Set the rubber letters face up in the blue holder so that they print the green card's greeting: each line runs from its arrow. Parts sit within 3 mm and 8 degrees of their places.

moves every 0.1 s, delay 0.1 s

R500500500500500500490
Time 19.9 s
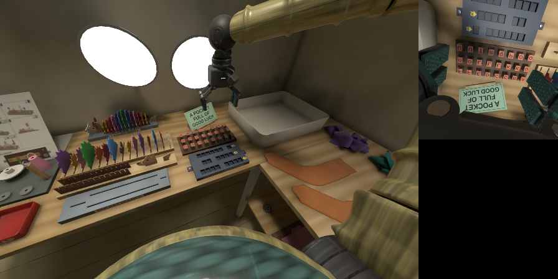C543 R510571375499600500403499477112e613488320

R495501501499504500500
R487503502497509501479
R480505503496513502500
R477508504496515503485
R477510505495517503500e481499512
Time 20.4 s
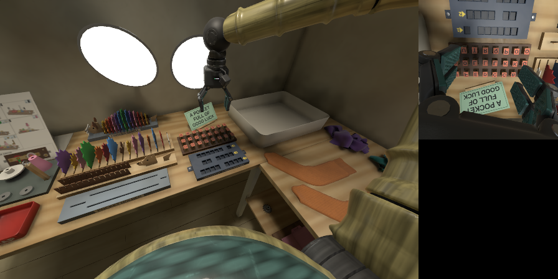C543 R502574377496600495400496495080e605486323

R477511505495517503485e482501513
R477512504495517503500e482500512
R478512504495517503485e482500511
R478512504495517503500e483501510
R478513504495517503485e484502510
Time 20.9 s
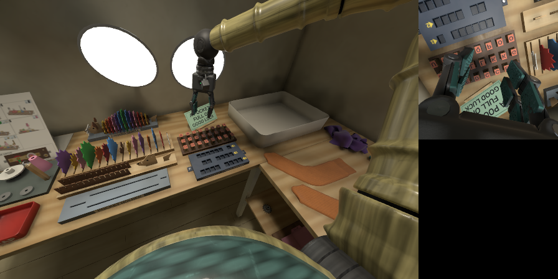C543 R489581379487598486406492532050e595486329

R479513504496517503500e484502509
R479513504496517503489e485502509
R479514504495517503500
R479514505495517503500
R479514504495517503500
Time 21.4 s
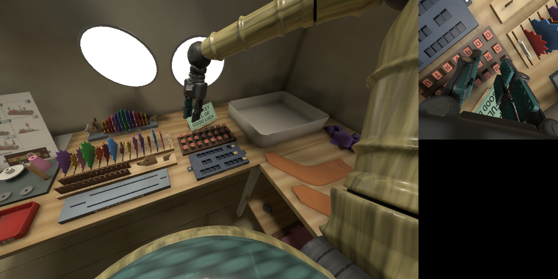C543 R478588382479596483419492558032e585487334

R479514503495517503500
R480515504496517503500e487505509
R480515505496517503500
R481516504495517503500
R482517503495517503500
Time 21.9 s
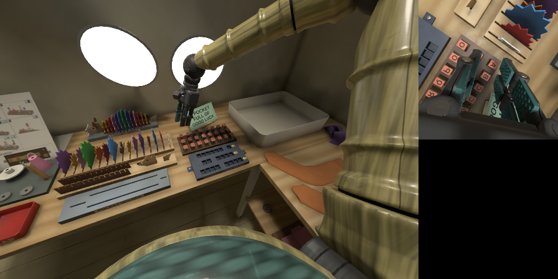C543 R467596384468593482443496582032e577489339

R483518503496516503500
R486520503496516503500
R490522502497512502500
R494521501e495510510
R497514500e499509508
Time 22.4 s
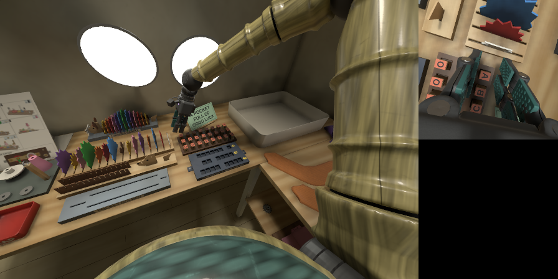C543 R460607385461591484463500593032e571492343

R499506500e500504503
hold
hold
R500501500
R501505501
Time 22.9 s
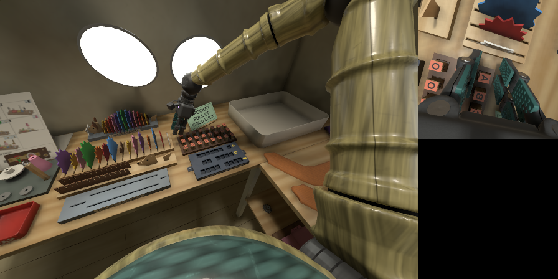C543 R460609385461591485463500593032e571493344

R501509501
R500512501499501501500
R499513500
R500511500500500500500
R500509500
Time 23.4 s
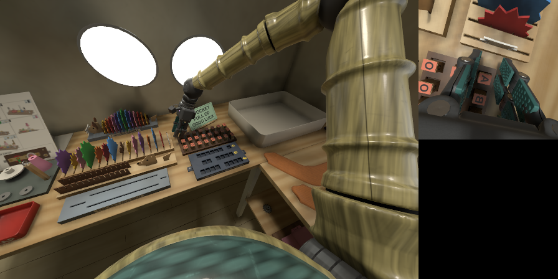C543 R460615386460590484464500593032e570496347

hold
hold
R500500499500500500468
hold
R500500500
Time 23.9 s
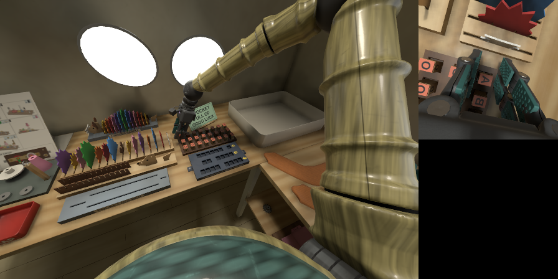C543 R460616386460590484464500593021e569496347

hold
R500498500
R500491500
R501482499
R508473495
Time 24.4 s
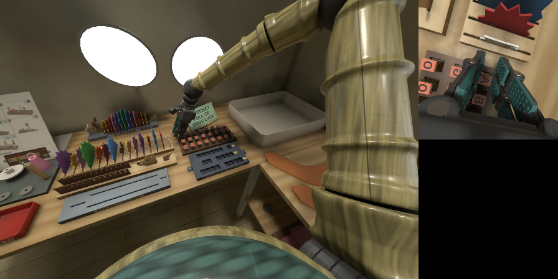C543 R461613386460590484464500593021e570494345

R516468491e522484481
R528469486e533485478
R538474484e540486475
R544480483e543489474
R546484483e544493474
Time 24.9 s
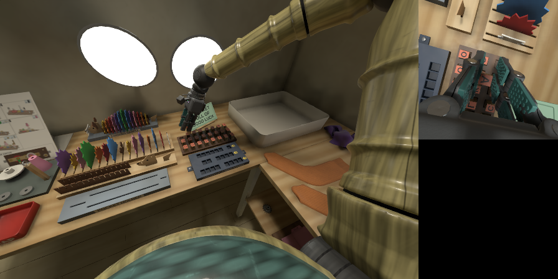C543 R477598379460590485464499593021e589486333

R547487484e544496473
R548490485e544499473
R549493487e543502473
R550495489e543505473
R551500491e542509475
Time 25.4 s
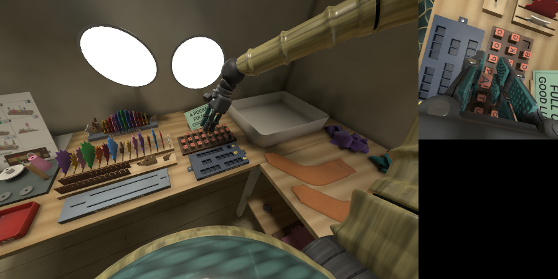C543 R503593371460590485464499593021e614486317

R549507493e538512479
R539519496e528514488
R528528499e516513498
R515529500e506510506
R505522500e500505508
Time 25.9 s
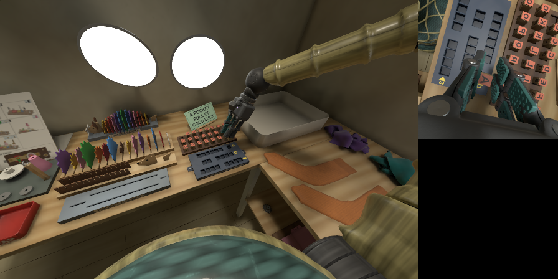C543 R522603369460590484463500593021e627494312

R500511500e498502505
hold
hold
R500500500
R500502500
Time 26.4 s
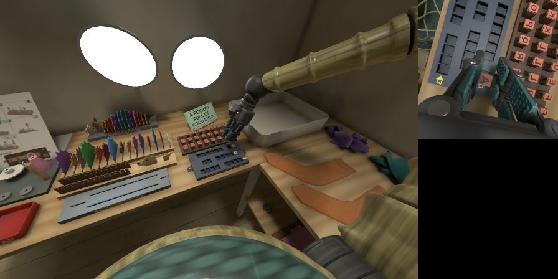C543 R522606369460590484463500593021e627494314

R499508500
R497514501
R498515501
R499512500
R500510499
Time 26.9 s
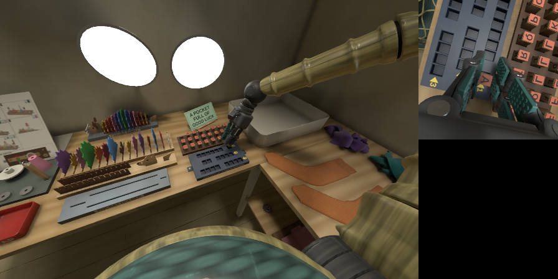C543 R521612369460590484463500593021e625495317

R500510500
R499509500e501506506
R500509499500500500511e501506505
R500506499
hold
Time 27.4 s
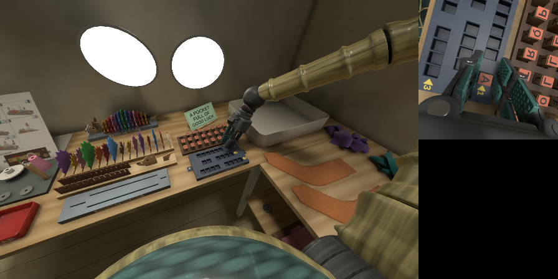C543 R521617369460590484463500593032e625497320

hold
R500498500
R500491500
R497482500
R487473501
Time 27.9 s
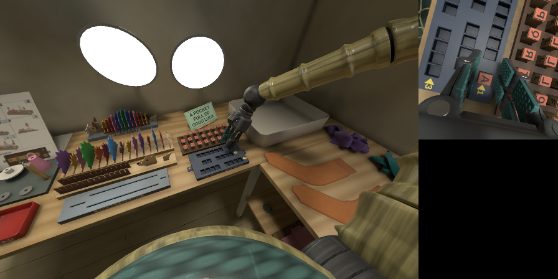C543 R521613369460590484463500593032e625496318

R474470502e485487500
R462474503e475486508
R454481504e465486515
R449488504e459488519
R449496504e458492521
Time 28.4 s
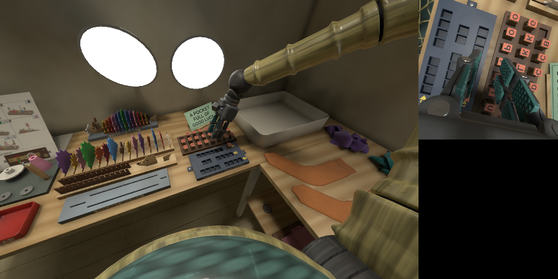C543 R500601371461591484463500593032e609488323

R456511503e461499524
R467524502e468506525
R481527501e480509520
R493522500e490508513
R499512500e498505506
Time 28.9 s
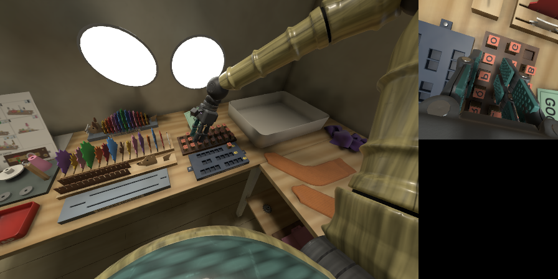C543 R485611372461591484463501593032e594489333

Re501502502
hold
hold
R500506499
R500511499
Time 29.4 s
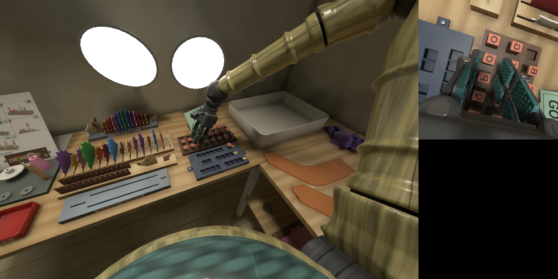C543 R485612372460590484463500593032e594490334

R499512500
R500510500
R500505500
hold
hold
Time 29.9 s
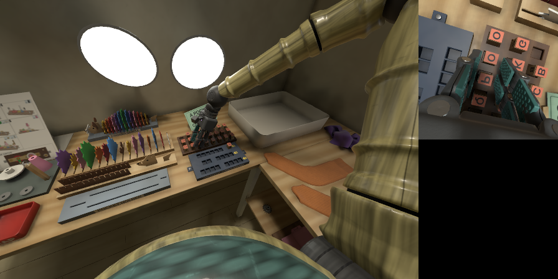C543 R485617372460590484463500593032e592491336

R499500499500500499468
hold
R500500500
hold
hold
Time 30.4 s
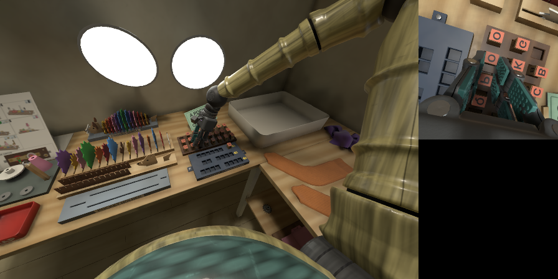C543 R485617372461591484463501593021e591491336

hold
R500495500
R500487500
R503477498e512493487
R510469494e520491480
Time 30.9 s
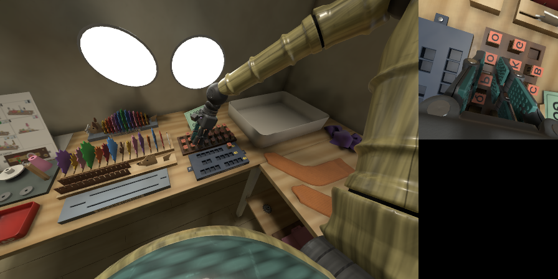C543 R486611371461591484463500593021e594489333

R520466491e528489473
R530467488e536491469
R538473488e541496468
R544480490e543501468
R539497493e535506478
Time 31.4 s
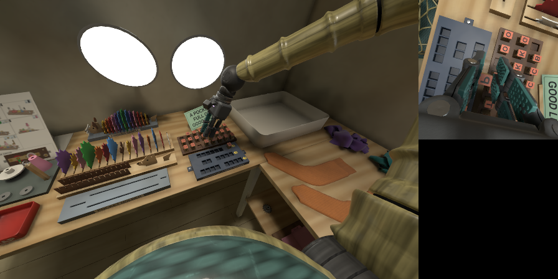C543 R505595366460590485464500593021e614486316

R527519496e519510496
R514530500
R505527501
R501516500
R500507499
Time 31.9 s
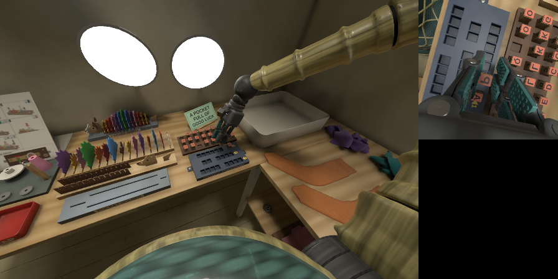C543 R511607365461591484463501593021e618490318

hold
hold
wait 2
R500506500
R500512500
R499513500
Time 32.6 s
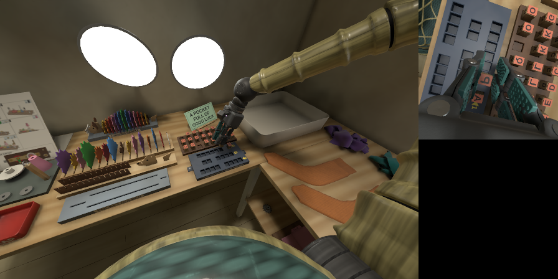C543 R511609365461591484463501593021e617490319

R499512500e499505507
R500511499
R500510500
R500509500
R500508500500500500511
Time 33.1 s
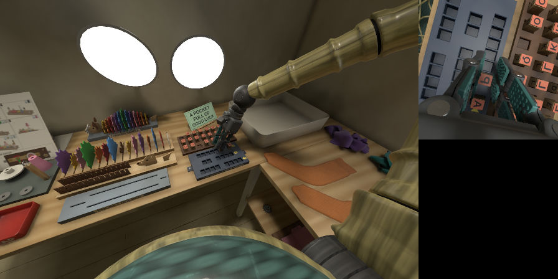C543 R511615365461591484463501593021e616492323

R500505499
hold
hold
R500498500
R500491500
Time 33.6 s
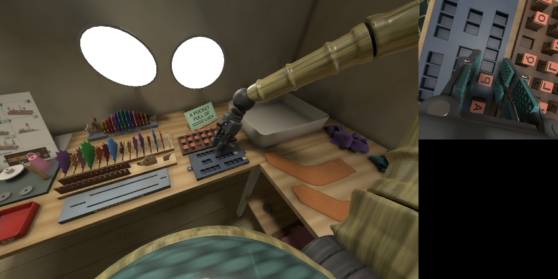C543 R511617365461591484463501593032e615493323

R497483500
R488475501e497492494
R477470502e489490497
R464473504e476488504
R455480504e466488512
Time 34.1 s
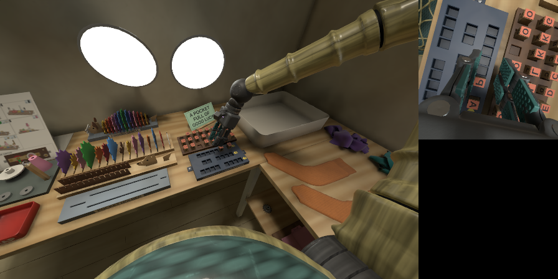C543 R504605366461591484463500593032e610488321

R450488505e461491517
R451497504e459495519
R459512504e463501521
R469524503e469507523
R483526502
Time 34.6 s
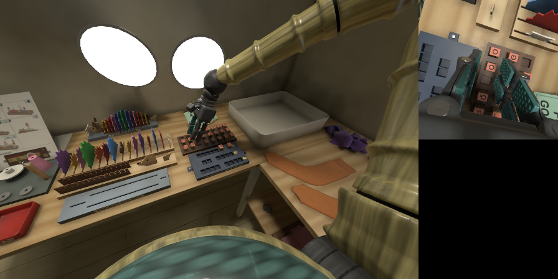C543 R480604368462591484463501593032e589486332

R494521500501500501500
R499511499
R500504500
hold
hold
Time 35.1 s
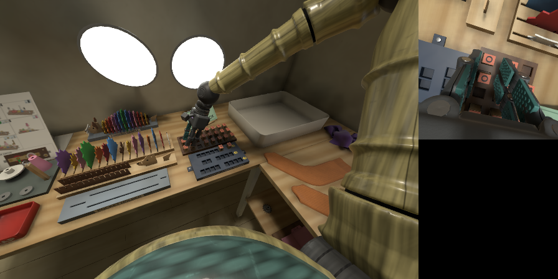C543 R477611368461591484463500593032e586488335

R500505499
R500510499
R500512500
R500510500
R500506500
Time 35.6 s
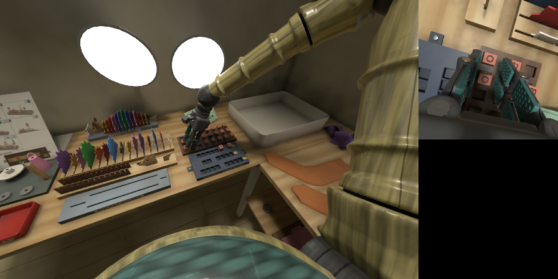C543 R477616368461591484463500593032e584489337

hold
hold
R500499500500500500468
hold
hold
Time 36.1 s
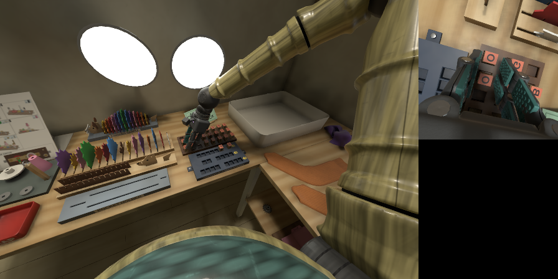C543 R477616368461591484463500593021e584489337

hold
R500499499
R500492499
R501482500e510496492
R509472499
R520467496
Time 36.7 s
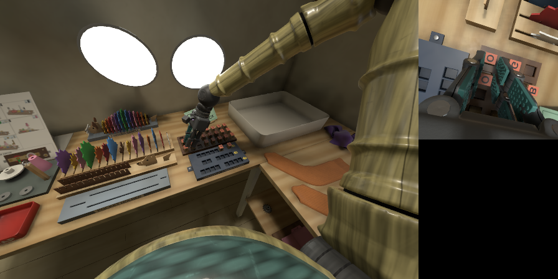C543 R478611368461591485463500593021e589487333

R530466494
R538469493e543495471
R543476492e547500471
R545487491
R535508493
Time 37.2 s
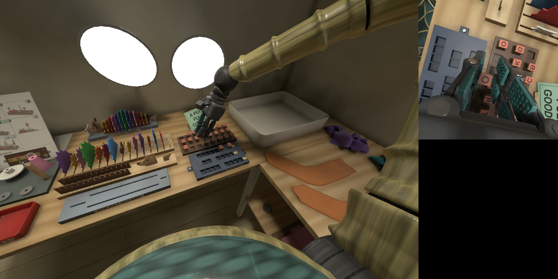C543 R497596365460590485463499593021e611485317

R523526495
R511530498e504510509
R504522499
R501511500
R499504500
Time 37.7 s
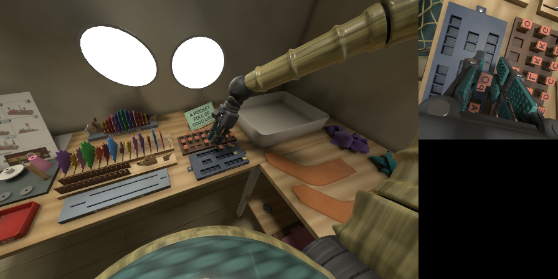C543 R506607363461591484463500593021e614489320

hold
hold
R500505500
R500511499
R500513500
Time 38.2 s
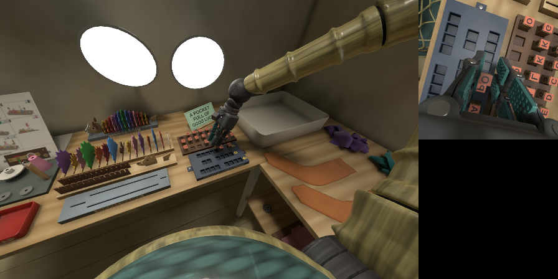C543 R506609363461591484463500593021e613489321

R500512500
R500510500
R500510499
R500510500
R500509500500501500511
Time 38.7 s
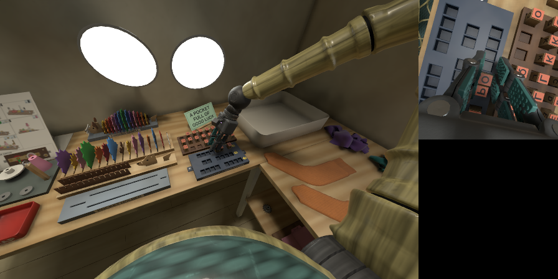C543 R506615363461591485463500593021e611491324

hold
R500501499500500500500
hold
R499498500
R499490501e505500496
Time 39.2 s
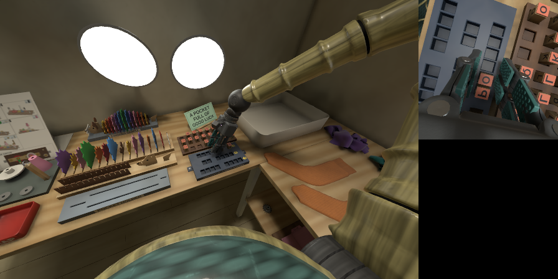C543 R506617363461591485464500593032e611491325

R498481503e506497492
R493473512e500495495
R484471523e492496502
R477475534e482500513
R473482541e475504521
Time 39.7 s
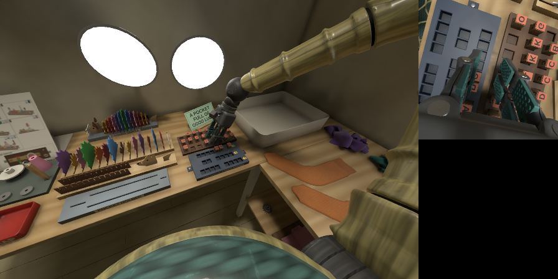C543 R501605370461591485464500593032e608489325

R471489545e471507526
R471497544e470511528
R475511538
R480524530
R489527518
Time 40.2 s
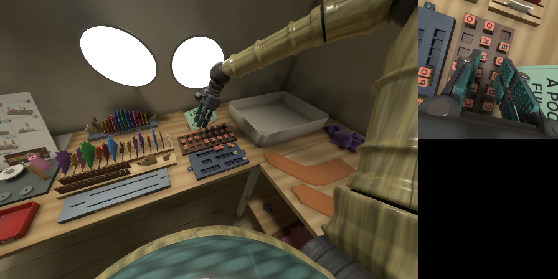C543 R487604393461591484463501593032e592495340

R496522507
R500512501501500501500
hold
hold
hold
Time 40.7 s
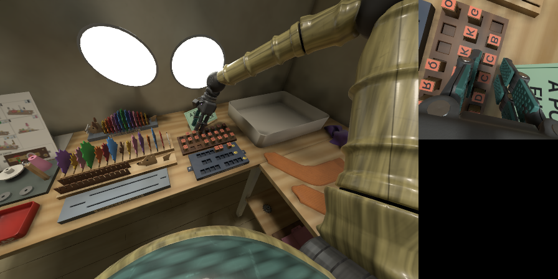C543 R485611396460590484463500593032e590498343

R499505499
R500511500
R500512500
R500510500e500506505
Re501504503
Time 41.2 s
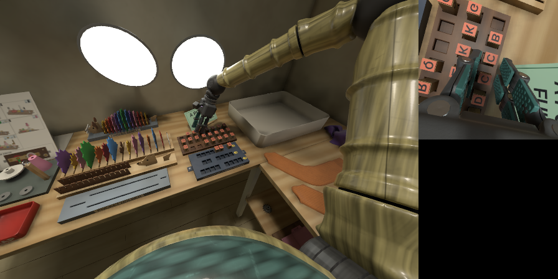C543 R485615396460590484463500593032e590500345

hold
hold
R499500499500500500468
hold
R500500500
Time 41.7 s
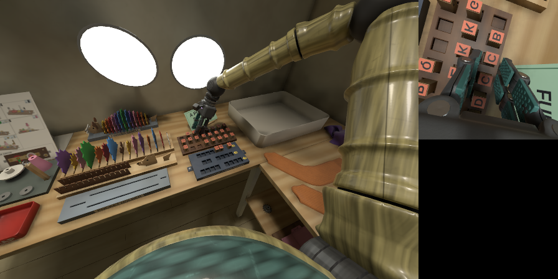C543 R485617396460590484463500593021e590501345

hold
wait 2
R500496500
R500488500
R501478495
R505471487e511485483
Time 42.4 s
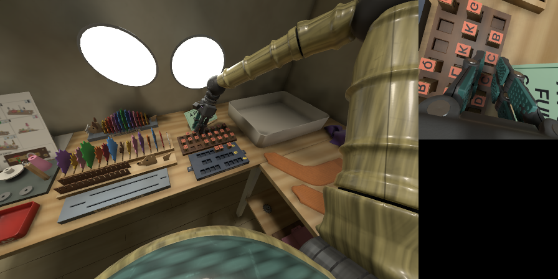C543 R485613396460590484463500593021e591498342

R510468478e518483477
R514471468e522481472
R517476461e524481469
R518479459e525484468
R518484458e525487469
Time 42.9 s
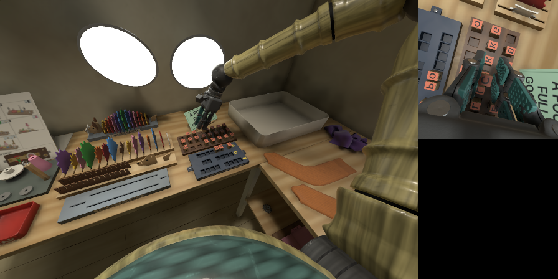C543 R492598380460590485464499593021e603488327

R519492456499500499500e525490471
R516505462
R511521474
R506529487
R502526495
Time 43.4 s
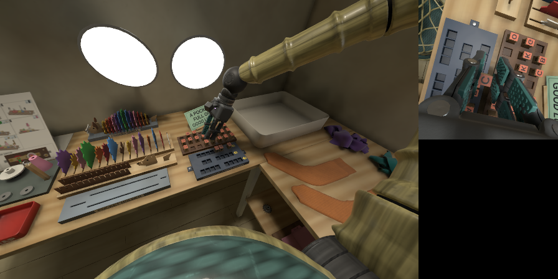C543 R500603361461591484463500593021e610486319

R500516498e498506509
Re501504504
R500501500
hold
hold
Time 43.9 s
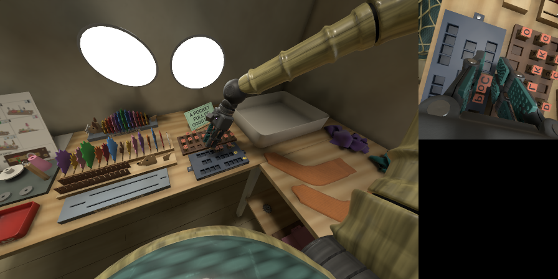C543 R501607361461591484463500593021e610487321

hold
R499506500
R499512500
R499513500
R500512500
R500511500
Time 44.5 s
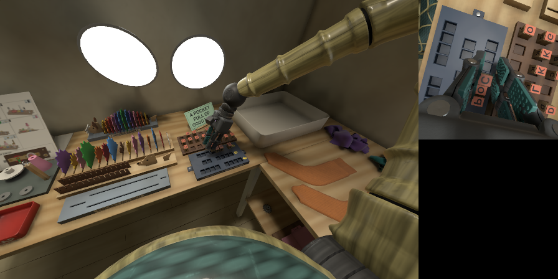C543 R500612361461591484463500593021e608488324

R500510500
R500509500
R500508500500500500511
R500505500
hold
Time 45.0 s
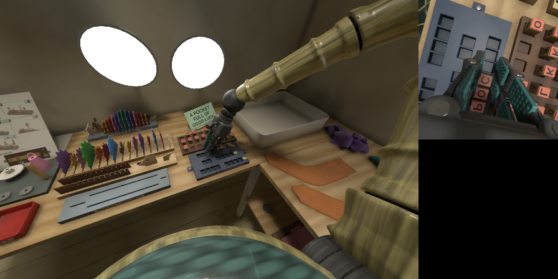C543 R500617361461591484463500593030e606490327

hold
R499498500
R499492500
R499484501e506497493
R495476505e504496493
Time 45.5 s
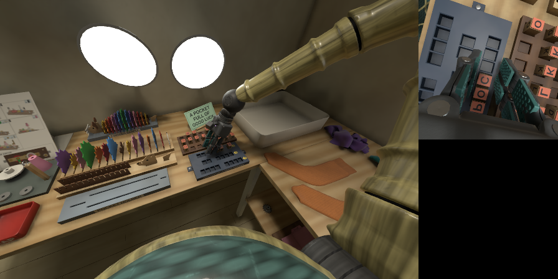C543 R500614361461591484463500593032e607489325

R488471512e498494495
R479473521e488496503
R473479528e479499513
R469488533e473503520
R469498532e471507524
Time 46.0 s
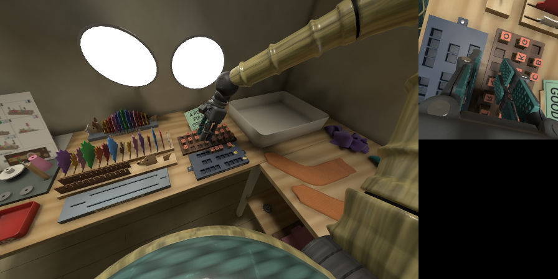C543 R491601371461591484463501593032e599488329

R475512525
R483524517
R492526509
R497520503
R500510500
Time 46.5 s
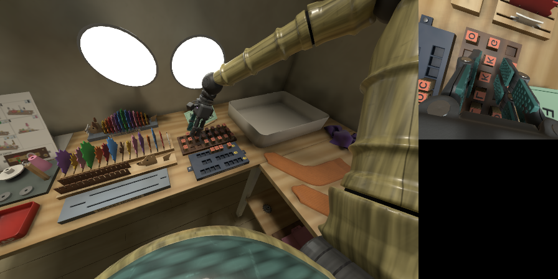C543 R481611382461591484463501593032e589493339

hold
hold
hold
R500505500
R500511500e501506505
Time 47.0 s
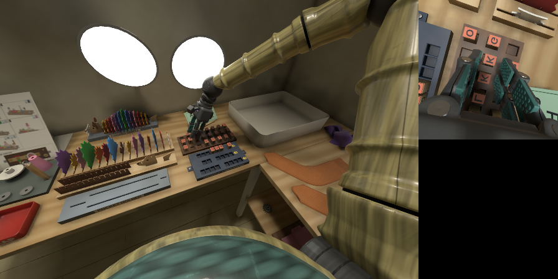C543 R481612382461591484463500593032e589493339

R500512500
R500510499
R499505499
hold
R500500500
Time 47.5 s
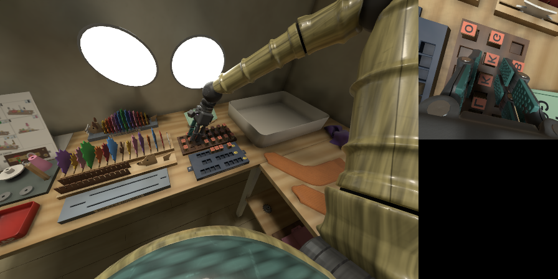C543 R481616382461591484463500593032e588495341

R500500500500500500468
hold
hold
hold
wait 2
R500495500
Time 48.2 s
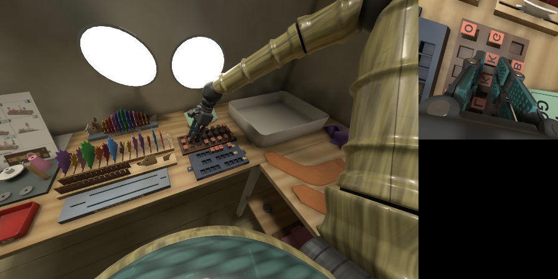C543 R481617382461591484463500593021e588495341

R500487500
R503478496
R507470489e515486481
R512465480e522484475
R517466472e526482470
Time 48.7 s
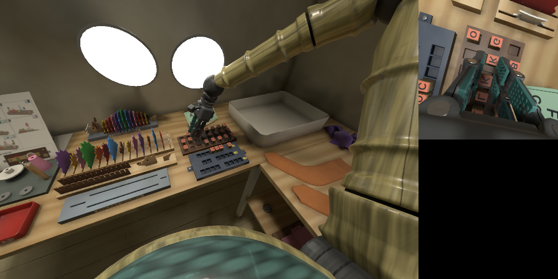C543 R483606379461591485464500593021e594489333

R521472466e528484467
R523481462e529487466
R521497466e523494476
R514518476e511501494
R507530487
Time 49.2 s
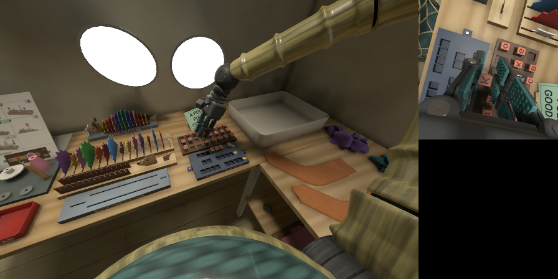C543 R494599360460591485464500593021e607484320

R503527496
R501516498
R500506499
hold
hold
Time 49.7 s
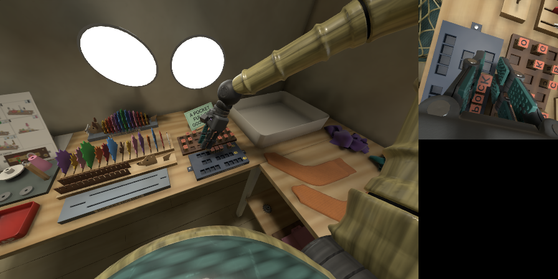C543 R495607359461591484463500593021e605485323

R499506500
R499512500
R499514500
R500512500e499506507
R500510500
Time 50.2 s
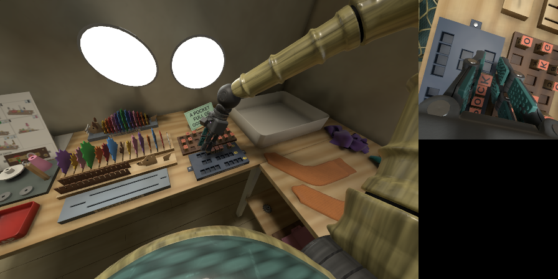C543 R495612359461591484463501593021e603487326

R500510500
R500510500
R500508500500500500511
R500504500
hold
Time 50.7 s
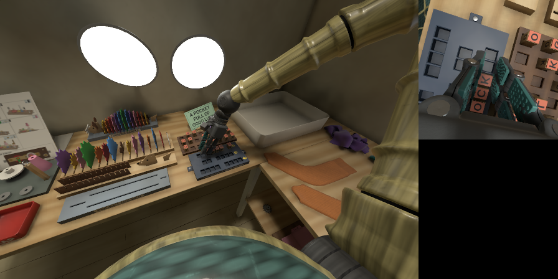C543 R495616359461591484463501593025e602489328

hold
R500499500
R500492500
R500484502
R501476510
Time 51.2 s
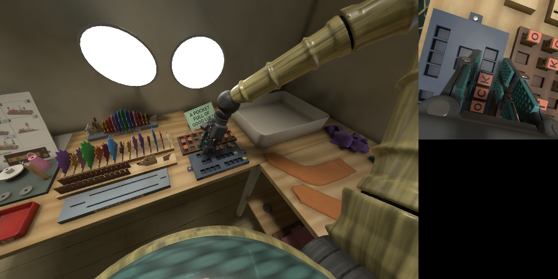C543 R495614359461591484463501593032e603487326

R503473521e511501494
R505476534e510507501
R506481543e506510508
R506486547e502511512
R507491547e498512514
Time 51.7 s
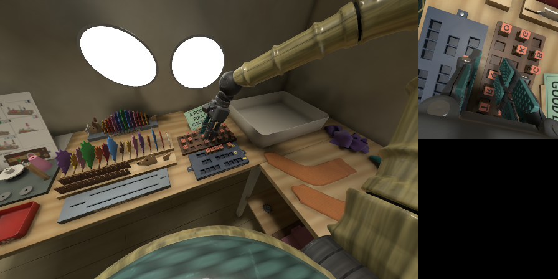C543 R498602376461591484463501593032e607491328

R507497548e496514517
R507503547e494516519
R505515539e493517520
R504524528501500500500e493517519
R502525515e495513514
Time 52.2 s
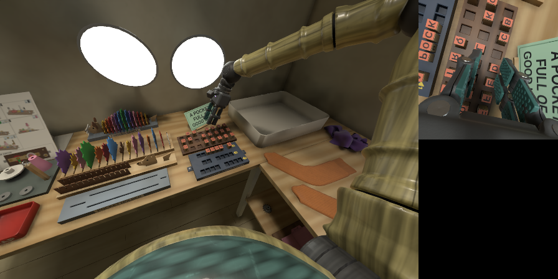C543 R501605399461590483463501593032e604500338

R501520505e497509509
R500510501
hold
hold
hold
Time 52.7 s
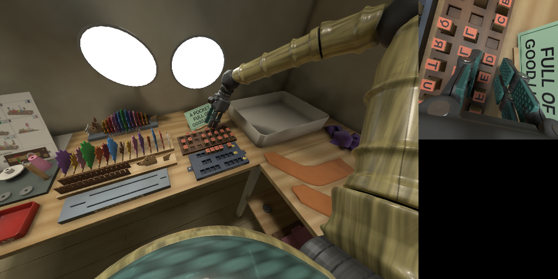C543 R502611402461591484463500593032e603502340

hold
R499506499
R499511499
R499512500
R500509500
R500505500
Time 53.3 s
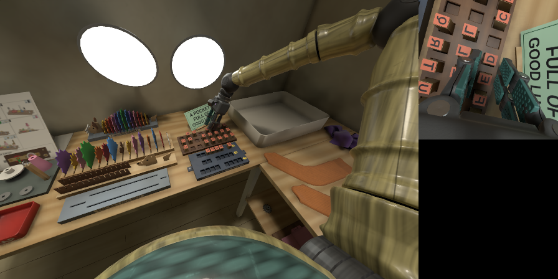C543 R502616402461591484463500593032e602504342

hold
hold
R499499499500500500468
hold
hold
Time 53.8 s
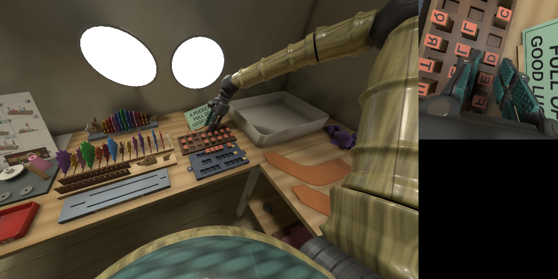C543 R502617402461591484463500593023e602504342

R500500500
R500499500
R500490500
R499480497
R498470488e507486485
R497465477e510482479
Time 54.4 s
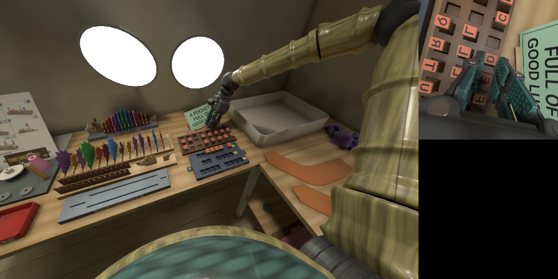C543 R502611401460591484463500593021e603500338

R495467464e509478475
R491473455e508477473
R488479451e505478474
R487484449e503480476
R485491448e500482479
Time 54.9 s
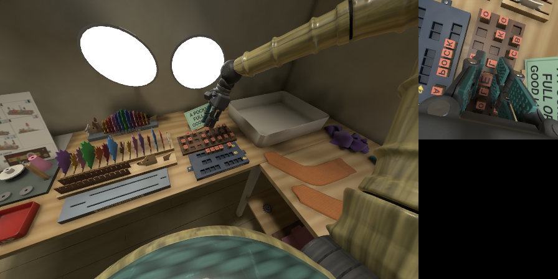C543 R497596379461591485463499593021e607488324

R484499450e496484484
R486514458e491490495
R489527470e487497506
R493530484e489503511
R497524495e492506511
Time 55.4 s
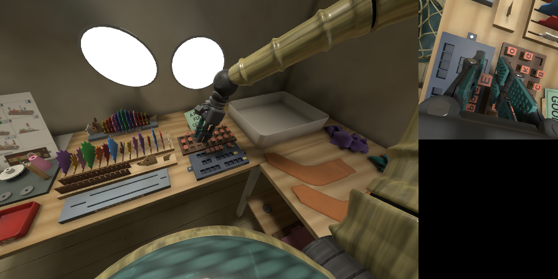C543 R490602357461591484463500593021e602483322

R500512499e497504507
hold
R500500500
hold
hold
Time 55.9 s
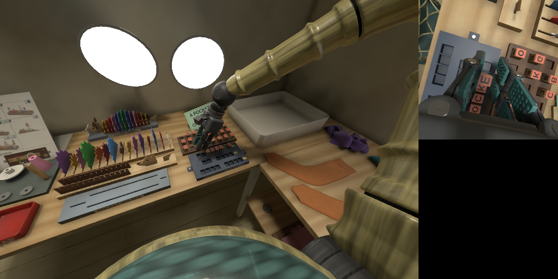C543 R490607357461591484463500593021e601484324

hold
R499505500
R499511500
R500514501
R500512500
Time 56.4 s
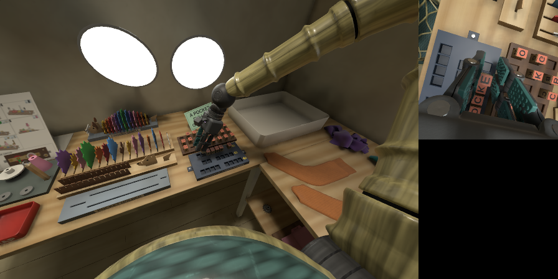C543 R490610357461591484463500593021e599485326

R500511500
R500510500
R500509500
R500508499500500500511e499505505
R500505499
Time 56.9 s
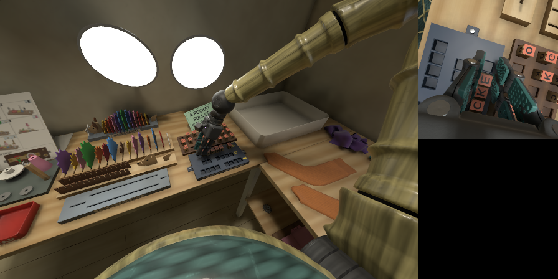C543 R490616357461590484463500593021e597487329

hold
hold
hold
hold
R499500500
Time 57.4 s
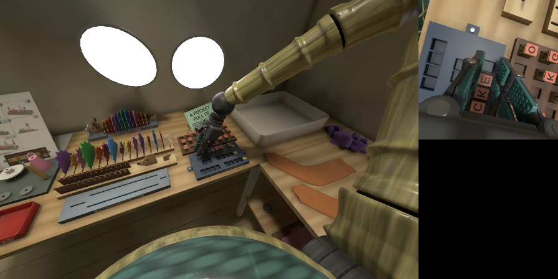C543 R490617357461590484463500593032e597487329

hold
R500498500
R500492500
R501483501
R506475508
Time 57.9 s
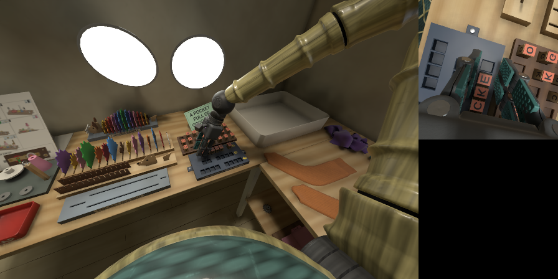C543 R490613357461590484463500593032e599486327

R513470516e522499486
R521473525e527506489
R527480532e526510493
R530489536e523513498
R530497536e519515503
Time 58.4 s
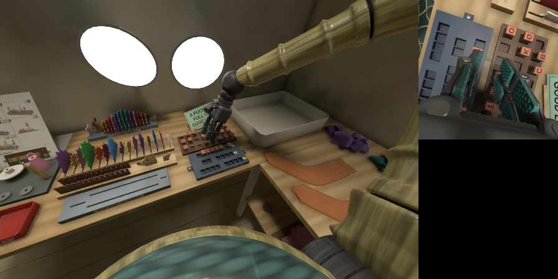C543 R502601371460590484463500593032e612489322

R524512529e512516509
R517525521e504516513
R509526512e500512512
R503520504e498507509
R500511500e497502505
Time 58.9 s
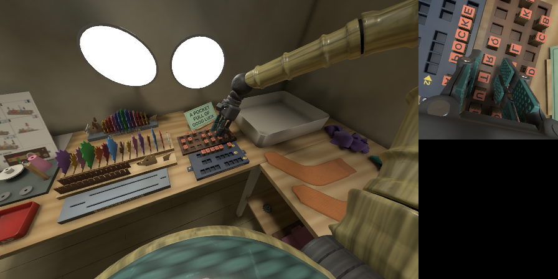C543 R510610381460590484463500593032e615497328

Re498500501
R500500500
hold
R500500500
R499505500
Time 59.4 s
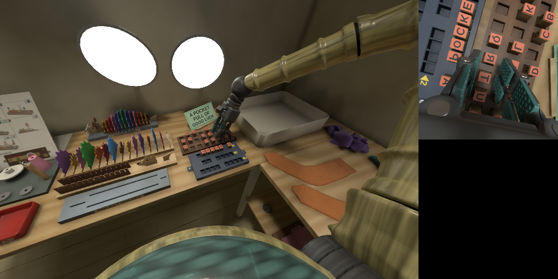C543 R511612381460590484463500593032e615497328

R499510499
R499511500
R500509500
R500506499
hold
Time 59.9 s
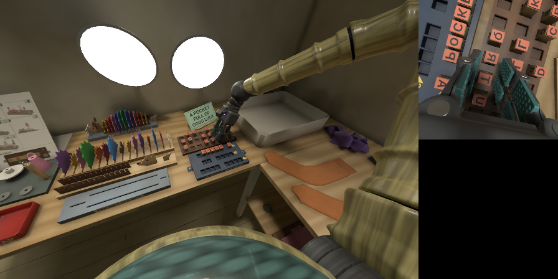C543 R511617381461590484463500593032e613498330

hold
R499499500500500500468
hold
hold
hold
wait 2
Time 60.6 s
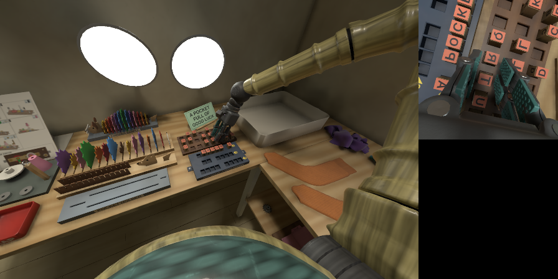C543 R510616381460590484463500593021e613498330

hold
hold
R500498500
R500492500
R499483499e504495493
R496473494e504490488
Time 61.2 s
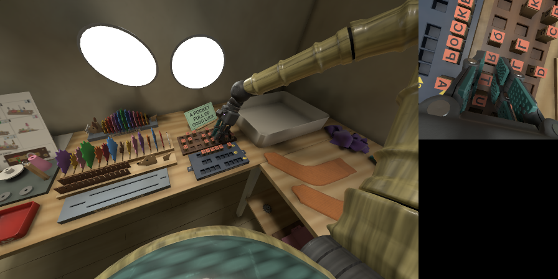C543 R510614381460590484463500593021e614497329

R491467488e501485484
R483468478e496481483
R477471471e491479484
R472476468e487480486
R469482467500500500500e483482490
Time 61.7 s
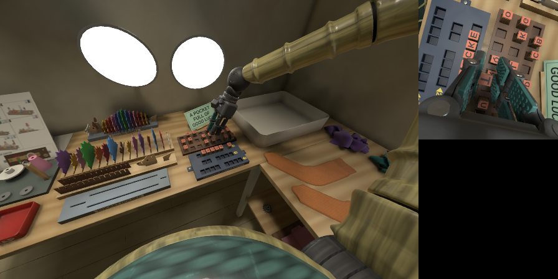C543 R502598371461591485463500593021e611487320

R466491467e479484496
R465500469e475487502
R473516477e475494509
R483528487e479502516
R492528495e487507516
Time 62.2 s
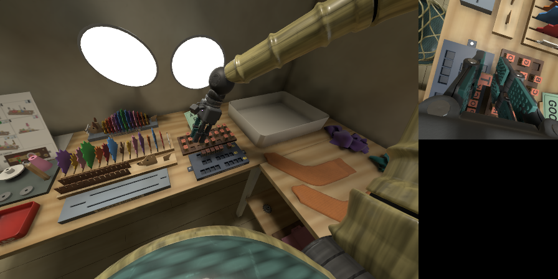C543 R486599356461591485463500593021e598481322

R498522498
R500511499
hold
hold
hold
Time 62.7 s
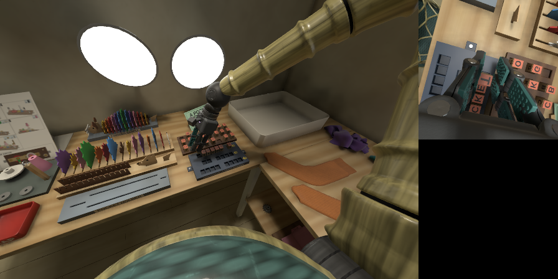C543 R485607354461591484463500593021e596482325

R500506501
R500512501
R500513500
R500512499
R500511499
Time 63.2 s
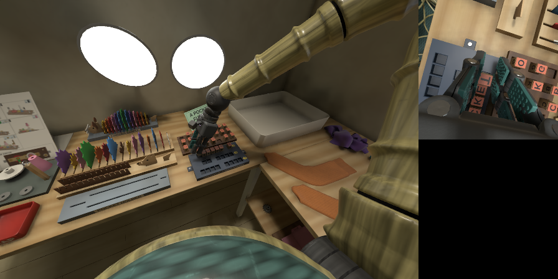C543 R485613355461591484463500593021e593484328

R500510500
R500509500
R500508500500500500511
R500505500
Re502503503
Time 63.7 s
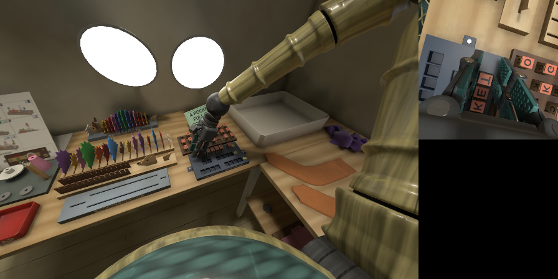C543 R485617355461591484463500593032e592485330

hold
R499499500
R499492500
R501483502
R506476511
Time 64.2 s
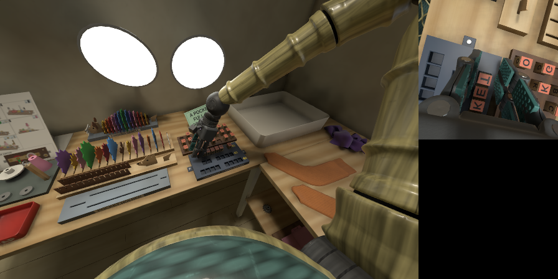C543 R485613355461591484463500593032e594485329

R510475522
R515478533e522508497
R519483540e522513502
R522488543e517514504
R522491544e513514506
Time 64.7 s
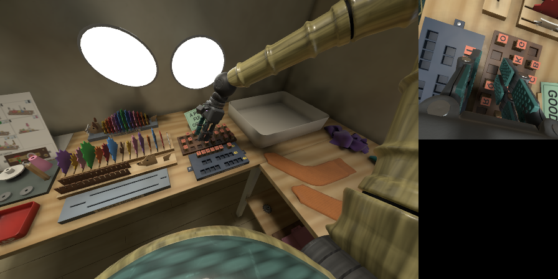C543 R494602373460590484463500593032e604489327

R521493544e510514508
R521495544e507514510
R521500544e505516512
R521506543e503517514
R517516536e500518516
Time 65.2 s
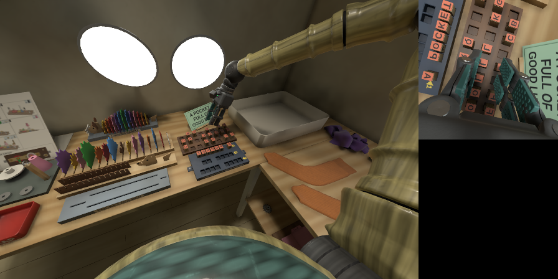C543 R506601398460590484463500593032e609498333

R513523528e498517516
R507524516e498514513
R503519506
R500510500
hold
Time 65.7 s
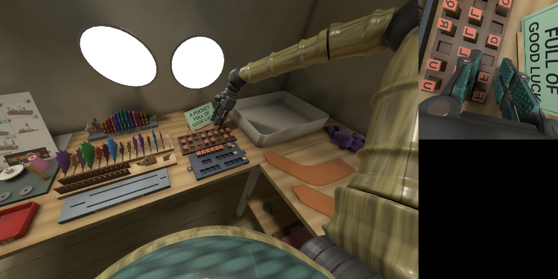C543 R510612406460590484463500593032e608504339

R500500500
R500500500
R500501500
R499505499
R500510499
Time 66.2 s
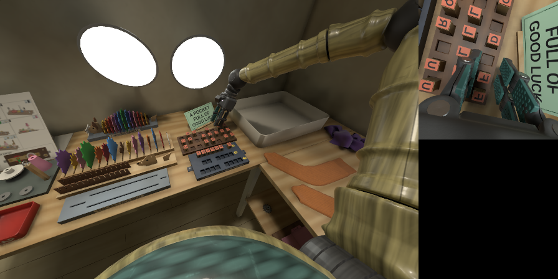C543 R510612406460591485463500593032e608504339

R500512500
R500510500
R500505500
R500501499
hold
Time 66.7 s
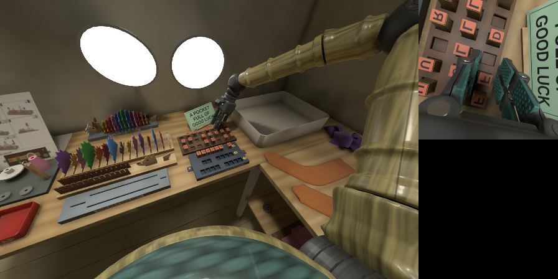C543 R510617406461591484463500593032e607506341

R499500500500500500468
hold
hold
hold
R500495500
R500487499
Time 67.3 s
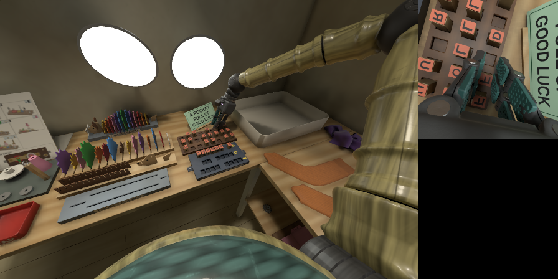C543 R510617406460591484463500593021e607506341

R501478495e506491490
R503470488e510488484
R506468478e514484477
R508472466e519483471
R510477458e522484468
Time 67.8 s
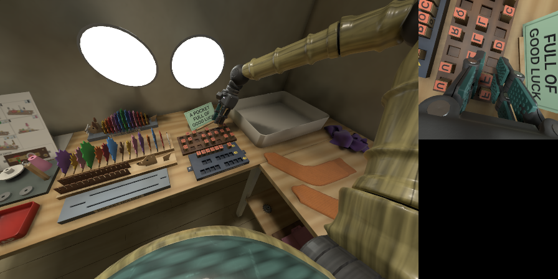C543 R512603399460591485464500593021e614498330

R512480456e524486467
R512484455e524489467
R512488454e523491467
R512494453e523494468
R513501452e522497470
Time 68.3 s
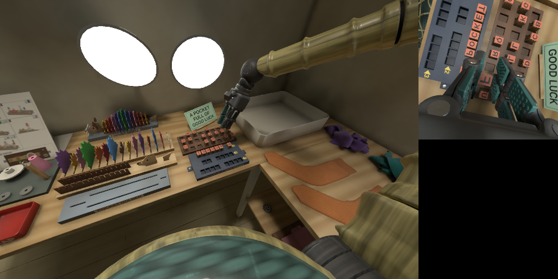C543 R519594374460591485464499593021e627492311

R511512459e517500479
R508524471e510504493
R504529484499500499500e503505504
R501524493
R500515498
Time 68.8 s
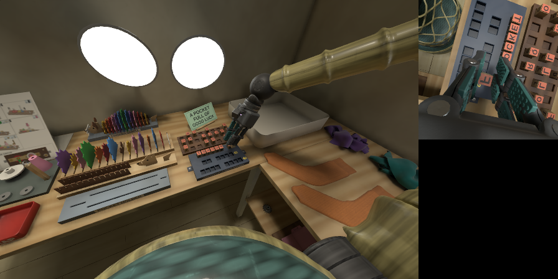C543 R523604358461591484463500593021e632494307

R500506499
R500501500
hold
hold
hold
R499506500
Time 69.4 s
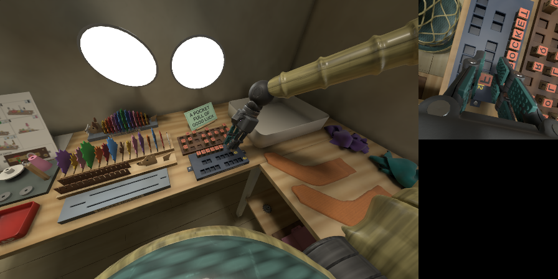C543 R523607358461591484463500593021e631494308

R498512500
R498514500
R500512500
R500510500e500505506
R500509500
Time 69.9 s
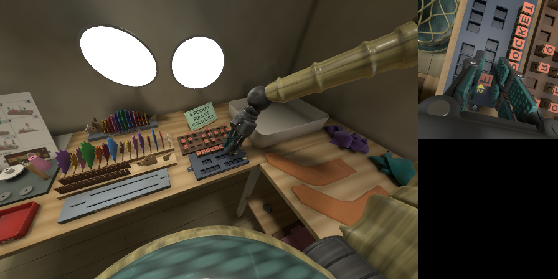C543 R523613358461591484463500593021e630495312

R500509500
R499508500500500500511
R499505500
R500502500
hold
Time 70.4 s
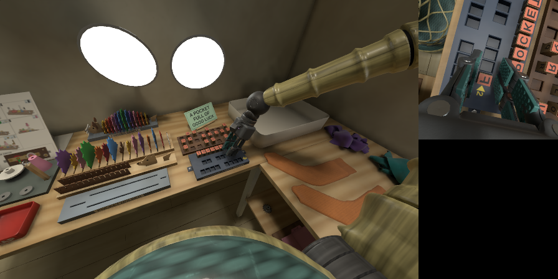C543 R523617358461591484463500593032e629496314

R500498499
R500492500
R500484501
R498476507e504497492
R496471515e502498495
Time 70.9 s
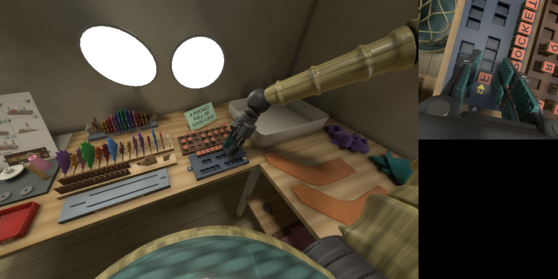C543 R523612358461591484464500593032e630495311

R495473527e496499503
R494478537e490500512
R493488543e486503520
R493498543e484507524
R494513534e486510525
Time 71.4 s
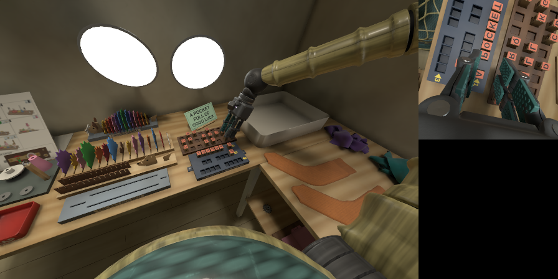C543 R520601376461591484463501593032e624496318

R496524522e489511522
R498525510e494510516
R499519503501500500500
R500509500
hold
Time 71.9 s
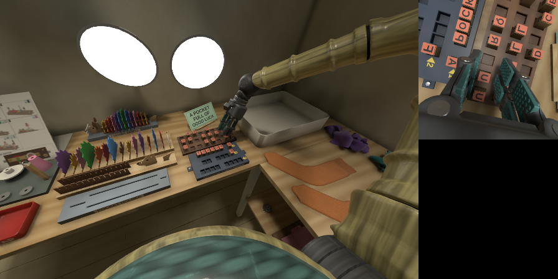C543 R519611385461591484463501593032e621500326

hold
R500506499
R499511499
R499512499
R500509500
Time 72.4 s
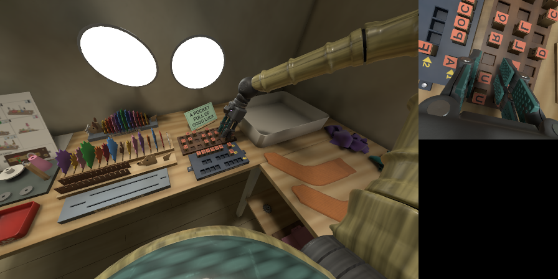C543 R519615385461591484463500593032e620501328

R500505500
hold
hold
R499500499500500500468
hold
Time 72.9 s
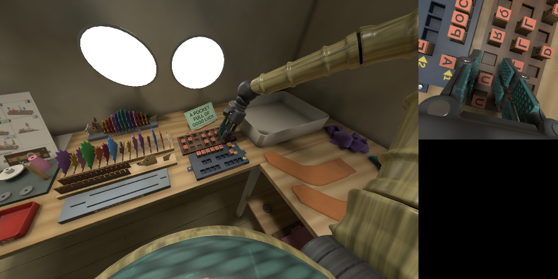C543 R519617385461591484463500593032e620501328

hold
R500499500
R500498500
R500491500
R500482498e505496492
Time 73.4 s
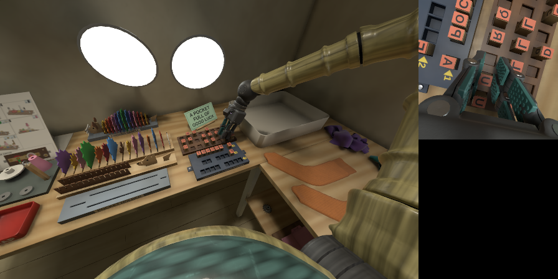C543 R519615384461591484463500593021e620501327

R499472490e508491484
R499467481e509486477
R498466470e511483471
R498469461e513484469
R498476455e514486468
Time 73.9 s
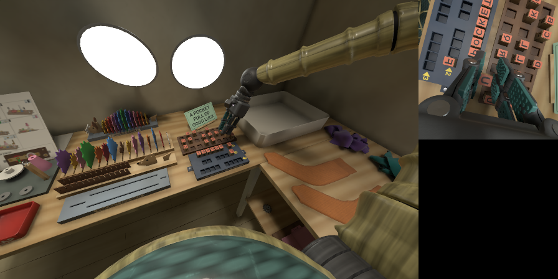C543 R518599372461591485463500593021e625493314

R498486455e512489472
R498507464e507495486
R499526476e501501502
R500530489
R500522497
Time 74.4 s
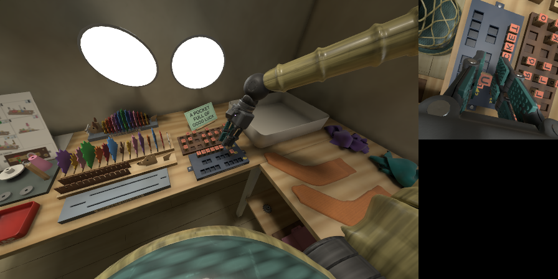C543 R518604356461591484463500593021e628491309

R499511499
hold
hold
hold
R500505500501500498500
R500510500502500497500
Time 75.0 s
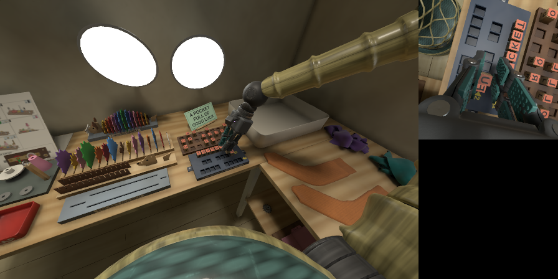C543 R517608356462591485463500593021e625491311

R499512499502500498500
R499512499e494500506
R500511500e497503507
R500510500e498503506
R499509499e497502505
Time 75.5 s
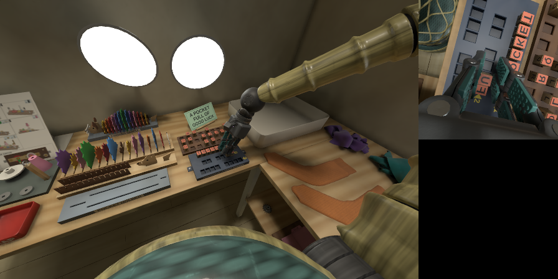C543 R517614356463592486463499593021e622490314

R500510499500500499511e497502506
R500509500e498503505
Re500501501
hold
R499497500
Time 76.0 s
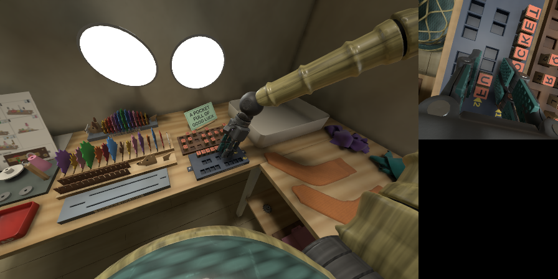C543 R517616355464592486463500593032e621491316

R500491501
R499481502
R492473511500500501500
R485471523e496499504
R479476535499500501500e488502516
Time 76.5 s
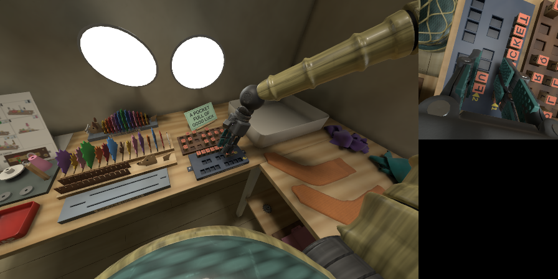C543 R515607359463592486463499593032e621489314

R474482542e480505525
R472490545499500501500
R472497544499500502500
R476511538
R482524530500500502500e480518531
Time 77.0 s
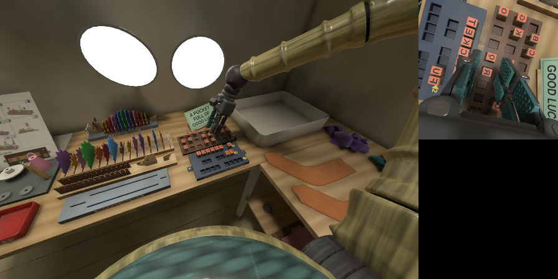C543 R502601382462591484463501593032e607493329

R489527518e489517524
R496523507e495512514
R500513501
hold
hold
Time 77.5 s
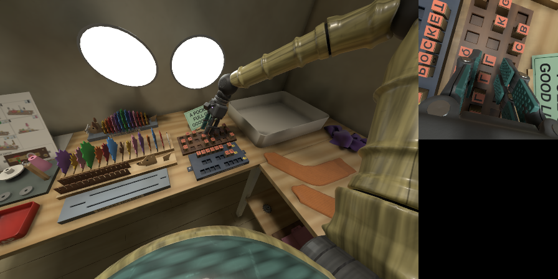C543 R498612388461591484463500593032e604498337

hold
R500505499
R500510499
R500512500
R500510500
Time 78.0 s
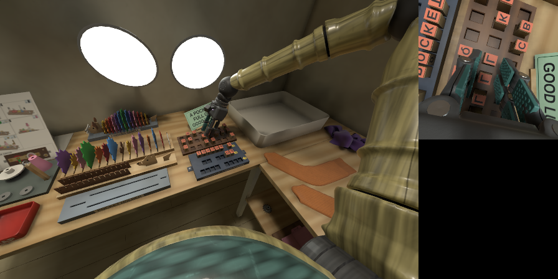C543 R498616388461591484463500593032e603499338

hold
R499501500
R499500500500501500468
hold
hold
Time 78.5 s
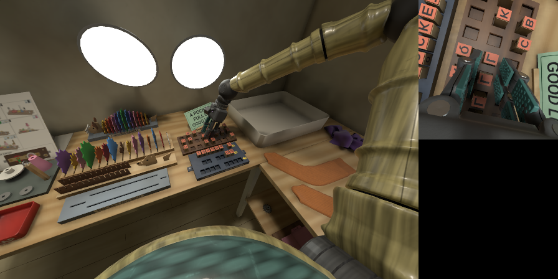C543 R498617388460590485464500593021e603500338

hold
R500498500
R500492499
R500483498e504495493
R502474492e509490486
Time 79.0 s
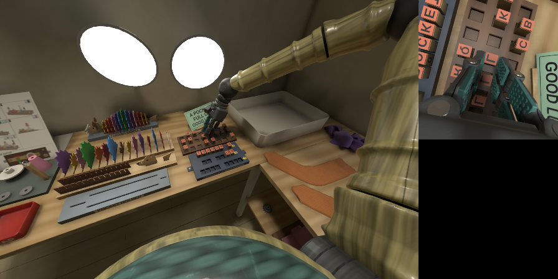C543 R498613388460590485464500593021e604498337

R506468485e513486479
R511468474e519484472
R515472465e523484468
R517477460e525486466
R517482458e525490466
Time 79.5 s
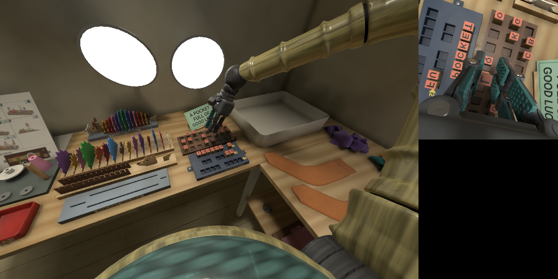C543 R504598373460590485464499593021e615490321

R517489456e525493467
R518498458e523496471
R513514468e514501486
R508528480499499499500e504505502
R503529491e498505509
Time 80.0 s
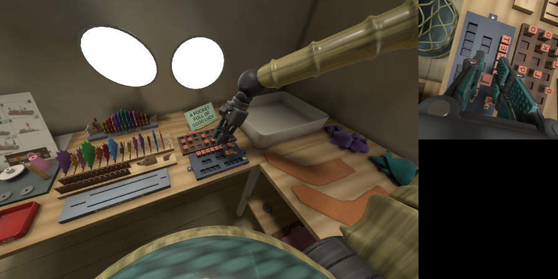C543 R512603354461591484463500593021e624489310

R501521497e496504510
R500510499
hold
R500500500
hold
R500501500
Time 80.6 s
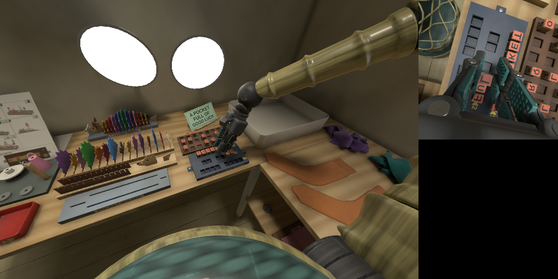C543 R512607353461591484463500593021e623490313

R500506500
R500512500
R500513500500501500500
R500512500
R500510499
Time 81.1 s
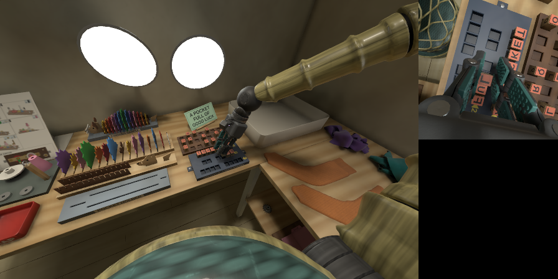C543 R513612353461591484464500593021e621491315

R499510500
R499509500e499504507
R500509500500500500511
hold
hold
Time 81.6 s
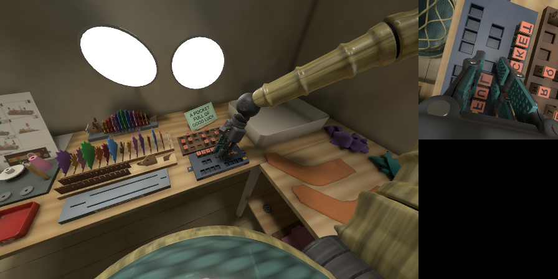C543 R512617353461591484464500593021e620492318

hold
hold
hold
R499498500
R499491500
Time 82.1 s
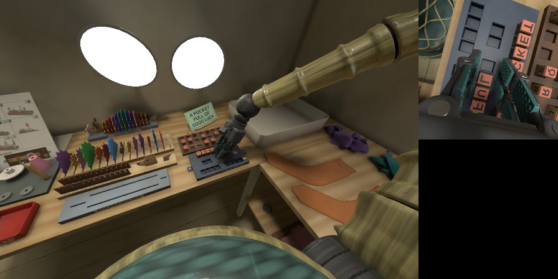C543 R513617354461591484464500593032e620492318

R498481502
R492473511
R483471522e491497503
R475475534e482500515
R471482540500499500500e474501524
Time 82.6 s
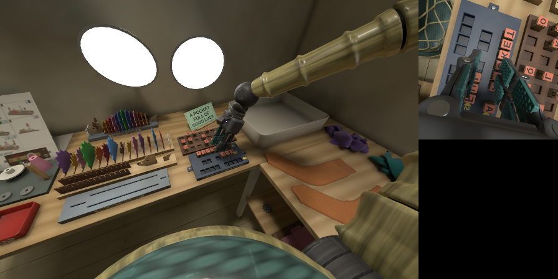C543 R508605361461591485464500593032e617490318

R468489543e469503529
R468497543e468507530
R473511537e470511531
R479523529e475514529
R487526517e483513522
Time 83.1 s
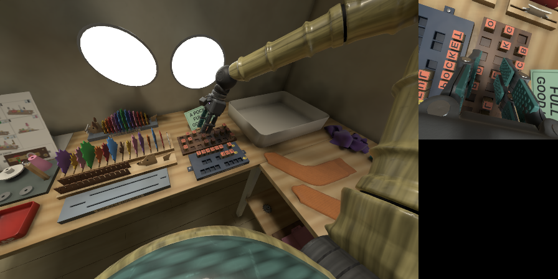C543 R492604382461591484463501593032e600494335

R495523506e492510513
R500513500
R501505499
hold
hold
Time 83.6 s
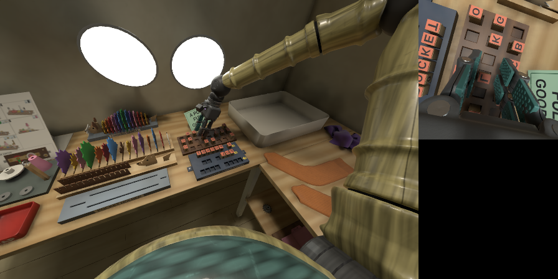C543 R490612385461591484463500593032e598497338

R500505500
R500510500
R500512500
R500510500
R500505500
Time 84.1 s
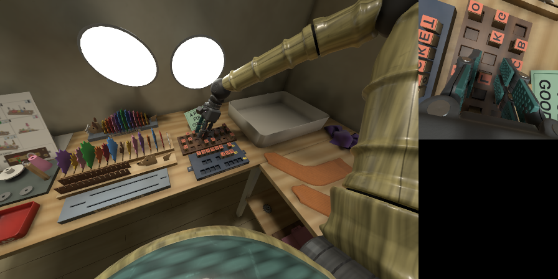C543 R490616385461591484463500593032e597498340

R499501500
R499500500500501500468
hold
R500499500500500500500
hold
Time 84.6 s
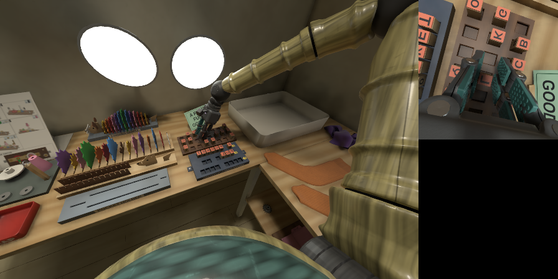C543 R490617385461591484464500593021e596498340

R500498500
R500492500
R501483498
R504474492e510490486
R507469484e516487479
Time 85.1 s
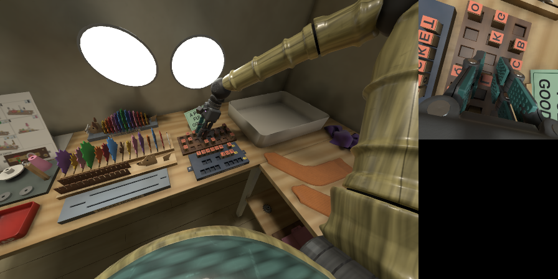C543 R490612385461591485464500593021e599495336

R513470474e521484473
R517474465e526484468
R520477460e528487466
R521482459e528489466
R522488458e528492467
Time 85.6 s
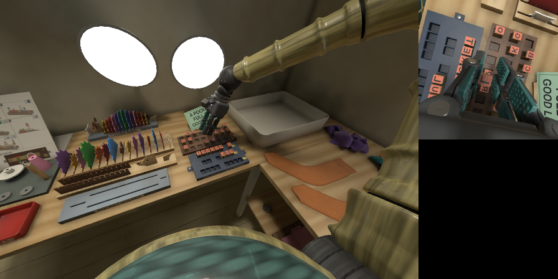C543 R499597368460591485464499593021e613487319

R521497459e525496471
R516514469e515501485
R509528481e504504501
R504529492e497505510
R501521498e495503510
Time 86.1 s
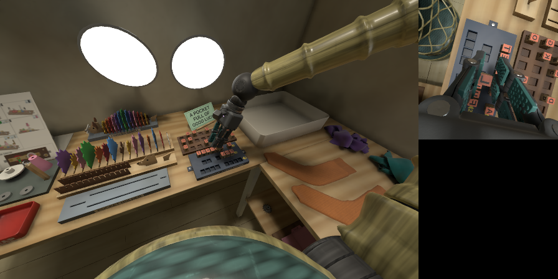C543 R507603351461591484464500593021e620487313

R500510499
hold
hold
hold
hold
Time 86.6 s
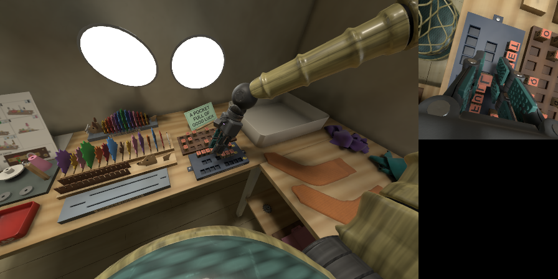C543 R507607351461591484464500593021e619488314

R500507500
R500513500
R499514500
R499512500
R500511499
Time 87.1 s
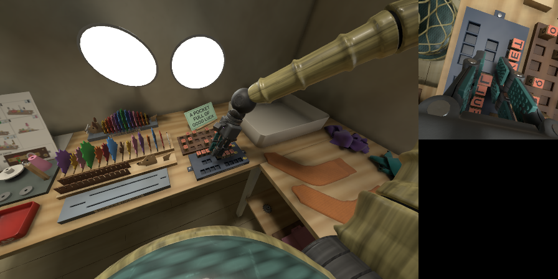C543 R507612351461591484464500593021e616489318

R500510500
R500509500e499504506
R500508500500500500511e499504506
R500505500e499502503
Re499500501
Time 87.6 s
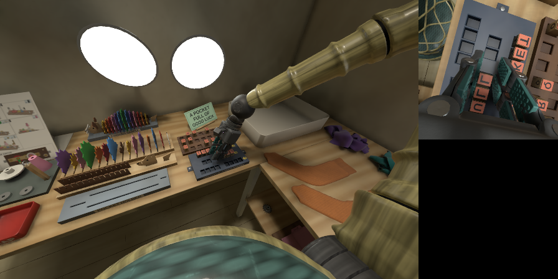C543 R507617351461591484464500593032e615490320

hold
R499498500
R499492500
R498484500
R491477502e501495493
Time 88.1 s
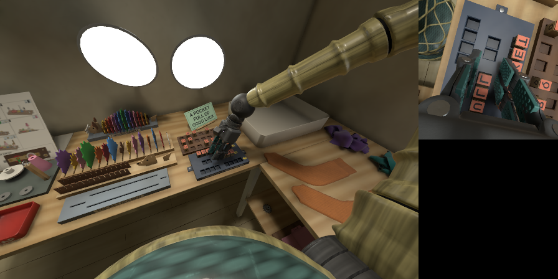C543 R507614351460591484464500593032e616489318

R482473506e493493497
R470476511e480491506
R461481513e470492514
R456486514e465494518
R456490515e463496520
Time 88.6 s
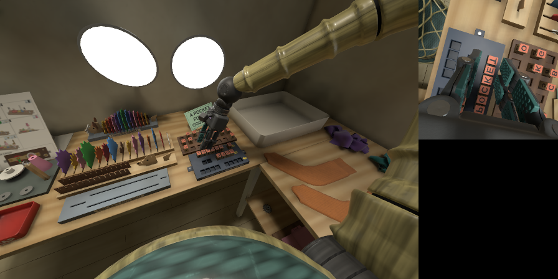C543 R490602357461591484464501593032e603484322

R455496516e461499522
R456504515e460502523
R465516512501499501500e465507523
R476524508e472510521
R487524505e482510516
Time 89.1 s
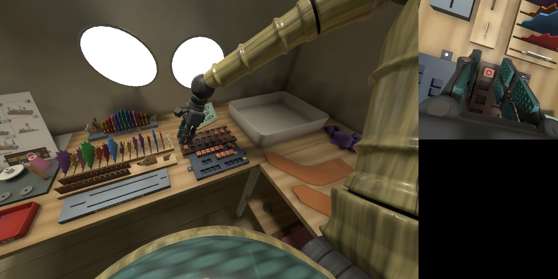C543 R470606364461591484463500593032e583486334

R495519502e491508511
R499511500
hold
hold
hold
R501505500
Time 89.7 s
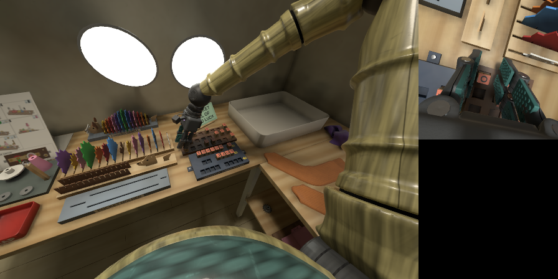C543 R469612365461591484463500593032e581488337

R502510500500501500500
R501512500
R500510500
R499506500
hold
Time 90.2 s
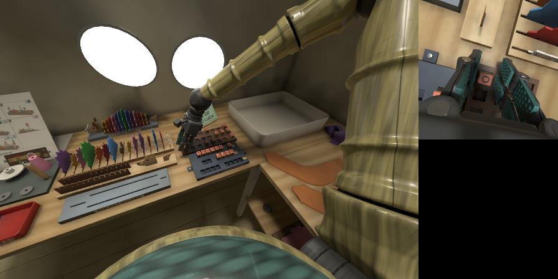C543 R469617365460591485464500593032e579490339

hold
R500499499500500500468
hold
hold
hold
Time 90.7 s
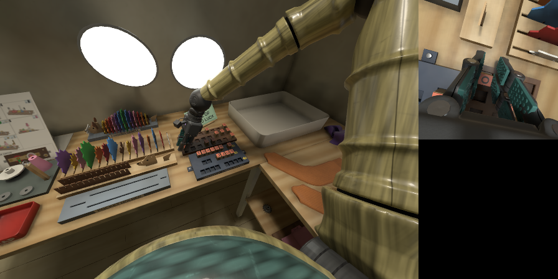C543 R469617365460591485464500593021e579490339

R500498500
R500490500
R502481499
R510472494e519490484
R519467487e530488477
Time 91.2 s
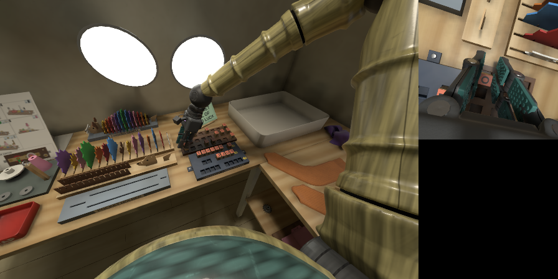C543 R471609364460591485464500593021e584487335

R529466482e538487470
R536470477e542489466
R540477474e545493464
R541487474e543498467
R534507478e530503481
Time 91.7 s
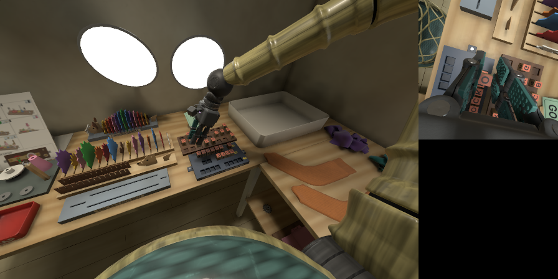C543 R490595351460590485464499593021e607482317

R524525485e514506497
R512530493e501506507
R504524497e494504510
R501512499500500499500e494501506
R499503500
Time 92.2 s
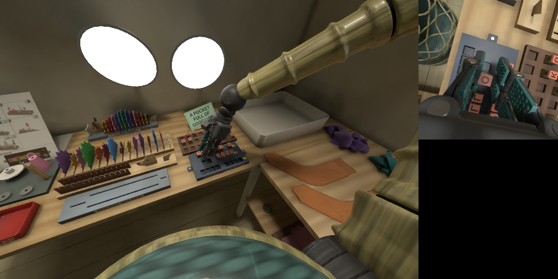C543 R497607347461591484463500593021e609484318

hold
hold
R500507500498500499500
R500513500497500498500
R500515501498500499500
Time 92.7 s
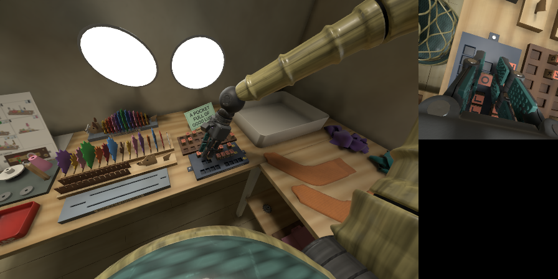C543 R497610347462591482464503593021e607485320

R500512500
R500510499
R500510500
R499510500e498504507
R500508500500500500511
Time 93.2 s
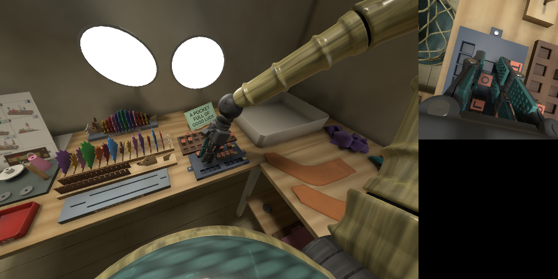C543 R497616347462591482463503593021e605487325

R500505500
hold
hold
R500498500
R500490500
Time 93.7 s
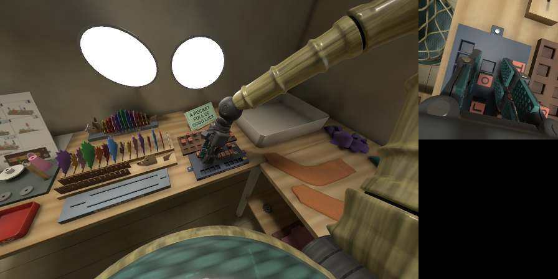C543 R497617347462591482463503593032e604487325

R501481503
R505475515
R510475530e519507493
R515479541500500500500e520513499
R517484547e516514504
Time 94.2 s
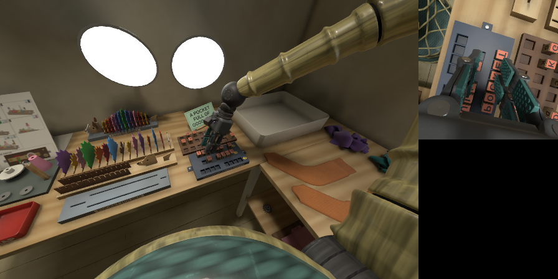C543 R501605359462591482463503593032e612489321

R517488550501500500500e511514508
R517491550
R517494551501500500500
R517496551e503515514
R517500551501500501500
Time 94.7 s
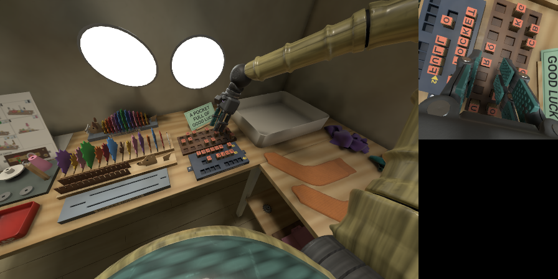C543 R511600387462591483463502593032e616497327

R517505550502500501500
R515514544
R512522535e495519519
R507525522e497517516
R503522510e498511510
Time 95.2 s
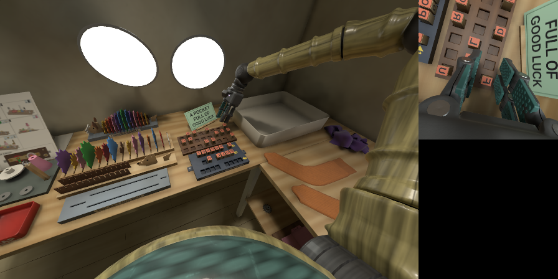C543 R519609408461590484463501593032e614507336

R500512502
hold
hold
hold
R500505499
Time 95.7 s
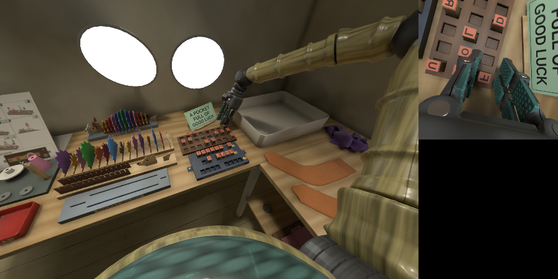C543 R519612409461591484463500593032e614508338

R499510499
R499512500
R500510500
R500505500
hold
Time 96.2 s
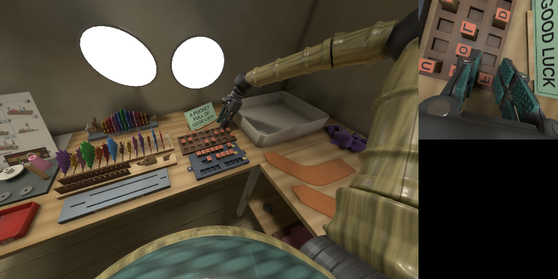C543 R519617409461591484463500593032e613509339

hold
R500500499500500500468
hold
hold
R499499500
R499498500
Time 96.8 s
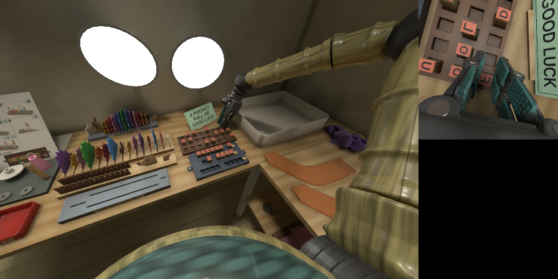C543 R519617409461591484463500593021e613509339

R499490500
R498481498e503493493
R494473489e503488489
R488470478e502482484
R483472467e501479481
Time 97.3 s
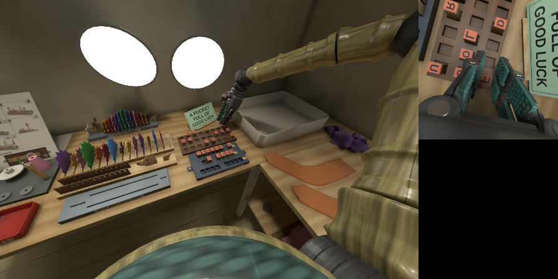C543 R517608406461591484463500593021e614504334

R479477459e500479481
R478482455e500479481
R478485454e499480482
R479487453e498482483
R479489452e497482483
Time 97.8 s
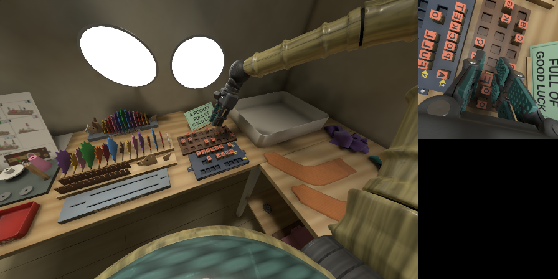C543 R506597383461591485463500593021e614492324

R480492452e496483483
R480494452e494484484
R481499451e493484486
R482506452e490486490
R486518460e488491498
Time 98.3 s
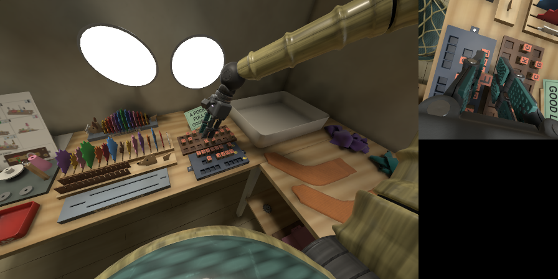C543 R495595356461591485463500593021e609482316

R490526471e486496506
R495527484e488501511
R498522495e492503511
R500512499e496503507
Re499500502
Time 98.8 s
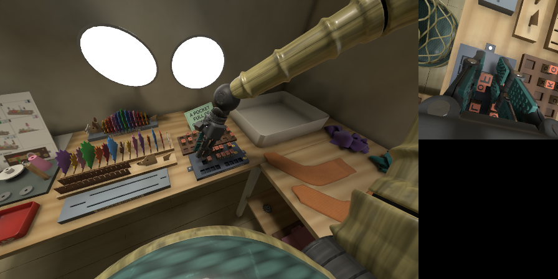C543 R492607345461591484463501593021e604482320

hold
hold
R500507501
R500513501
R500514500
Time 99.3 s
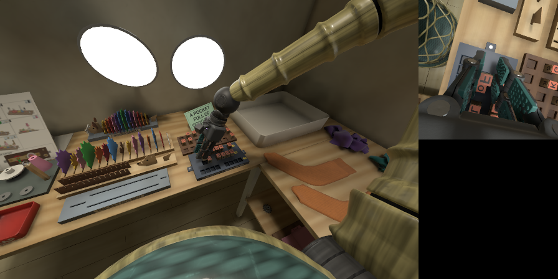C543 R492609345461591484463500593021e602483321

R500512500
R500510499e497505507
R500510500
R500510500
R500508500500500500511
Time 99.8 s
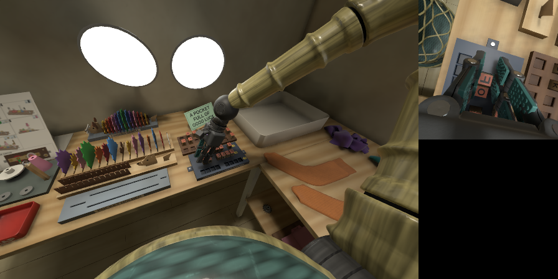C543 R492615345461591484463500593021e600485325

R500504499
hold
R500500500
R500499500
R499492500
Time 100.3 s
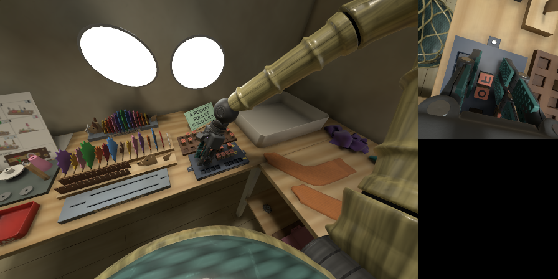C543 R492617345461591484463500593032e600485326

R498484501
R493477507
R487474514e501498497
R479476523e492501505
R473480529e483502513
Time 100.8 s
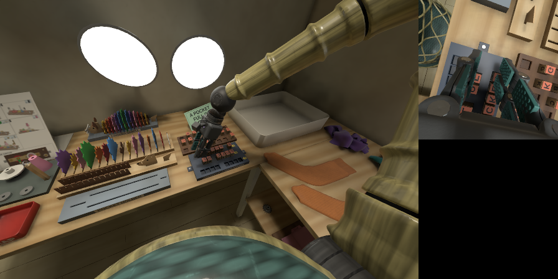C543 R485604353461591484463500593032e599483324

R469486533e476504518
R468490534e473506520
R468497535e472509522
R469504534e471511524
R475516527e474513523
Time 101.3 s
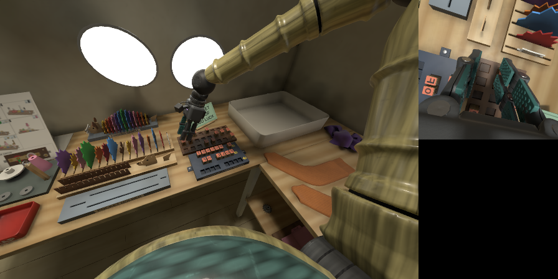C543 R470601370461591483463501593032e584487335

R483524519e479514520
R491524510e486512515
R497519503e493508509
R500510500e498504504
R500503500501500500500e500501501
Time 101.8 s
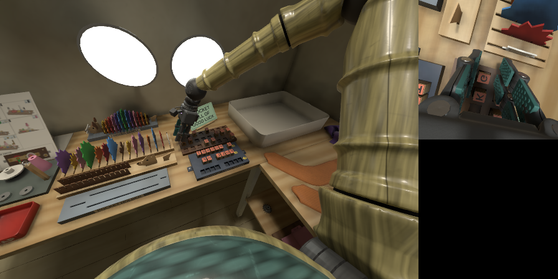C543 R465612375461591484463501593032e577492342

R500500500e500499500
hold
R500501499
R501505499
R501510500
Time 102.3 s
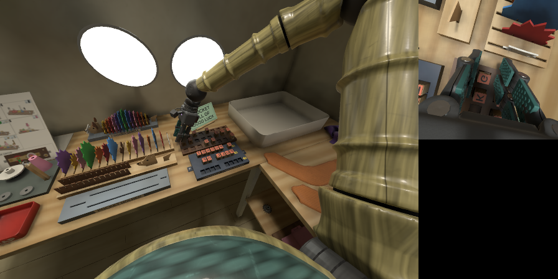C543 R465613375461591484463500593032e577493343

R500511500
R500510500
hold
R500501500
R500500500500500500468
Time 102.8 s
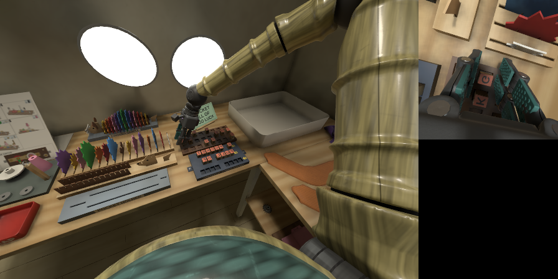C543 R465617375461591484463500593032e576494344

hold
hold
hold
R499498499
R499491499
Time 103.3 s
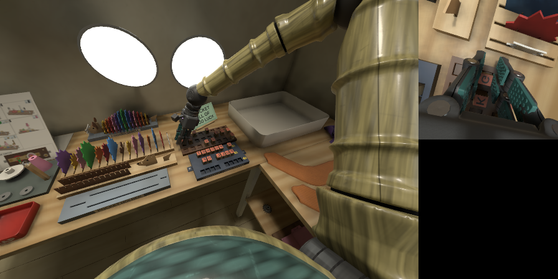C543 R465617375461591484463500593021e576494344

R501483499
R507474494e514489486
R514469487e523486480
R524471479e530484474
R532476474e536486471
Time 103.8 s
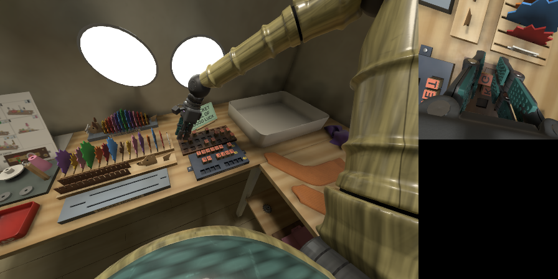C543 R471603370461591485463500593021e585487335

R537482474e540490471
R541485476e543493471
R543488477e544497470
R545491479e544500469
R546492481e545504468
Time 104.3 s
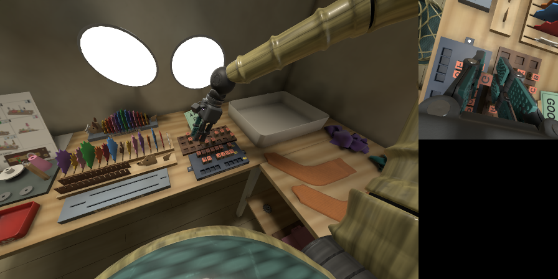C543 R493595357460590485463499593021e609484318

R547493483e546507468
R548496486e545511468
R549499489e544514468
R550505492e543518470
R548511494e539521474
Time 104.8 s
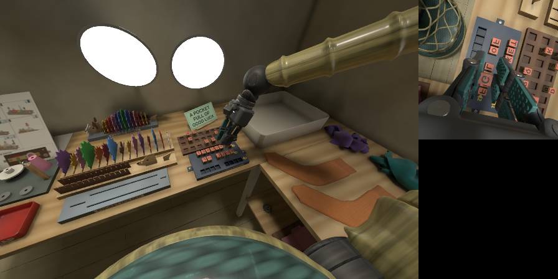C543 R520594350460590485463499593021e635492300

R539520497e529520485
R528527500e517515496
R514527501e505508504
R505521501500501499500e499504507
R501511500
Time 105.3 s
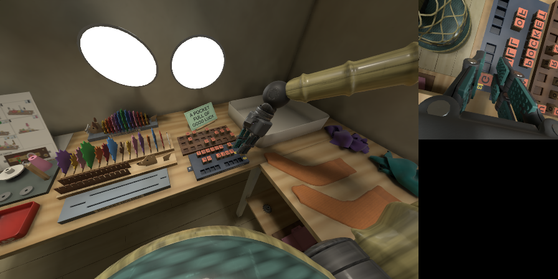C543 R532606349460590484463500593021e644500298

hold
R500500500
hold
R499501500
R499506500
R499512501
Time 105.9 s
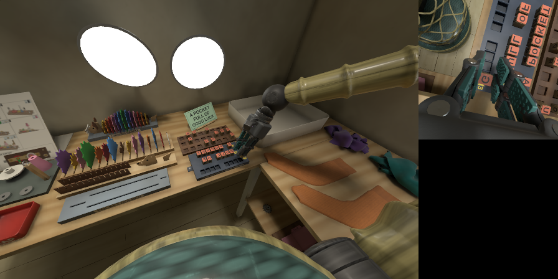C543 R532608349461591484464500593021e643500299

R500513501
R500512500
R500510499e499504506
R499510500e500504506
R500510500
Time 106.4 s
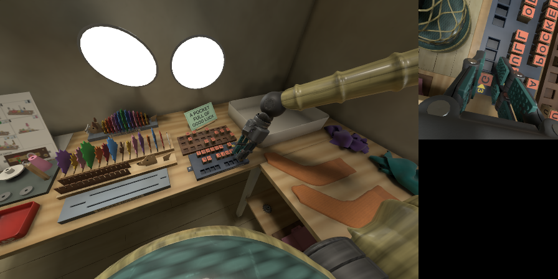C543 R532614349461591484464500593021e642501303

R500509500500499500511
hold
R499501500
hold
R500498500
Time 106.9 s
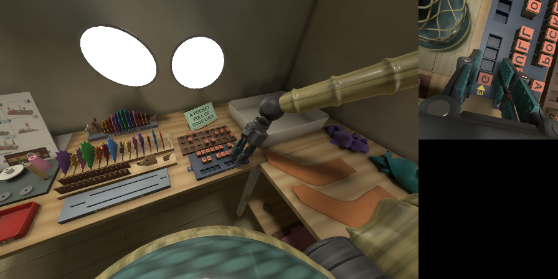C543 R532617349461591484463500593032e641502304

R500491500
R499482502
R494475512e498495497
R489473525e492495507
R485477537e483495518
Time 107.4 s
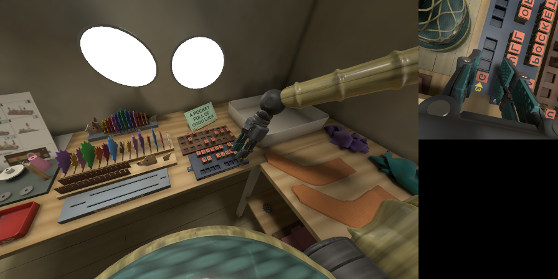C543 R531609353461591484463500593032e640499303

R482482544e477496526
R481487547e475498530
R481491549e474499531
R481496549e472502532
R481502547e472505533
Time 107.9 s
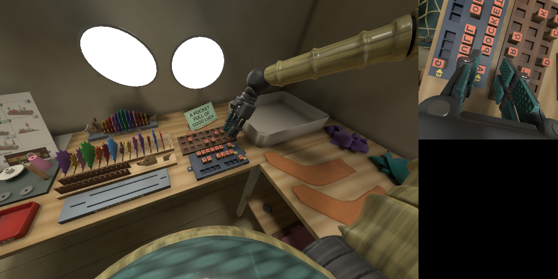C543 R520600381461591484463501593032e626498319

R483513541e475509532
R487523532e480512529
R493526519e488512521
R498521507e495508511
R500512501e499504504
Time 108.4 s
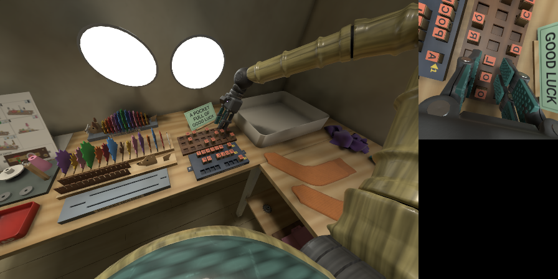C543 R515610395461591483463501593032e616503333

Re500501501
hold
hold
R499505499
R498510499
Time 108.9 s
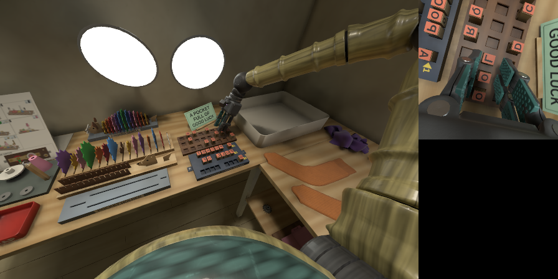C543 R515613395461591484463500593032e616504334

R499512500
R500510500
R500505500
hold
R500500500
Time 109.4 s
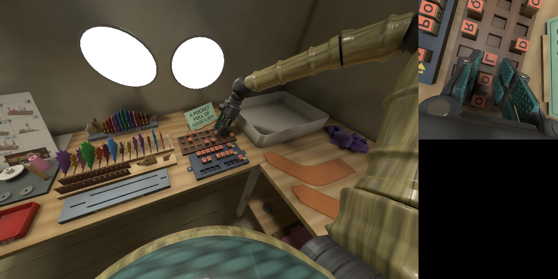C543 R514617395461591484463500593032e615505335

R500500500500500500468
hold
hold
hold
R500495499
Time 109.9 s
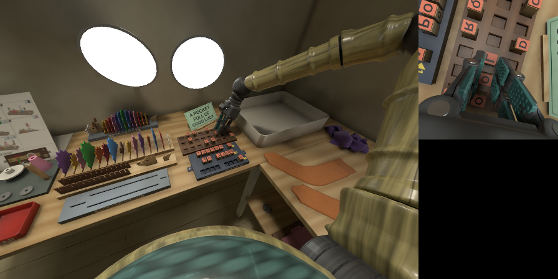C543 R514617395461591484463500593021e615505335

R500485499e503496494
R501476491e508491486
R505470478e514486477
R509469465e520484468
R511473456e524485464
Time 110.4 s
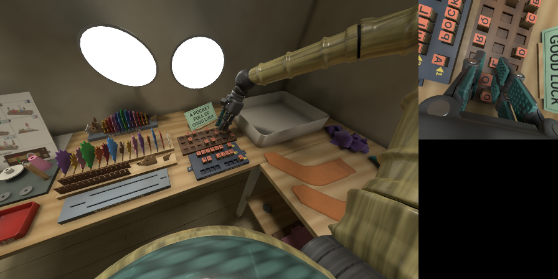C543 R517604387460591485463500593021e621499325

R512478451e526488462
R513480450499500499500e526490461
R513485448e526494461
R513491446e526497461
R512503452e522501470
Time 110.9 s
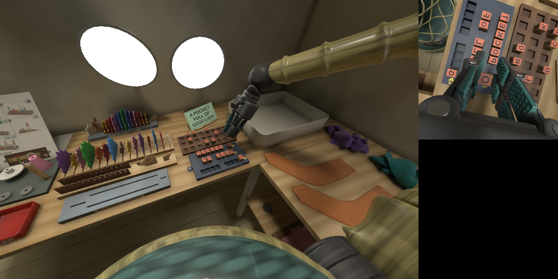C543 R524595359461591485464499593021e636495303

R510519461e515504483
R507529475e507505497
R503528488e501504506
R501518497
hold
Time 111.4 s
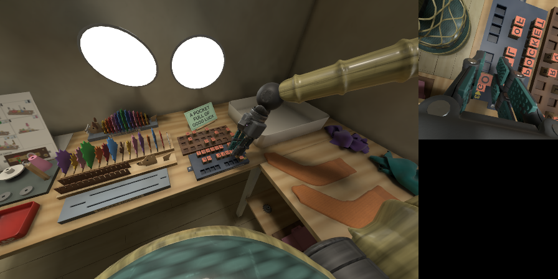C543 R527607347461591484463501593021e639497301

R499501500
hold
hold
hold
R500505500
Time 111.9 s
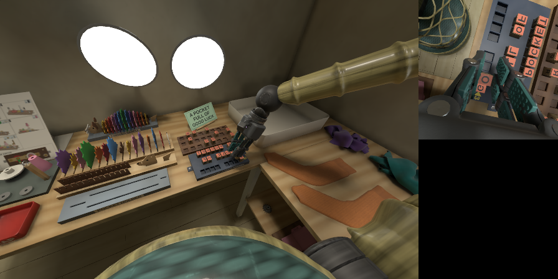C543 R527607347461591484463500593021e639497301

R500511500
R500514500
R500512500
R500510500e499503506
R500510500e499503506
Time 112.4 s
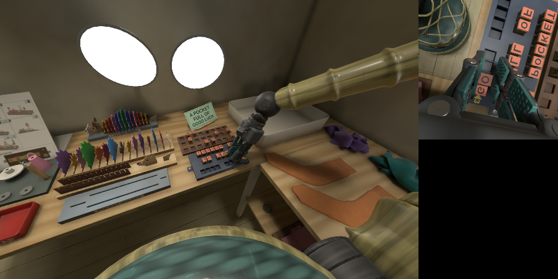C543 R527613347461591484463500593021e638498305

R500510499e498502506
R500508499500500500511e498502505
R500504500e499501502
Re499500501
hold
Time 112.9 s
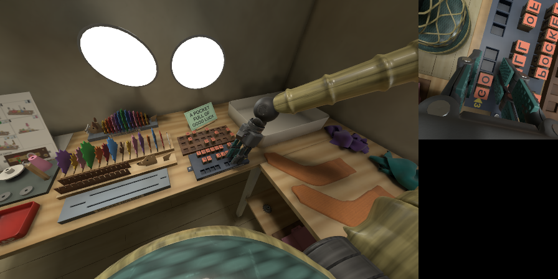C543 R527617347461591484463501593032e637499307

R499498500
R499491500
R499482503e504498491
R498475515e503499494
R497473529e498500502
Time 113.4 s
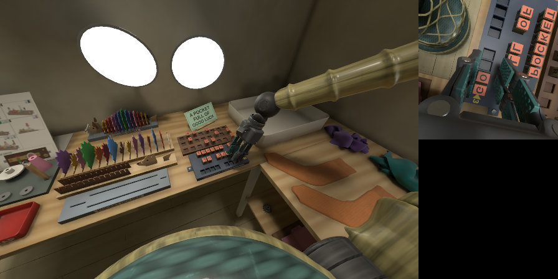C543 R527610350461591484463500593032e638498305

R496477542e492501512
R496483548e488502520
R495488551e485503524
R495491553e483504526
R495496553e481506528
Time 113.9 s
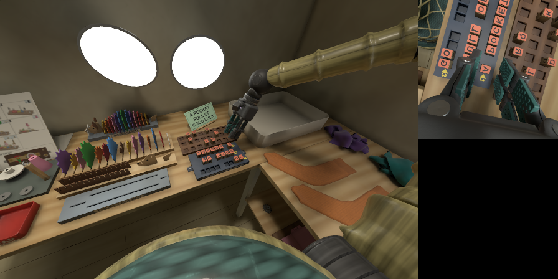C543 R525601376461591484463501593032e631499315

R495502552501500500500e480508529
R495514545e482512529
R497523536e485514527
R498525522
R499522508
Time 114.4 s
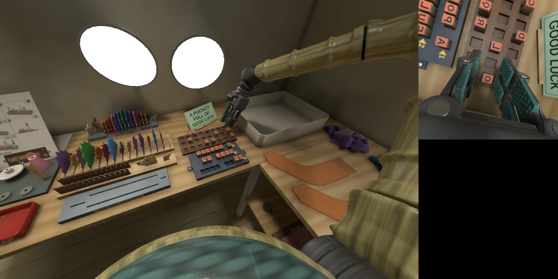C543 R523608398461591483463501593032e621505330

R500512501
R500504500
hold
hold
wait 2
R500499499
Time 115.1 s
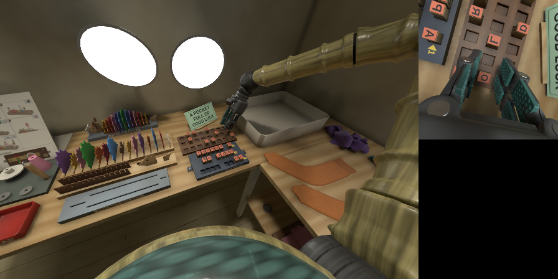C543 R523611398461591484463500593032e621506331

R499499499
hold
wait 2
R500505500
R499510500
R499512500
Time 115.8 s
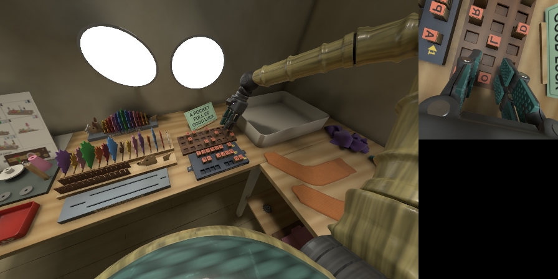C543 R523613398461591484463500593032e620506332

R500510499
R500506499
hold
hold
R500499500500500500468
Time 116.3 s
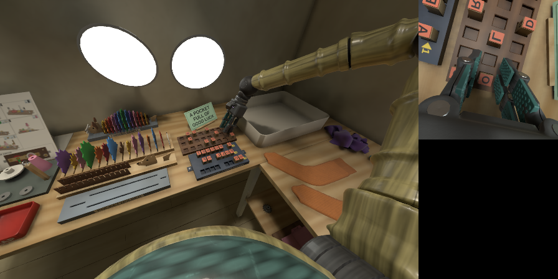C543 R523617398461591484463500593032e620507333

hold
hold
hold
R499498499
R499491499e503499497
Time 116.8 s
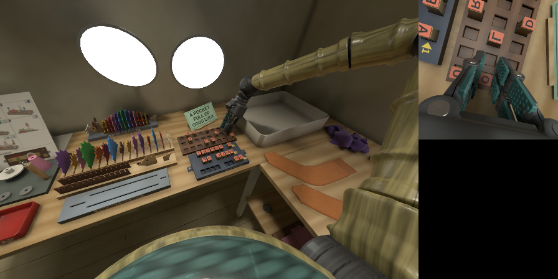C543 R523616398461591484463500593021e620507333

R499482498e505496493
R498473490e506490487
R497468480e508485480
R496469468e510483475
R496474458e512483472
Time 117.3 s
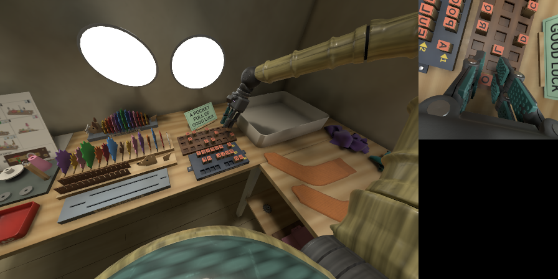C543 R522603390461591485463500593021e624501324

R496480453e514485471
R497484452e515488471
R499487451e515490470
R500490450e515491470
R500496449e515494472
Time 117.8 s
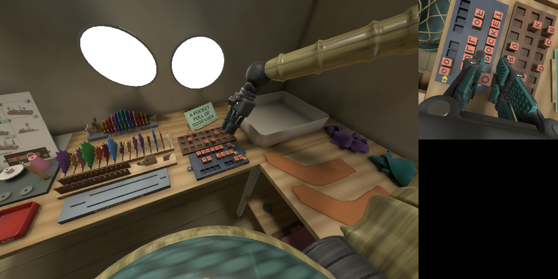C543 R521594363461591485463500593021e632494307

R501504451e514497476
R502517461e509500487
R503528473e504502499
R501528487e499503507
R500521496e497503509
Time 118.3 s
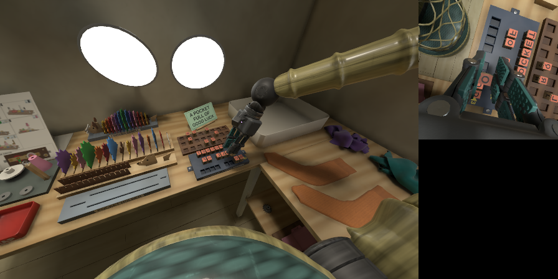C543 R521604345461591484463500593021e636494302

R500511499e497501506
hold
R500500500
hold
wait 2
R500505500
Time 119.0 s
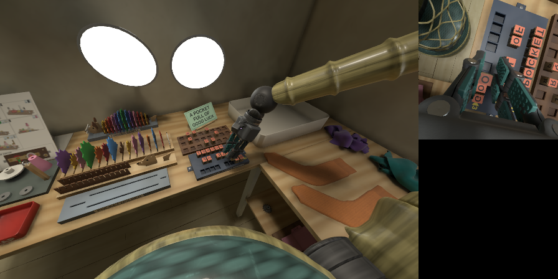C543 R522607345461591484463500593021e635494304

R500512500
R500514500
R500512500
R500510500
R500509500e499503506
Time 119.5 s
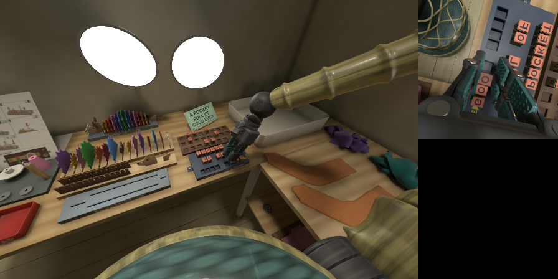C543 R522613345461591484463500593021e633495307

R500509500e499504506
R500509500500500500511e498502506
Re498501503
hold
R500500499
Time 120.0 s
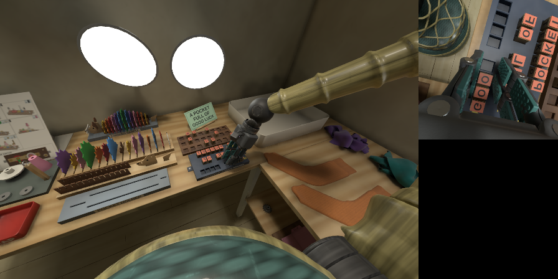C543 R522616345461591484463500593032e632496309

R500499499
R499491500
R498482503
R493476513e500497498
R486475525e493498507
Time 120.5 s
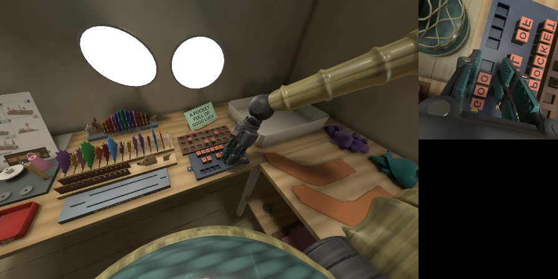C543 R521611346461591484463500593032e633494308

R480479535e483497517
R477484541e477498524
R476488545e474500528
R476491546e473502529
R475493546e472503529
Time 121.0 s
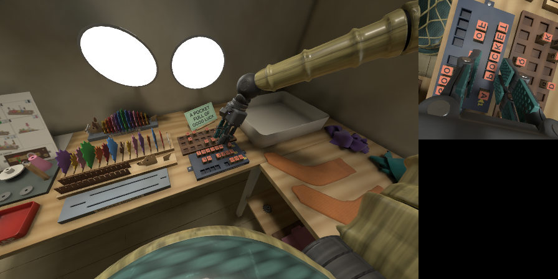C543 R510602367461591484463501593032e620494320

R475496545e472505529
R475501546e471508530
R476506545e470510530
R479515539e473513529
R484522530e478515526
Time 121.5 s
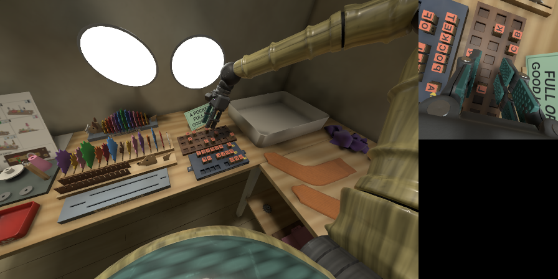C543 R497602392461591483463501593032e604499337

R491524518e487513518
R496521508
R499512501
hold
hold
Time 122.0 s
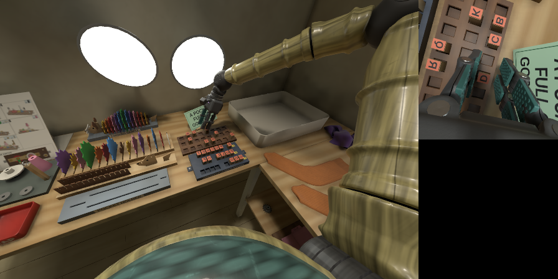C543 R493612399461591484463501593032e599503343

hold
R501506500
R501511500
R500512500
R500510499
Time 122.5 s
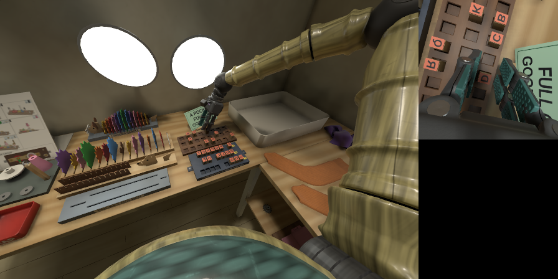C543 R494615399461591484463500593032e599504344

R500505499
hold
hold
R499499500500500500468
hold
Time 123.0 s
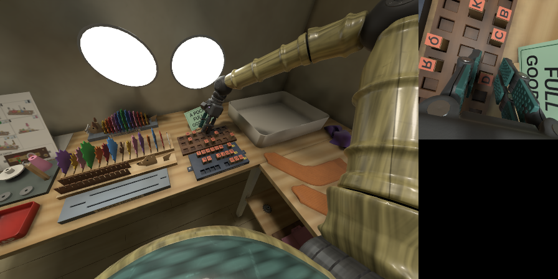C543 R494617399461591484463500593032e599505344

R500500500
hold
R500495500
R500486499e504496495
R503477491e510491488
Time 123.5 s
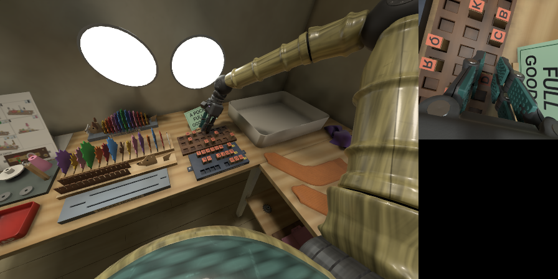C543 R494613398461591484463500593021e599504343

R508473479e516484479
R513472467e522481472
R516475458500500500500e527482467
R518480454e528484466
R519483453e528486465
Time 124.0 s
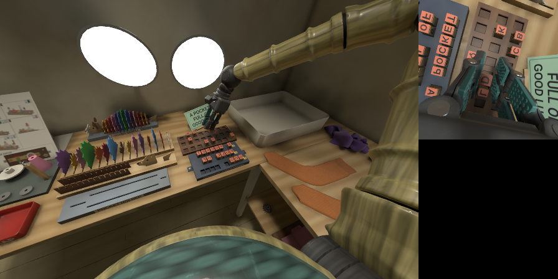C543 R501600381460591485464499593021e612494328

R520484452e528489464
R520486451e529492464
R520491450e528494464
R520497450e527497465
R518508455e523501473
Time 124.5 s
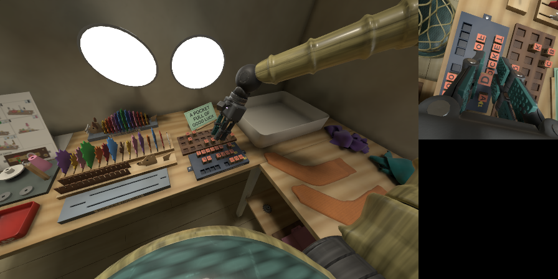C543 R512595354460591485463499593021e628490307

R515521464e515503486
R509528477e506504499
R504526490e498503507
R501517497e496501508
R500507499e497500504
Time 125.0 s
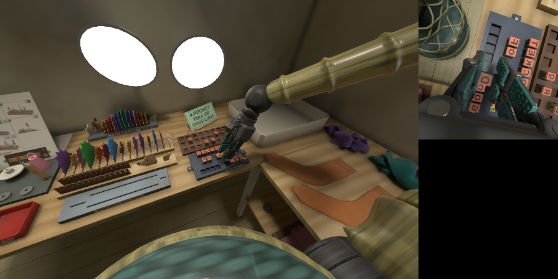C543 R516606343461591484463500593021e631492306

Re499500501
hold
hold
R499506501
R500512501
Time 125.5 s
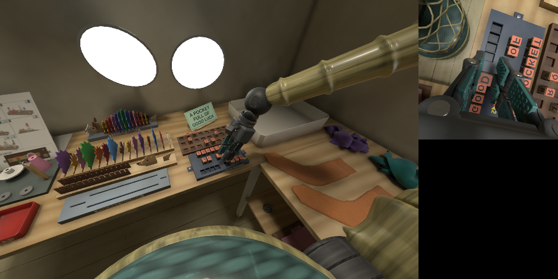C543 R516608343461591484463500593021e630492307

R500514500
R500512499
R500510499
R500509500e498503506
R500509501e499504507
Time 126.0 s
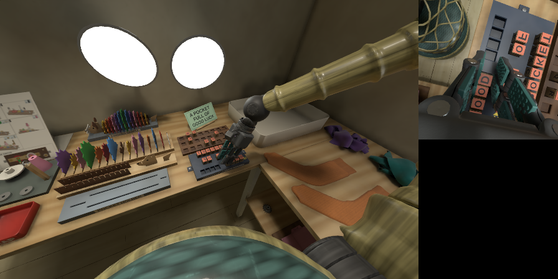C543 R517614343461591484463500593021e628493311

R500509500500500500511
hold
R499501500
hold
R500498500
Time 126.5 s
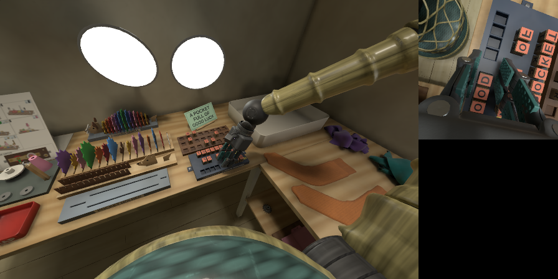C543 R516617343461591484463500593032e627494312

R500491500
R499482502
R496475514e504500493
R494473527e501502501
R492477539e494503511
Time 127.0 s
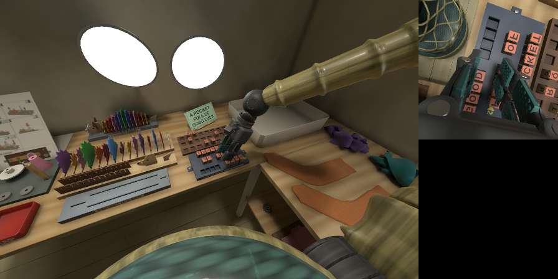C543 R515607349461591484463500593032e629493310

R490482547e488503519
R488488550e484505524
R488492551e482506525
R489497551e480508527
R489502550e479510528
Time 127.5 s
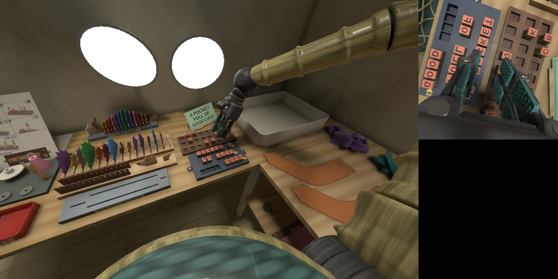C543 R510600376461591484463501593032e620496323

R491513544e480512529
R493524534e483514527
R496526519e489513519
R498522507e494509511
R499511501e498504505
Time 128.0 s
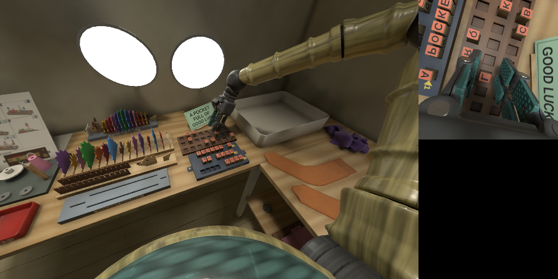C543 R507610392461591484463501593032e612502335

hold
R500500500
hold
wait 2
R500505499
R500511499
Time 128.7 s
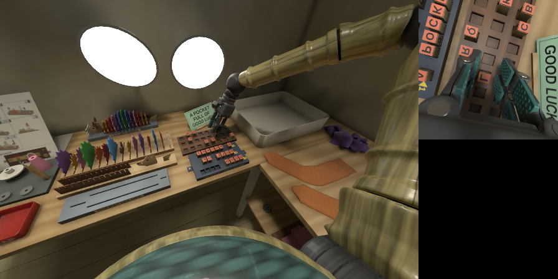C543 R507612392461591484463500593032e612503335

R499512500
R499510500
hold
hold
R500500500
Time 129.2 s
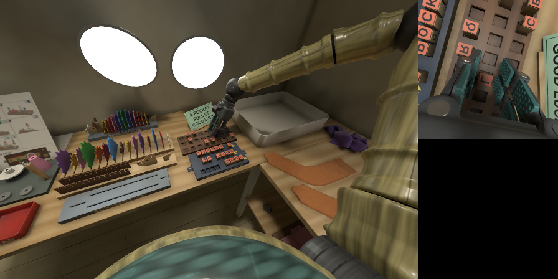C543 R506617392461591484463500593032e611504337

R500500500500500500468
hold
hold
hold
R499495500
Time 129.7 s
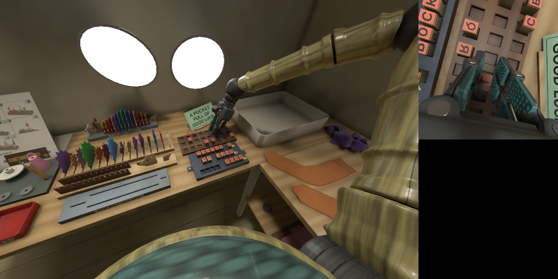C543 R507617392461591484463500593021e611504337

R499487499
R500479493e506492489
R500473483e509488483
R500472471e511484477
R499475461e512482474
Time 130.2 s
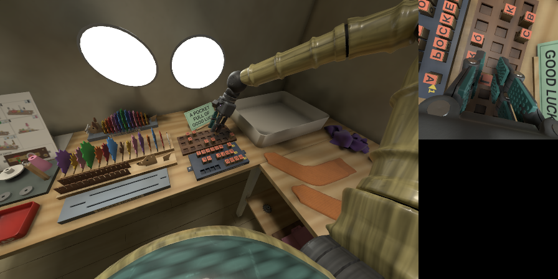C543 R507605385460591485463500593021e615498329

R498479455e513483473
R499481453e512484472
R500484452e512486472
R500486452e512487473
R499491452e510488475
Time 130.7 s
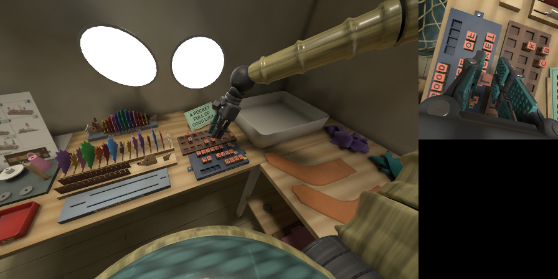C543 R506596359461591485463499593021e621489314

R499497451e508490477
R499508456e504493485
R500522468e498497498
R499528482e493500508
R499525493e492502511
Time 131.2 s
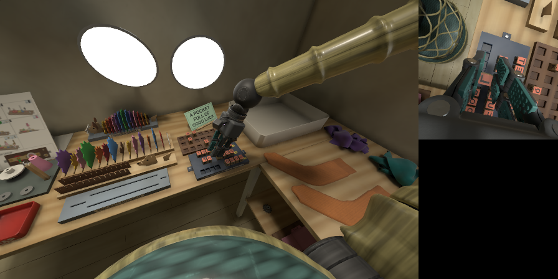C543 R506602339461591484463500593021e622486308

R500516497e495502509
hold
R500501500
hold
hold
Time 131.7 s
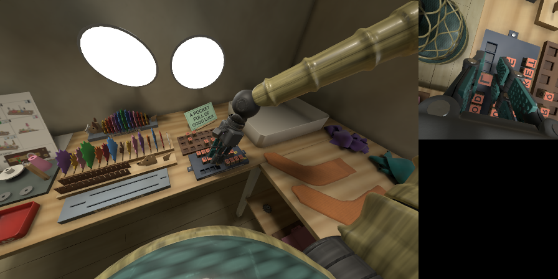C543 R506607339461591484463500593021e620486311

hold
R500506500
R501512501
R500513501
R500512500
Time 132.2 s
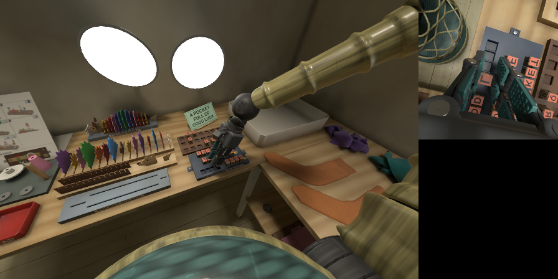C543 R506611339461590484463500593021e619487313

R500511499
R500510500e497502506
R500509500e497503506
R500508500500500500511e497502505
R500505500e498500503
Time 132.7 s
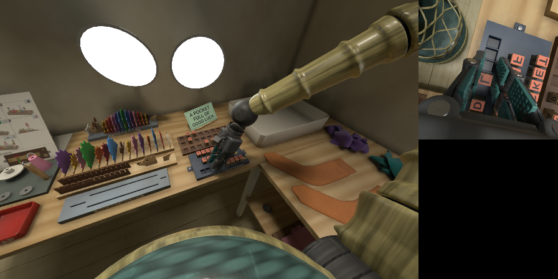C543 R506617339461591484463500593030e616488317

Re499500501
hold
R499498499
R499490500
R501481503e511499489
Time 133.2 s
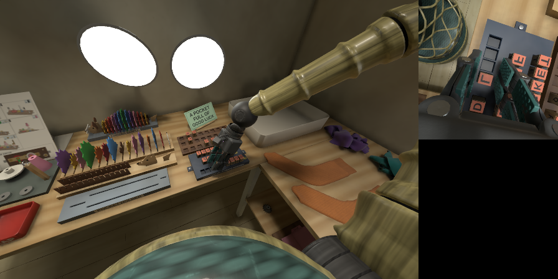C543 R506615339461591484463500593032e617487316

R507474515e519504487
R512473528e522509489
R516477540e520513495
R519483547e517515501
R521488549e513515506
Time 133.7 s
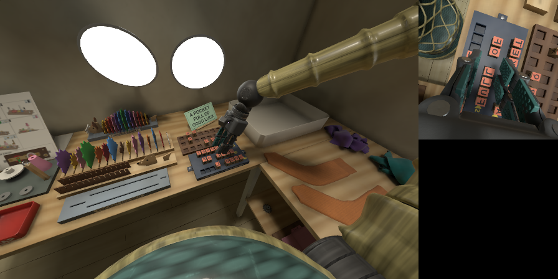C543 R513602356460590484463500593032e627493312

R521492550e508514509
R521496550e504514512
R520503549e502515515
R518513544e499515518
R515523536e497515519
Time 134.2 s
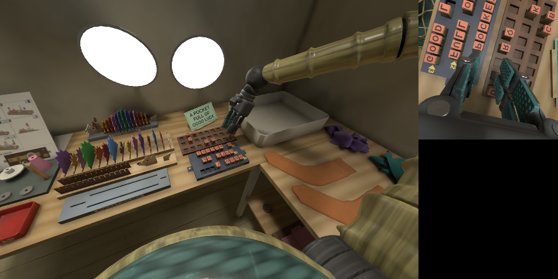C543 R525603382460590484463501593032e630502319

R509525522e496512516
R503522509e497508511
R500513501e498504506
hold
hold
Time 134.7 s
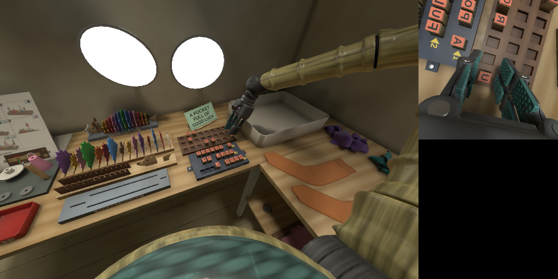C543 R527612388461590484463500593032e629506324

hold
R499506500
R498511500
R498512500
R499509499
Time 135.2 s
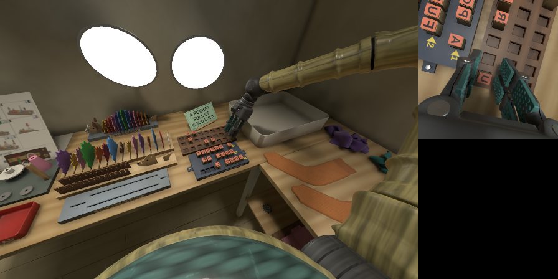C543 R527616388461591484463500593032e628507326

R500505499
hold
hold
R500500500500500500468
hold
hold
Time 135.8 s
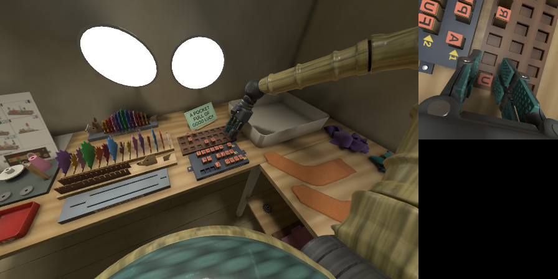C543 R527617388461591484463500593023e628507326

hold
R499495500
R499486499e502496494
R496478493e503492489
R490472482e502486485
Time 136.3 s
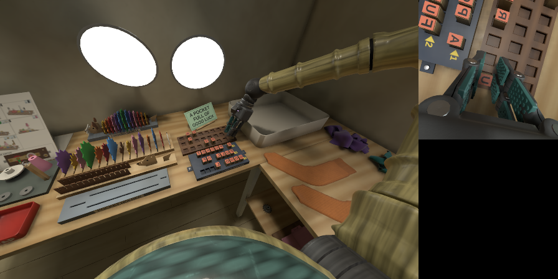C543 R527613387460591484463500593021e629505324

R484472470e500482482
R480475461e499481481
R478479457e498481482
R477482456e496482483
R476484456e494482484
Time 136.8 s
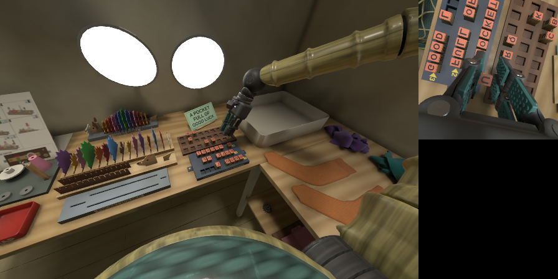C543 R517600369461591485463500593021e627494314

R476486455e493482485
R476490454e491483487
R476497454e488484490
R479508459e485487497
R483522468e482491507
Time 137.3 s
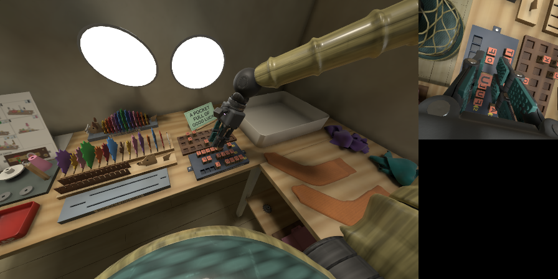C543 R505595344461591485463500593021e621484307

R489528480e483496513
R495526492e488501514
R499517498e493503511
R500507500e497501505
Re499500501
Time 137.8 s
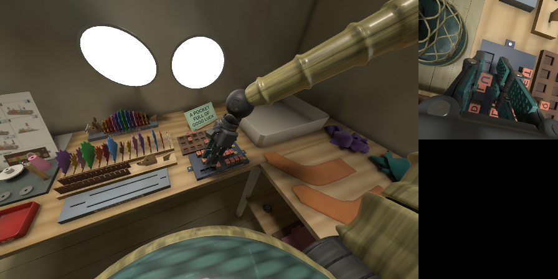C543 R501607337461590484463500593021e614484313

hold
R500500500
hold
R500501500
R500505500
R500510500501501499500
R500513500
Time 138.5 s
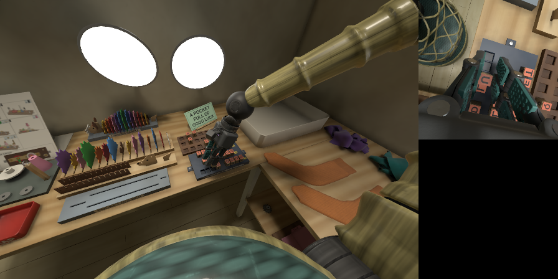C543 R501608337461591484463500593021e613483314

R499512499e495503509
R500511500e497505509
R500510500e496503507
R499509500e495502506
R500509500500500500511e494501506
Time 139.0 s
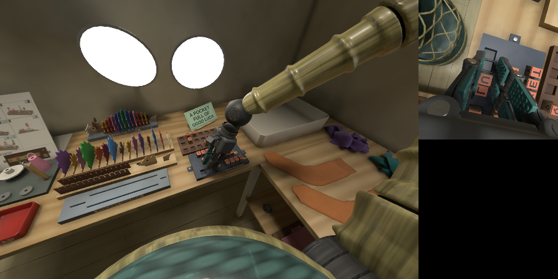C543 R501614337461591485464500593021e610484318

R500506500
hold
hold
R500498500
R500491500
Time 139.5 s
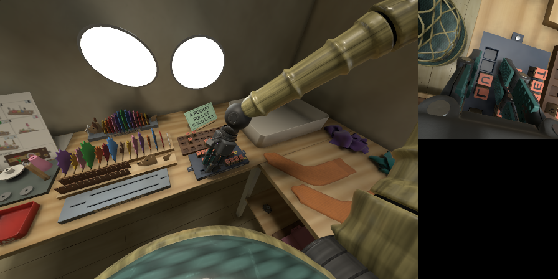C543 R501617337461591485464500593032e609485318

R499482502
R494476513
R488475526e502504502
R482479537e495507513
R480484543e488508520
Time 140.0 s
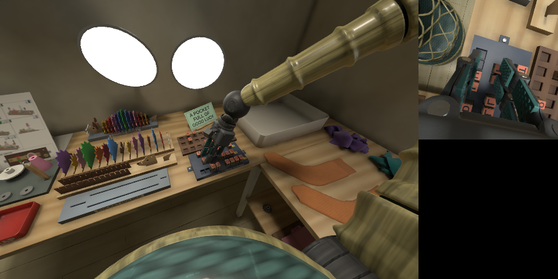C543 R498606345461591485464500593032e611485318

R479489546
R479492547
R478493547500500501500e480511525
R478496547e480514527
R479501548e477515527
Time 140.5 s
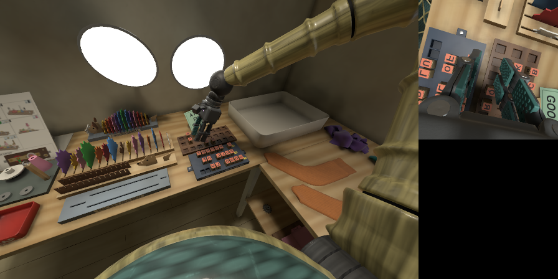C543 R486600370461591484463501593032e600490332

R479506546e475515527
R482514539e477517526
R486522531e480518524
R492525519
R496521508501500500500
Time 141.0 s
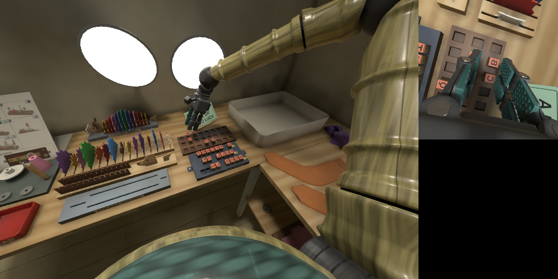C543 R477608392461591484463501593032e588499345

R499511501
R500503500
hold
hold
R501505499
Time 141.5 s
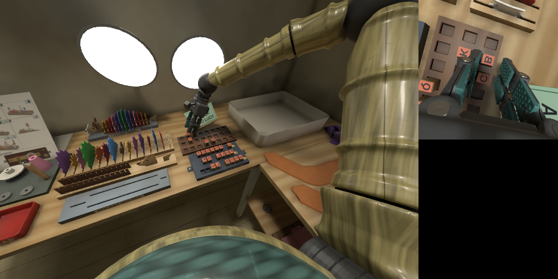C543 R476612393461591484463500593032e587500346

R502510499
R501511499
R500510499
hold
R500502500
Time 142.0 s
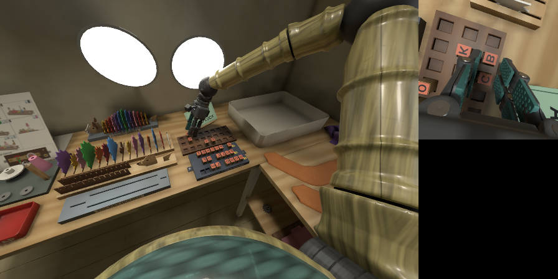C543 R477617392461591485463500593032e586502347

hold
R500500500500500500468
hold
hold
hold
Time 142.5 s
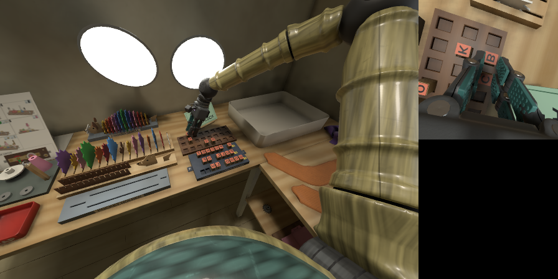C543 R477617393461591485463500593021e586502347

R499495499
R500486499e505497495
R502477491
R507472478
R511472466
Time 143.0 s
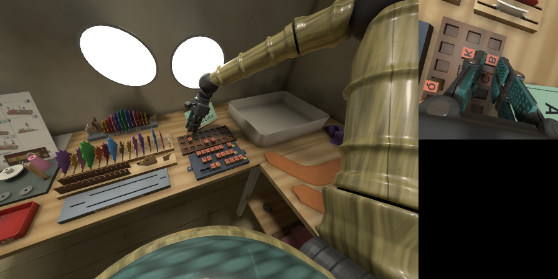C543 R478608388461591485464500593021e590497342

R514475457e524480472
R515480453499500500500e526482471
R516483451e525483469
R516485450e524484468
R516486450e523485468
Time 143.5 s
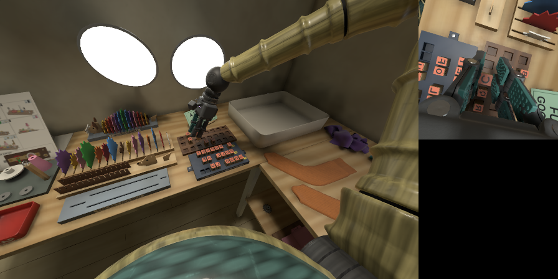C543 R486597363460591485464499593021e603486325

R517490450e522487469
R517497449e521490470
R515507453e515493478
R512521462e506496490
R507528476e497499502
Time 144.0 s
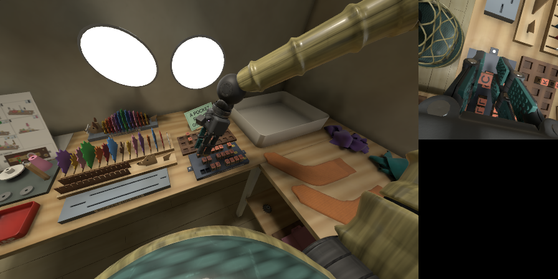C543 R495599338460591485464500593021e612481312

R503526490e492502509
R501517497e493502509
R500507500
R500502500
hold
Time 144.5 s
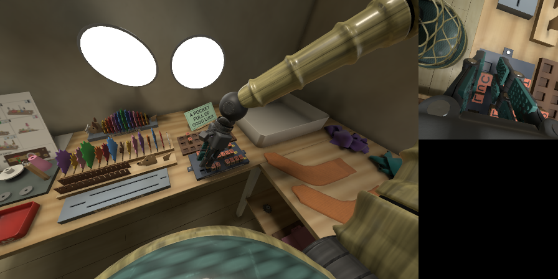C543 R496607335461591484463500593021e609482315

hold
hold
R500505500
R500511500
R500514500
R500512500
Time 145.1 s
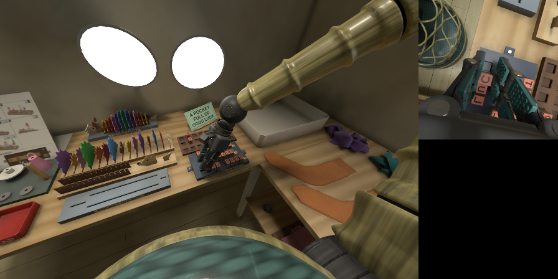C543 R496612335461591484463500593021e607482317

R500510500
R500510500
R500510500
R500508500500500500511e497503506
R500505500e499502504
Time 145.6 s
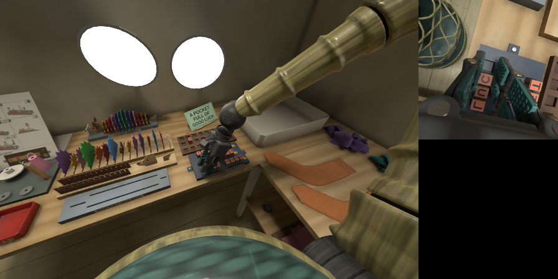C543 R496616335461591484463500593021e604483320

Re500501501
hold
R500498499
R499490500
R498482503
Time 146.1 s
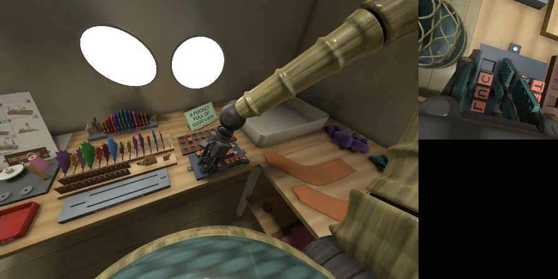C543 R496615335461591484463500593032e605483319

R493475512e508499494
R487473524e504502501
R481477536e494505510
R476483542e486507518
R475487545e481508523
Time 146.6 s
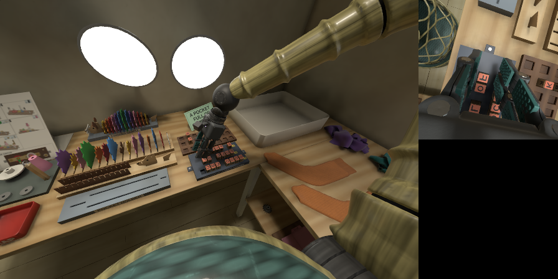C543 R488603350461591484463501593032e604484322

R475491546e479509524
R475497546e477511526
R475503545e475514527
R479514539e476515527
R484523530e478517525
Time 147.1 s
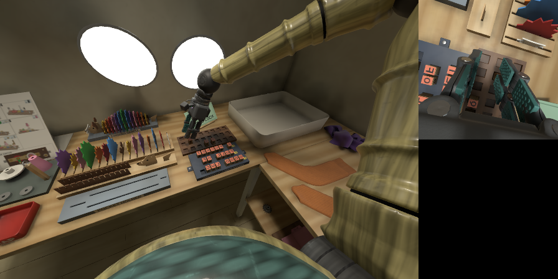C543 R475603374461591483463501593032e591491336

R490525518e485514518
R496522507e492510511
R500512501
R500503499501500500500
R500500499
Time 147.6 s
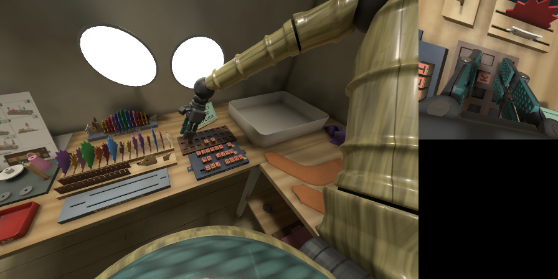C543 R473611379461591484463500593032e586496342

hold
hold
hold
R500505500
R500510500
R500512500
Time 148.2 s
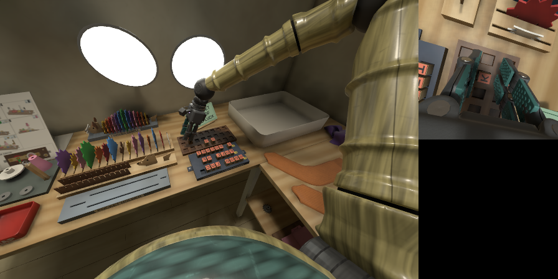C543 R473614379461591484463500593032e585496343

R500510500
R500505499
hold
R500500500
R499500500500500500468
hold
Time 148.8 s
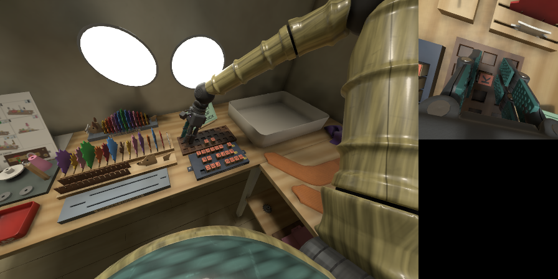C543 R473616379461591484463500593032e584497344

hold
hold
R500498500
R500490500
R501481497e508493492
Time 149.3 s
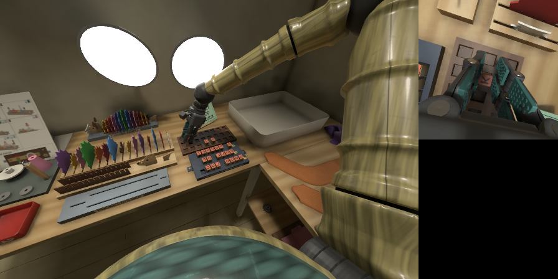C543 R473615379461591484463500593021e585496343

R506473485e515487484
R510470473e519481475
R514471462e522478469
R517475455e525479467
R518479452e526481467
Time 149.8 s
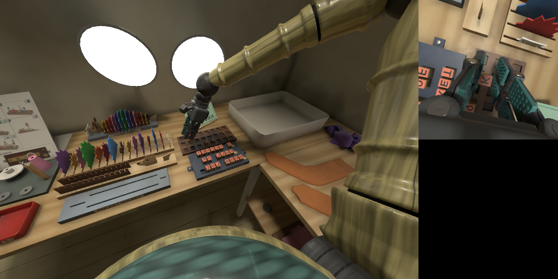C543 R478601366461591485464499593021e595486329

R519482451e526484466
R519488450e524486467
R519496451e521489471
R516512458e512494483
R512526469e501498496
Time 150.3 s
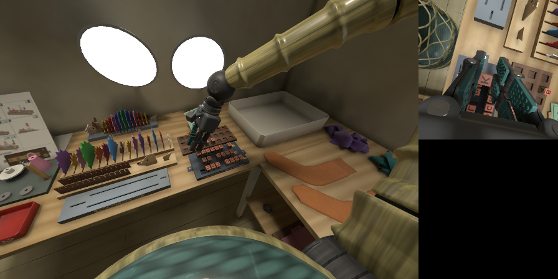C543 R489597337461591485463499593021e606479314

R506529483e493501506
R502523494e491502510
R500513499e494501508
hold
hold
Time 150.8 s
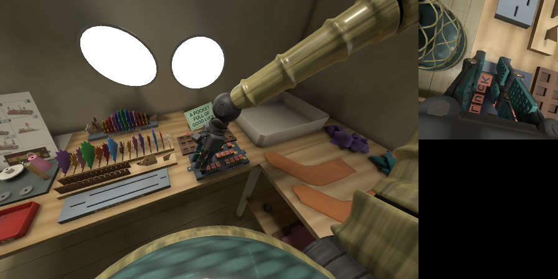C543 R490607333461591484463500593021e603480316

hold
R500505500501500499500
R500511500502500498500
R499513500
R499512500500501499500
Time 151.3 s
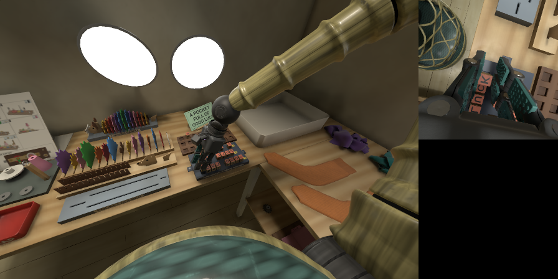C543 R490610333462592486463499593021e599478317

R500511500
R500510500
R500509500
R500508500501500500511
R500505500
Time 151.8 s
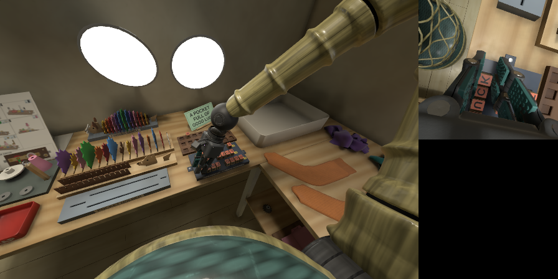C543 R490616333463592486464499593022e594478320

hold
hold
R500498500
R499492500e507501498
R499485500e512500493
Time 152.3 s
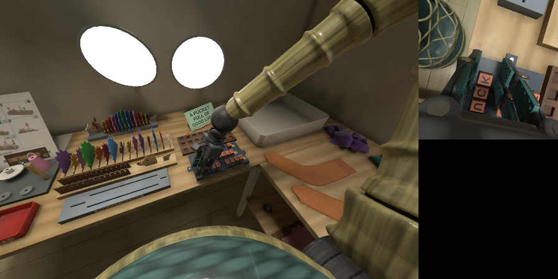C543 R490616333463592486464499593032e595478320

R500475500e517498486
R500466501500500500528
R498459505
R497457509499500500540e519499483
R495458516499500500540e516502489
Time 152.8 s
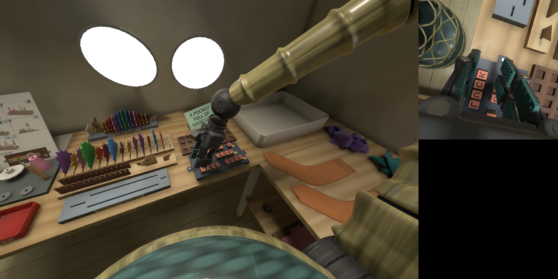C543 R490599334463592487464499593055e605477310

R495461521500500500540e510502494
R494465522500500500530e505501497
R494470520e501501500
R496478517e499501501
R497485512e499500501
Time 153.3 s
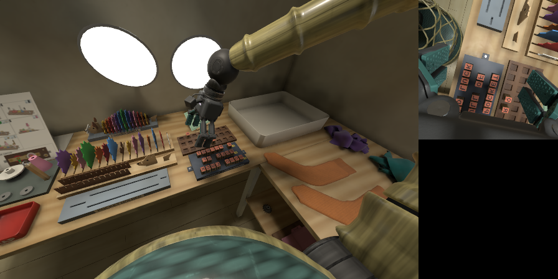C543 R488579345463592486464499593112e609477308

R498492505e499500500
Re499500500
hold
R499501500
hold
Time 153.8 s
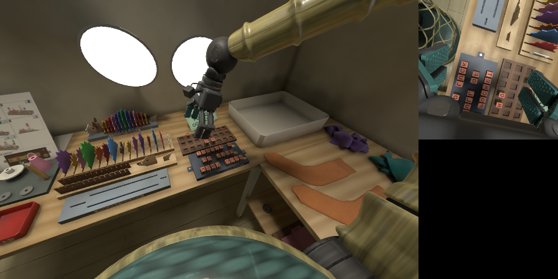C543 R487577347463592486464499593112e608477308

R500500500
hold
hold
hold
hold
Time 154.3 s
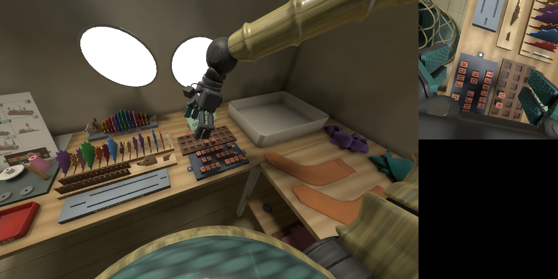C543 R487577347463592486464499593112e608477308

hold
hold
hold
hold
hold
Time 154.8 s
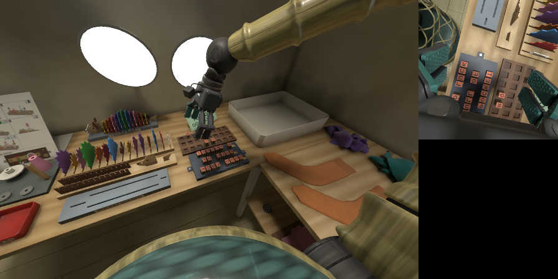C543 R487577347463592486464499593112e608477308

done
